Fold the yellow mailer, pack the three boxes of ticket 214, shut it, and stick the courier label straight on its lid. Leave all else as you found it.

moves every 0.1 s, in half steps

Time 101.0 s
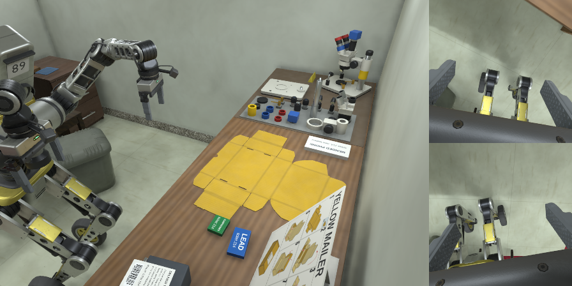C536 R388623388500600500479500402110e321587368 L441632481500600500479500402110e389592528

hold
R500496500 L500496500
R500486500e500486500 L500486500e500486500
R500472500e500472500 L500474500e500472500
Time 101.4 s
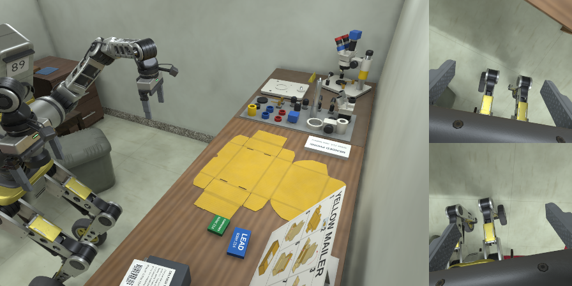C536 R388621388500600500479500402110e321586368 L441630481500600500479500402110e389591528

R500460500e500462500 L500462500e500462500
R500452500e500458502 L500452500e500458498
R500450500e502454502 L500448500e500456496
R500456500e500456502 L500454500e500456498
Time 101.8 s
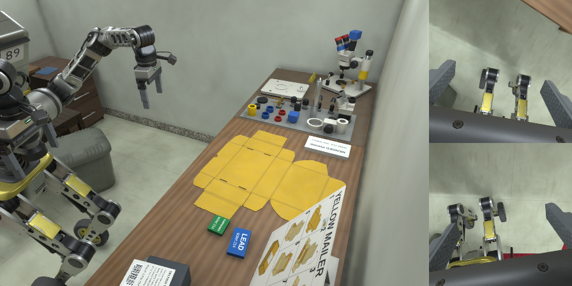C536 R388611388500600500480500402110e321577369 L441619481500600500479500402110e389582527

R500456500e500458500 L500458500e500458500
R500458500e500458500 L500458500e500458500
R500460500e500458500 L500458500e500458500
R500460500e500458500 L500460500e500458500
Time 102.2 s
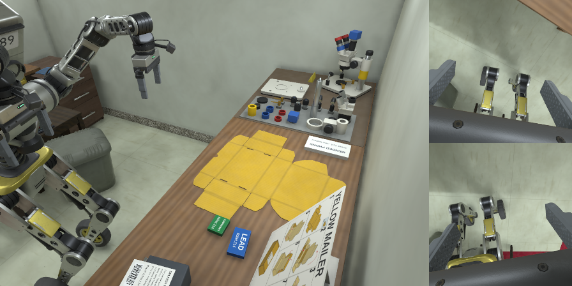C536 R388601388500600500479500402110e321567369 L441610481500600500479500402110e388573527

R500458500e500458500 L500460500e500458500
R500458500e500458500 L500458500e500458500
R500460500e500460500 L500460500e500458500
R500460500e500460500 L500460500e500460500
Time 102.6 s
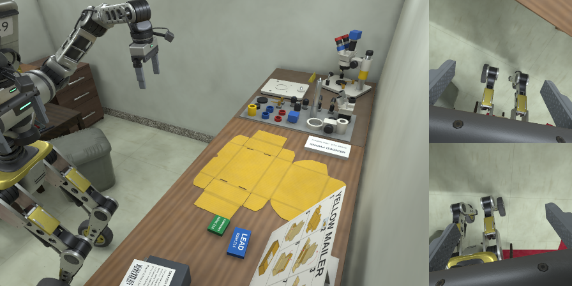C536 R388592388500600500479500402110e321558369 L441601481500600500479500402110e388564527

R500462500e500460498 L500462500e502462502
R500470500e498462496 L500470500e502460504
R500484500e498474496 L500484500e501472506
hold
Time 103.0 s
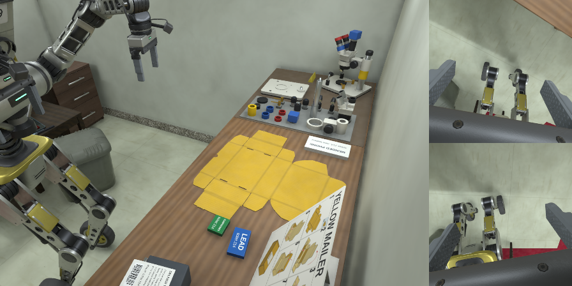C536 R387587388500600500479500402110e321550368 L441596481500600500479500402110e389556528

hold
hold
hold
L500498500
B500500505
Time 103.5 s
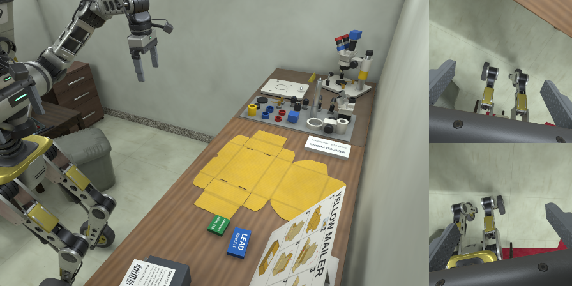C536 R388587388500600500480500402110e321550368 L441596481500600500479500402110e389556528

B500500515
B500500528
R502500502 L502500504 B500500539
B500500549
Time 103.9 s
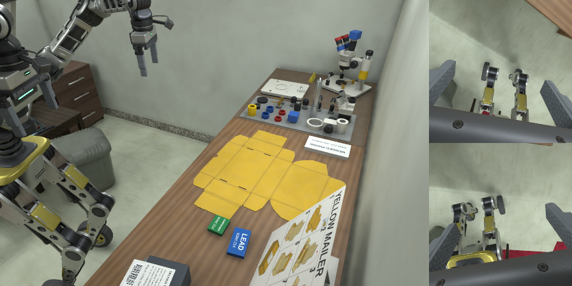C536 R395587396500600500489500401110e329550369 L440596493500600500488500401110e384556534

L500500502 B500500558
R500498502 B500500565
B500500571
B500500575
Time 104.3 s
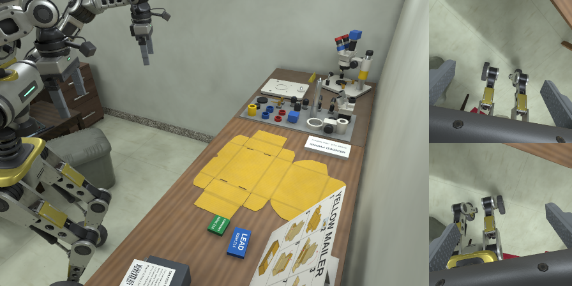C536 R410587415500600500509500400110e348550375 L433596519500600500509500400110e371556548

B500500577
R500500500 L498500502 B500500578
B500500576
L500498500 B500500572
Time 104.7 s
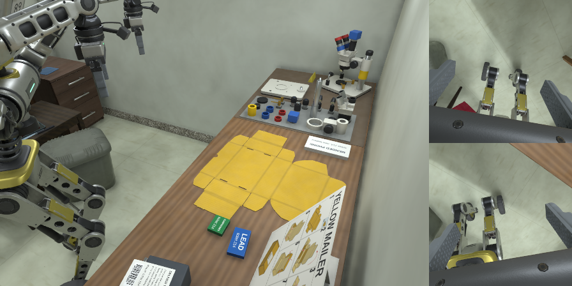C536 R420587440500600499532500405110e370550387 L419596547500600500532500405110e352556560

R500500500 B500500567
B500500560
B500500551
B500500541
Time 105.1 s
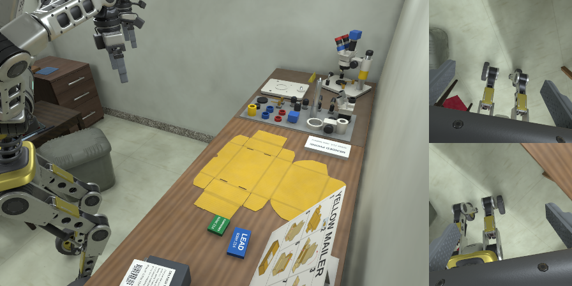C536 R425587460500600499548500412110e385550400 L404596565500600500547500412110e335556567

R500500498 B500500531
L502500498 B500500520
R500500498
R500500496 L502500496 B507500501
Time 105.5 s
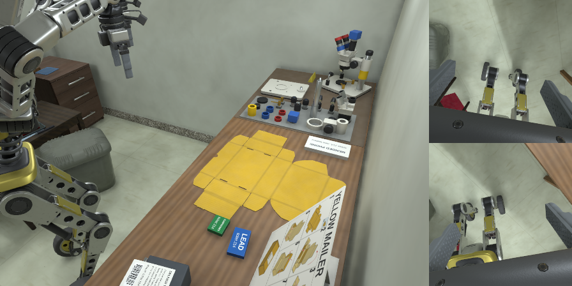C536 R425587465500600499552500415110e390550405 L400596569500600500552500414110e329556568

B518500499
L504502502 B531500499
B542500500
B551500500
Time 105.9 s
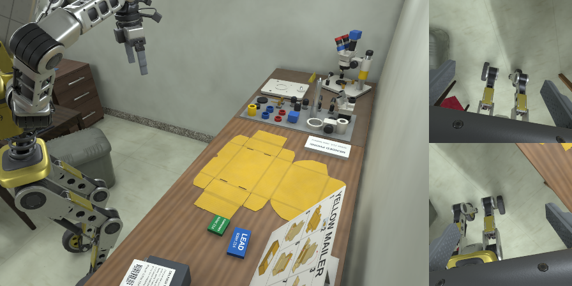C536 R438587472500600500552500415110e400550411 L413596577500600500552500414110e340556574

B558500500
B562500500
B564500500
B562500499
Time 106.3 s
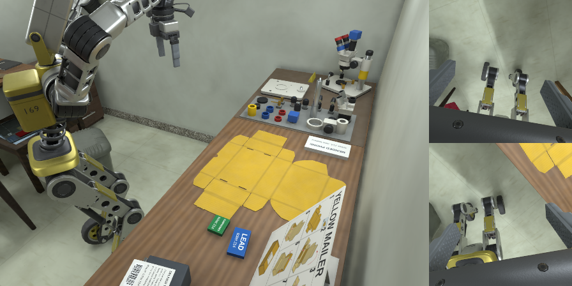C536 R461587486500600500552500415110e423550424 L436596591500600500552500414110e363556588

B558500499
B552500500
B544500500
B534500500
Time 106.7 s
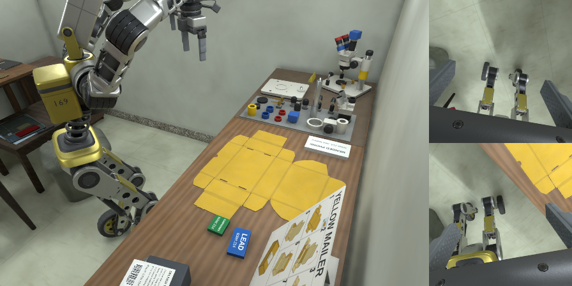C536 R480587498500600499552500415110e443550436 L455596602500600500552500414110e383556600

B522500500
hold
B501500496
B499500487
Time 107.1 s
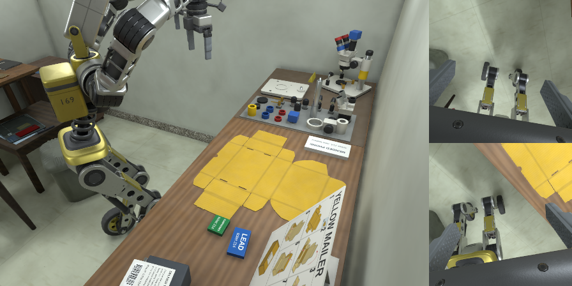C536 R483587498500600500551500414110e447550439 L459596603500600500551500414110e388556603

B500500477
B500500468
R500500498 L500500498 B500500460
B500500451
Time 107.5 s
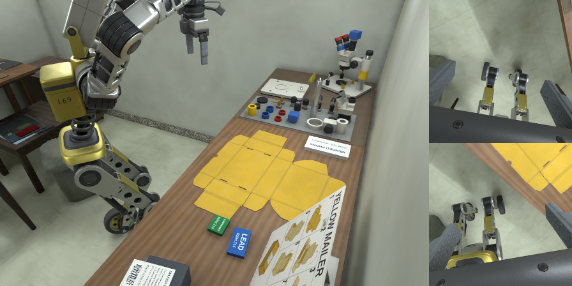C536 R481587486500600500542500409110e440550432 L468596593500600500541500409110e397556600

L502500498 B501500444
R500500498 L502500498 B501500437
B500500431
B500500427
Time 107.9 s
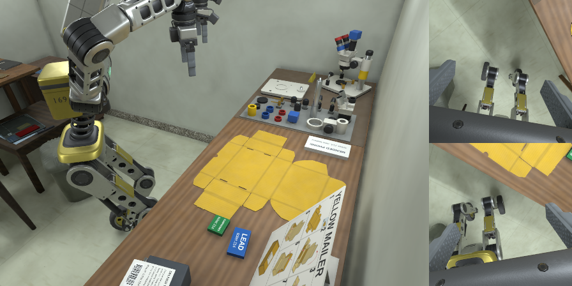C536 R475587464500600500523500403110e425551419 L483596571500600500523500403110e414556593

B500500424
B500500421
B500500419
L500500498 B500500419
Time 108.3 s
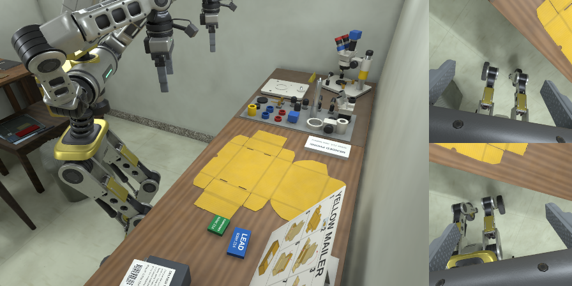C536 R461587439500600500499500400110e402551408 L495596541500600500499500400110e432556579

B500500421
L500500500 B500500424
B500500427
B500500432
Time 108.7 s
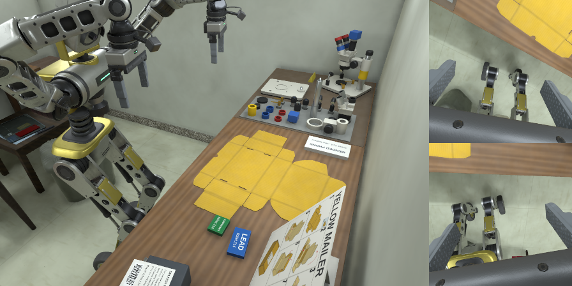C536 R442587420500600500476500403110e378551403 L499596511500600500476500403110e447556562

B500500437
B500500444
L500500502 B500500451
B500500460
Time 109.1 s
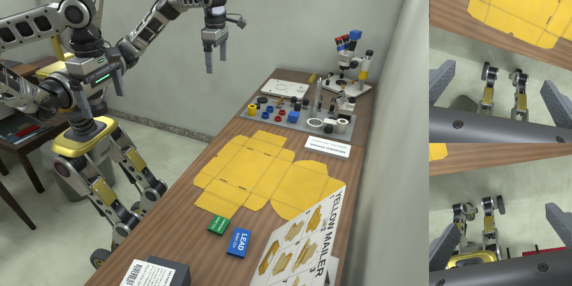C536 R428587410500600500462500407110e359551402 L498596491500600500462500408110e455556547

B500500469
R502500502 B500500478
L502500502 B500500487
hold
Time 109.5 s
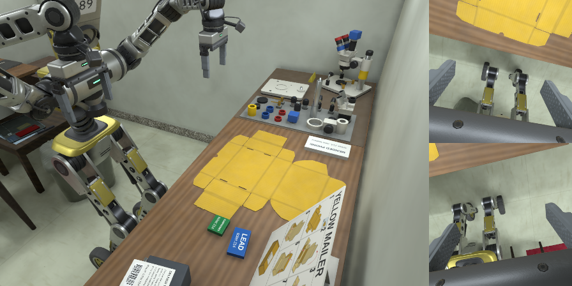C536 R421587406500600500455500410110e351550403 L496596482500600500455500411110e458556541

R502500500
L500500502
hold
hold
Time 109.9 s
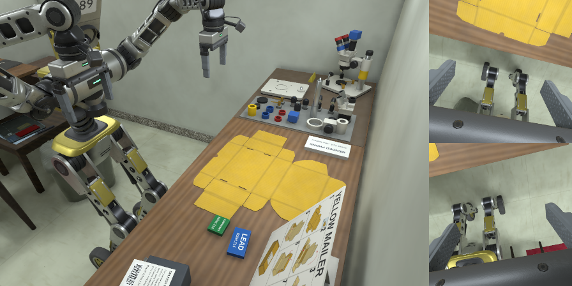C536 R421587406500600500456500410110e352550403 L496596482500600500455500411110e458556542

L517540526500496498460
L535582550498490496460e533528566
L543598563496488498460e536540576
L542596561496488496460e535548570
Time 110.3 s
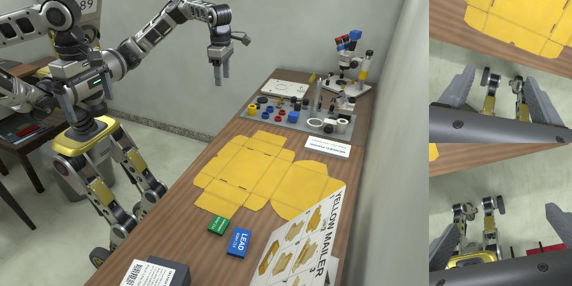C536 R422587406500600500456500410110e352551403 L504612493502600499461500408048e463561553

L540594559498488496460e529548564
L540594559498488496466e524548557
L542594561498488496500e522554555
L542596561498488496500e519554548
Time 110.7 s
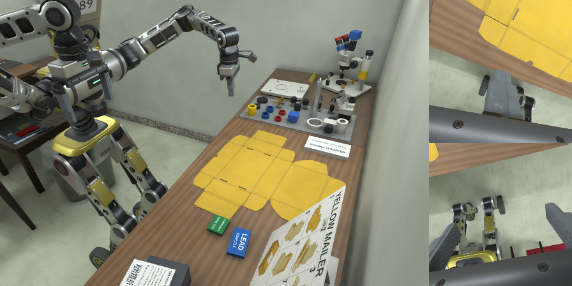C536 R421587406500600500456500410110e352550403 L511631504505600498469500405000e469573566

L542594559498488496500e512548542
L540594559500488496500e512558540
L540594561501488494500
L538588556499490494500
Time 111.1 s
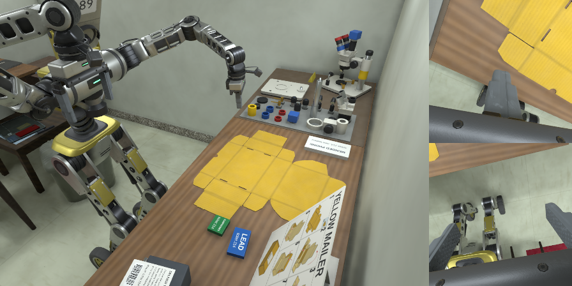C536 R422587406500600500456500410110e352550403 L521654519509600498479500402000e471584574

L524554535498494496500
L509518513
hold
hold
hold
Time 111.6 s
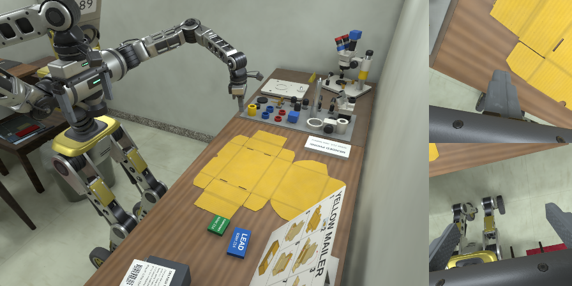C536 R421587406500600500456500410110e352550403 L523658522511599498480500402000e471588577

R500500498
R498500496500504498500
R495500491498508496500
R494498485499512492500
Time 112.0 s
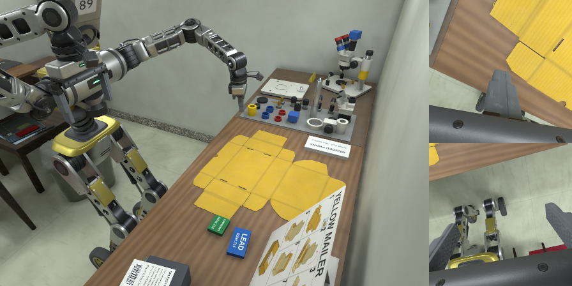C536 R421587404502600499452500412110e350551403 L523658522511599498480500402000e471588577

R492498479499516490500e474502499
R491500475499518488500e470504501
R489500473498522486500e464508498
R487502468500526484500e458512495
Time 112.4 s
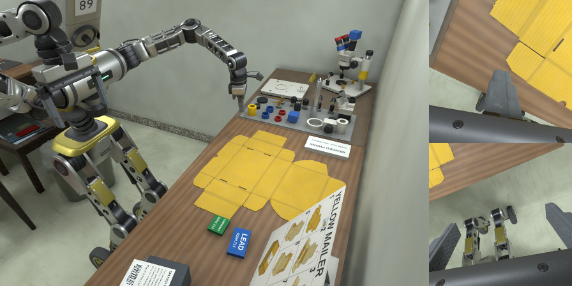C536 R419587399510599498441504419110e344552403 L523658522511599498480500402000e471588577

R486502466500528482500e454514497
R484504462502530478500e450518497
R484506462505532476500e448524494
R484508462505534474500e447530492
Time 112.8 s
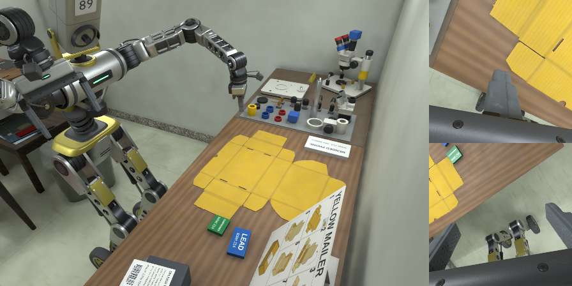C536 R416588391525597496426516435110e333556402 L523658522511599498480500402000e471588577

R488510464507534473500e447536492
R492514467511534471500e449540490
R495520469517536470500e451548489
R503528474524538466500e453558485
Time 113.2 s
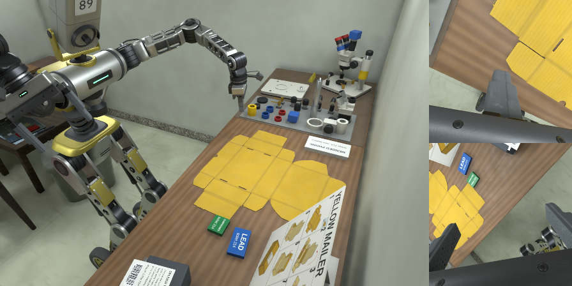C536 R414592383547588495417542462110e322565399 L523658522511599498480500402000e471588577

R514542483536540466500e462570478
R526560497552542469500
R539578510569544477500
R550594526584544487500e508582463
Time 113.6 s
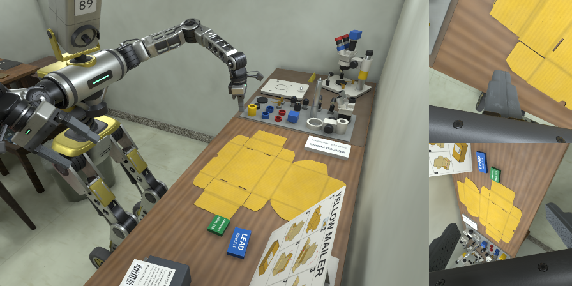C536 R420606383565575512424564514110e316581393 L523658522511599498480500402000e471588577

R554604542595546496500e520588462
R552610556602544507500e526586467
R549612568606542520500e534586469
R548616580609540530500
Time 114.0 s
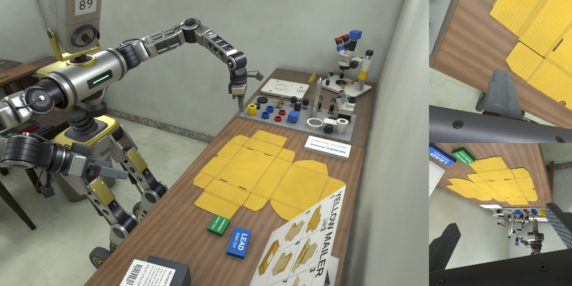C536 R432630396568559543436521574110e322601386 L523658522511599498480500402000e471588577

R546618596609536538500e546594481
R545614607600526543500e554596488
R542596617578510537500e563594495
R539580619546490523500e572584500
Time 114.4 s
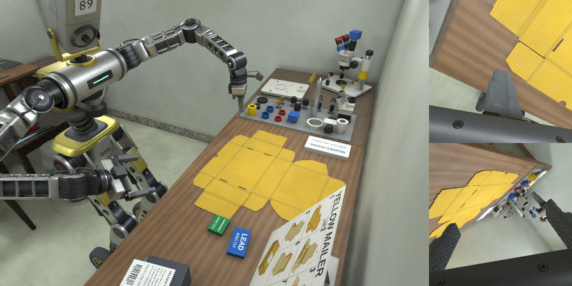C536 R441654420561540568451452573110e334622383 L523658522511599498480500402000e471588577

R540560613510468503500e588568502
R539542601480450482500e600548503
R535530582461440468500e602524503
R531522566452438461500e600504505
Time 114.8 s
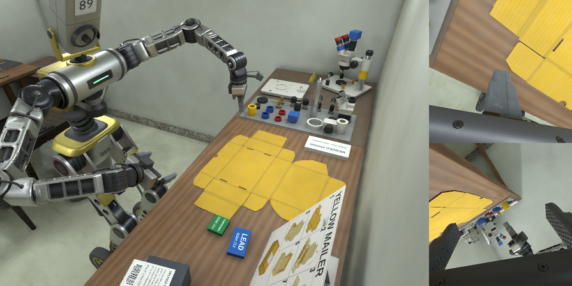C536 R449662441539546580421473554110e355633384 L523658522511599498480500402000e471588577

R531518552448436458500e598490507
R530516541448436460500e595482510
R529516531448438462500e591468512
R528514521448438464500e585460515
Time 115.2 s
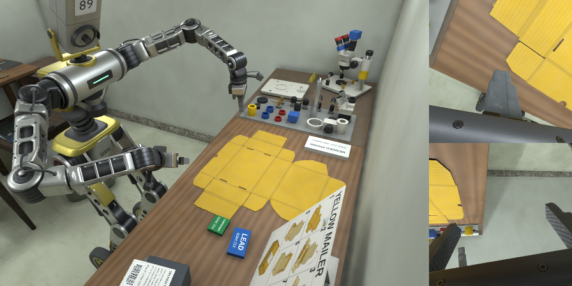C536 R456666449518567571402514512110e376629386 L523658522511599498480500402000e471588577

R527510511449440468500e578456519
R526504503449442472500e572452522
R527500493450446476500e564448523
R528496487452450481500e559448527
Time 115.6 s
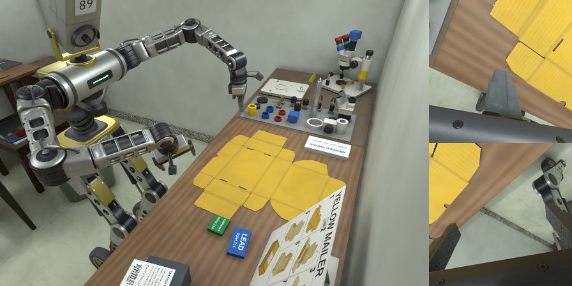C536 R462667449507588547412528462110e392619391 L523658522511599498480500402000e471588577

R528492481454454483500e553448528
R529488477457458485500e543452527
R525484475459464489500e537452526
R523482474463468492500e531456526
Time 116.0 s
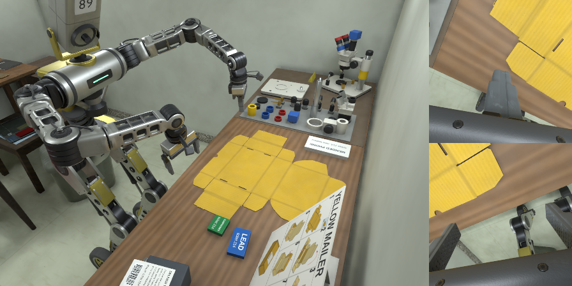C536 R467664444506598519431518430110e402608397 L523658522511599498480500402000e472587577

R523480476467472492500e526462523
R521480478470476495500e522464522
R516482482476482495500
R512484485482486498500
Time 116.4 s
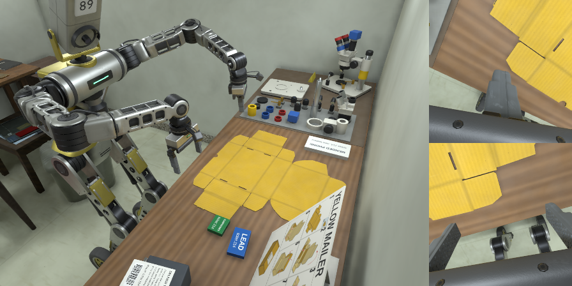C536 R472660440508600500445504417110e406600401 L523658522511599498480500402000e471588577

R509486489486490498500
R505492494490494499500
hold
R500500500
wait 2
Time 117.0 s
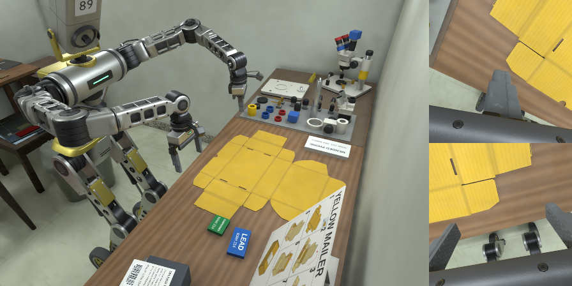C536 R473658438509599494448500415110e408598403 L523658522511599498480500402000e471588577

R503528494504500502460 L507528495502500504500
R505554487505502507460 L515554490503500508500
R508566483505502509460 L520566486503502510500
R507564487505500507460 L518562486501502508500
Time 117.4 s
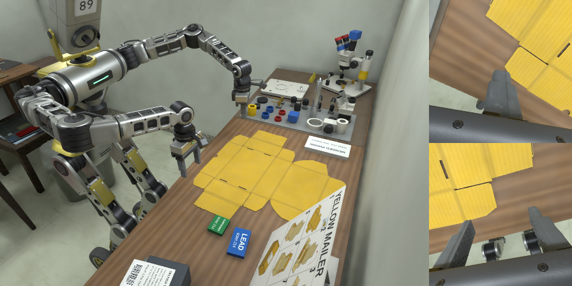C536 R474668436505600497447500415066e409604403 L526668520505600499480501402000e474593570

R505562487503502506460 L517562488501502508500
R506564485503502506463 L517562488501500508500
R505564489504500504500 L513566491501500506500
R503562494 L507562495
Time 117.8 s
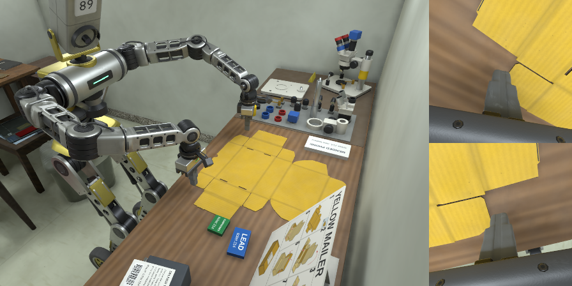C536 R475682433500600500447500415000e410612405 L529682518499600500479500402000e477602561

R502546500 L502548498
R502530502 L500530498e501510492
R502514502 L500514500e501500494
R500512500
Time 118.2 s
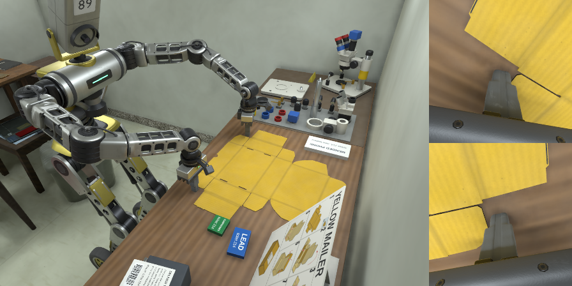C536 R475688433501600500447500415000e411615407 L529687517500600500479500402000e478605559

hold
hold
R504506504 L496506496
R505500509 L495500491
R509498511 L491500487
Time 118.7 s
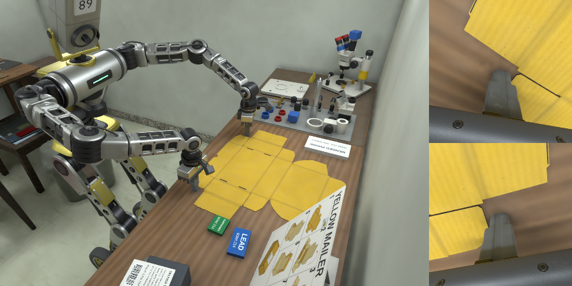C536 R475688434500600500447500415000e411615407 L529687517500600501479501402000e478605559

R504498515 L487500489
R478498522 L465500508500506500500
R452498537 L439500526500510502500
R439498544502498500500 L424500532498512502500e483488583
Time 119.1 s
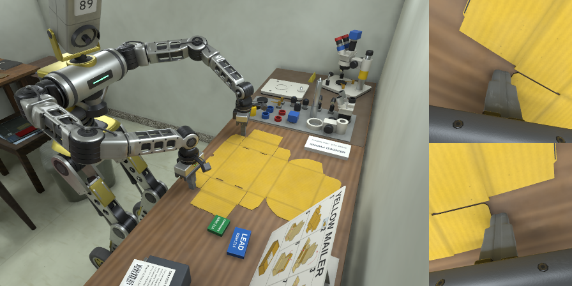C536 R472688436500600499447499415000e410614405 L525687518501600501476501403000e477602565

R439498544 L424500534498512502500
R439498544504498498500e480488478 L424500534498512502500
R439498540 L424500530498512504500e477500564
R442498518502496498500 L425500508498510504500e481508548
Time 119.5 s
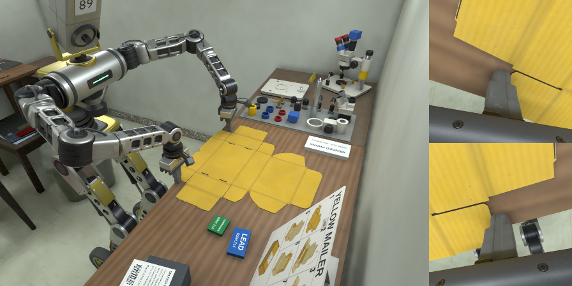C536 R457688445500600499448499415000e405612400 L508687528501600501467501406000e472601581

R445498492 L427500484498510502500e489504525
R446498478504496500500 L425500472500510502500e497500506
R446498476 L427500470500510504500
R446498478502496498500 L427500470498510504500
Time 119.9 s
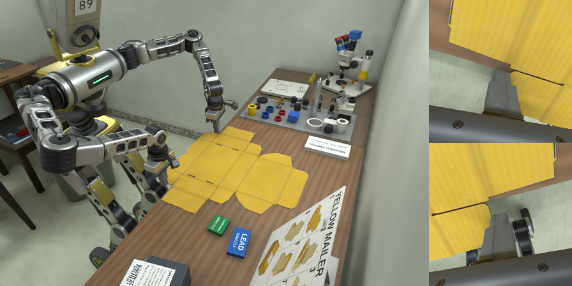C536 R446688441500600500450499413000e397611393 L495687525501600502461502408000e471601584

R446498478 L427500470498510502500
R446498478502496498500 L427498470498510502500
R450496478 L433498473496510502500
R468496482 L457496485
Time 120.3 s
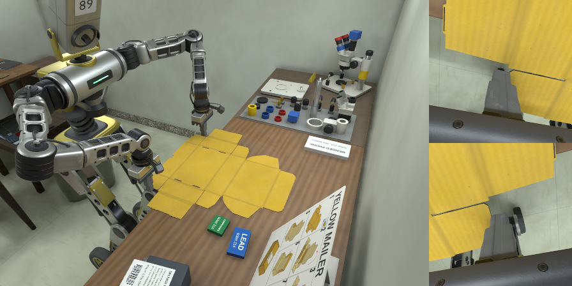C536 R434688435500600499452499412000e386610386 L481687520501600502455502411000e471601583

R481496492 L487490495
R467498506499500494500 L506464483
R447502522495500489500 L513442457500500502500
R446506538492500485500 L516452425e521472434
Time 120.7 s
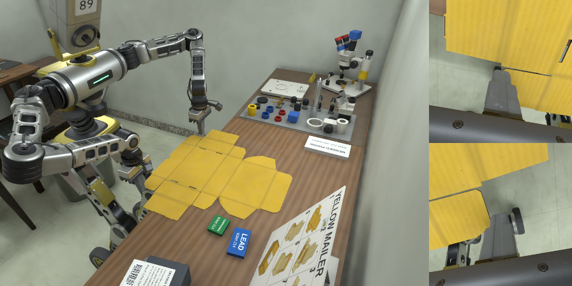C536 R425687436504600498453501412000e380610384 L479680514500600500453500412000e472599581

R458510552490500483500 L517480403
R483514561490500481500e548524523 L518492393
R505516567490500479500e572528540 L516494391
R514518570490500481500 L518494391
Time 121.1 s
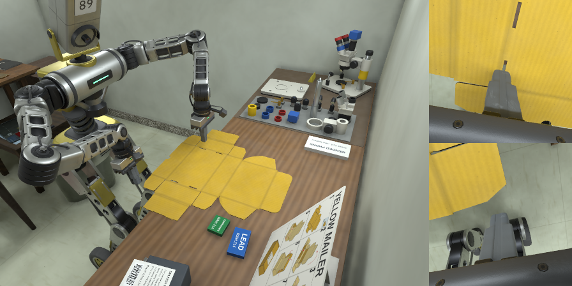C536 R421690449519598490453500412000e389616389 L483677492499600501453500412000e477596559

R517518566492500483500 L515496399
R512510542495500487500 L509496439
L502498480
L502500500
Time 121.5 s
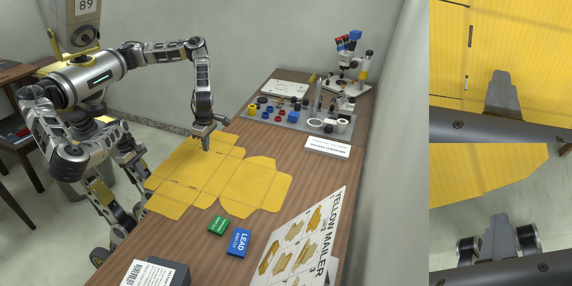C536 R423693458527595486453501412000e399622397 L485676478499600501453500412000e477598545

hold
R504500502 L503504492500500500540
R516500522498500496500 L509514455502500502540
R527502543495498491500 L516526413502498504540
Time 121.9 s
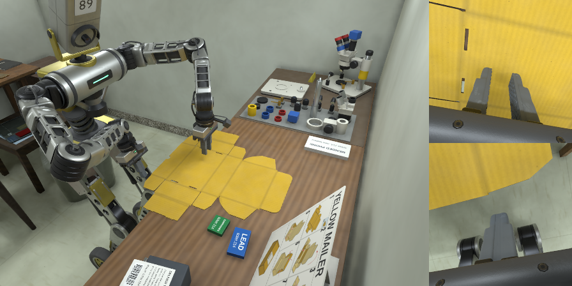C536 R425692460529595485453501412000e401622398 L486677474499600501453500412038e477600541

R533502550495498491500 L517530399503496506540
R531502548495498491500 L519528403504496504540
R538500540497498494500 L511526433502498502513
R547498529499498494500 L503528472
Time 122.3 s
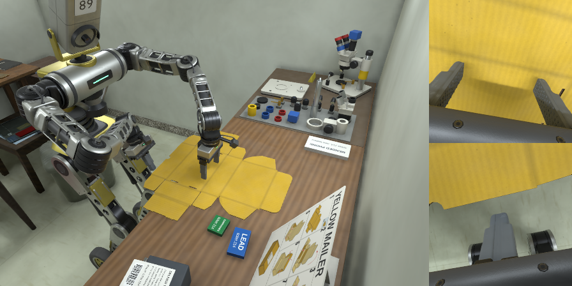C536 R432693469535592482454500411000e411625409 L489684455495600503455501411090e470609519

R541496515498498496500 L504528496
R526498501 L502526500
R515486494 L502520500
R511472493
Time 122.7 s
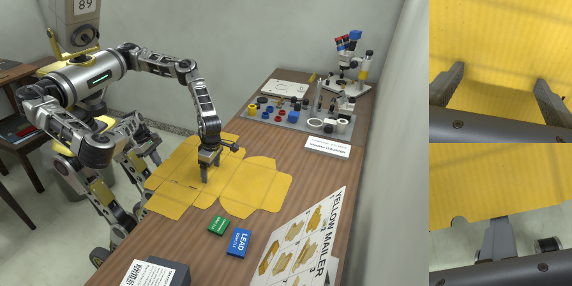C536 R438691471536591482455500411000e412624411 L489687454495600503455500411090e469611518

R511462493502500502500
R517458492503500506500
R526456487503500508500
R534456482505502509500
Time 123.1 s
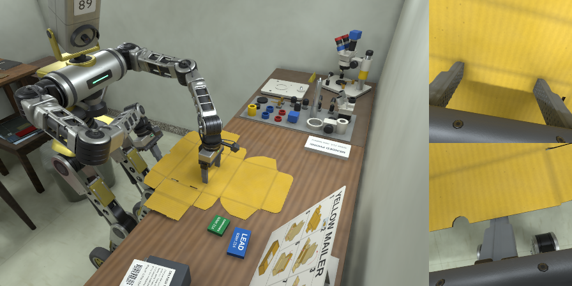C536 R440683470532594484456500410000e412618409 L490686454496600502455500411090e469611518

R545458473508502505500
R554462464508500497500
R552476461509498491500
R552488467507498487500
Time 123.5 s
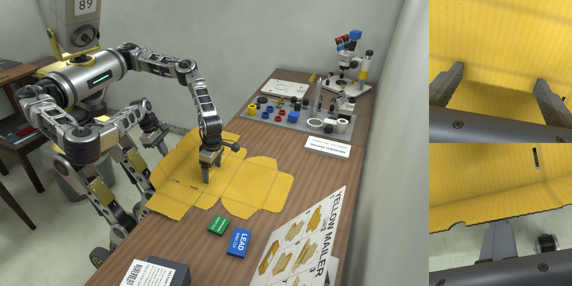C536 R449675465532594491456506410000e408613403 L490687454496600502456500410090e469611518

R553500474508500483500 L491520505
R553508478506500481500
R549518477504498484500
R545524479503500490500
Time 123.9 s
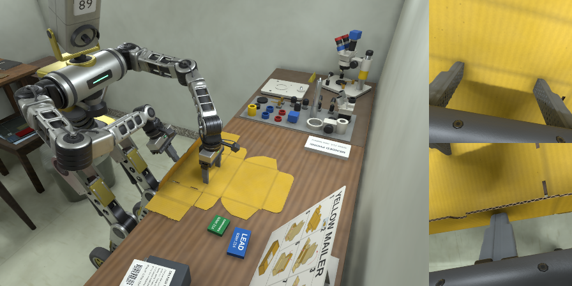C536 R459676460542591496459515410000e404615399 L490687454496600502456500410090e469611518

R532520485502500496500
R515510492
R478490496503500506500
R438470495508498517500 L491518505
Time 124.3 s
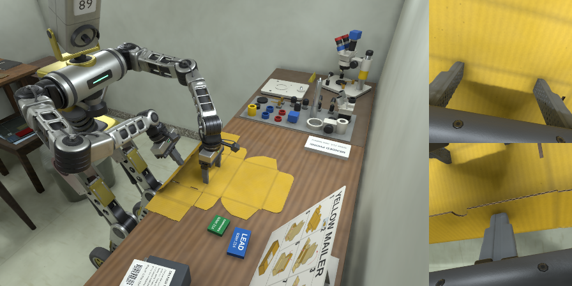C536 R460678459542591498459517411000e403615398 L490687454497600502456500410090e469611518

R422472492512498521500 L489494513501480508500
R433488491514498522500 L483460522498452516500
R443498492514498524500 L485432531494434517500
R445502488516496524500 L480426538494430517500
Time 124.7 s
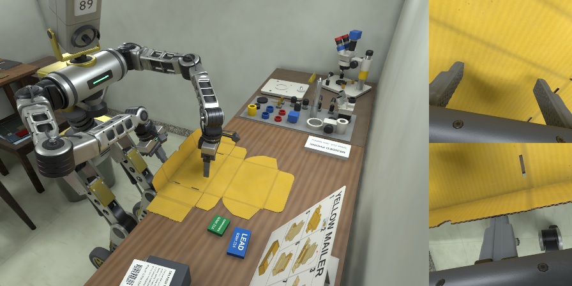C536 R446674457527596508457519412000e395613391 L488679458488599497485496401090e473607526

R448504480516496518500 L471436547496430518500e523450585
R453506473515498512500 L466444555496430516500e518452594
R460508465513498505500 L459452560496430516500
R468512458514498500500 L457456560494430517500
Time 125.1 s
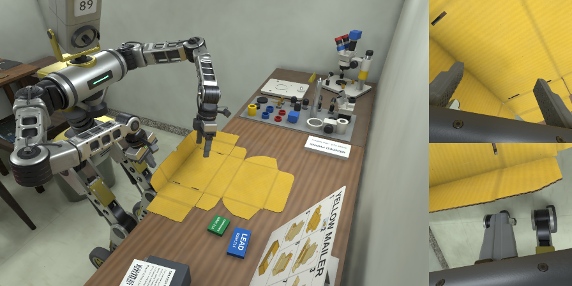C536 R436674453518597519457524413000e382614385 L482668468482597487531493405090e477597546

R473516453512500497500 L451472559496430518500
R477512453513500495500 L446488556496430518500
R483508468508500497500 L444510550494432515500
R494504485 L445530540496438516500
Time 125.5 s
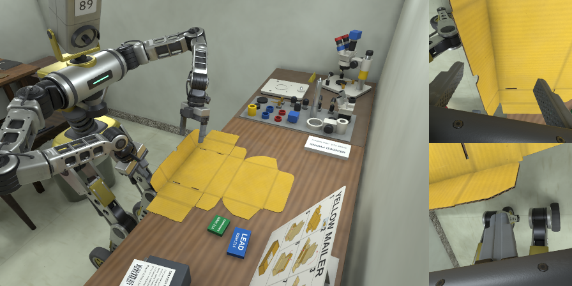C536 R430677442520594528458534416000e366615380 L469664481482594471579496439090e475594567

R500502498500500500500 L454562517497458512500e498514520
R500502500 L469596491499482506500
L482580484
L493536493
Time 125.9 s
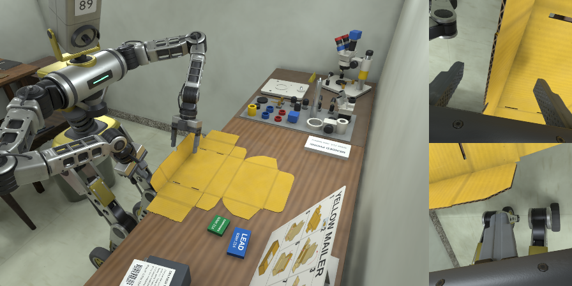C536 R430678442520594529458534416000e365615380 L462679482482593466589501455090e476599566

hold
hold
L505500494500498500460
L509500491500498500460
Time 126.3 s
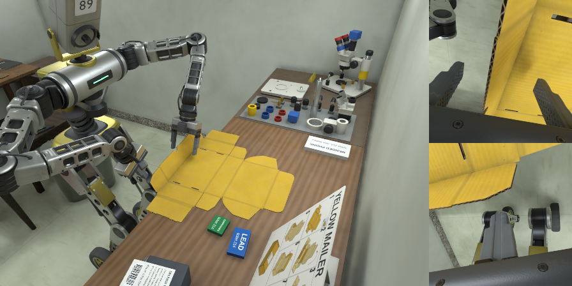C536 R430678442520594528458534416000e365615380 L461680482482592466589501455090e476600566

L511500489500498500460
L511500489500496500460
L509500491500496500461
R502500500 L506502497500500500500
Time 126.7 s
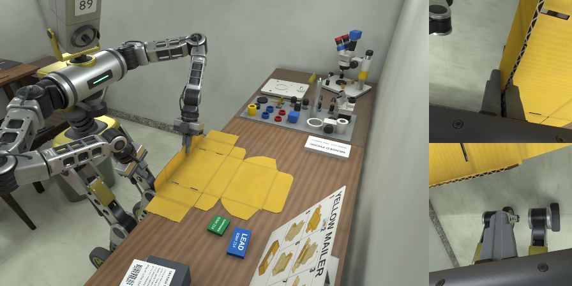C536 R430677442520594528458534416000e366615380 L464680479483592466591501458002e477600564

R510500499500502500500 L506504505500506500500
R516500498500506500500 L505504511500510500500
R512500497 L503504510500508500500
hold
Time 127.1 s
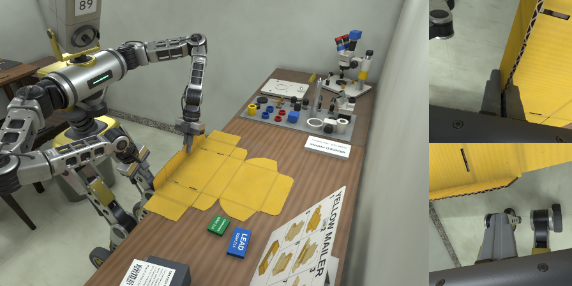C536 R432677442521594528456534417000e367615381 L465680480482592466588500453002e477601565

hold
hold
R525502491
R549506479
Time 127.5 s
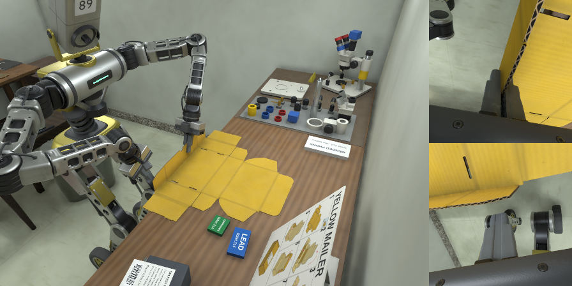C536 R434678441521594528456534417000e368615381 L465680480482592466588500453002e477601565

R553508472500500498500
R550508469501500494500
R554504484499502492500
R562502503499502492500e543500513
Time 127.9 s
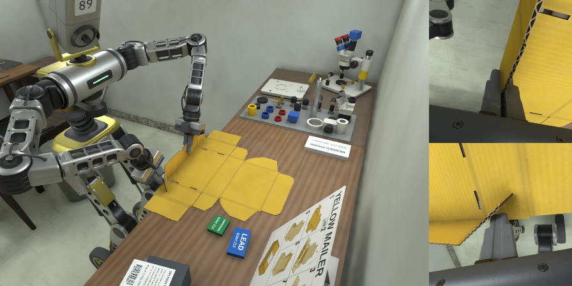C536 R448679436525593528457536417000e373616382 L465680480482592466589500454002e477601565

R568498522499502492500
R569498532499502492500
R551496546499502494500
R528498555
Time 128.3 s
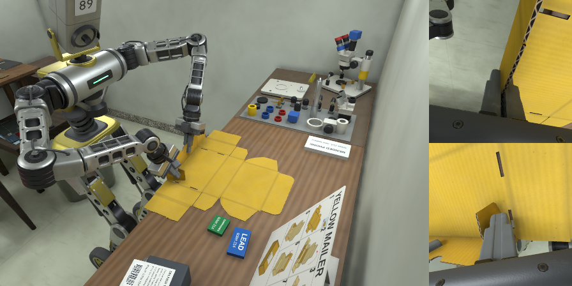C536 R460679444529592527458537417000e386617387 L465680480482592466589500454002e477600565

R506498557500500498500
R488500553
R477498548
R476498540
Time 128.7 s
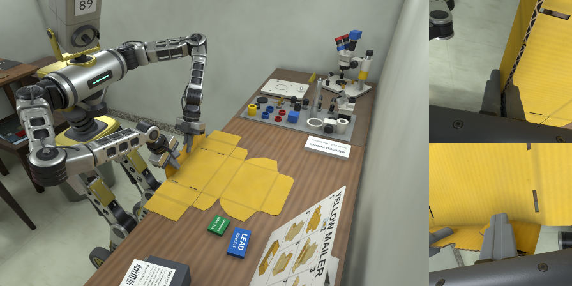C536 R458678455530592526458537417000e391618390 L465680480482592466588500453002e477601565

R483500522
R495498508
R517488490 L502502496
R535476472502504500500
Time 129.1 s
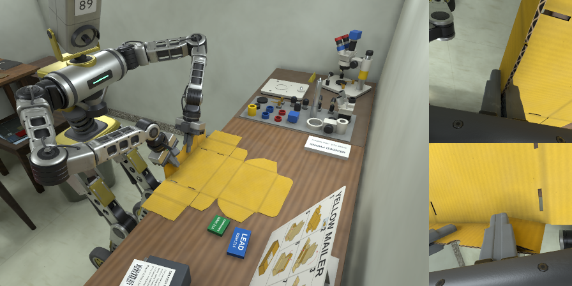C536 R458677456530592527458538417000e392618390 L465680481482592467588500452002e477601565

R533460457511524507500
R521446454520546516500 L500500500
R513444453526558519500 L500490500498500502500
R513452451526560519500e477478485 L502480500494500503500
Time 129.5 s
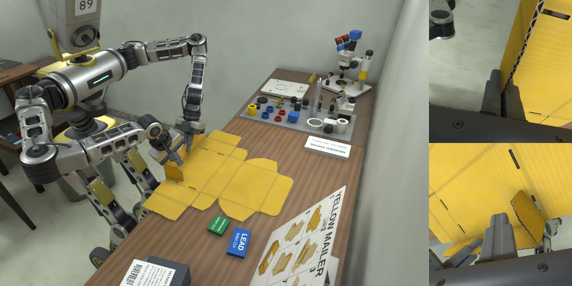C536 R463666445529591531429542444000e389614388 L465678480481592466588500453002e476600566

R514466443526558519500 L502472500494500503500
R517478439526558519500 L502470502493500505500
R518492432526558519500 L502470502491500505500
R518502430524558519500 L504472500491500505500
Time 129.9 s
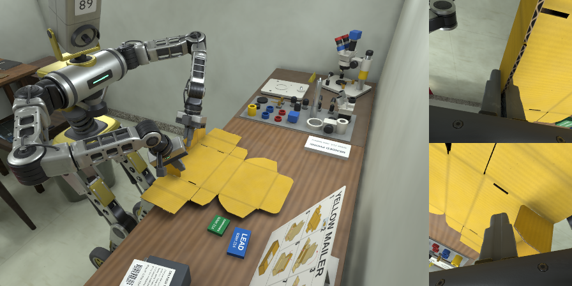C536 R467661431531588535408537489000e384612386 L466672481478589460588500453002e475600570

R516504427524558519500 L502472500491500505500
R516504427526558519500 L502474500494500503500
R518506430526558519500 L502482500496500502500
R519516434524556519500
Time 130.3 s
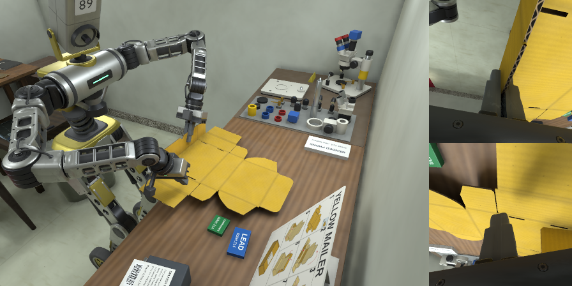C536 R471663415534586538409521536000e381614384 L466667481477587457588500453002e475599574

R519542438517540514500 L500500500
R520568444509522507500
R520592468
R523596496
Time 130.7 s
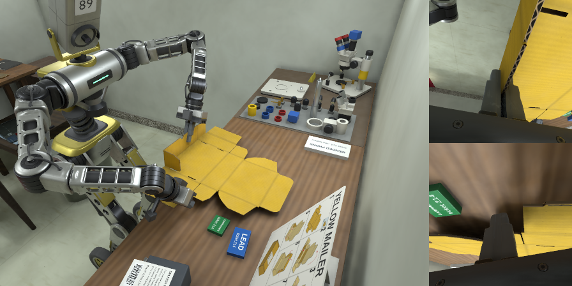C536 R475679406535585538415513550000e384620387 L466667481477587457588500453002e474599574

R529564533
R534522558 L500502500
R525498547 L498516500504500498500
R512494521 L496530500508500497500
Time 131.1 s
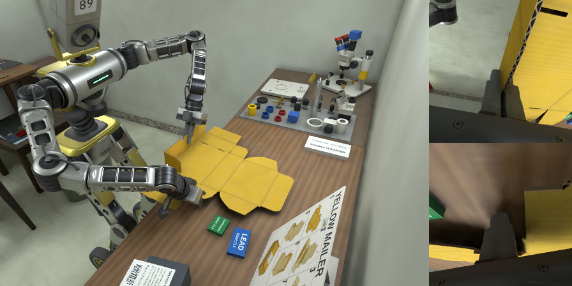C536 R480684414535586538414513550000e390624391 L466669481478588458588500453002e475599573

R505494511 L494536497508502497500e507498475
R505494511 L496536498509502495500
R508488515 L496536500511502495500
R512482521 L496536500511502495500
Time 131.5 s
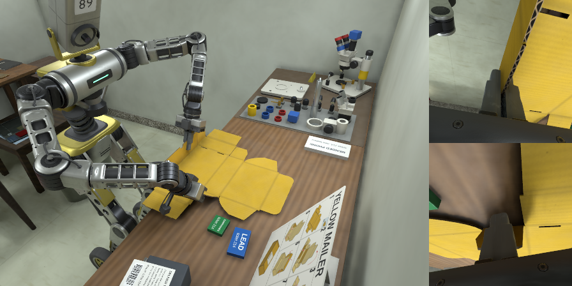C536 R482682418536586538414514550000e392623392 L465678480481592465588500453002e476599567

R515470526 L498522500
R515466528
R522476535500502500500
R529492545
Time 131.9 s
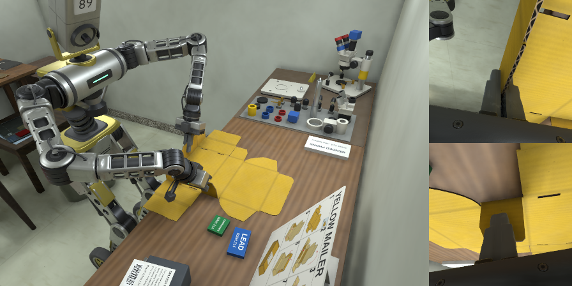C536 R486676423536586537415514550000e395621394 L465679480482592466588500453002e477600565

R531510550e534496524
R529520549e535504528
R527524547e531510530
R525526545
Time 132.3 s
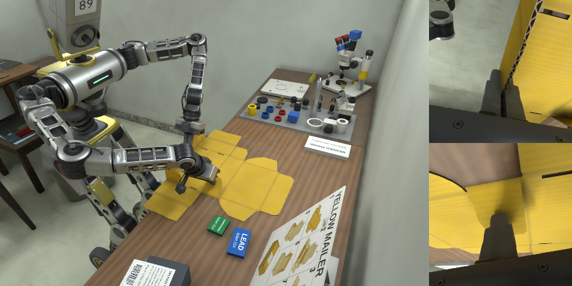C536 R492680434536586537415513551000e403621400 L465679480482592466588500453002e477600565

R518530534
R510528521
R503518508
R500510502
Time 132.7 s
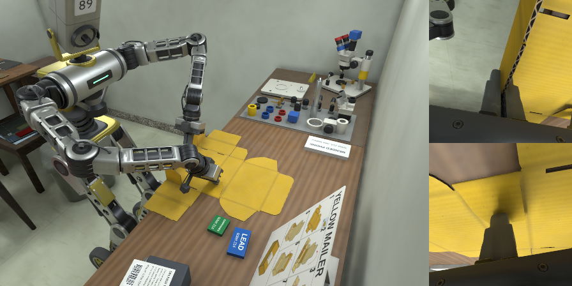C536 R495684439536586537415514551000e406624403 L465679480482592466588500453002e477600565

hold
hold
R494482503499498506540 L498502500502502500540
R485454506497498510540 L498502500502502500540
R479438512497498510540 L500500500500500500540
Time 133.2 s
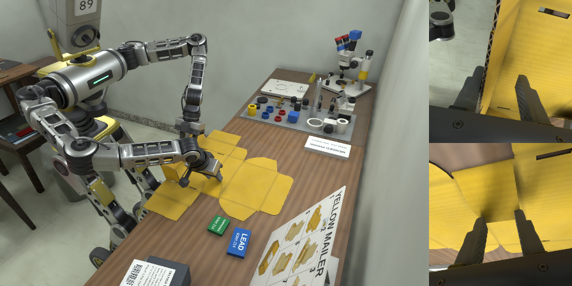C536 R493678440532588536414511550045e406621403 L465680480482593467588500453044e477600565

R468440513497498512540 L500498500500500500534
R460450518497498512540 L494486503
R453460525497498512516 L489472509500504500500
R447468526497498512500 L494454517495526489500
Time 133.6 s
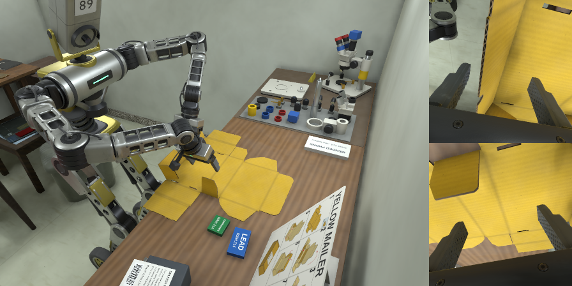C536 R484668445524591535413504548090e404613399 L463675482482593467586499450075e476599566

R447470528497498510500 L505444527492550481500
R445476528497498508500 L508444535490560477500e485474541
R442482530497498506500 L507454543490562477500
R440490530500498504500 L508470553490562477500
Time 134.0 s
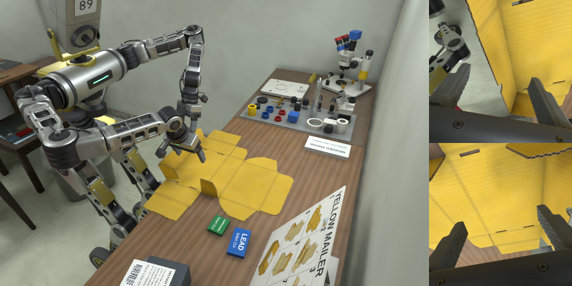C536 R471663451519593533412501547090e401609396 L465664490484593468554481418075e473594576

R440496530 L509486563491562475500
R438500531 L509494567491562475500
R440502532 L509498567490562477500
R446512532 L508506559490562477500
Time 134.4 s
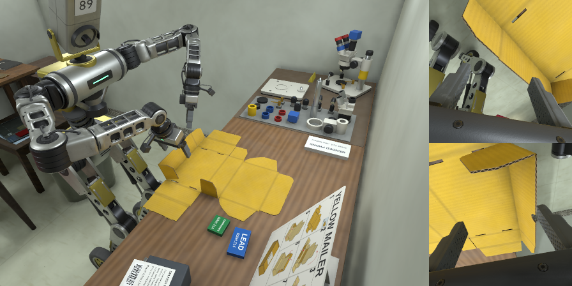C536 R458663458519593533412501547090e395608392 L467663505486594468508469405075e467597591

R456528531 L505514549492562477500
R475546527e504514504 L502520540492562477500e476510536
R493558525 L502528532492558477500e481510526
R504564523 L504554523494542483500e490518515
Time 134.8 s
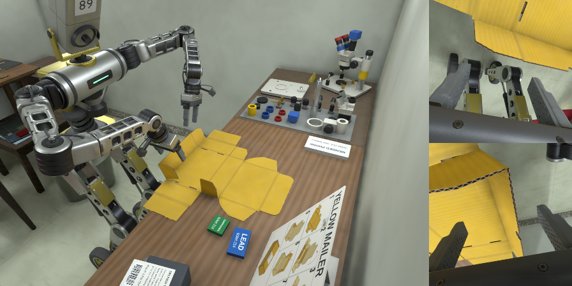C536 R454673464518593533412500547090e396612392 L467668513488594468462466414075e461600599

R508560519 L504576517497524492500e500524504
R505536511 L503554508498510496500e502514500
R502512504
L500500500
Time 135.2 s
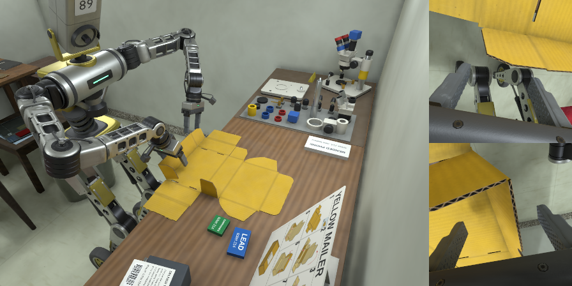C536 R454680466518593533412500547090e398616394 L468678514488594468455466417075e461603599

hold
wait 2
R502500498500500500460 L500500500500500500460
R504500496500502500460 L500500500500500500460
R506500499500502500460 L500500500500500500460
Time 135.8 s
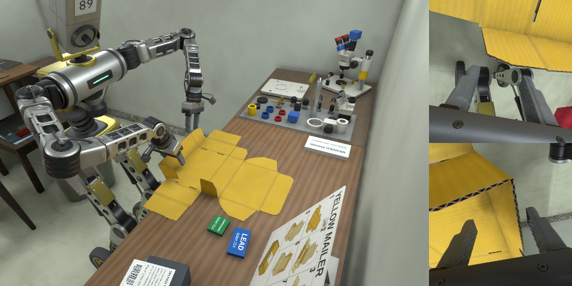C536 R455680465518593533412500547050e398616394 L468677514488594468455466417036e461603600

R506500499500500500460 L500500500500500500463
R506500497500500500460
R504502496
L511500495
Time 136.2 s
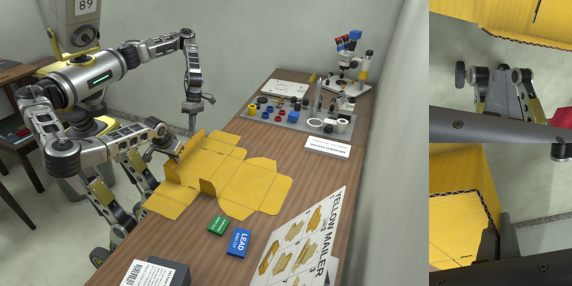C536 R456680465518593533412500548002e399616395 L468677514489594468455466417000e461603600

R502504500 L519500492
L515500494500502500500
hold
hold
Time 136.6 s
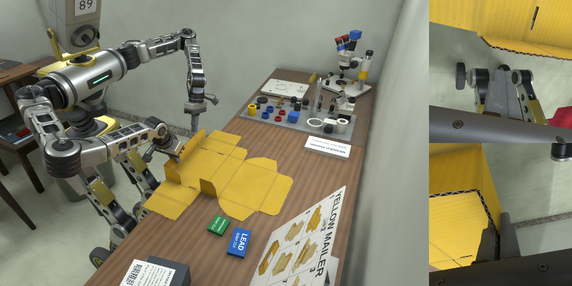C536 R456680465518593533412500548002e399616395 L471677513488594468454466418000e462603598

hold
L524504486
L545506473
L553508472498500500500
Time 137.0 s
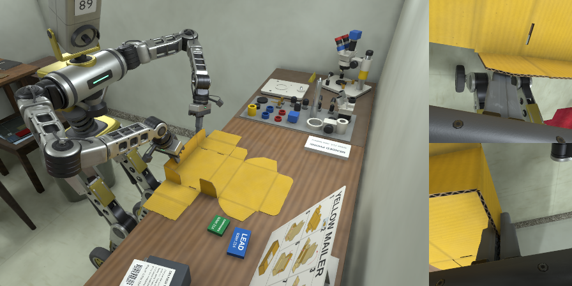C536 R456680465518593533412500548002e399616395 L475678510488594468454466418000e465603594

L553506476496498498500
L544504463494498495500
L532502445495498493500
L520500432493498493500e526496448
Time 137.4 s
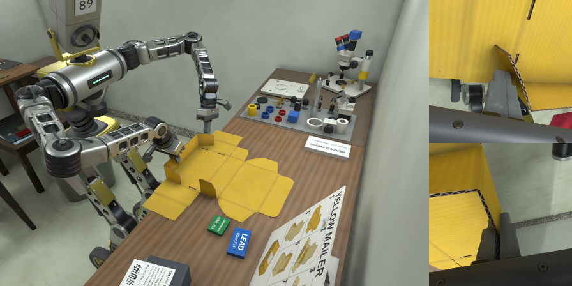C536 R457680465519593533413501549002e399616395 L485679500491593464454464419000e470604587

L510498425493498493500e527496441
L491496433e520494450
L470498446e515494459
L456498465498500500500
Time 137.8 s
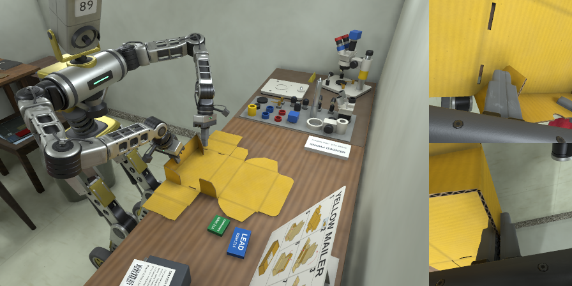C536 R457680465519593533412501548002e399616395 L482678487494592462454463419000e474603576

R498502502 L450498480
L448500494
L454498499
L472498501
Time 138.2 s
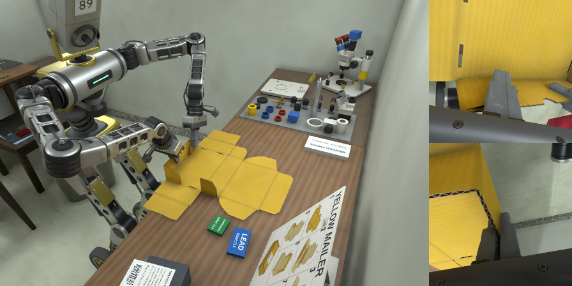C536 R456680465518593533411501546003e399616395 L472678485494592461454463419000e474602575

L490500499
L521490492
L546478487502496502500
L553460496501476512500
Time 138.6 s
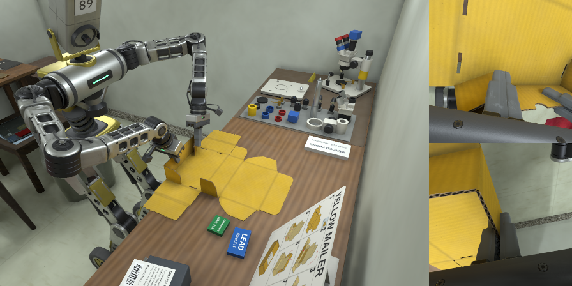C536 R456680465518593533412501547002e399616395 L478675484494592461457462418000e475601573

R500500500 L547446507501454526500e495480511
R500490498502502498500 L547444515502442532500
R500478498506500497500 L549452515502440532500
R502472498508500497500 L554466518503440530500
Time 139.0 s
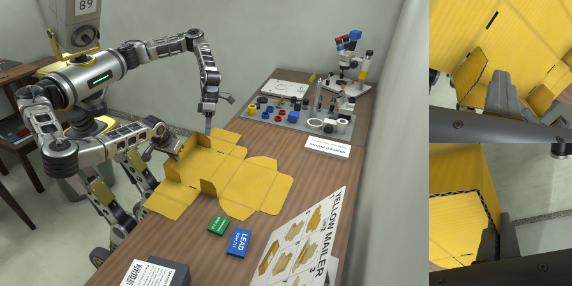C536 R456677465520591535412501548002e398615394 L488663487489590459505459409000e473598577

R500470498508500497500 L560478521503442530500
R500470498508500497500 L566492523501442532500
R500472498509500495500 L568500524501442532500
R500472498509500495500 L570504526503442530500e503504494
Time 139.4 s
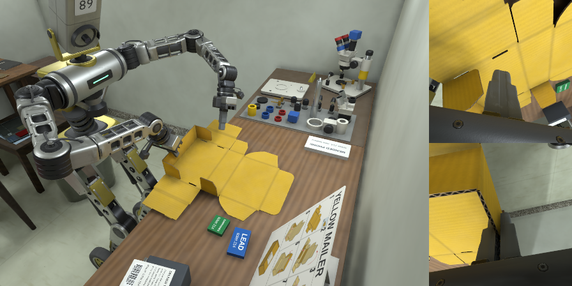C536 R457670464523589540412501548002e394614392 L502662492487588454552467421000e473599578

R500474496506500497500 L570504524503442530500e503500490
R500484498504500498500 L568506524503442530500
L566516523503444530500
L564540519502460520500
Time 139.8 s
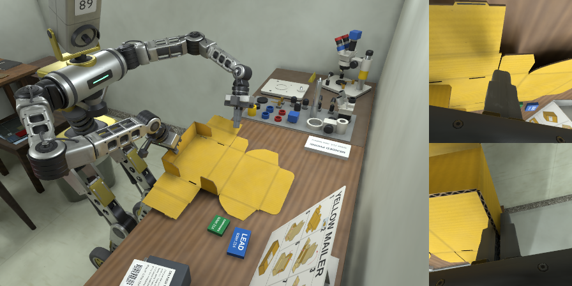C536 R457667464524587542412501548002e393613390 L517664497487586450586485451000e474601575

L559568512501478510500
L538592500500490504500
L514598483
L486566458
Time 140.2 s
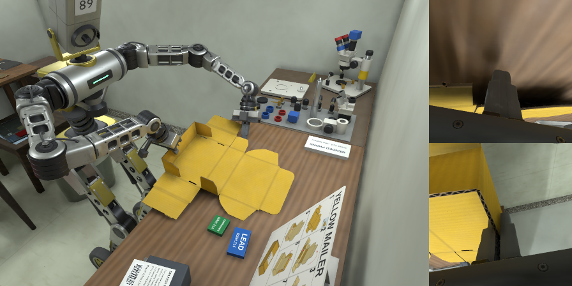C536 R457668464524587542412500548002e393613390 L523683496487585450589488457000e476612566

R500502500 L470522440
R500514502498500502500 L475498455
R500530504494500503500 L488494479
R499536506491498505500 L495496489
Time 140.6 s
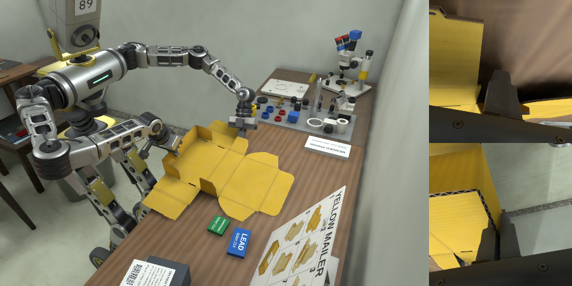C536 R457672464522589539413501549002e394614391 L519683488488585450589487457000e477612563

R500536504491498505500 L493494489
R498538504489498507500 L492488485
R498536504489498507500 L488482479e503484492
R500520502 L487472474e503474490
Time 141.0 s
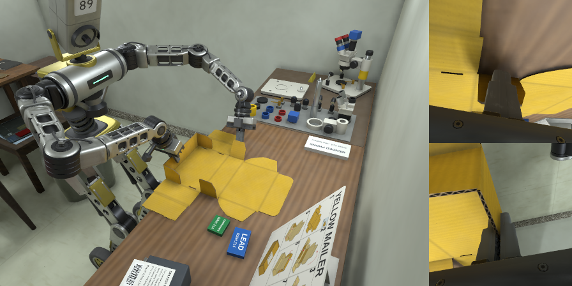C536 R456679465518593533412500548002e398616394 L517681484488586450589487456000e477611562

R500506500 L487466470
L482474462
L477492451
L476510447
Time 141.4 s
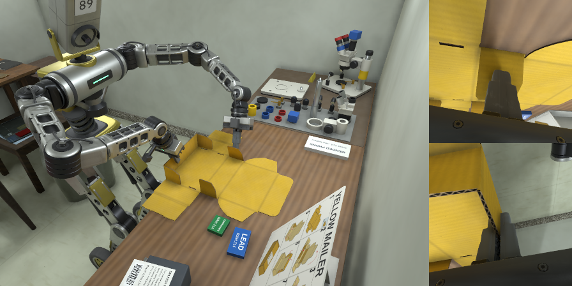C536 R456679465518593533412500548002e399616395 L513676475488586450589487456000e478607558

L475522449
L475526451
L477526455
L481528468
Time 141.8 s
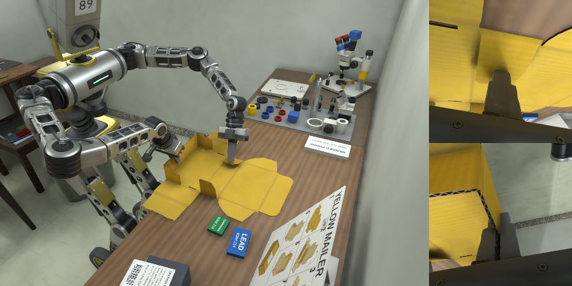C536 R456679465518593533412500548002e399616395 L508682465488586450589487456000e478609550

L488530481
R500500502500500500500 L497518492
hold
hold
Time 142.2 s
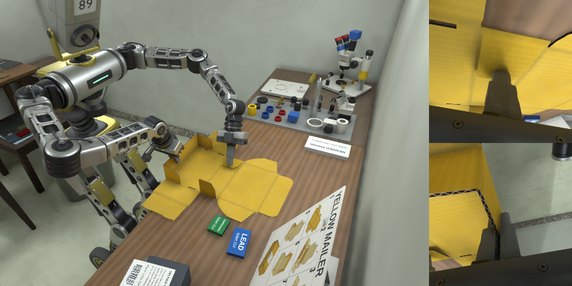C536 R456679465519593532413501549002e398616395 L507684463488585449589487456000e477611548

R507504487497520512540
R515508475496542522540
R515512469493550523540e517488512 L498512502
R513514471494546519540e513492509
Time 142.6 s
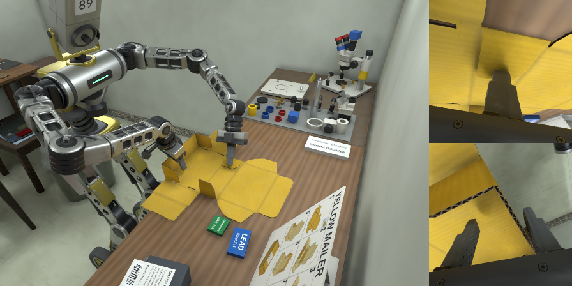C536 R459681460514596524431492572071e401615397 L507684463488585449589487457000e477611548

R519514476497530512540e509496507
R524514483500510504516e507504507
R524512486
R515514490
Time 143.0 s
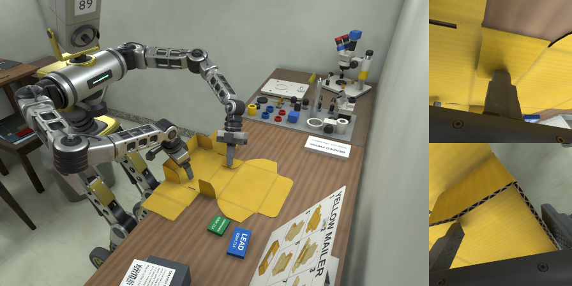C536 R463684457513597522437491577100e403615398 L507684463488585449589486457000e477611548

R509520495
R504524498
R502518498
hold
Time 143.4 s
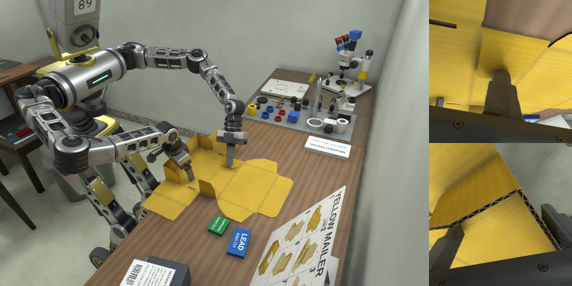C536 R463685456514597521437492577099e403616399 L507684463489585449589486457000e477611548

hold
R502516498502500502496 L498492502515502496540
L500472504528502487540
L505462511530500481540
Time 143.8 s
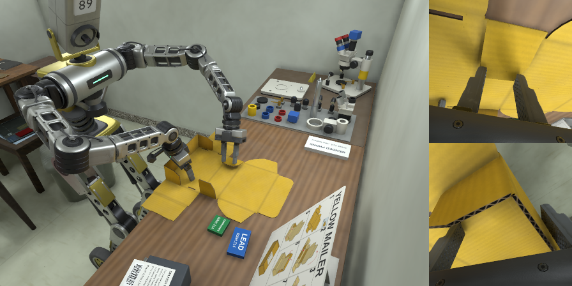C536 R464685456514597521437493578098e403616399 L507680464494592460588486454045e477606545

L510468521530498481540
L515486532532498483540
L516504538532500483536
L516526540530500485500
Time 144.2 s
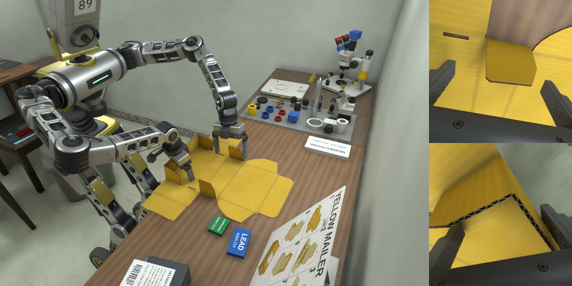C536 R464686456514597521437493578098e403616399 L509678471507598482586485451110e476596540

L514538538528498487500e496504479
L499530528519498494500e502518498
L484512520508500501500e504510519
L482494514e504496523
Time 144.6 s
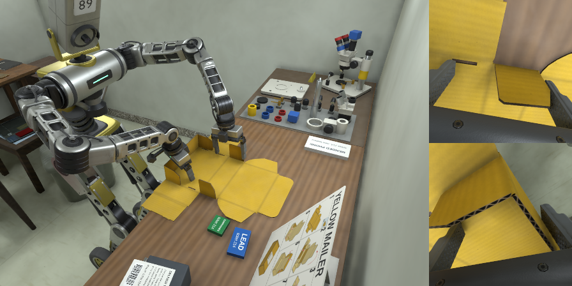C536 R464686456514597521437493578098e403616399 L509682477511599493586487451110e476598540

L483478510502498502500
L475468509502492504500
L467462510501484506500
L454464515503474508500
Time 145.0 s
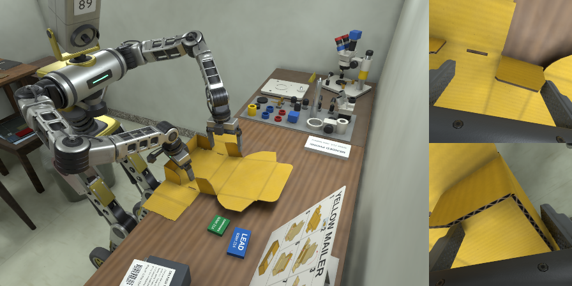C536 R463686456514597521436493576098e403616399 L504674478510599494590488458110e476592544

L446468514505466513500
L442474514506462515500
L442482514506460517500
L444492518504466519500
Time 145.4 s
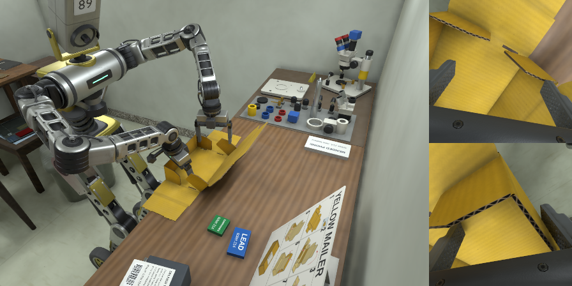C536 R463686456514597521435493576098e403616399 L494669481504600499598496481110e475586546

L447502520502476516500
L455512521501488512500e498492516
L464518518
L476522514
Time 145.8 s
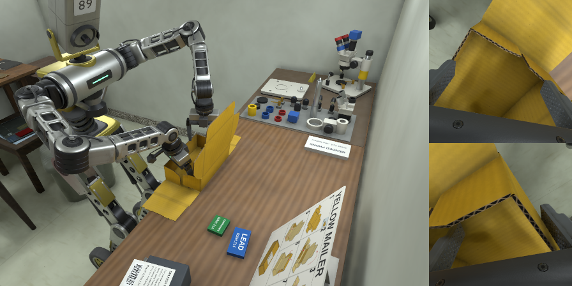C536 R463686456514597521436493576098e403616399 L484669485498600499600502491110e475584550

R502512500 L489524505
R498494502 L498526502
R496468502504504502500 L500534500
R494436497506494497500 L502534500
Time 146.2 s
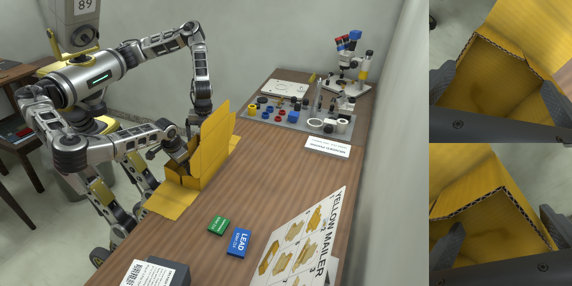C536 R462680457514596522436492576095e403615398 L483670486497600499600503492108e475585550

R491420491509482489500 L502534500
R481422476512476485500
R471434469509476487500
R480462478507484493500
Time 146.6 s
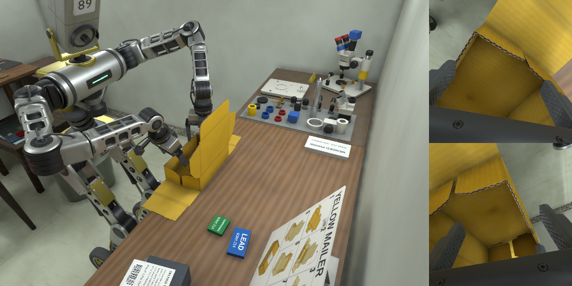C536 R457665452520593531424494564095e393610390 L483670486497600500600503492108e475585550

hold
hold
hold
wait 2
R504504498
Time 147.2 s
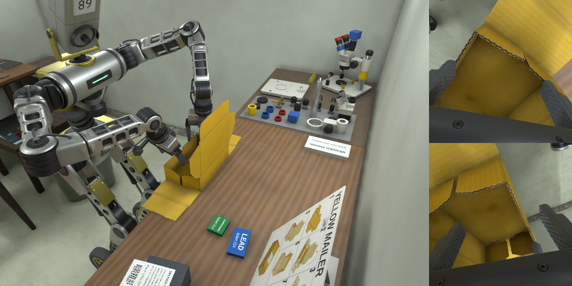C536 R457664452519593532423494563095e391609389 L483670486497600500600503492108e475585550

R506504497
R506504497
hold
hold
R464496464499484488460
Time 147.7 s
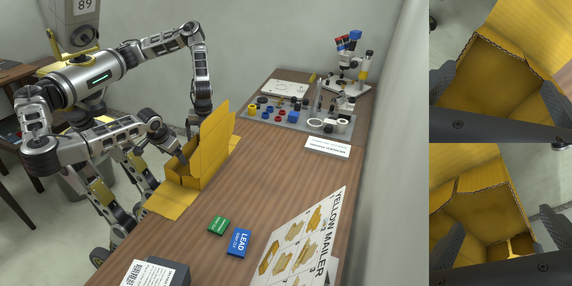C536 R457664451519593532423494563095e391609389 L483670486497600500600503492108e475585550

R423490429499470474460
R407496409503470470460
R413510408505476474476e333502468
R420528407508482479500
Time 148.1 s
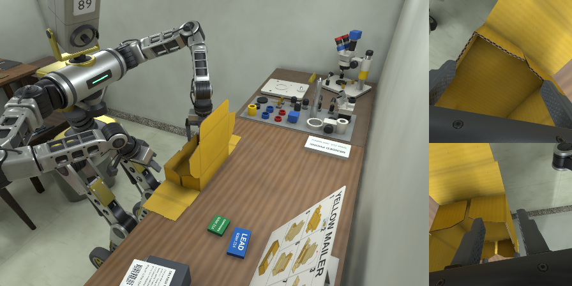C536 R439664434531587539412510547039e359610379 L483670486497600500600503492108e475585550

R426540405512486481500
R430550404514486481500
R437558411512486481500
R459584437510488483500
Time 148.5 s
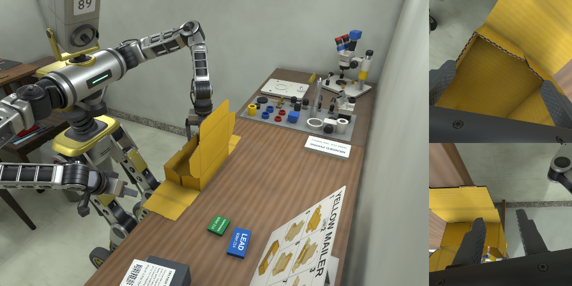C536 R424672416538579549410518540039e333611382 L483670486497600500600503492108e475585550

R487608470508488485500
R519608508505490489500
R540588535503494492500
R542550537500496496500e553526494
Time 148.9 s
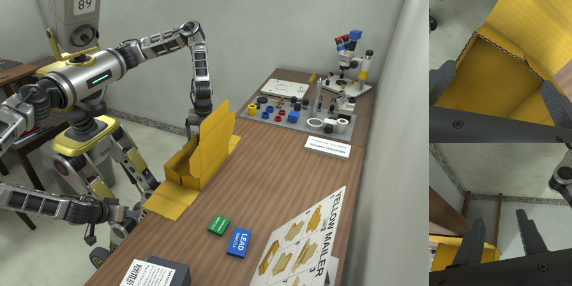C536 R423693413542572556410526535039e340618381 L483670486497600500600503492108e475585550

R529510525498496498500e533504496
R519464514494492495500e502490498
R513430511491486491500e484476498
R520414518486478482500
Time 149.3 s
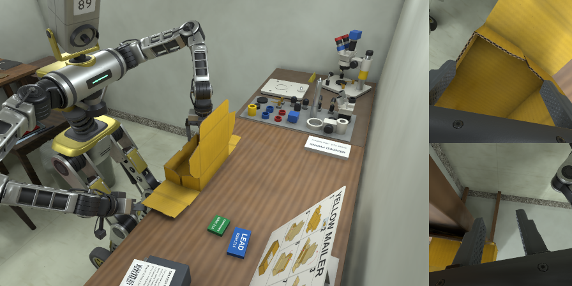C536 R428689418542571556409531528039e342617380 L483670486497600500600503492108e475585550

R533412532481472474500
R544418543475466467500
R551424552472462463500
R556438558470458459500
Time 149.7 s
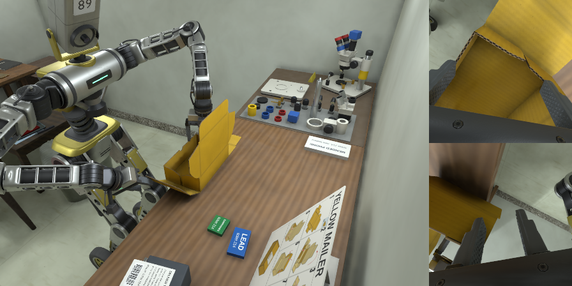C536 R435673425545571554414552503039e345614380 L483670486497600500600503492109e475585550

R562454555471458457500
R575472528470460459500
R589484500468462460500
R592496486468466464500e570508506
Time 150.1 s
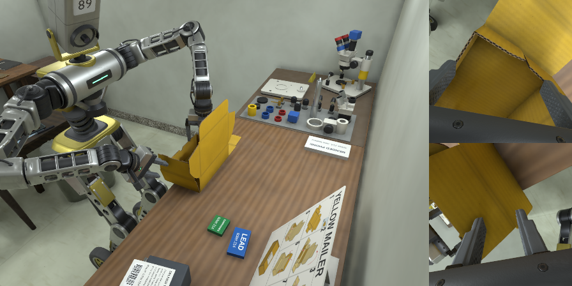C536 R449663434550568553439572465039e358615379 L483670486497600500600503492108e475585550

R586504489469470466500e565510509
R569512512473474471500e555510510
R549520531477480475500
R529530527476490481500
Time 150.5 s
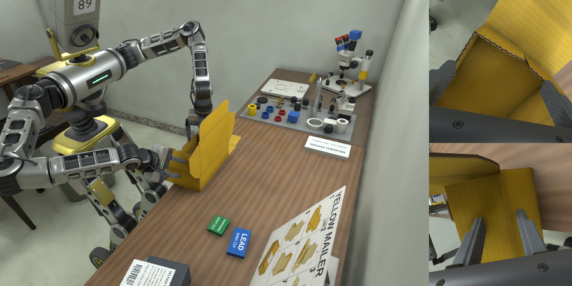C536 R465664435555567550468572439039e370617382 L483670486497600500600503492108e475585550

R514540516473498487500
R507544511462506498500e537480508
R503546510451514509500e557476514
R503544508442520514500e576488526
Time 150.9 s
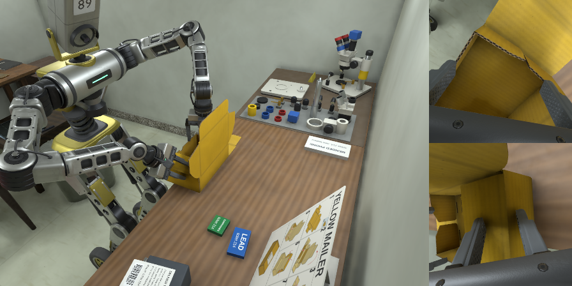C536 R468672439560575528471552420040e378615384 L483670486497600500600503492108e475585550

R503542506436522515500e594498542
R506538501434522515500
R504540498440522518500
R502530498460516514500
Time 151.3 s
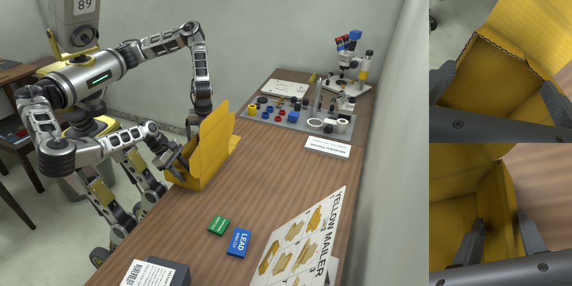C536 R468678440552583481455508411040e399614395 L483670486497600500600503492108e475585550

R502516496483506506500
hold
hold
R495508487502502502460
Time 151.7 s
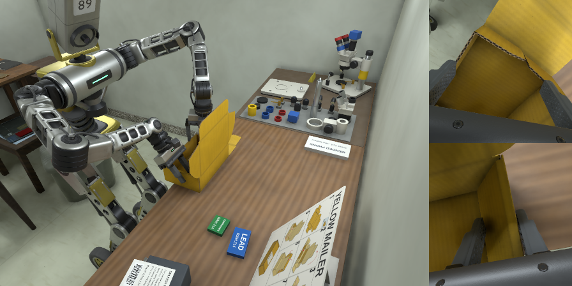C536 R469680440550582474453500412040e403614398 L483670486497600500600503492108e475585550

R492510479 L504530498
R492508479 L504512498
R497506488 L504490498
L502468500
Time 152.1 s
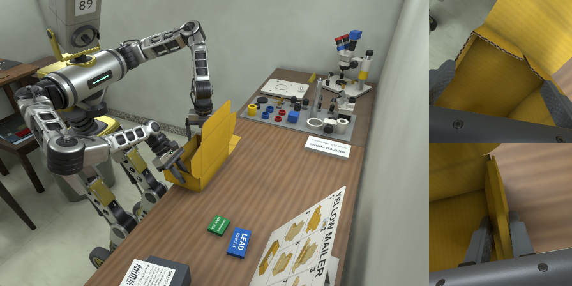C536 R468680438550583475453502412021e400614396 L483669486497600500600503492110e475584550

L498452498
R497508492 L500466498
hold
R497508494
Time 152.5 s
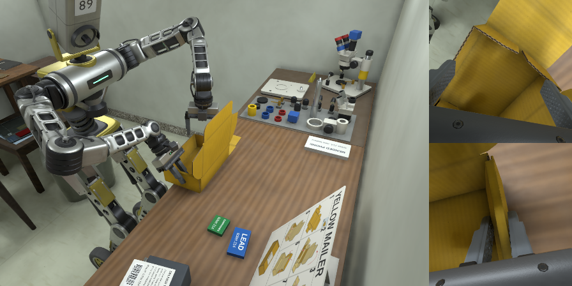C536 R467680438551583475453503412019e399614395 L483663486496600500600504491110e474581552

hold
hold
hold
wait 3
L505500547482516502460e494494578
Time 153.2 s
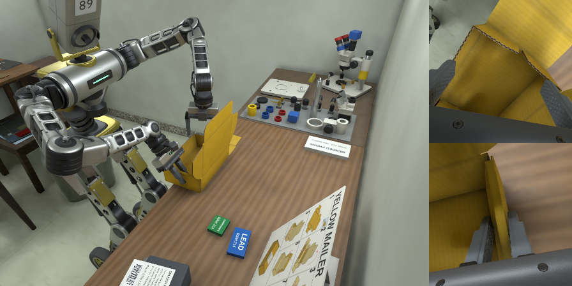C536 R467680438551583475453503412019e399614395 L483663486496600498599504490110e474581552

L508496593462534502460
L508498615451540503460
L508506614451540503460
L514518614454536501470
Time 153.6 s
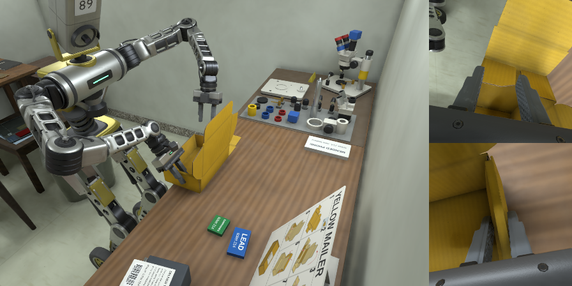C536 R467680437551583475453503412019e399614395 L485663511489593465592496461040e466590589

L517532617458530501500
L521546617460526502500
L522556613460528500500
L518574591466526498500
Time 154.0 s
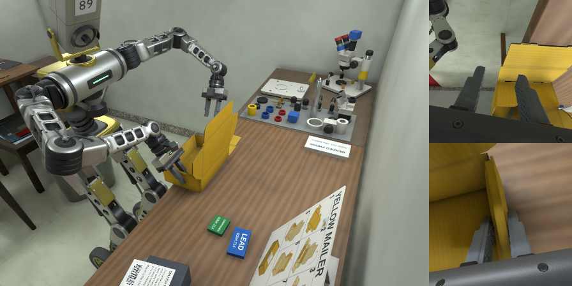C536 R467680437551583475453503412019e399614395 L489673535480578442583482447040e450605611

L512600552474518497500
L504608504484512498500
L494598459490510499500
L490566443494506497500
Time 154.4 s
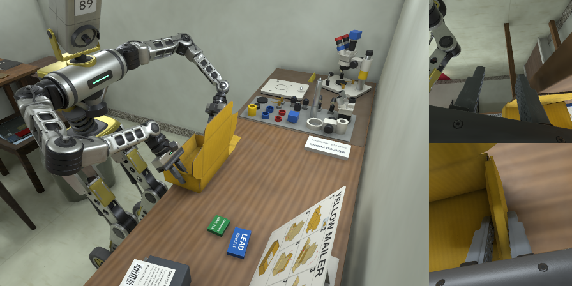C536 R467680437551583475452503412018e399614395 L489695534474571435578475442040e456610605

L491530455496504496500
L493486471497506494500
L496444483497510492500
L498418482496516483500
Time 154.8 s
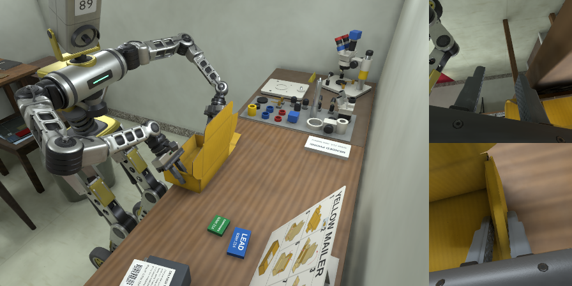C536 R467680437550583475452502412018e399614395 L488691529475571434574471440040e458610603

L492410463491524475500
L486412448486532464500
L481418436484538458500
L480430425483542454500
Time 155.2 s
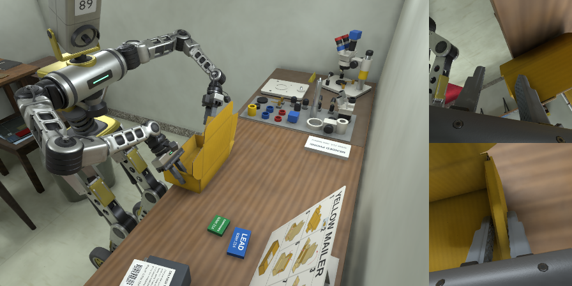C536 R467680437550582474452502412018e399614395 L485671517479571433545446429040e454606607

L479444417481542452500e516486482
L499460419481542452500e530484469
L532476425483540450500
L556490432485536452500
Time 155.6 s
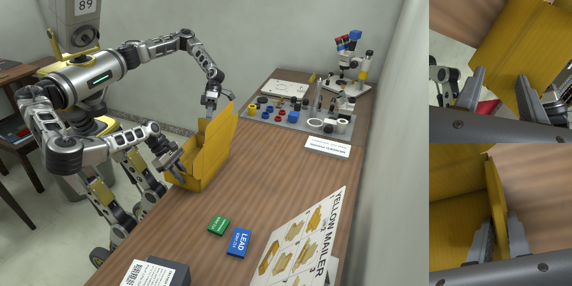C536 R467680437550582474452502412017e400614395 L488663500484569430498429430040e461604600

L560500434487534456500
R498508500 L541506436488528458500
L511512439490522465500
L493520453494514467500
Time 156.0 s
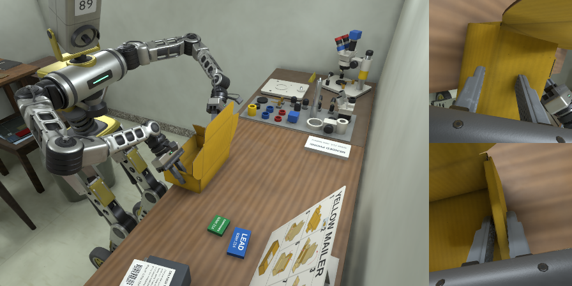C536 R467680437550582474452502412016e400614395 L494665487489568427464429440040e468606589

L491532473499506470500
Re502502502 L493536487507500471500e508478485
L494534495517494474500e513452469
L494528497523490476500
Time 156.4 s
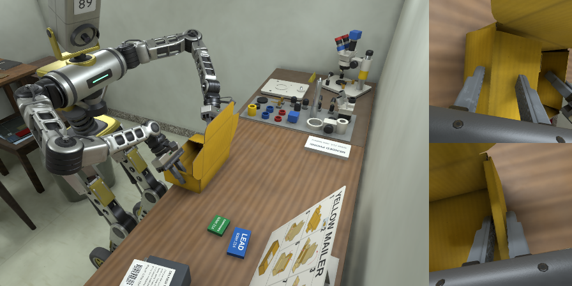C536 R467680437550582474452502412016e400614395 L493669484503572430451440436040e470601585

L492530497524490479500
L492530497526490479500
L492532497529488477500e515504459
L494536497529486475500e516522460
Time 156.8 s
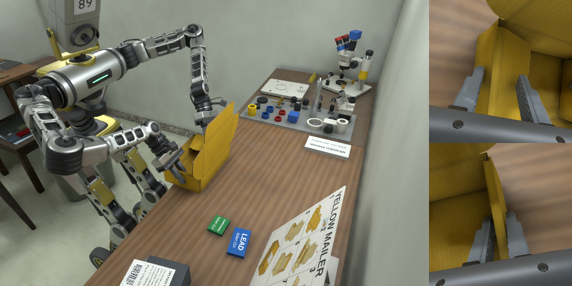C536 R467680437550582474452501412015e400614395 L492673483526581448447466422041e473594576

L494540497531486473500e519518438
L496544496540484468500
L498534496537484470500
L498522496520490484500
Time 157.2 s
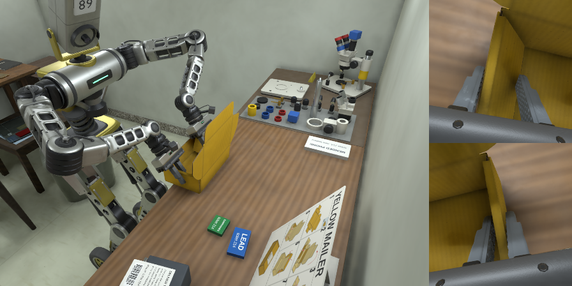C536 R467680437550582474452501412015e400614395 L492679483549583473452500412042e477596560

hold
hold
hold
hold
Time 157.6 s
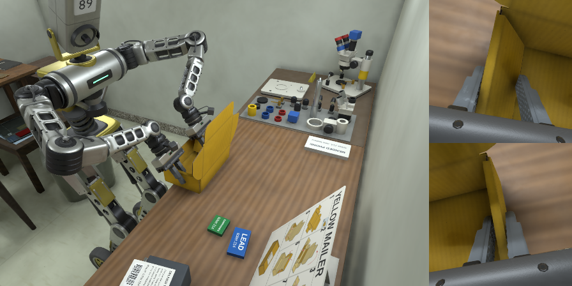C536 R467680437550582474452501412014e400614395 L492679483550583474453501412041e477596557

hold
L506510505500500502490
L511512511500500502490
L511510511500498502463
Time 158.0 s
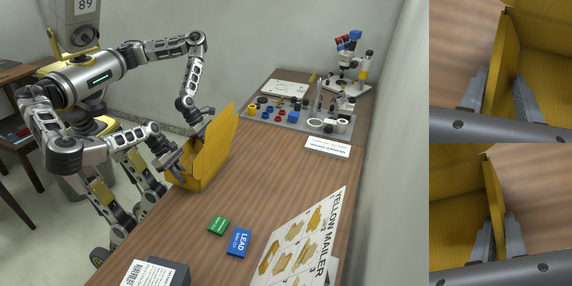C536 R467680437550582473452501412012e399614395 L493680484549583473452500412032e477596559

L509506509
R501508506502498502500
hold
R503506508
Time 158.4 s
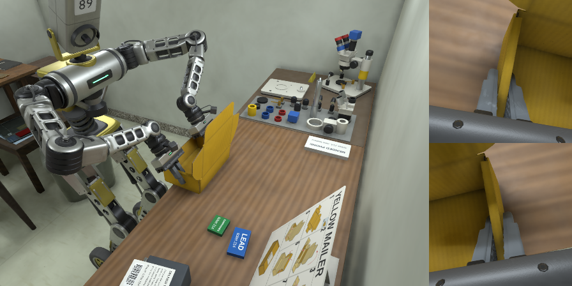C536 R467680436549582472451499413008e400614395 L494680486549583473453500412009e477596561

R507506507 L501504492
R526506497 L520502482
R548506485 L541502470
R558506480 L550502463
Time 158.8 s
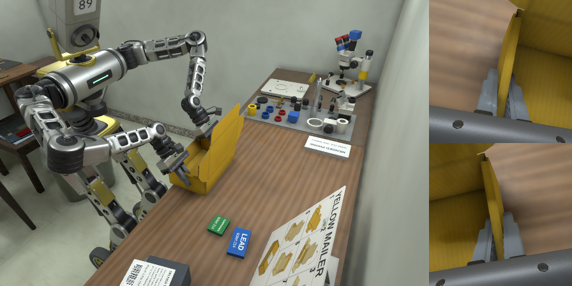C536 R473680432549582472452499412008e400614396 L500680483549583474452500412008e477596559

R559506478504498500500 L552502463
R558506480 L552502463
R558506480 L552502463e503524474
R560506480504498500500 L552502463
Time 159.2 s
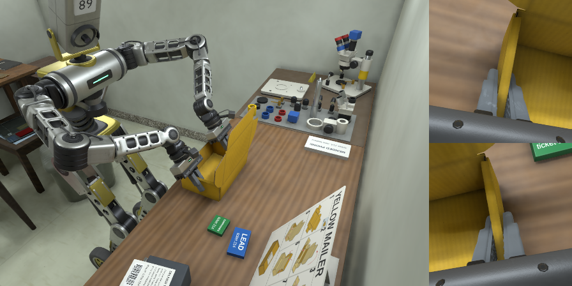C536 R485680426549582472452499412008e403614398 L512680476549583474453501412008e477599553

R560506480 L552502463
R558506480 L552502463
R554506484504498500500 L546502465
R535506494 L529502477
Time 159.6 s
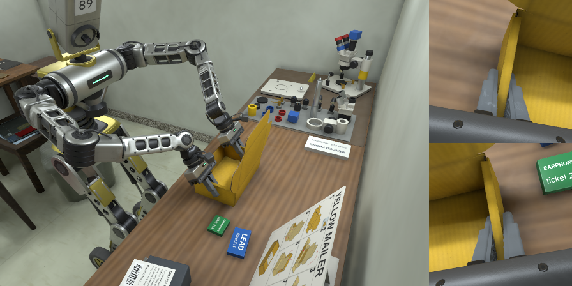C536 R496680419549582472452499412008e408614403 L524680470549583474453501412008e477602546

hold
R505506511
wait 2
R503518506504500500507 L497516494500500502507
R504530502 L497528494
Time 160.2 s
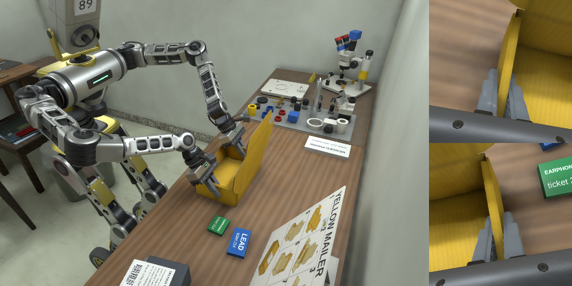C536 R497680419549582472452499412008e408615404 L524680470549583474453501412008e477602545

R504542502 L497540494
R504548504504500500507 L494546495500500502507
R503548506 L494546495
R501544506 L496546496
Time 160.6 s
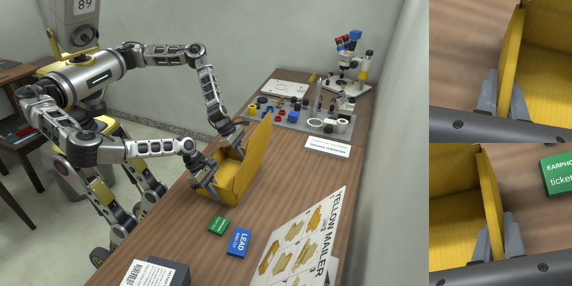C536 R497684419550582472452499412009e409617405 L524684470550583474453501412009e477605544

R501544506 L496546496
hold
R503542506
L496542496
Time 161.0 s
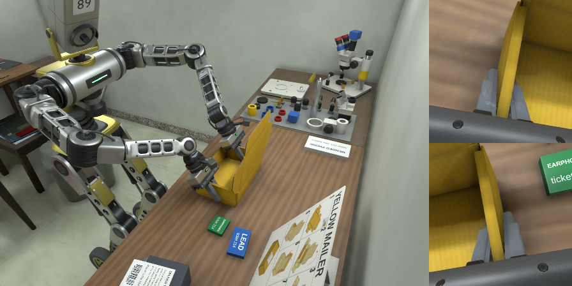C536 R497685419549583473452499412009e409617405 L524684470549583474453501412009e477605544

R504540504502498498500
R504540504
hold
hold
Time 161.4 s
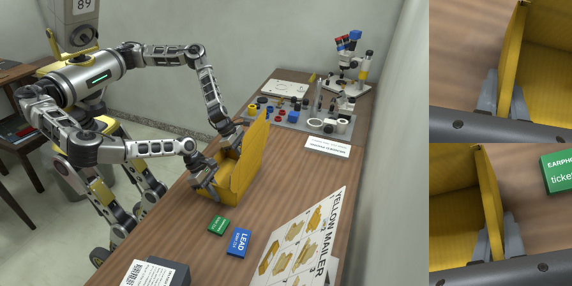C536 R497685419548583473452500412009e409617405 L524684470549584474453500412009e477605544

R504544504 L496546496
R504548504 L496548496
hold
hold
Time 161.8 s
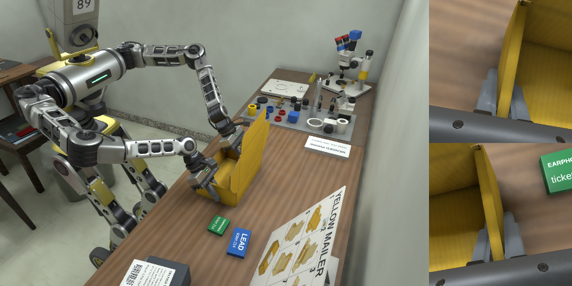C536 R497685419548583473452500412009e409618405 L524684470548584474453500412009e477606543

hold
hold
R504552504 L498552496
R504554504 L498556496
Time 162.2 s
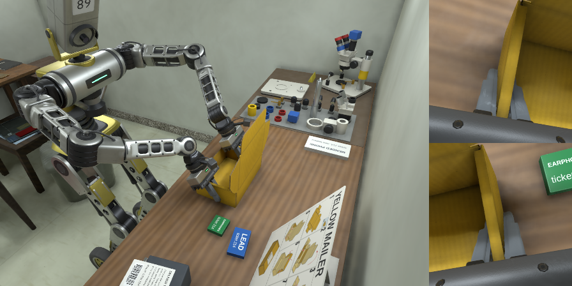C536 R497685419548583473452500412009e409618405 L524684470548584475453500412009e477606543

R504556504
hold
hold
hold
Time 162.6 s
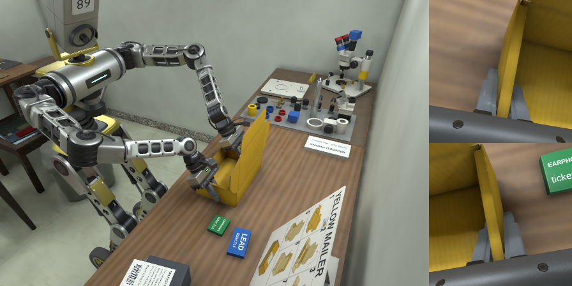C536 R497685419548584473452500412009e409618406 L524685470548584475453500412009e477606543

hold
R504558504 L498558496
R504560504 L498562496
hold
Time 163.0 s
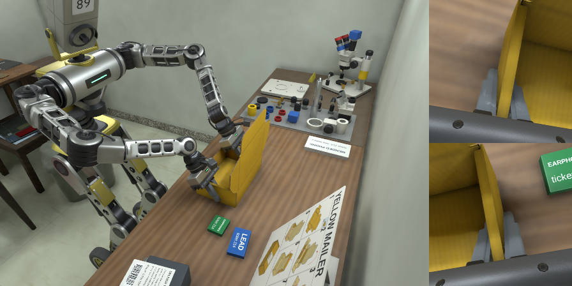C536 R497685419548584473452500412009e409618406 L524685470548584475453500412009e477606543

hold
hold
hold
hold
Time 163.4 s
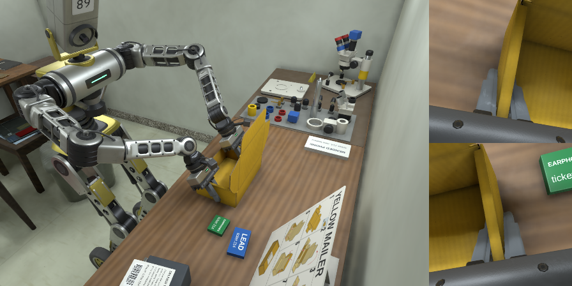C536 R497685419548584473452500412009e409618406 L524685470548584475453500412009e477606543

R504532504500498496526 L499534494498500498526
R504506504 L499508494
R506484503 L499486494
R506468501 L502470496
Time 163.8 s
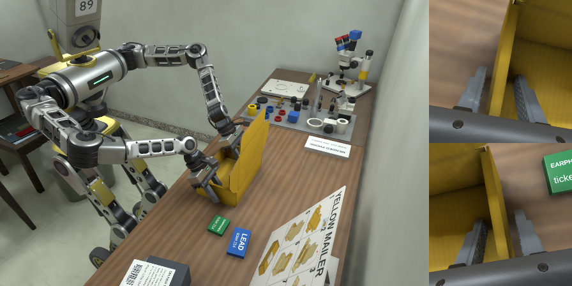C536 R497684420548584475453500412035e409617404 L523684469546585474452500412035e477604544

R502474498 L506472503
hold
R500502498
hold
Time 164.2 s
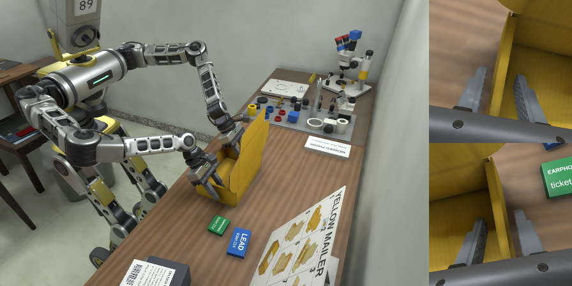C536 R498680420550583474453501412035e408615404 L523680469549583474453500412035e477602545

hold
hold
R498502500
R496502502
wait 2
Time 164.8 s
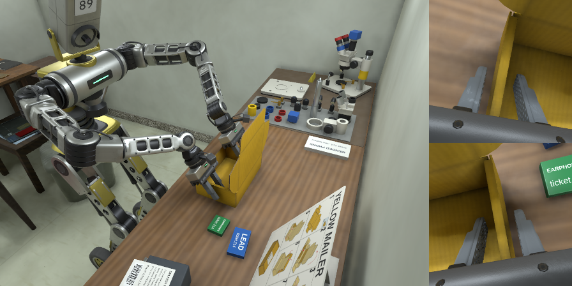C536 R497680420550583474453501412035e408615403 L523680469549583474453500412035e477602545

hold
R488454503500500502500 L496450516502488504540
R471406505500498502500 L492402535503470508540
R447396502502490502500 L492396555504444515540e493434513
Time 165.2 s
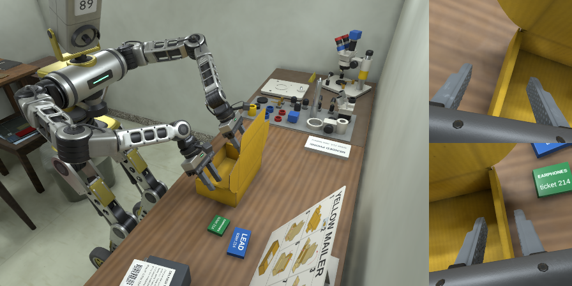C536 R494670420549583474453500412035e406609400 L523669473549585480462500407070e477596548

R424420498502484504500 L496426572506420523539e492452497
R407444486501484506500 L503450585503408528500e494470503
R394458478501484508500 L505462597497404530500
R389468470503482508500 L507468601491404527500
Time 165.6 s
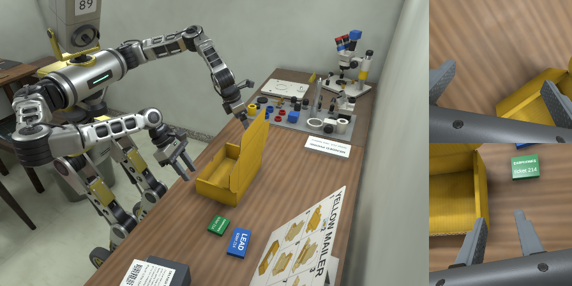C536 R472655417548586482466500406035e389601388 L523656494531594511535499406109e476589550

R387474464503482506500 L505472601489406525500
R388478462501484506500 L505472601485406523500
R388480462501484506500 L507472601480406520500
R388480462501486506500 L509472600476406516500
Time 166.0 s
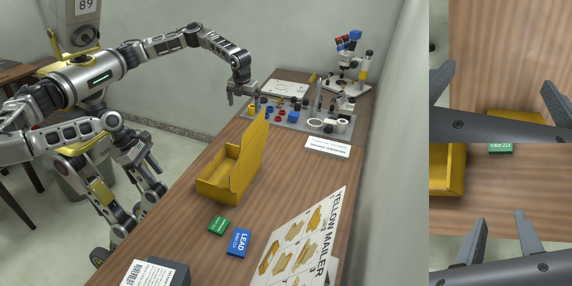C536 R451650410547587489476500403035e363599380 L524650513509599512583499445109e475588563

R395482464499490506500 L507470599475408511500e481496584
R434488479 L507470599475408505500e472498593
R477498493 L507472599474406501500e463500599
R498502498 L509474602472406495500e452508605
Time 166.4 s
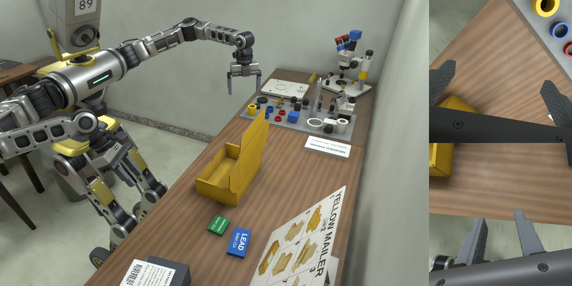C536 R436648405546588491480500402035e347601379 L526643537502600492598500521109e469588583

L507472601475406491500
L507470599477406487500
R500500500 L507470599480406484500
L507472599482406478500
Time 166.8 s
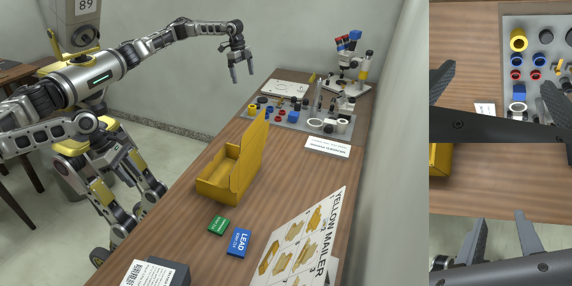C536 R436648405545589491480500402035e347601379 L527636560523596483560500580109e456593604

L507472599486406476500
L509470600491406475500
L508472593495414475500
L504484557498446484500
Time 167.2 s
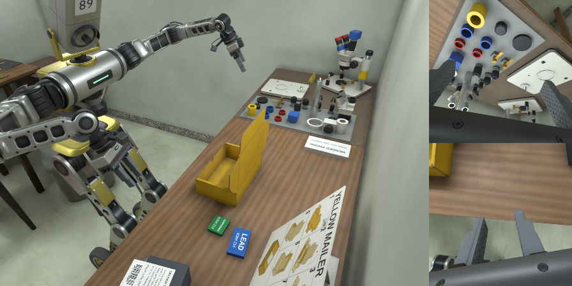C536 R436648405545589490480500402035e347601379 L529630580546589500500500600109e444601615

L502494518
L502500500500496500500
hold
hold
hold
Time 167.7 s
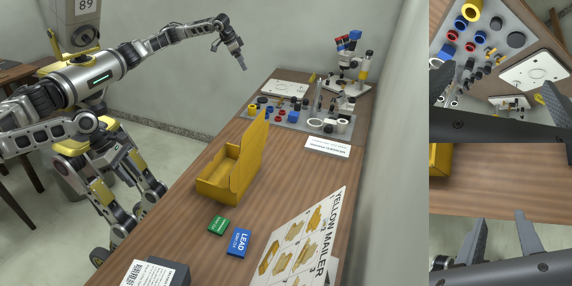C536 R436648405545589490480500402035e347601379 L529630581547588502495500600109e444602615

L500500500
L498498500
R500498498
hold
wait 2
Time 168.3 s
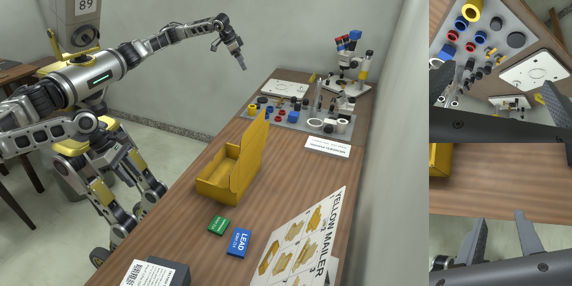C536 R436647405545589490480500402035e347601379 L529630580547588502496500600109e444602615

B504500500
B515500500
B530500500
B544500500
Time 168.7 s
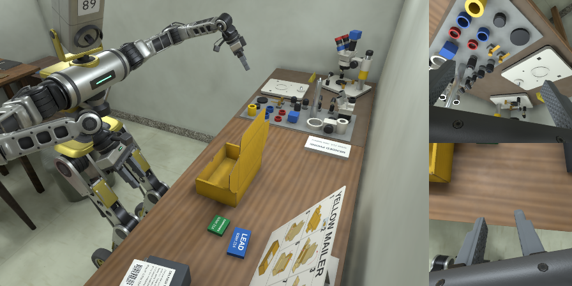C536 R441647402546588490480499402035e352601376 L534629578547588502496500600109e449602612

B553500500
B555500500
B551500500
B543500500
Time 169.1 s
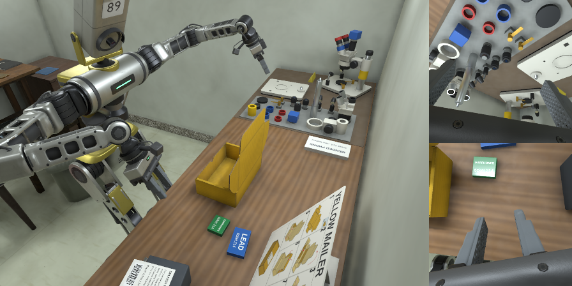C536 R463648392545589491480500402035e373601366 L555630567547588502496500600109e470602602

B530500500
B513500500
B501500494
B498500482
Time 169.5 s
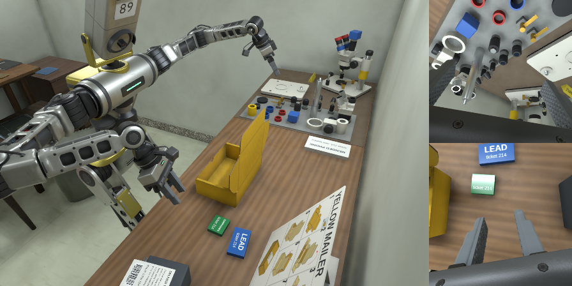C536 R469647388545589490480500402035e379601362 L563630563547588502496500600109e478602598

B499500468
R500502498 L505500494 B500500454
B500500443
L498498498500502500500 B500500435
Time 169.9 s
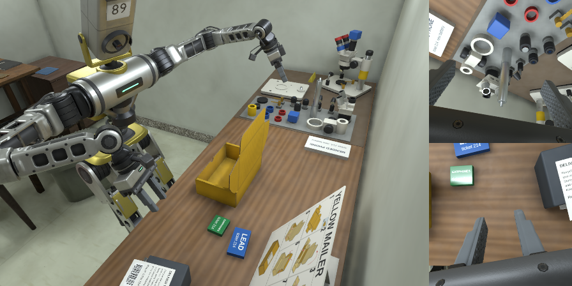C536 R454647380544589484467500406035e362601367 L570629541547588495509500600109e491602587

R498500498 L500500498 B501500430
L500500498 B501500427
B500500428
B500500433
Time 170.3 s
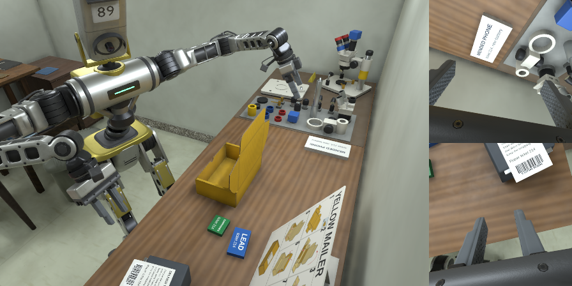C536 R429647371539589475448500415035e336601378 L577630503544588485531500595109e509602565

B500500441
R502500500 B500500451
L500500502 B500500464
B500500478
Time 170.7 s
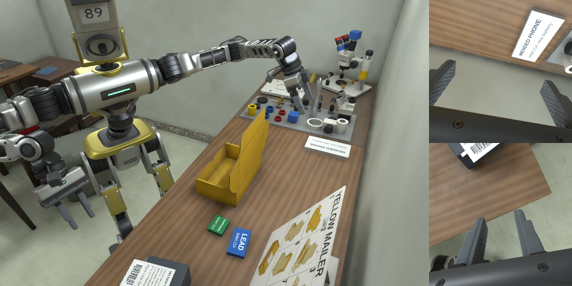C536 R410647368535589470435500424035e319601389 L576629476542588479545500589109e519602547

R502500500 L502500504 B500500491
R504500500 L502500504500498500500
hold
hold
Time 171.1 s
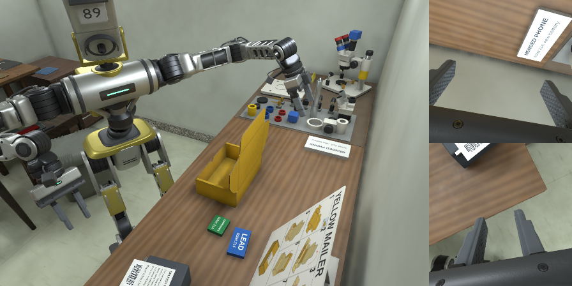C536 R409647368535589469434500425035e318601390 L576629474542588478546500589109e520602546

hold
L532536516
L565572531
L578590539
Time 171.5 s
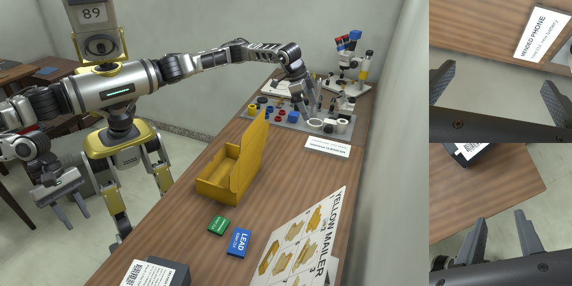C536 R409647368535589469434500425035e318601390 L583637477541588478546500589109e520603546

L576588539
L574586538
L576588539
L576588537
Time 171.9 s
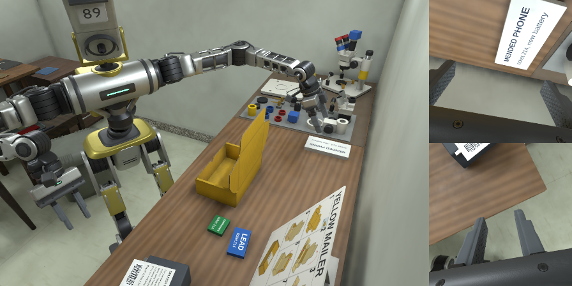C536 R409647368535589469434500425035e318601390 L597653484541589478546500589109e521603543

L573580534
L546548523
L517516508
hold
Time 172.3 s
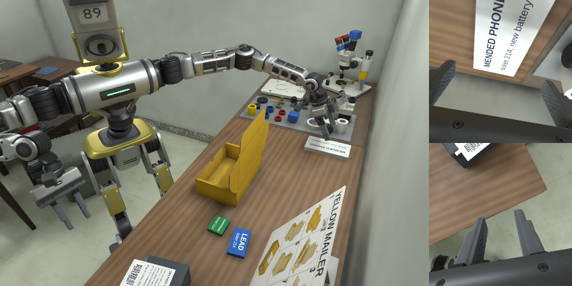C536 R409647368535589469434500425035e318601390 L609667490541588478546500589109e524604535

L500500500
L500506500
L498532498
L499560494
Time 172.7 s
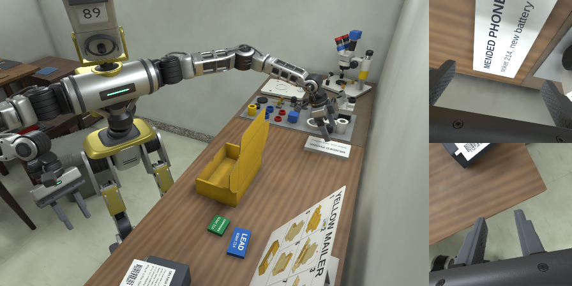C536 R408647368535589469434500425035e318601390 L609669489542588478546500589109e525605535

L499574494e509512475
L498570496e509514473
L500552498
L500534500
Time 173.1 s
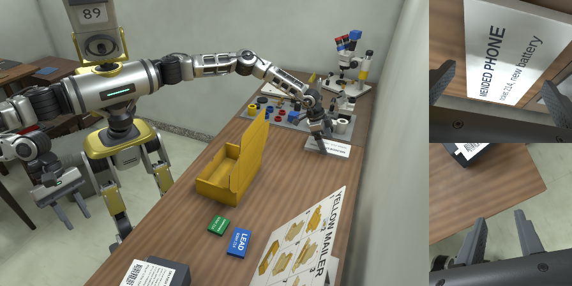C536 R409648368535589469434500425035e318601390 L609684489541588478546500589109e526608529

L500516500
hold
hold
hold
L500500500500500500474
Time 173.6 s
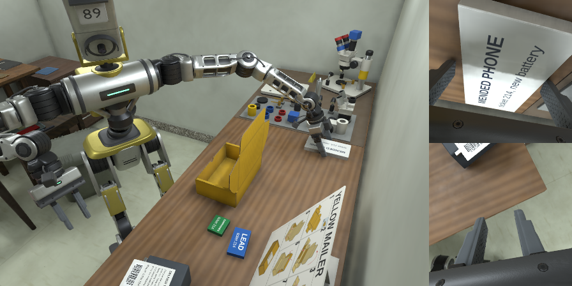C536 R409647368535589469434500425035e318601390 L609686489542588478546500589109e526609528

hold
hold
hold
L500496500
L500488500
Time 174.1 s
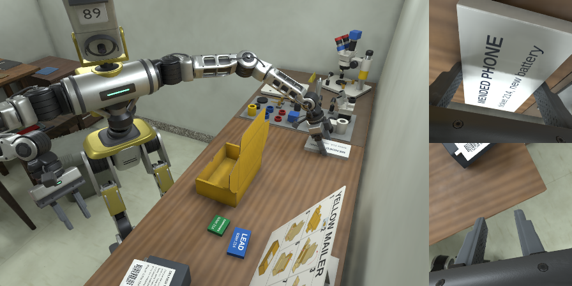C536 R409647368535589469434500425035e318601390 L609686489542588478546500589087e526609528

L497458488
L489414469
L483386450
L479384433
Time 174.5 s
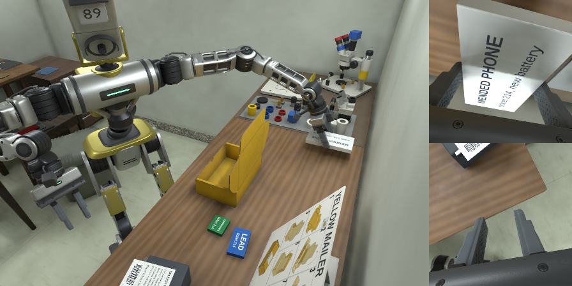C536 R409647368535589469434500425035e318601390 L607670482542588478546500589087e525603532

L474394421
L471400412
L464408410
L456418405
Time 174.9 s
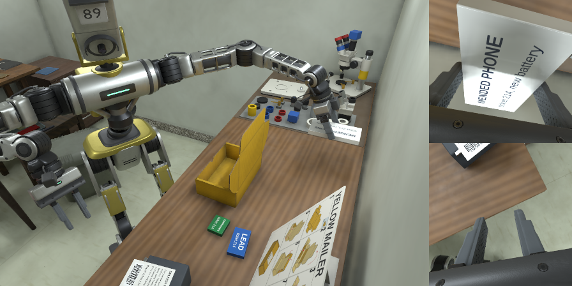C536 R409647368535589469434499425035e318601390 L602651467542588478546500589087e526597526

L444430401
L432442400
L424454401
L418466403
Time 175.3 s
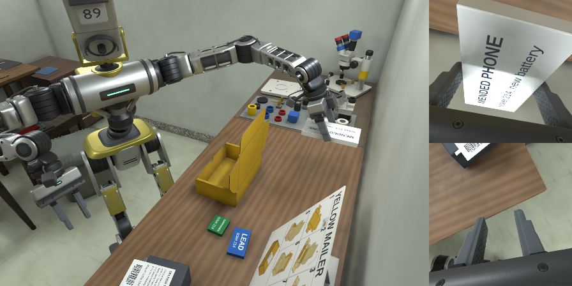C536 R409647368535589469434499425035e318601390 L587636443542588479546500589087e526590516

L410476406
L406486407
L403492409
L403498409e483474432
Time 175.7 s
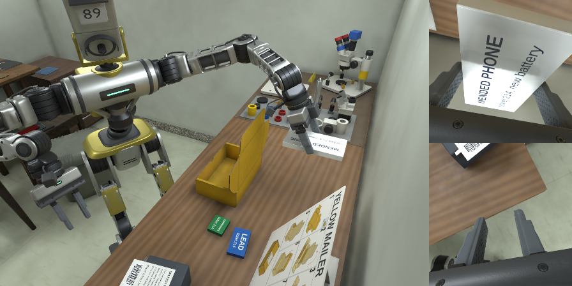C536 R409647368535589469434499425035e318601390 L567632422542588479546500589087e525586504

L406500407
L408502405
L412504402
L416506400
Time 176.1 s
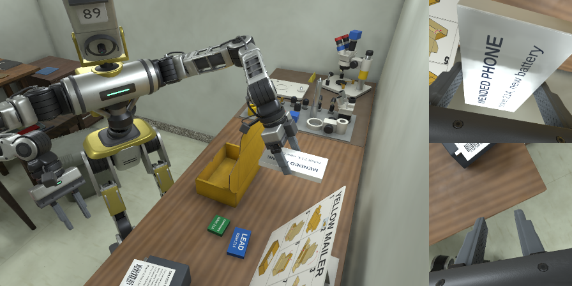C536 R409647368534589469434499425035e318601390 L547633401542588479546500589087e519582485

L419508397500512500500
L421510393500530500500
L427512391498550500500
L434514388498566500500
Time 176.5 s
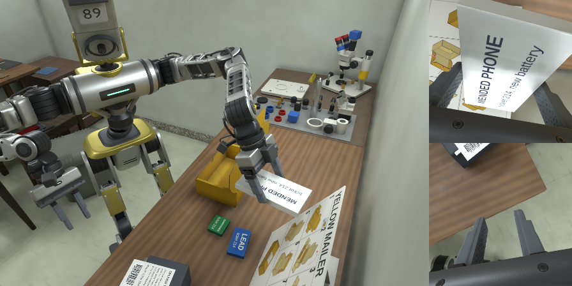C536 R409647368535589469434499425035e318601390 L530636378536589471563500577087e509585466

L427520397498574500500
L410528418498578498500
L398536459498578498500
L391542504498578500500
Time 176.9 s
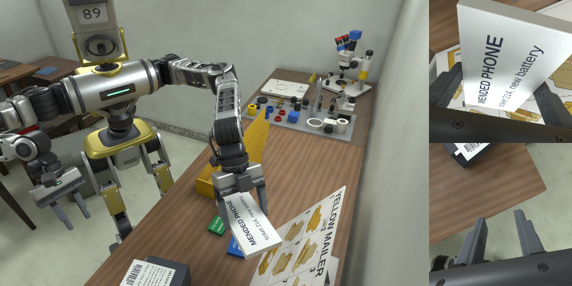C536 R409647368535589469434500425035e318601390 L513641361518588457593500538087e503593457

L395544543500578500500e547512545
L398542567500578500500
L403542582500578500500
L408540589500578502500
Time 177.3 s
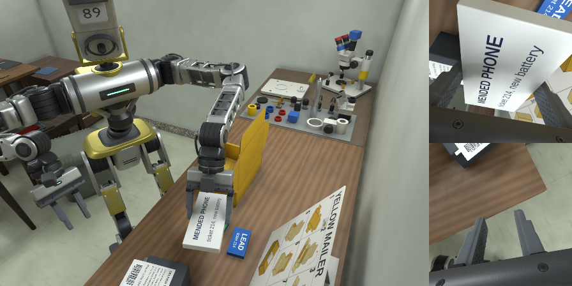C536 R409647368535589469434500425035e318601390 L488652373489588455597499474087e513597467

L411538593500578502500
L413538597500578500500
L417536600500578500500
L418536602500578500500e516526524
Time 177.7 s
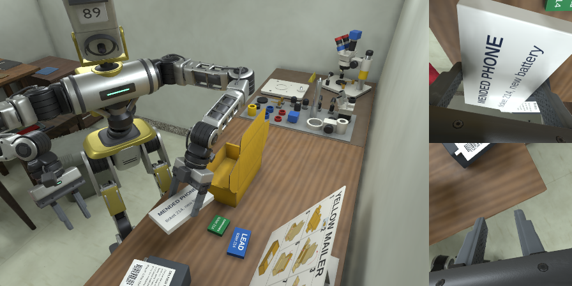C536 R409647368535589469434500425035e318601390 L468660393465588468567499425087e518604475

L439528582502560500500e509514513
L471512541502528502500
hold
L502498502500502500500
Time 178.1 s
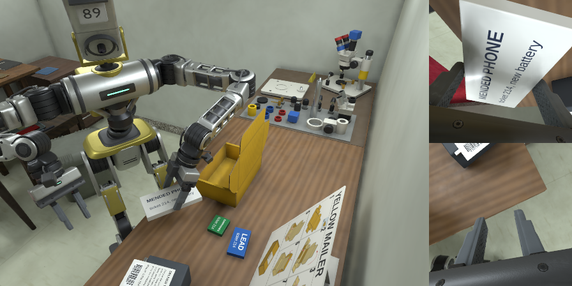C536 R409647368535589469434500425035e318601390 L460664403458588479544500410088e519606477

hold
hold
B500500503
B500500512
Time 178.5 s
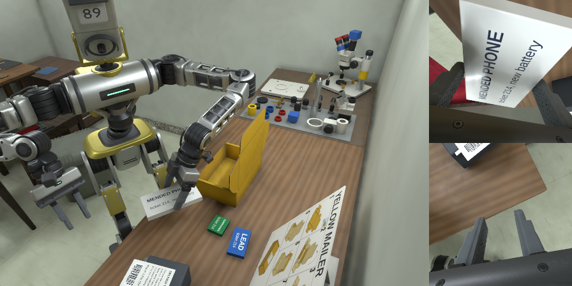C536 R409647368535589469434500425035e318601390 L461664403458588479544500410087e519606477

B500500525
R502500500 L502500502 B500500539
B500500550
R502500500 L502498502 B500500559
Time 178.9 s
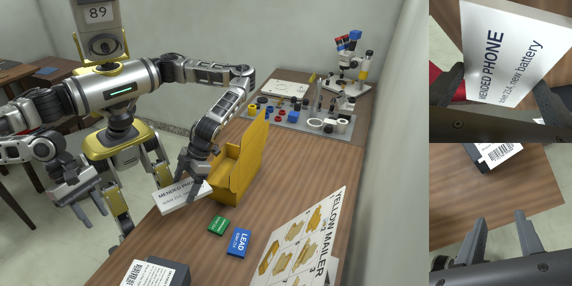C536 R420647369537589472441500419035e330601381 L468664409460588476551500414087e520606490

L502498502 B500500567
L502498502500498500500 B500500572
R502500502 B500500574
B500500574
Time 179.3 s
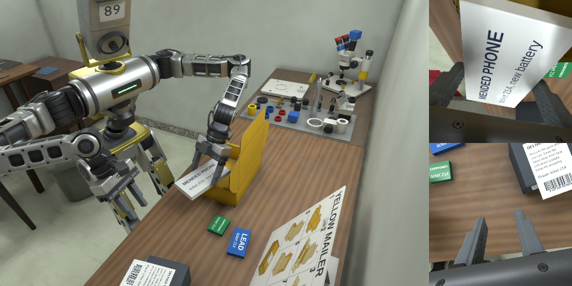C536 R448647377543589482461500408035e355601369 L486664428467588467571500429087e518606516

B500500572
B500500567
B500500560
B500500551
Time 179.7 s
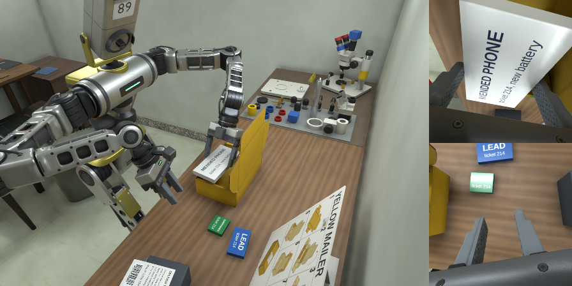C536 R471648389545589491481499402035e382601362 L497664446474588461584500445087e511606540

R498498498 L498498498 B500500540
B500500527
R498500498 B500500513
R498500498 L500500498500502500500
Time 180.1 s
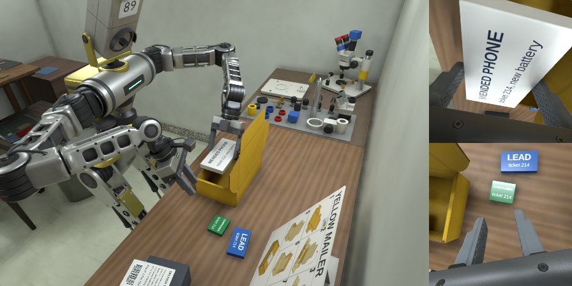C536 R479647396546589495490499401035e393601361 L501664455478588459588500453087e506606549

hold
R498500500
L500498500
hold
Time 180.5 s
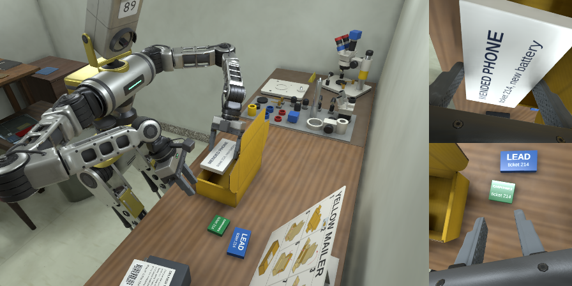C536 R479647395546589495490500401035e392601361 L501664455478588459588500452087e506606548

hold
L505498494
L522498466
L539500442500502500500
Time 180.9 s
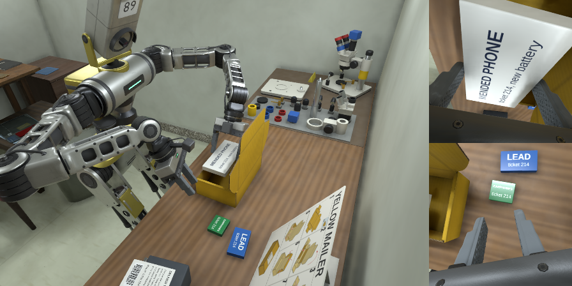C536 R479647396546589495490499401035e392601361 L504664450477588459588500452087e506607545

L529500455
L510498485498500500500
hold
hold
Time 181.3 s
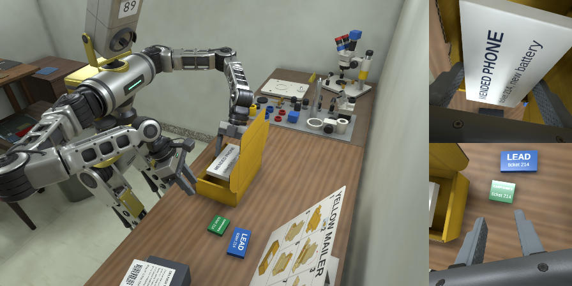C536 R479647396546589495490499401035e392601361 L506664446477588459587500451087e507608539

L502534500
L502570502500498500500
L500586504
L500578502500498500500
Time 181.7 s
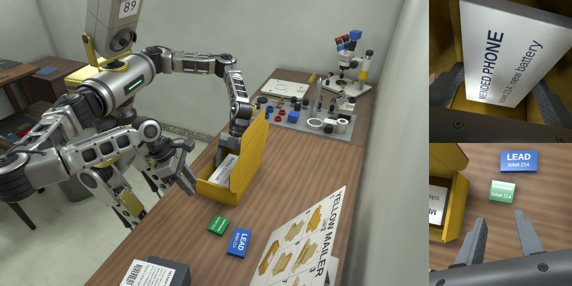C536 R479647395546589495490500401035e392601361 L506678446477588459588500452087e506614539

L500558502
L502534502
L500516500
hold
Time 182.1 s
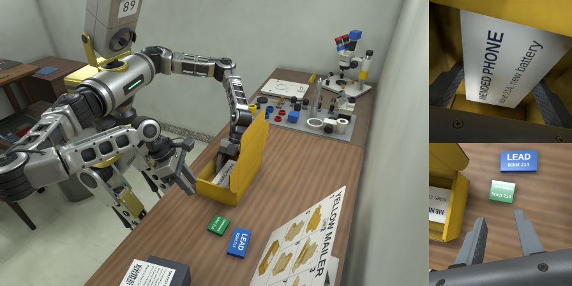C536 R479647396546589495490499401035e392601361 L507684446477588458588500452088e506618538

hold
hold
R516502468505534513536 L500508500502500498510
R531504437509566527500 L500504500502500498507
R538506428513578532500 L502498500
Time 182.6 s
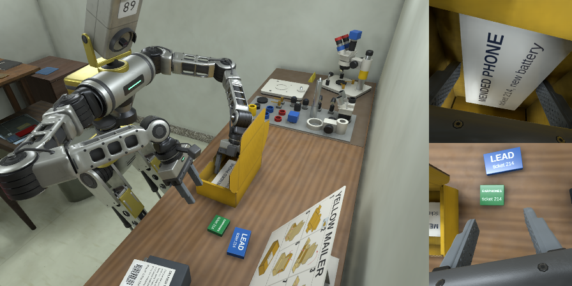C536 R482648389535593488466501406072e400599362 L507685446478588459588500452095e506618538

R538508430515580528500 L500484504
R541516434519578526500 L499440512504508498500
R547526441524578523500e578496523 L497398526511522493500e509430509
R553536456526578517500 L492394557522548482500
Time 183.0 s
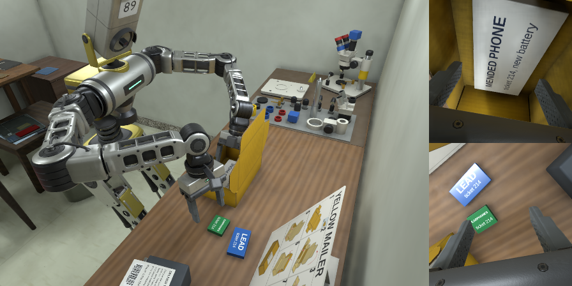C536 R491651375507599490419500441071e417598366 L506673449477590463584499446095e506611539

R557542472529580513500 L486416591531572471500
R559550496531580509500 L491440616532584463500
R559552516532578503500 L502458629527588459500
R557550532532578498500 L522466629521588456500
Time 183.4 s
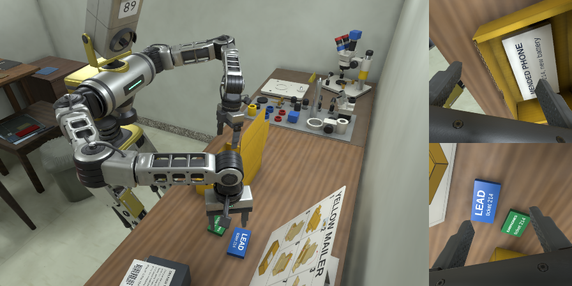C536 R504661373499599512400500497071e433604373 L505658472491599494540498408095e506596547

R550544536529574495500 L543468625513586451500
R532526522519546496500 L557468621505586450500e460482628
R511508507506516497500 L561470619497584451500e435494650
L557472609491578457500e412514659
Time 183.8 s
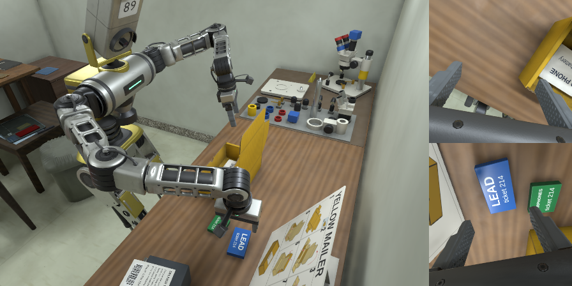C536 R511667378508597525405499533071e436609375 L516651498525596492477499403095e496592574

L550476598486572462500e393540651
L536482572489554471500
L518492536496526485500
hold
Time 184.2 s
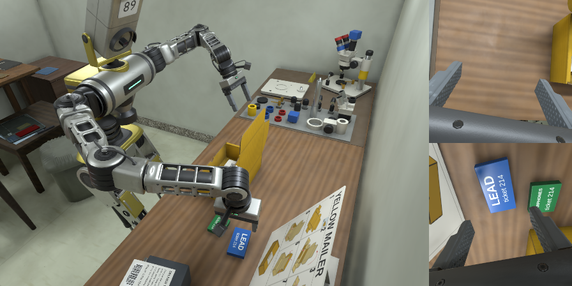C536 R511667378508597524405500532071e435609375 L523647514538588473442500419095e479599597

hold
hold
R498530498 L500500500500500500500
R498562496 L500500500
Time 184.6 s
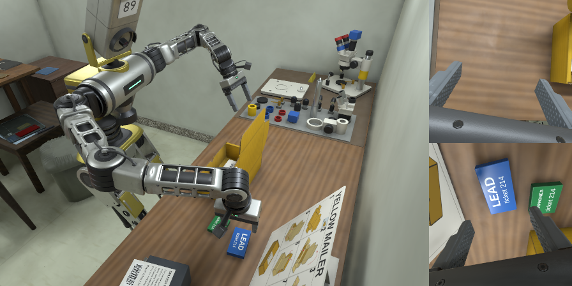C536 R511670378509597524405500532071e435610375 L524647514538588472441500419095e479599597

R498576498500502500500
R500570500
R498554500
R500534500
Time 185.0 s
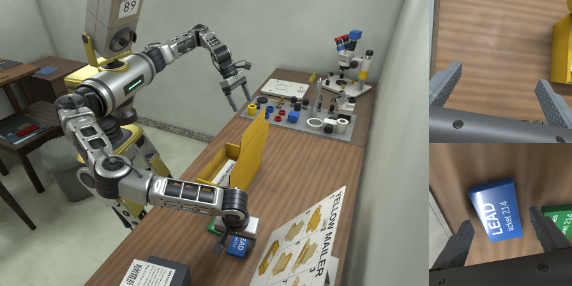C536 R510684377509597524406500533071e436617376 L524647514538588472441500419095e479599597

R500516500
hold
hold
hold
R500500498500500500474
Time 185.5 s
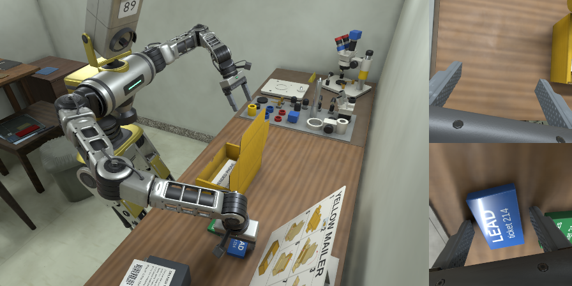C536 R510686377509597524406500533071e436618377 L524647514538588472441500419095e479599597

hold
hold
hold
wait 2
R500496502
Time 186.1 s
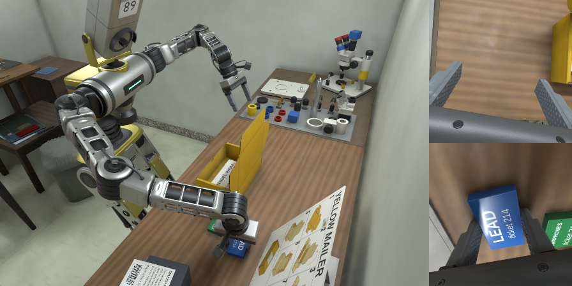C536 R510686377509597524406500533049e437618377 L524647514538588472441500419095e479599597

R500488500
R488460503
R467420508500502500500
R440404518500504500500
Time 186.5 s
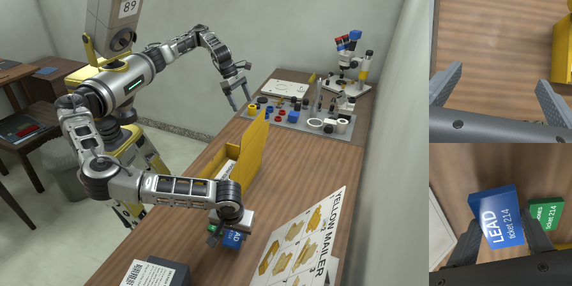C536 R506675379510597524406501534049e431613373 L524647514538588472441500419095e479599597

R415420527500504500500e409456450
R404444546502504502500e406464458
R408462572502506502500
R427476597502506502500
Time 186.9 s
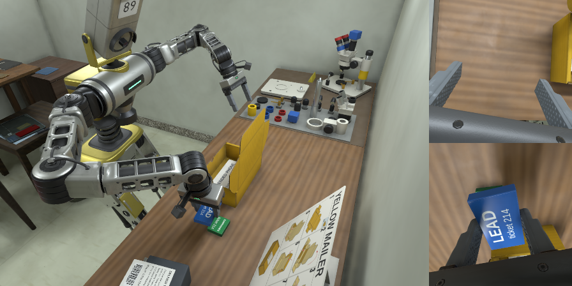C536 R486663391510597523408501538049e412606364 L524647514538588472441500419095e479599597

R455486616502504500500
R486494627502504500500
R512498630502506500500
R534502626502506502500e587494532
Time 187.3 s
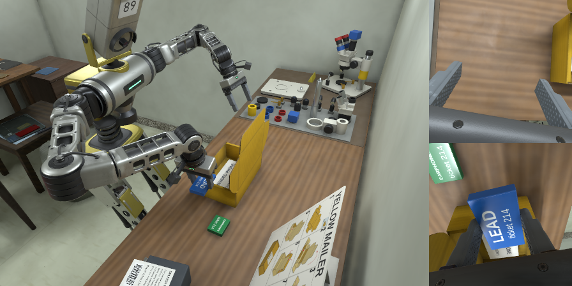C536 R484662415511597523409500541049e416605365 L524647514538588473441500419095e479599597

R551504620502506500500e603494548
R564504614500506500500e606496560
R573506609e601498569
R577506603500504498500e598506581
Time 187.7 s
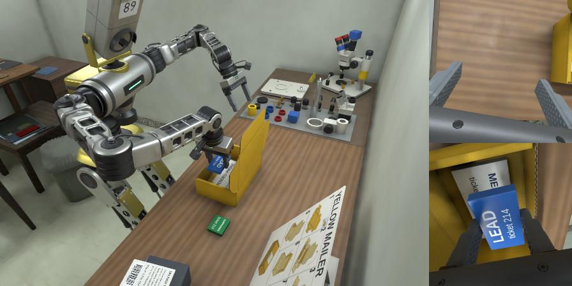C536 R497663440511597523410500544049e439604378 L524647514538588473441500419095e479599597

R581508601500506498500e587508588
R568508580502506498500
R536504540
hold
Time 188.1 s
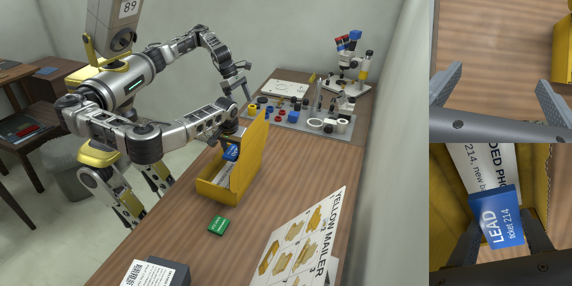C536 R511665456512597523412500548049e453605393 L524647514538588472441500419095e479599597

hold
hold
hold
R500526498
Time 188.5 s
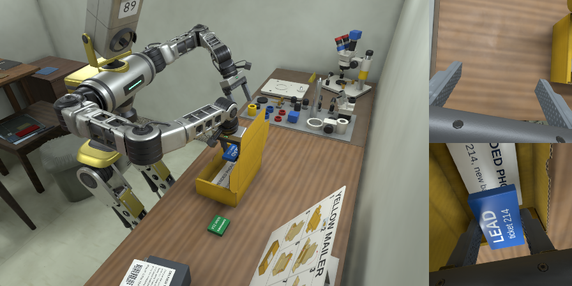C536 R511665456513596523412500548049e453605393 L524647514538588472441500419095e479599597

R500554498
R500566500
R500562500
R500548500
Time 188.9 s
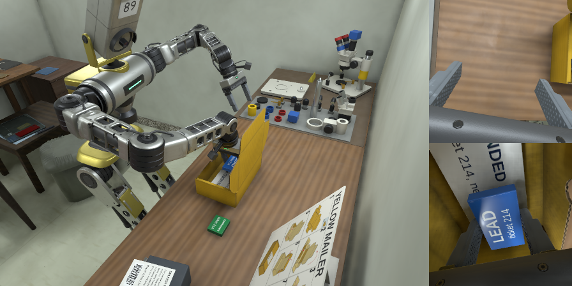C536 R510679456512597523412500547049e453612393 L524647514538588472441500419095e479599597

R500534498
R500516498
hold
hold
R500500500500500500511
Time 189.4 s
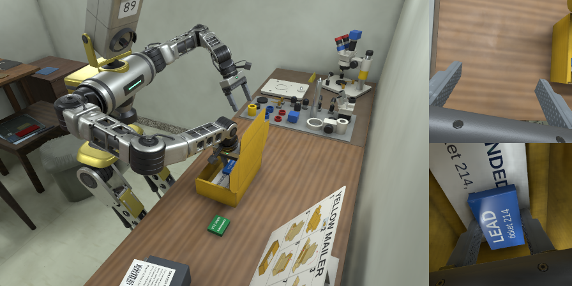C536 R510682455513597523412500547049e453614394 L524647514538588472441500419095e479599597

hold
hold
hold
R500498500
R500496500
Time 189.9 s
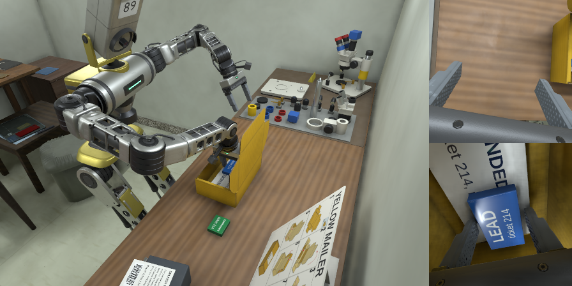C536 R510681455513597523412500547060e453614394 L524647514538588472441500419095e479599597

R495468493
R484420482
R462406462
R437430435502500498500
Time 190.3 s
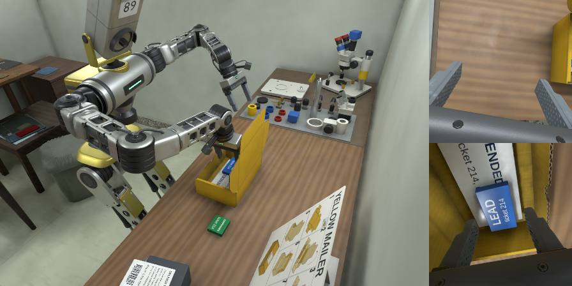C536 R505666450513596523412501547060e449607388 L524647514538588472441500419095e479599597

R421460413508500497500
R416478400513500495500e377494406
R427488391515498494500
R442494383517498492500
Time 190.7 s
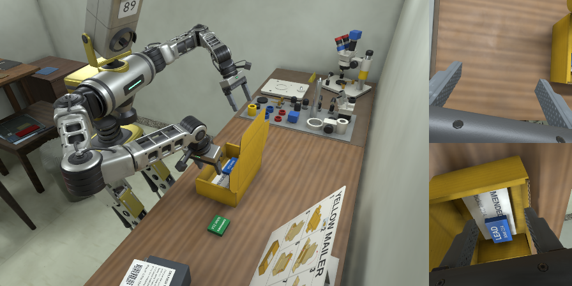C536 R490661431517594531412501547060e425606369 L524647514538588472441500419095e479599597

R469504378517500494500
R502514375515500494500
R533524379511498495500
R555530387
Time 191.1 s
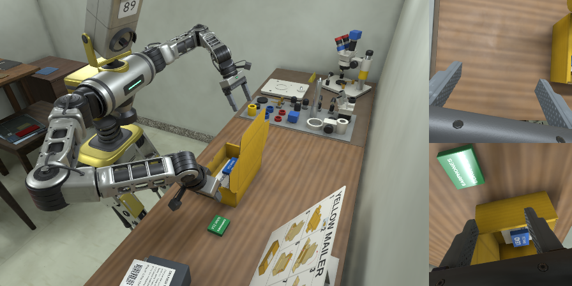C536 R491664401522588542412500547060e408610363 L524647514538588472441500419095e479599597

R551526417500500500500
R526512463
R507504493
hold
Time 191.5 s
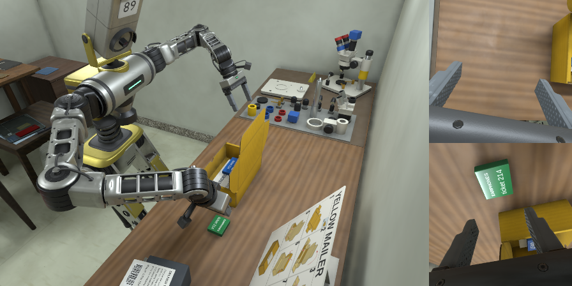C536 R496667393522588542412500547060e412612364 L524647514538588472441500419095e479599597

hold
hold
R500530500
R498562500500502500500e504514502
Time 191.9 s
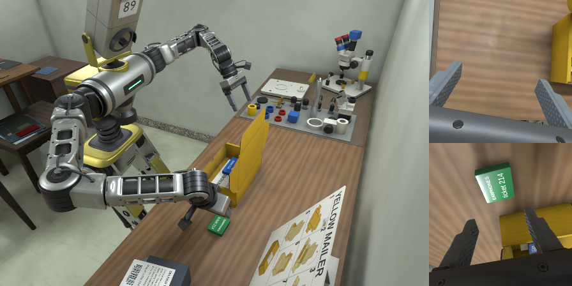C536 R496671393522588541412500547060e413612364 L524647514538588472441500419095e479599597

R498576500
R500570500
R500554500
R500534500
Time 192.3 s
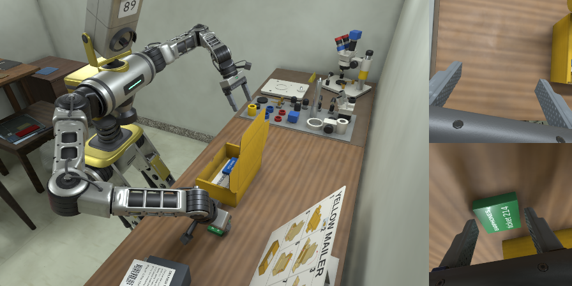C536 R496685393522588541412500548060e414617365 L524647514538588472441500419095e479599597

R500516500
hold
hold
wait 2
R500498500500500500485
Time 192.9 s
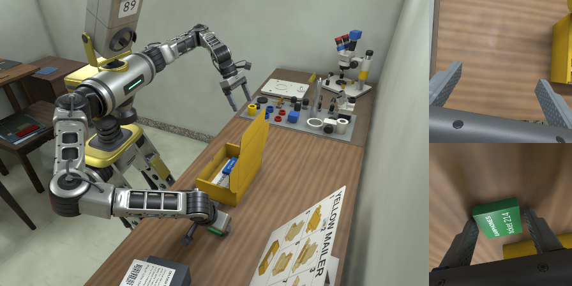C536 R496686393522588541412500548060e414618365 L524647514538588472441500419095e479599597

hold
hold
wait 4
R500494500
R498478500
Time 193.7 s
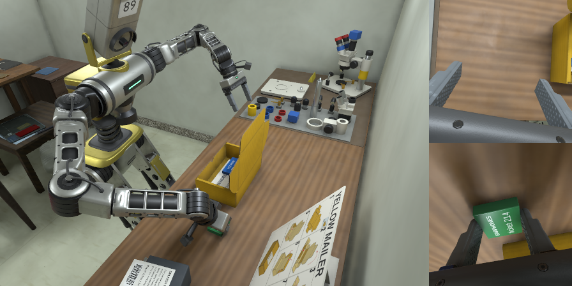C536 R496685393522588541412500548048e414618365 L524647514538588472441500419095e479599597

R488438497
R476406501
R459410530
R449434565
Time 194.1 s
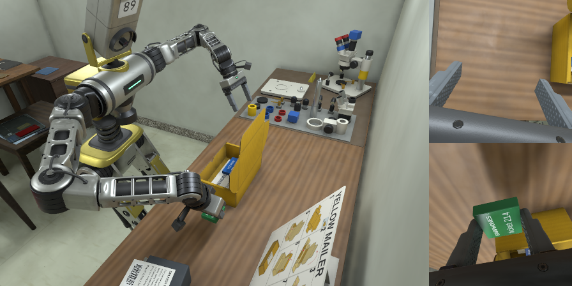C536 R490669395523588541412501548048e407612363 L524647514538588472441500419095e479599597

R464456593
R488470609e518486502
R518486615e559488512
R542496611
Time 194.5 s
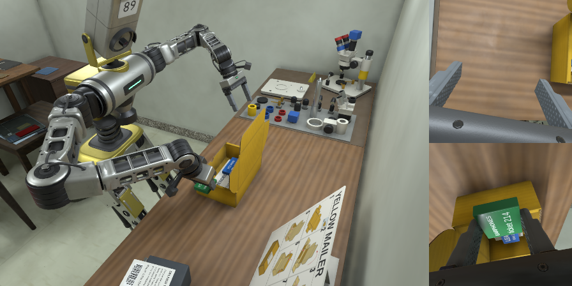C536 R486662414523589541412500548048e411608363 L524647514538588473441500419095e479599597

R561506601
R569512588
R546510553
hold
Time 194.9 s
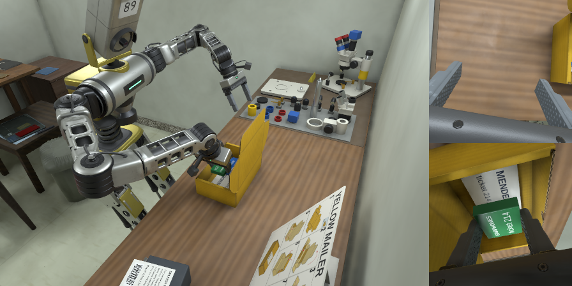C536 R500664436522589541412500548048e430610371 L524647514538588472441500419095e479599597

R500500498
hold
R500504500
R500526500
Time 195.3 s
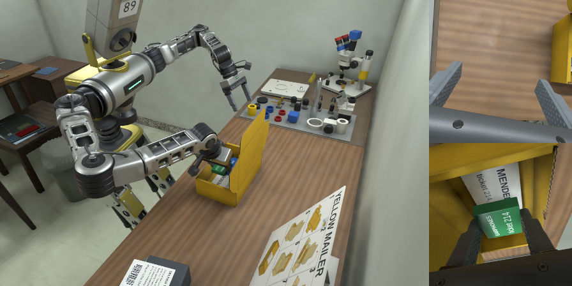C536 R500664436522588541412500548048e429610371 L524647514538588472441500419095e479599597

R500552500
R502564500
R502562500
R500548500
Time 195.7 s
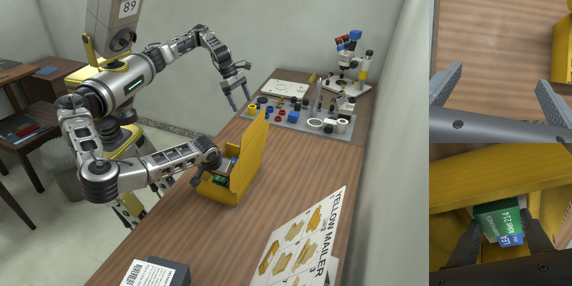C536 R500675436522588541412500548048e430616372 L524647514538588472441500419095e479599597

R498532500
R500516500
hold
hold
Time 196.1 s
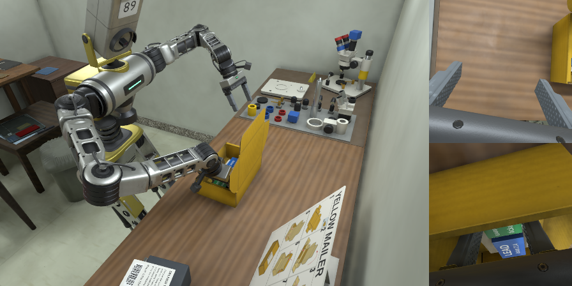C536 R500681436522588541412500548048e430618373 L524647514538588472441500419095e479599597

hold
R500500500500500500510 L518478468499464512460
L535456435497428526460
R500500498 L543448418497414530460e588436377
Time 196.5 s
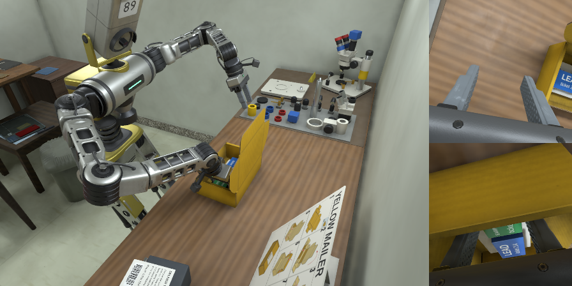C536 R500681436522589541412500548058e430618373 L529641505534593484472494404055e488594587

R498488498 L541448422493412527485e565444380
R492440495 L540446424485412525500e544454390
R483396486e476446479 L541446422481412522500
R460390463 L541446422478414518500
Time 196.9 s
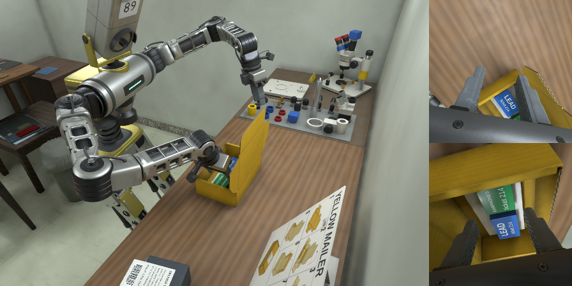C536 R497666433523588541412501548058e428612370 L538630488523597493538484409039e499583562

R438408439 L540446424474414513500
R437426415498500504500 L542448424473414509500
R451436398491500505500 L540450428473418505500
R486444390489498507500 L525470456482448502500
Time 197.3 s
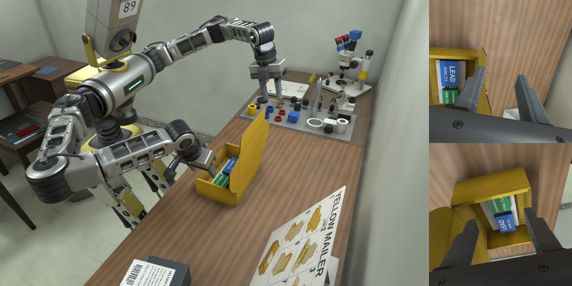C536 R486651417522590538412501548058e410604363 L545620473522597489581476447039e501579543

R526452388489498507500 L509490487
R569470403489500507500
R591486421489500507500e580482527
R563498455491500505500
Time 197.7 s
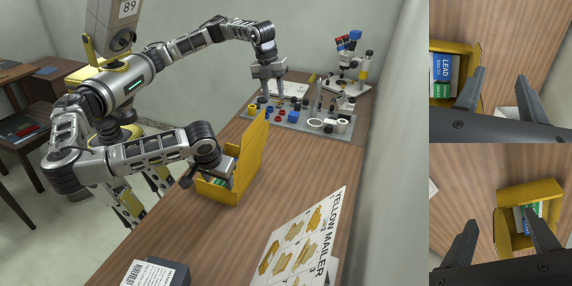C536 R499644395516594531412500547058e418601366 L547619472523597488585474454039e501579542

R524500484
hold
hold
L502500500
hold
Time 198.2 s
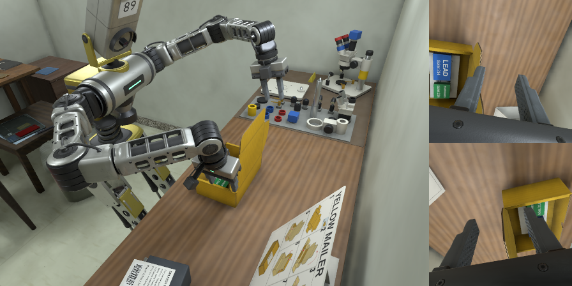C536 R500644394516594530412500548058e421600367 L546619472523597488585474454039e501579542

R505510507500500500481 L506500485500500500520
R512524521 L515500457498500498500
R517534530500502500500 L521500436497502494500
R518534534 L522498430497502494500
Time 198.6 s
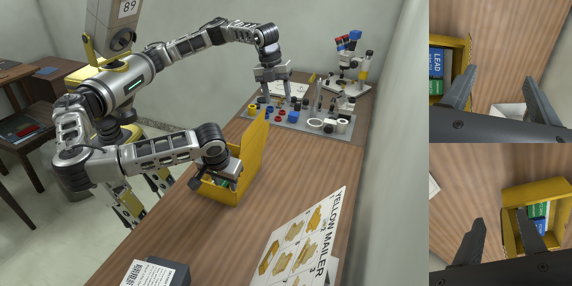C536 R502647397516594530412500548039e423602368 L549619466524596487584473454059e501579534

R515530530 L507498432497502494500
R510528519 L479500433497500494500
R505518509 L461498435496500496500
L453496434496500496500
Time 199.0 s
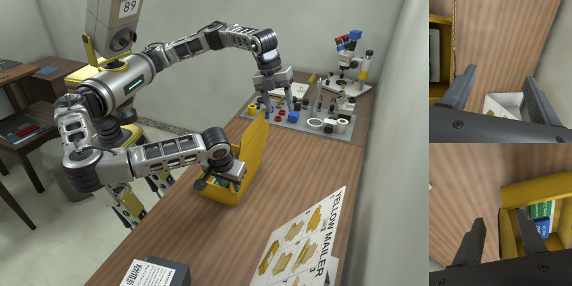C536 R505654403516594530412500548039e426604369 L546618449528595484583468454059e499579522

R500502502 L463498448498500496500
hold
L498502496
hold
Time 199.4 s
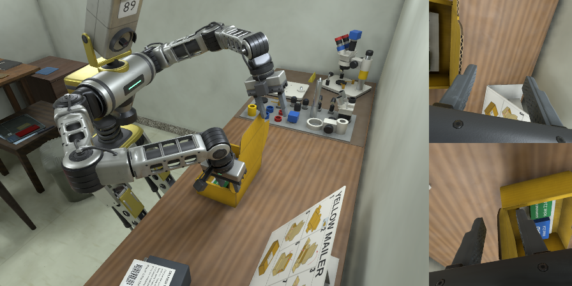C536 R505654403517594530412500548039e426604369 L542618442530594484582466454059e498578517

hold
R498500498500500500460
hold
R500500500
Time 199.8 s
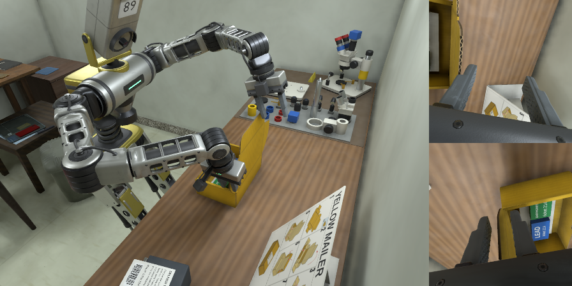C536 R505654403517594530412500548010e426604369 L542618442530594483582466454059e498579517

hold
hold
hold
L489498507
L472496517
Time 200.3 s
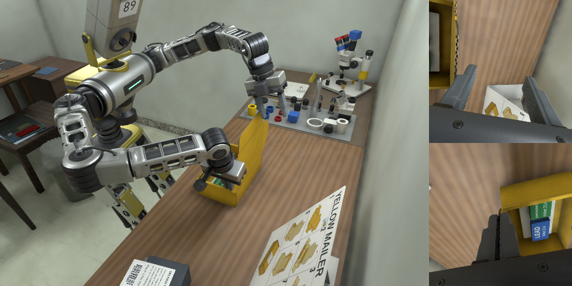C536 R505654403516594530412500548002e426604369 L541618443530594484582466454059e498578518

L459500524498500496500
L455508525493500489500e506482559
L457518523492500485500
R500500500502502502500 L461530522490500481500
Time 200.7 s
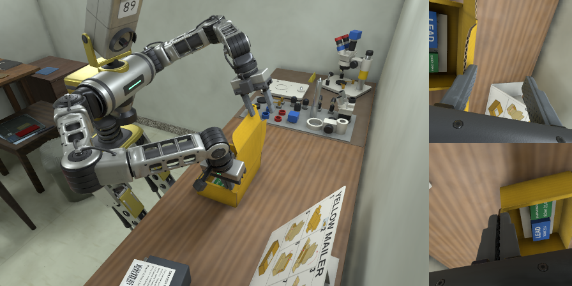C536 R505654403518594529412502548002e426604369 L532619448537591479579458456058e499575530

L470542517488500477500
L481550512487500474500
L491550507485500472500
L502548502485500472500
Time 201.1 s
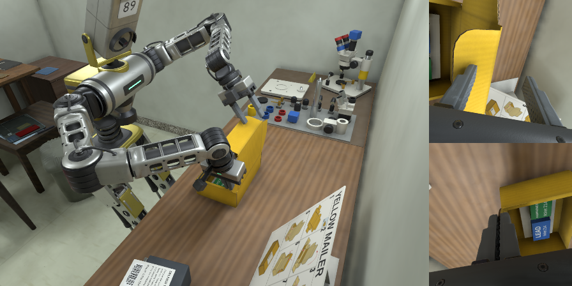C536 R505654403517594530413501549002e426604369 L527627451553579470569439462059e500575539

L506536499488500479500
L504520498495500489500
L510494505503502512500
L516464516510504541500
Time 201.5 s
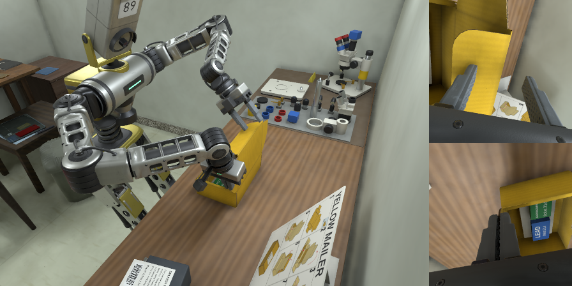C536 R505654403517594530413501549002e426604369 L527631451559573466564431465059e501577541

L532452538512508558500
L547460564507510561500
L556490577503510563500
L556524573501510563500
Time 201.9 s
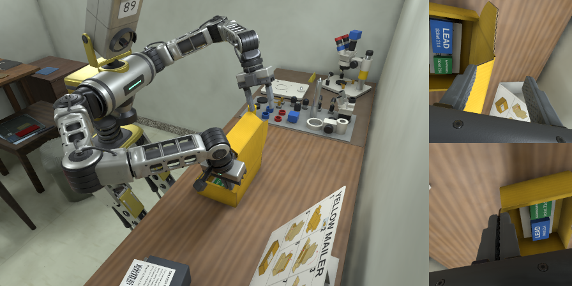C536 R505654403517594530413500549002e426604369 L535622461523592469584465457059e502581547

L544558555502510555500
L531584534502508540500
L515600514501504524500
L502606498501502510500
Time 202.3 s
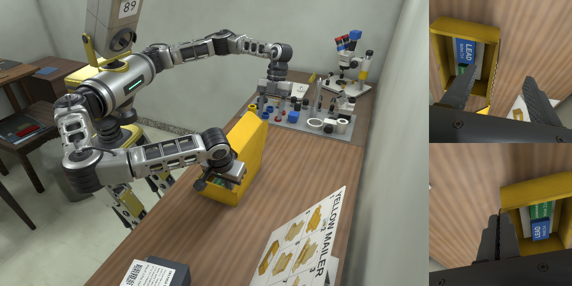C536 R505654403517594530413500549002e426604369 L543640471484594470587499451059e506594543

L499590494
L498560496
L500530500
L500512502
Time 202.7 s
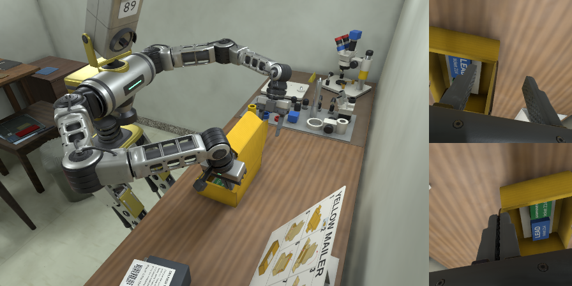C536 R505654403517594530413500549002e426604369 L543653471483594470587500451059e506601543

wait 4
L500498498
hold
hold
hold
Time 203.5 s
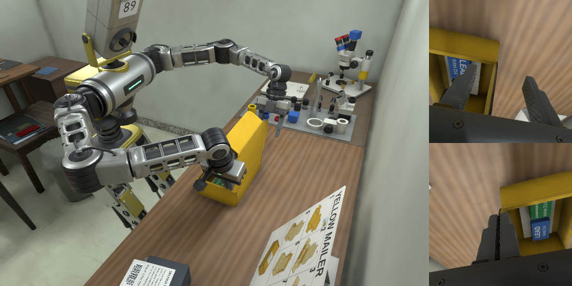C536 R505654403517594530413500549002e426604369 L543654471483594470587500451059e506601543

L500500500500500500460
L500500500500500500460
L500500500500500500460
L500500500500500500481
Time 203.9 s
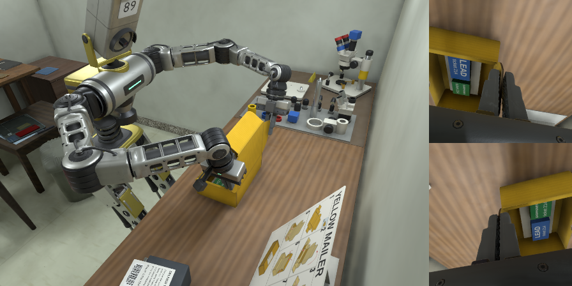C536 R505654403517594530413500549002e426604369 L543654471483594470587500451006e506601543

R500500500
hold
R498500504500508500500 L495500506500488500500e501490512
R495500510500524500500 L485500512500466500500
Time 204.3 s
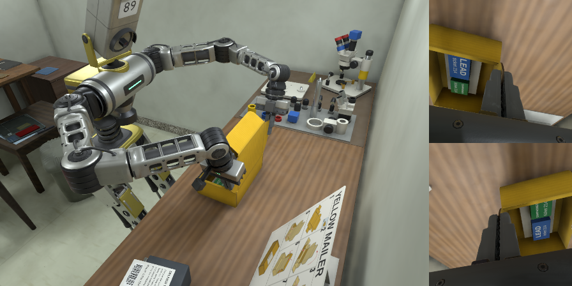C536 R505654403517594530414500551002e426604369 L542654471484594469589500454002e506600544

R490500517500546500500 L472500517500444500500
R481500524500570500500 L464500512502426500500
R477500530500584500500 L462500502502416502500e485460543
R480500532500586500500 L460500496502414502500e488454521
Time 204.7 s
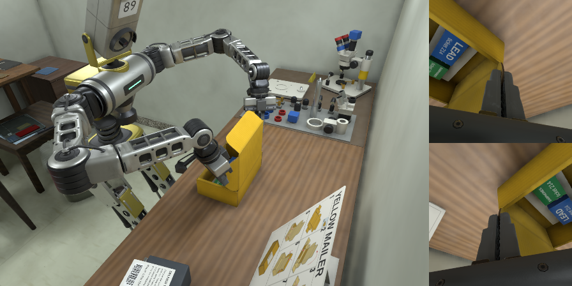C536 R501654409531594516454500589002e420602367 L535654473505594465599500512002e503594557

R486500535500584500500 L461500490502414502500e492458497
R494500538500584500500e534478518 L464500484502416502500e497460475
R500500538502584500500e551478528 L466500478502416502500e499460458
R506500539500584498500 L469500472500416500500
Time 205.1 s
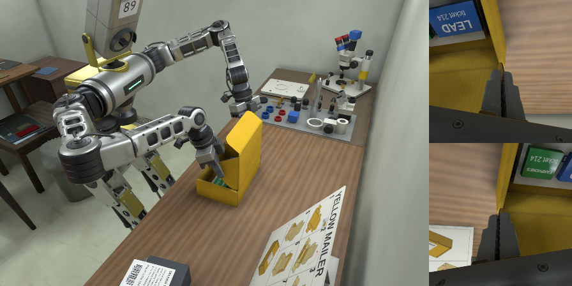C536 R499654415534594497508500600002e426598370 L528654471522594473577500564002e502585554

R508502541499586494500 L471502469496414496500
R504510537496570481500 L475510475489430487500
R495518528489544469500 L475518489483456472500
R488524519482520460500 L476526499478480463500
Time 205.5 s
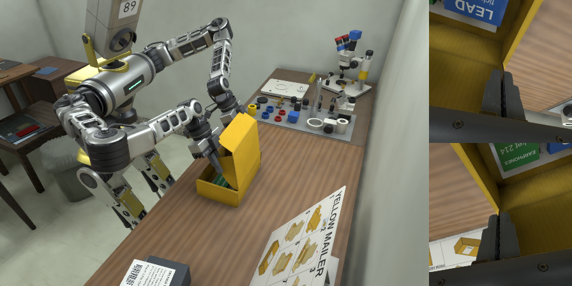C536 R499656422540588475556499583002e438597377 L523656467544588482536501593002e502581544

R485528512478504457500 L481530506478496459500
R485528508476494459500e517522512 L485532508480508458500
R485528504474486465500 L489532509486514460500e513540493
R490518503481486476500 L493524507491512473500e509530495
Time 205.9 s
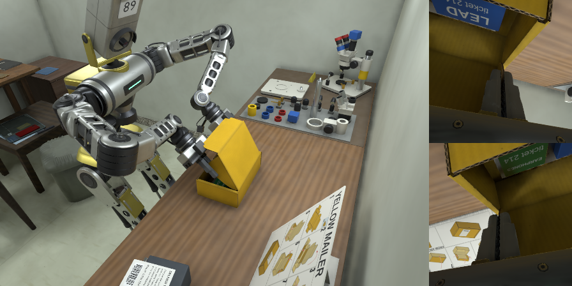C536 R495663424567564462552496585002e441602379 L519662469570563467541503591002e504587543

R496508502 L496514502497506490500
hold
hold
L500506498500502502540
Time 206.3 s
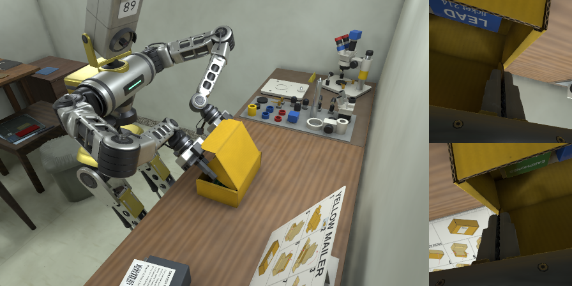C536 R495663424569562462551497586002e441604380 L519662469571561466541503591004e504588543

L500506498500502502540
L502502498500502500531
hold
hold
hold
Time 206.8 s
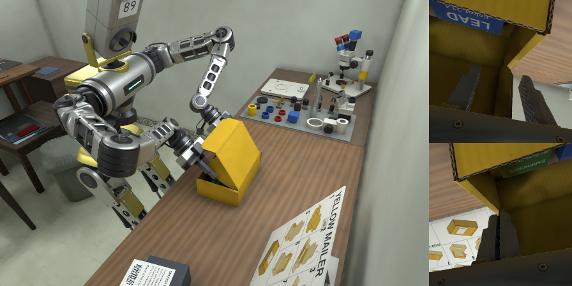C536 R495663424569562463550497587002e441603379 L519663469570562465542503590050e505589543

L495496506504500504500
L467488523514504522500
L441476540526508539500
L438460548535518544500e473446559
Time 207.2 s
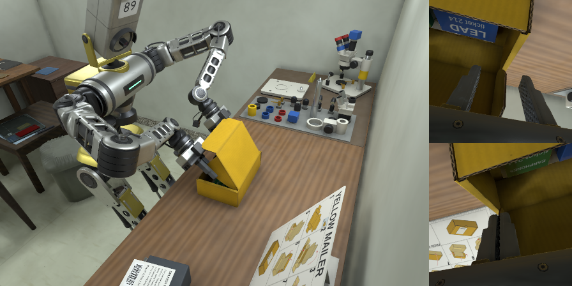C536 R495663424569562463550497587002e441603379 L514661472563571468544501590050e502582548

L445448544541528545500e477472564
L452438533542542543500e480484552
L462428518538560536500e482482534
L474422499533574532500
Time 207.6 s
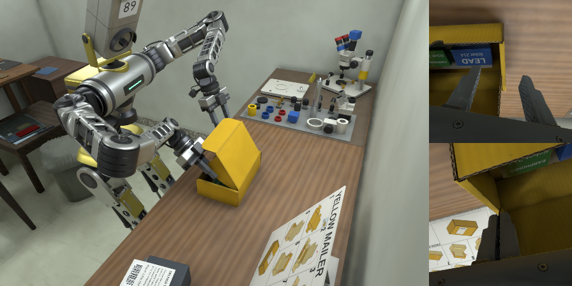C536 R495663424569562463550497587002e441603379 L502647481527595483571493570050e498577559

L484424482527580527500
L494434461523584525500
L502450444522586522500
L510470423518586520500
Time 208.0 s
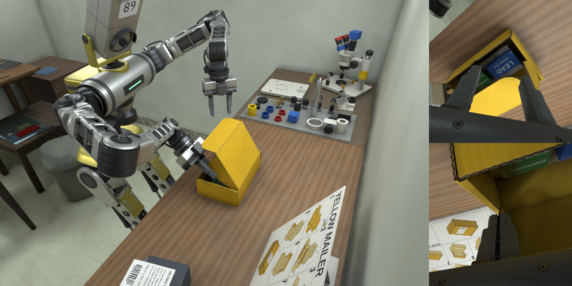C536 R495663424569562463550497587002e441603379 L500633473500600493599501515050e499575549

L521494404514588520500
L521522400510578517500
L514550411506560515500
L507550438503538508500
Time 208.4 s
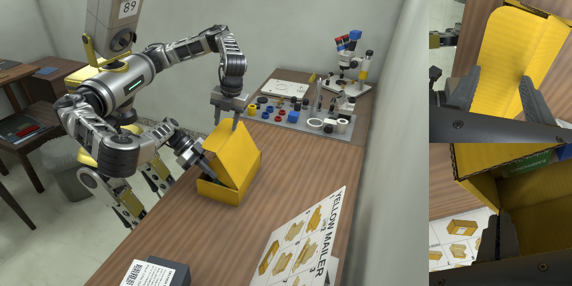C536 R495663424569562463550497587002e441603379 L504636453485599506591516461050e501583521

L503528472
hold
L504502500498500498500
hold
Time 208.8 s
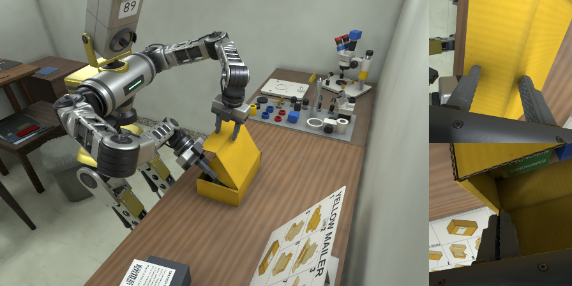C536 R495663424569562463550497587002e441603379 L504640449485599508587517454050e500586516

hold
hold
R500500500498500498538 L502504500500496500500
R496498502500500502500 L502506500500494498500
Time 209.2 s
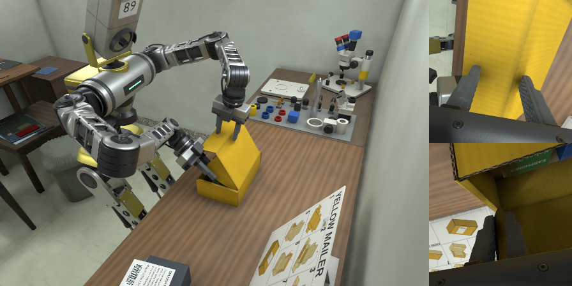C536 R495663424569562462550497587028e441604379 L504640449485599507588517456050e500586516

R468490513508494521500 L498510502497496494500e501490510
R440482512518486540500 L491512505493498487500
R434488475529486545500e400456437 L483516508492498481500
R441502431537488546500e353470424 L481522508490500477500
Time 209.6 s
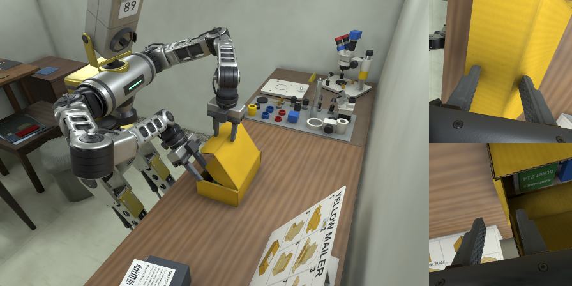C536 R484661421551584479543496590040e430597372 L502643450496600502590504457050e501583520

R487510416544488541500 L481526508487500474500
R547514421549488531500 L481528510485500472500
R588514435546490523500 L483528508487500474500
R598516454540492516500 L487526507490500479500
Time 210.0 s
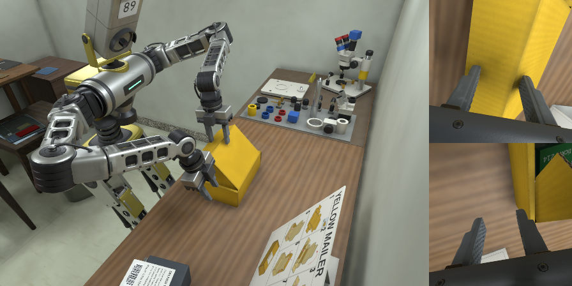C536 R494664405531594514540474588040e413598364 L498649452516598492589482457050e501580526

R601520481532492516500 L489524507490500481500
R605530517519494514500 L489524505490500481500
R605534556509496513500 L492520503492500483500
R594534583503498510500
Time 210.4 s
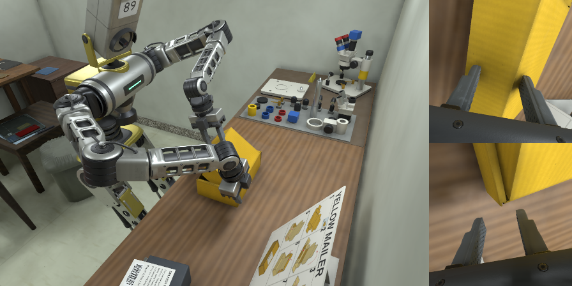C536 R517669410522594528540465585040e434604374 L496653453529595485585467459050e500579527

R575532601501498506500 L500504500
R558530617e580512579
R536524611 L502504498498500496500
R507512579 L506508497495500487500
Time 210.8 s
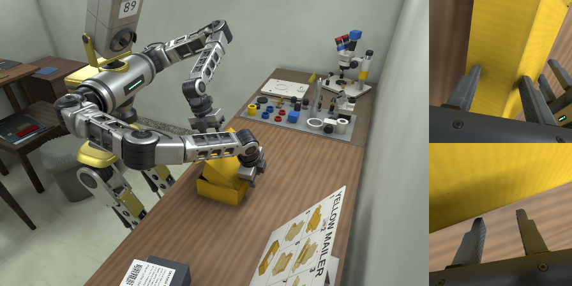C536 R528674430520594529540466585040e451607390 L496653453530594485585466459050e500579526

R491504541 L513514495494500483500
R492500517 L517518494
L517520494500500500500
L517522492503500508500
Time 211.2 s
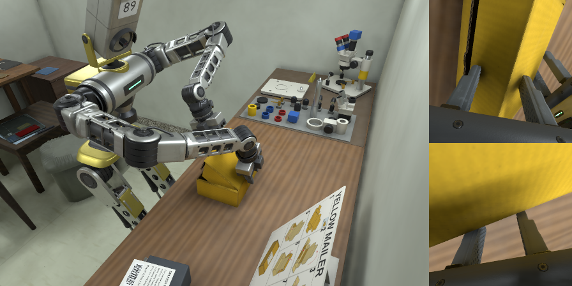C536 R527675436520594528540466585040e452607391 L499657452536592483583460460051e500580525

L513526495503500508500
R498502502502500502500 L504530498500500498500
L498534502497500490500
L494534503495500489500e501506490
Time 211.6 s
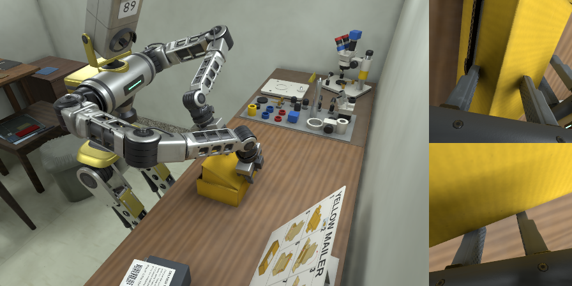C536 R527675436520594529540466585040e452607391 L499663452538591482582458460052e501583524

L496530504495500493500e499506490
Le500504496
L502508500500500500500
L502504500
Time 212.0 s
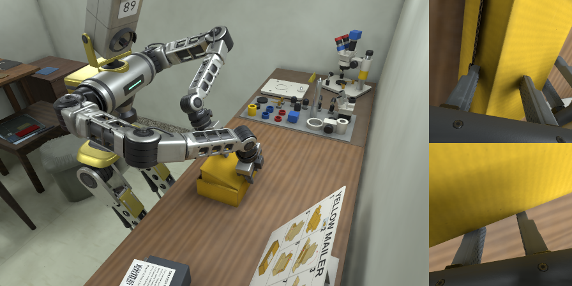C536 R527675436520594529540466585040e452607391 L498665452540589480580455461051e501583522

hold
R497492488498494500500 L502504502505500509512
R495468457494482495500 L498504504515500528500
R489444430491472493500 L494504503523500545500
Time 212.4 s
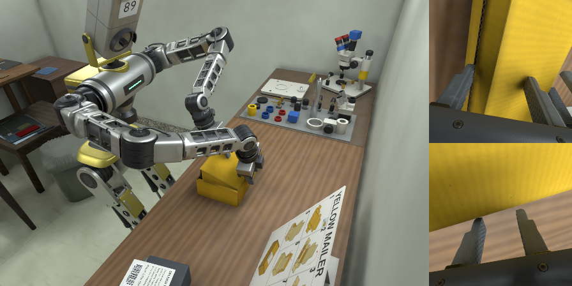C536 R526670430519594528531467589040e450606389 L498665453528595486585469458064e502584523

R476432425489466493500 L490506503525500549500
R461434429487464491500 L487512505521500547500
R453442433485462488500 L487514505518500540500
R445454436479458488500 L487516505515500530500
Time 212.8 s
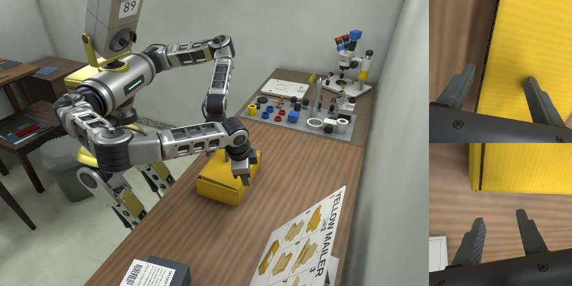C536 R517657415520595523503476597040e440599379 L496667453498600501590503457064e503591522

R440464437473452485500 L490518503510500519500
R438472439472450483500 L494518503505500511500
R436478439472450483500
R445482450475458485500 L496506502
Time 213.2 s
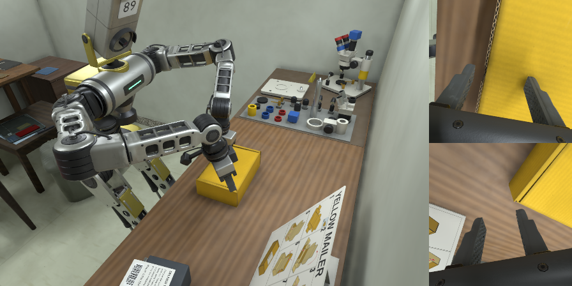C536 R503651401526596511465498594040e425595369 L496669454492600503590509457064e503594521

R471490473487478493500
R493498493496494498500
hold
hold
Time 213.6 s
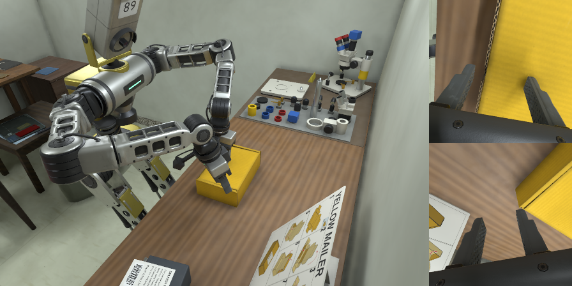C536 R501650399528596509459503591040e419595367 L495669453492600503590509457064e503594521

R502488462483474486497e473494491 L515462510496498504500
R503474422467446470500e438498479 L536420520490494503500
R498466407462436460500 L561410529482490502500
R496470409467436456500 L578430537478490500500
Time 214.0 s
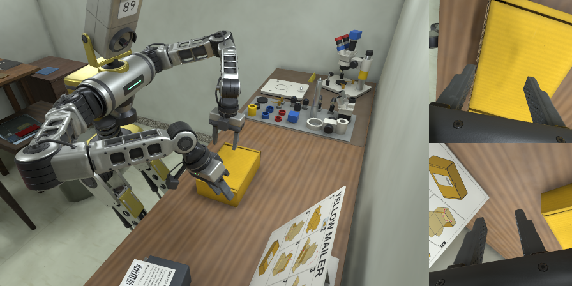C536 R501645384547588503433533567037e409596364 L505655458491599493592506461063e504589531

R491476415473440457500 L586444538476490499500
R484480422478442457500 L581448535478490498500
R475484433484448460500 L573452532480490498500
R468486442490454463500 L565458529482490498500
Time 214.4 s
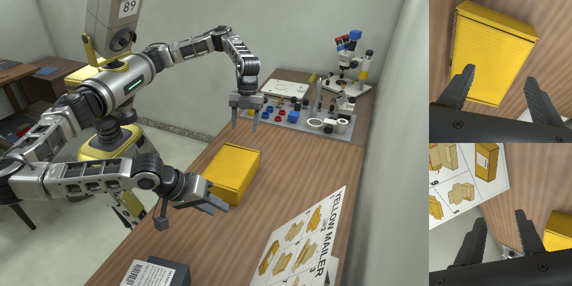C536 R497640368569571516429563531037e389602361 L522644466493597476595498468063e504589547

R467486450492456465500 L559462529484492498500
R463486452494456465500 L559462527484492496500
R458486457498458466500 L559462527484492496500
R456486461500458464500 L559462527484492496500
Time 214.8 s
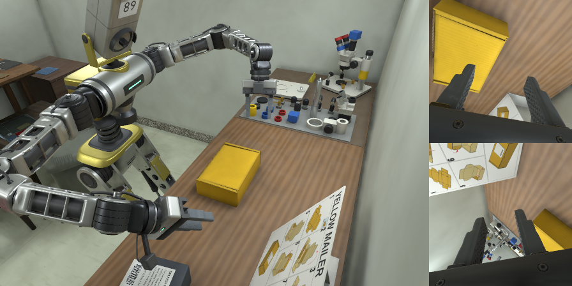C536 R488637357577552537441580509037e379606362 L535635472497593464596493474063e503589555

R465486472501464468500 L565458529482490496500
R483492486500480482500 L579450535478488496500
L571454532480490496500
L538476518
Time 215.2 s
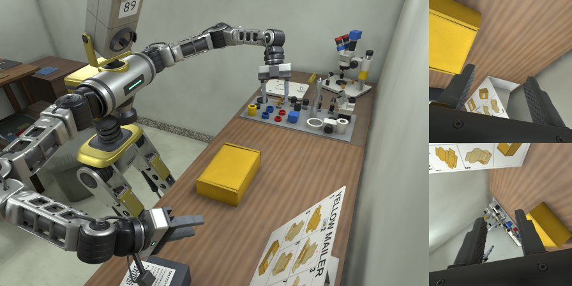C536 R485636354577543547451587502037e379607362 L549626478503588452598487482063e502590559

hold
L500502498500500500500
R500500502 L500502500
B497500496
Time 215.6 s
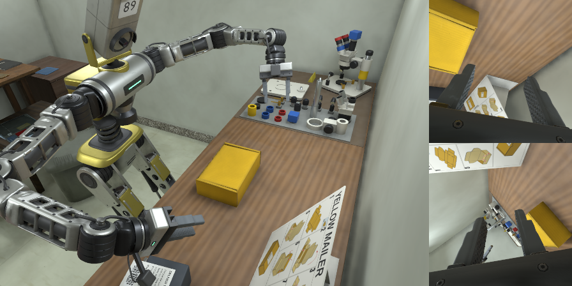C536 R484636355577543547450587502037e379607362 L550626479503587451598487482063e502590559

B488500483
B476501465
R492498497 L494496497 B465502450
B459502443
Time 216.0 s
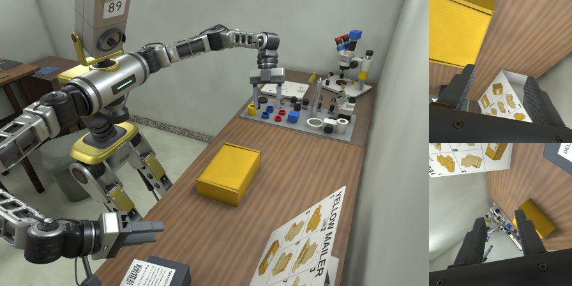C536 R457636350582543538451587508037e358607368 L537626466497587452595487471063e500590553

B459502443
L500500500 B465501452
B477501467
L504502500 B491500486
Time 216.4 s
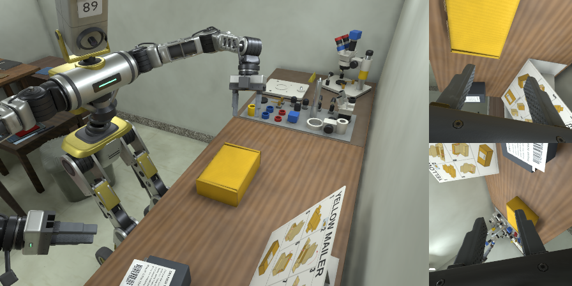C536 R426636350586543527453587514037e327607382 L520625454491587452590487459063e494590544

R508502501 L506504503
hold
L500500500
hold
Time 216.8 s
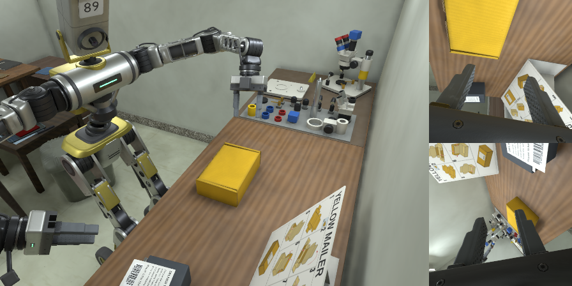C536 R428636350586543527452587514037e327607382 L521626455491587452591487460063e494590544

hold
hold
R500504500 L500504500
R500514500e500514500 L500514500e500514500
R500528500e500530500 L500528500e500530500
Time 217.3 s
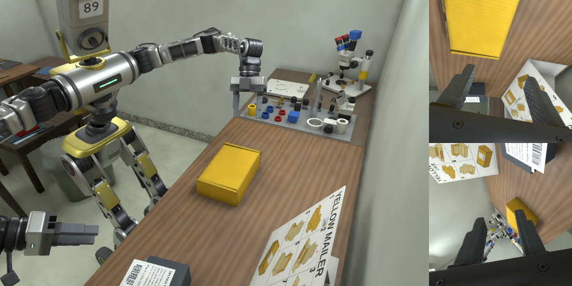C536 R428637350586543527452587514037e327608382 L521627455491587452591487460063e494591544

R500542500e500540500 L500542500e500540500
R500552500e500544500 L500550500e500546502
R500552500e500546500 L500552500e500548502
R500548500e500546500 L500548500e500546500
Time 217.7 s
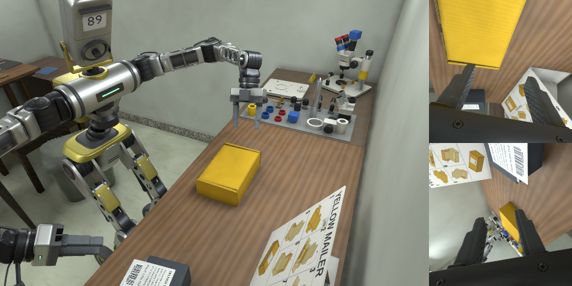C536 R428648350586543527452587514037e327617382 L521637455491587452591487460063e494601545

R500544500e500544500 L500546500e500546500
R500544500e500544500 L500544500e500544500
R500542500e500544500 L500542500e500544500
R500542500e500544500 L500542500e500542500
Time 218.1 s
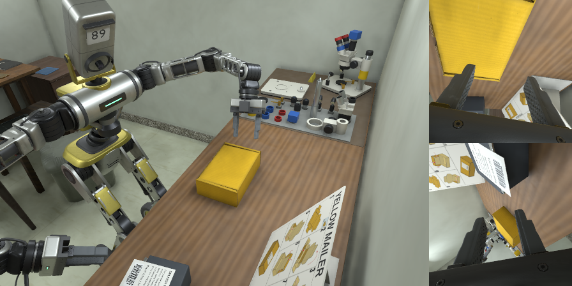C536 R428656350586543527452587514037e327627382 L521646455491587452591487460063e494611545

R500542500e500542500 L500542500e500542500
R500534500e500540500 L500534500e500538500
R500520500e500532500 L500520500e498530498
R500508500
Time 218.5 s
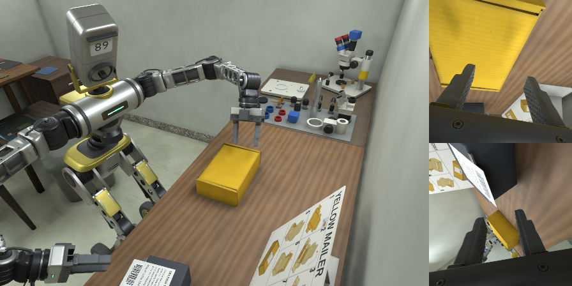C536 R428665350586543527452587514037e327636382 L521655455491587452591487460063e494619544

hold
hold
hold
hold
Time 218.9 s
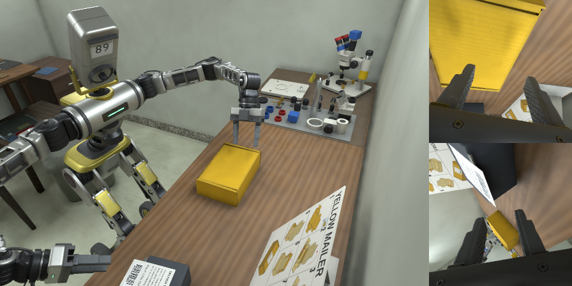C536 R428665350586543527452587514037e327636382 L521654455491587452591487460063e494619544

R521506492
R542512484500502500500
R552512482
R548508483
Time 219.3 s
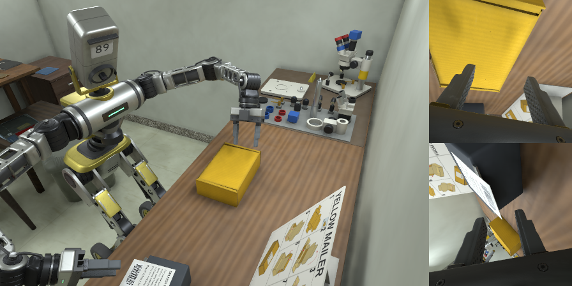C536 R434666348586543527452587514037e334637380 L521655455491587452591487460063e494619544

R540504488
R529500493
R517498496
hold
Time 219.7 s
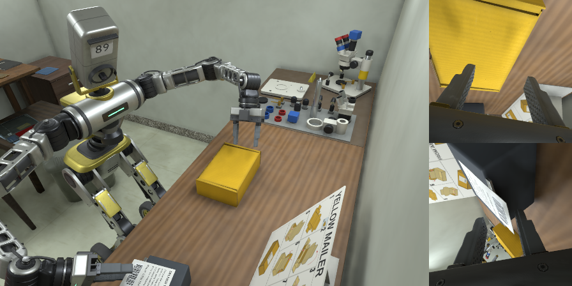C536 R442667345586543526452587514037e340637378 L521654455491587452591487460063e494619544

hold
hold
R502496500500500500463 L500502500500500500460
R504492498 L500502500500500500460
L500500500500500500460
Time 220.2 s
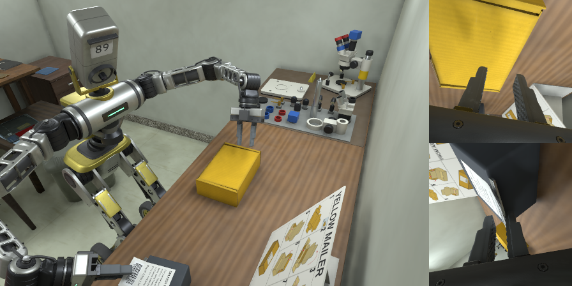C536 R442666345586543526452587514001e341637378 L521655455491587452591487460023e494619544

L500500500500500500477
hold
R498500500
R492494501
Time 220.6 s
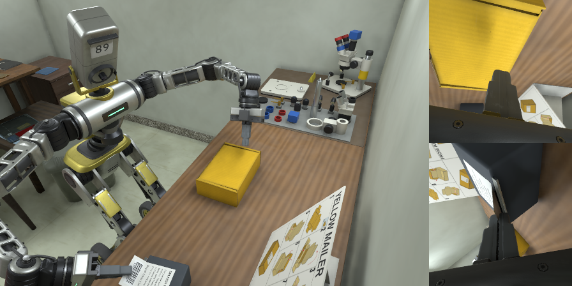C536 R442665345586543526452587514000e341637378 L521655455491587452591487460000e494619544

R483484504
R473466507
R471452509
R471436509
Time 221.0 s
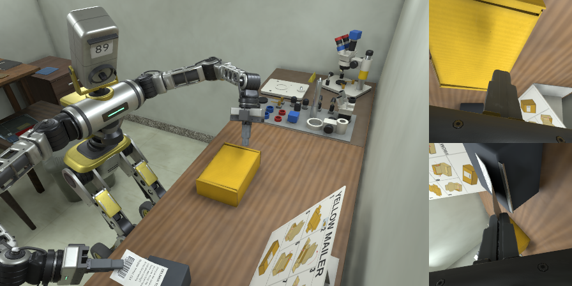C536 R437659346586543526452587514000e336635379 L521655455491587452591487460000e494619544

R478430516
R516446552
R556470591
R574486611
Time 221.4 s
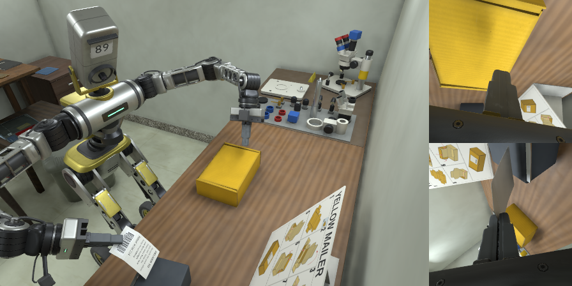C536 R441648357586543526452587514000e333633380 L521655455491587452591487460000e494619544

R574492613
R574496613e533484492
R574500613
R574500613
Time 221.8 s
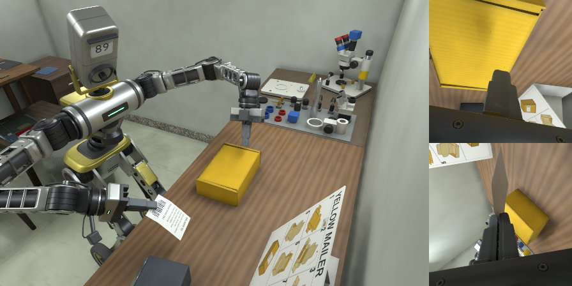C536 R457647382586543526452587514000e339631378 L521655455491587452591487460000e494619544

R574502613
R574502613
R572504611500502500500e585452499
R567504602500506500500
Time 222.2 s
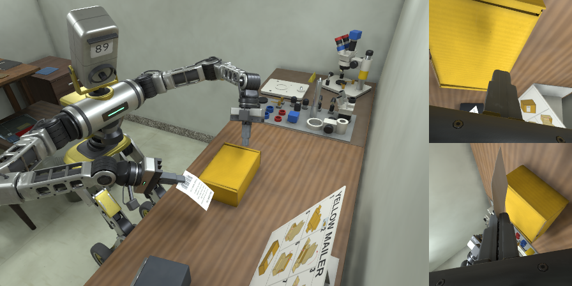C536 R474647406586544526452587514000e356624377 L521655455491587452591487460000e494619544

R560502591500510500500
R560504591502512500500
R568502598502514498500
R573502607502516498500e623516536
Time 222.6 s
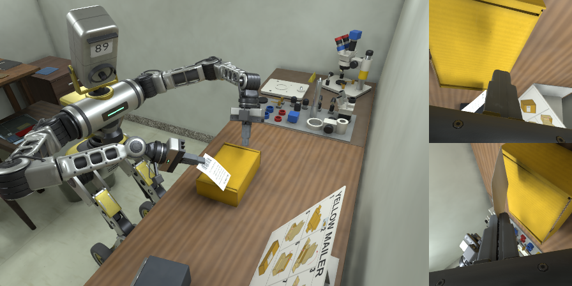C536 R488648428588544519453586518000e378619380 L521655455491587452591487460000e494619544

R574500611502516498500e629508554
R560500591500512498500e605510554
R531500544e551506530
R507500507
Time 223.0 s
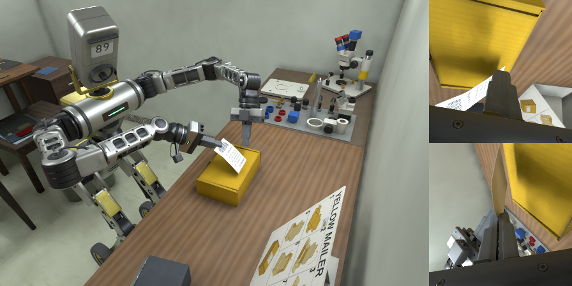C536 R500649446589543512455587521000e399621390 L521655455491587452591487460000e494619544

hold
hold
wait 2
R500500498
L502502502
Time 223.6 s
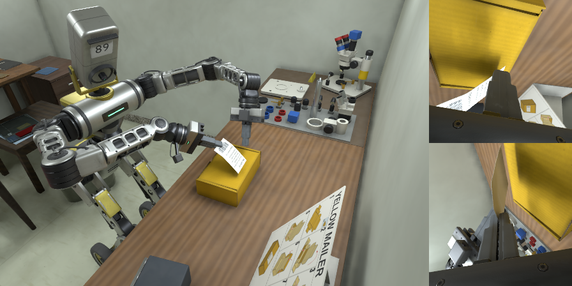C536 R500648446590543512455587522000e398621390 L521655455491587452591487460000e494619544

hold
L500500500
R500500498
R500502498
R500518496500502502500
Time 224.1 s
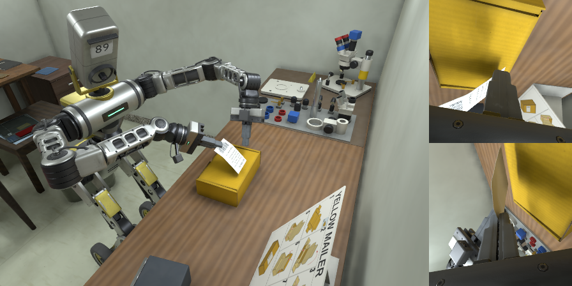C536 R500649445590543512455587522000e398621390 L521655455491587452591487460000e494619544

R499536494
R490542499
R481540506
R481540510
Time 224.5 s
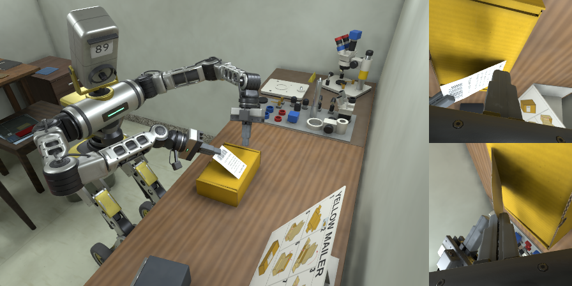C536 R498657445589544511455587522000e398627389 L521655455491587452591487460000e494619544

R485540508
R489536505
R494530503
R498522502
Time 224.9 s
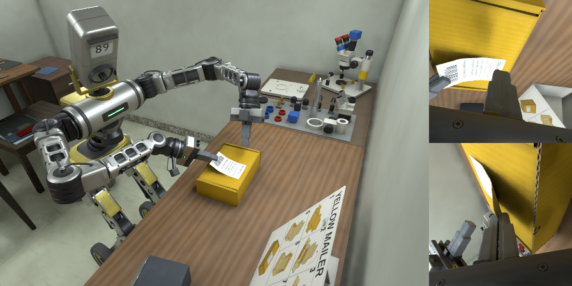C536 R495664446589544511455587522000e398633388 L521655455491587452591487460000e494619544

R500514500e502506500
R500506500e502496502
R500502500
hold
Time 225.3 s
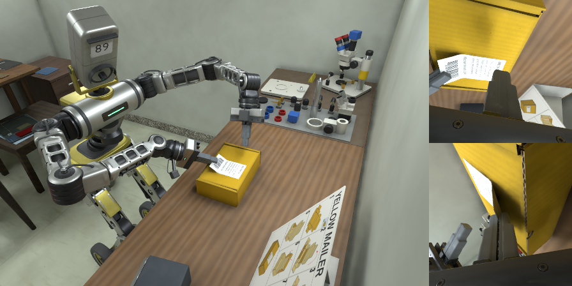C536 R495667447589544511455586522000e398634388 L521655455491587452591487460000e494619545

L500498500
hold
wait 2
R500500502
hold
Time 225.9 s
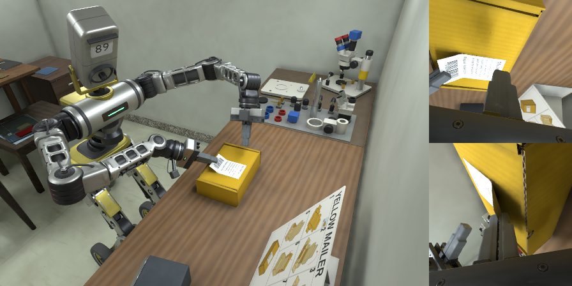C536 R495666447589544511455587522000e398633388 L521655455491587452591487460000e494619545

hold
L485518470518500500500
L472534441534502500500
L464540426540504498500
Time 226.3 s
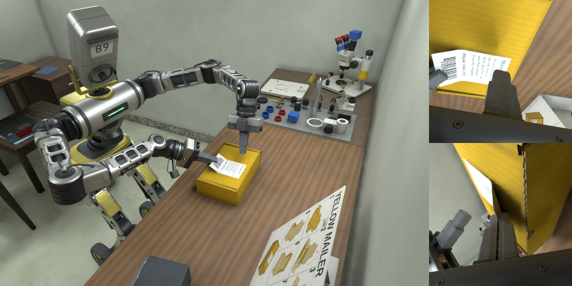C536 R495666447589544511455587522000e398633388 L518658449491593464590492458000e493618533

L467542434538502500500
L477542455524500501500
L488542479508500499500
L498534496
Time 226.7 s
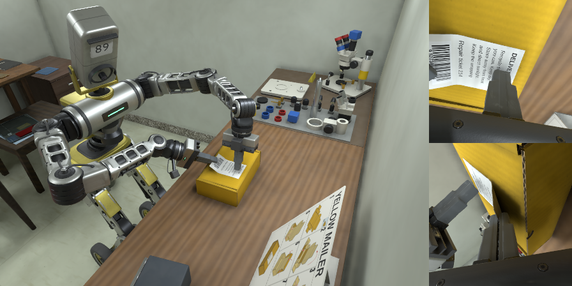C536 R495666447589544511455586522000e398633388 L513667439491598482590500456000e489619514

L500524498
L500514498
hold
hold
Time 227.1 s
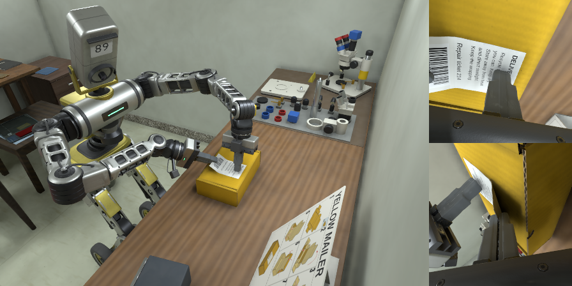C536 R495666447589544511455587522000e398633388 L513669439491598481590500456000e489620515

hold
R500502500500500500516 L500514498
hold
hold
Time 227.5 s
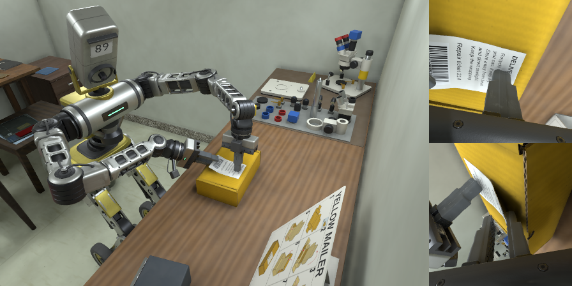C536 R495666447589543511455587521015e398634388 L513669439491598481590500456000e489620515

hold
R490496499
R474488497
R462478476505502509500 L500508500
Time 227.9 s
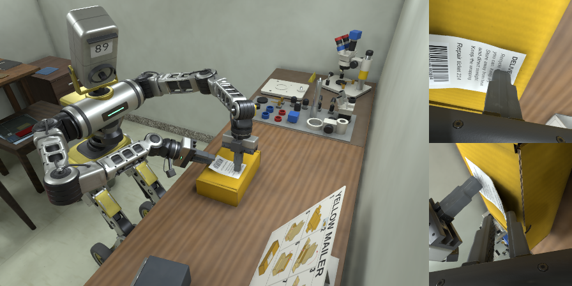C536 R491665446589544511454586522016e396633387 L513669439491598481590500456000e489620515

R454472447511500525500 L498498500
R450466426514500534500 L492488503
R447464410506506535500 L468490515
R449466396496510534500 L451500527500500500500
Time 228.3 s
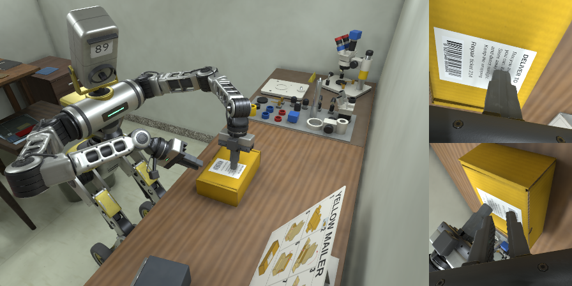C536 R480657429577563512437572529016e381619382 L508668441491598481590500456000e490619518

R452470390490510535500 L462516520
R457474395491510531500e456468499 L483522508
R473486435494506519500 L496516502
L498512502
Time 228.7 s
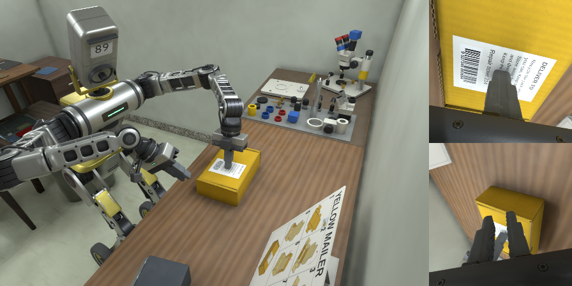C536 R472653412565576505426561529016e371613381 L505669442492598481590499456000e491619523

R500502498 L496500502
L489488507
L466490516e502482522
L449500525
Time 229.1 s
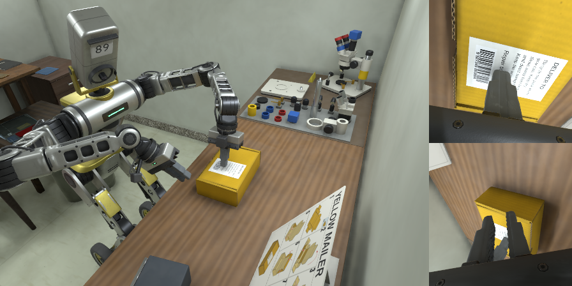C536 R473653412565576504426561529016e371613381 L500668445491598481590500456000e491617525

L462514520
L485522508
L496516502
L498514500
hold
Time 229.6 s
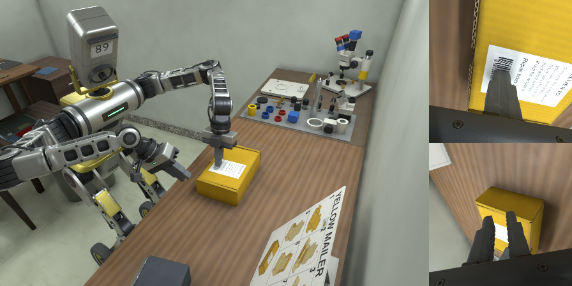C536 R473653412565576504426561529016e371613381 L496670447492598481590499456000e492616529

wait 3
R502500498
hold
R502502498
hold
hold
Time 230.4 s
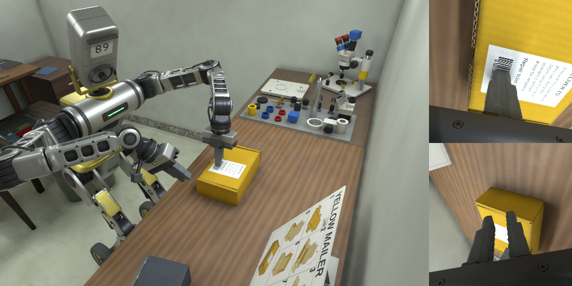C536 R473653412565576504426561529016e371613381 L496670447492598481590499456000e492616529

R502500498500500502540 L508472515494502497540
R502500500500500502540 L520436534485504492540
R500498502500500500536 L538428558481504488540
L548450576481504488530
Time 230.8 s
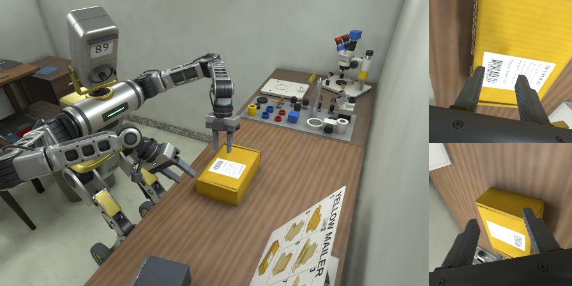C536 R473653411565576504426561529059e372613381 L502658456498596471588489455053e492614540

L555466584481504488500
L557470587483504488500
L557470587483504488500e481512597
L554474580485504490500
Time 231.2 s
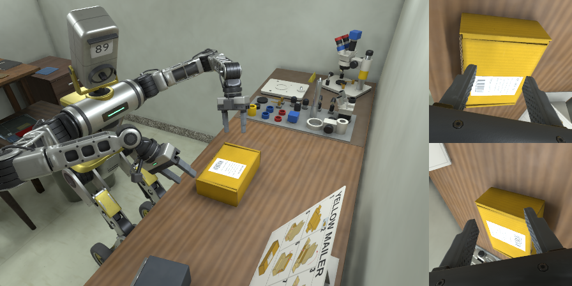C536 R473653411564576504426561529059e372613381 L514652475505591458585474455060e490617563

L533484552490502495500
hold
hold
hold
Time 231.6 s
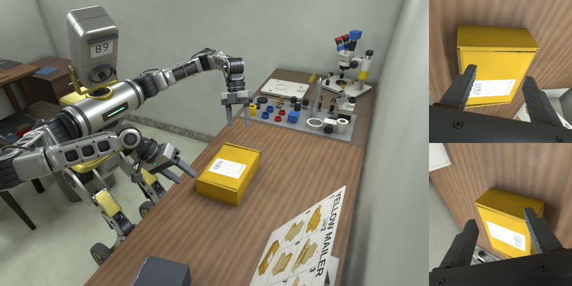C536 R473653411564576504426561529059e372612381 L517650479506589456585472455060e488618569

hold
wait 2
R498498502
hold
hold
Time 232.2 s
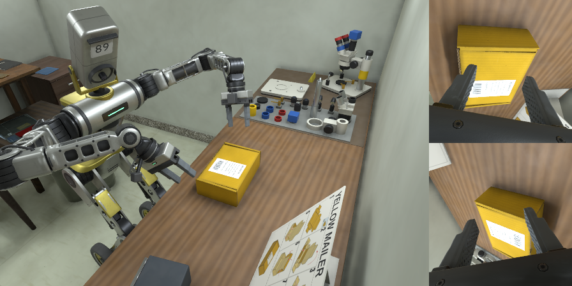C536 R473652412564576504426561529059e371612381 L517650479506589456585472455060e488618569

hold
hold
hold
hold
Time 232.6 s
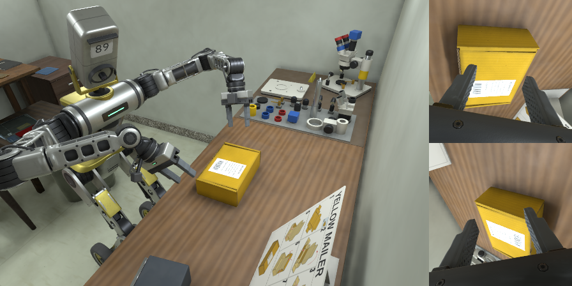C536 R473652412564576504426561529059e371612381 L517650479506589456585472455060e488618569

hold
hold
hold
hold
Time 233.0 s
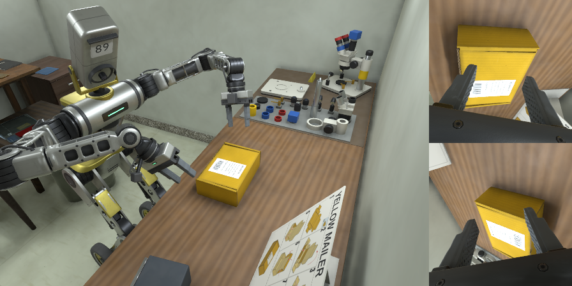C536 R473652412564576504426561529059e371612381 L517650479506589456585472455060e488618569

done
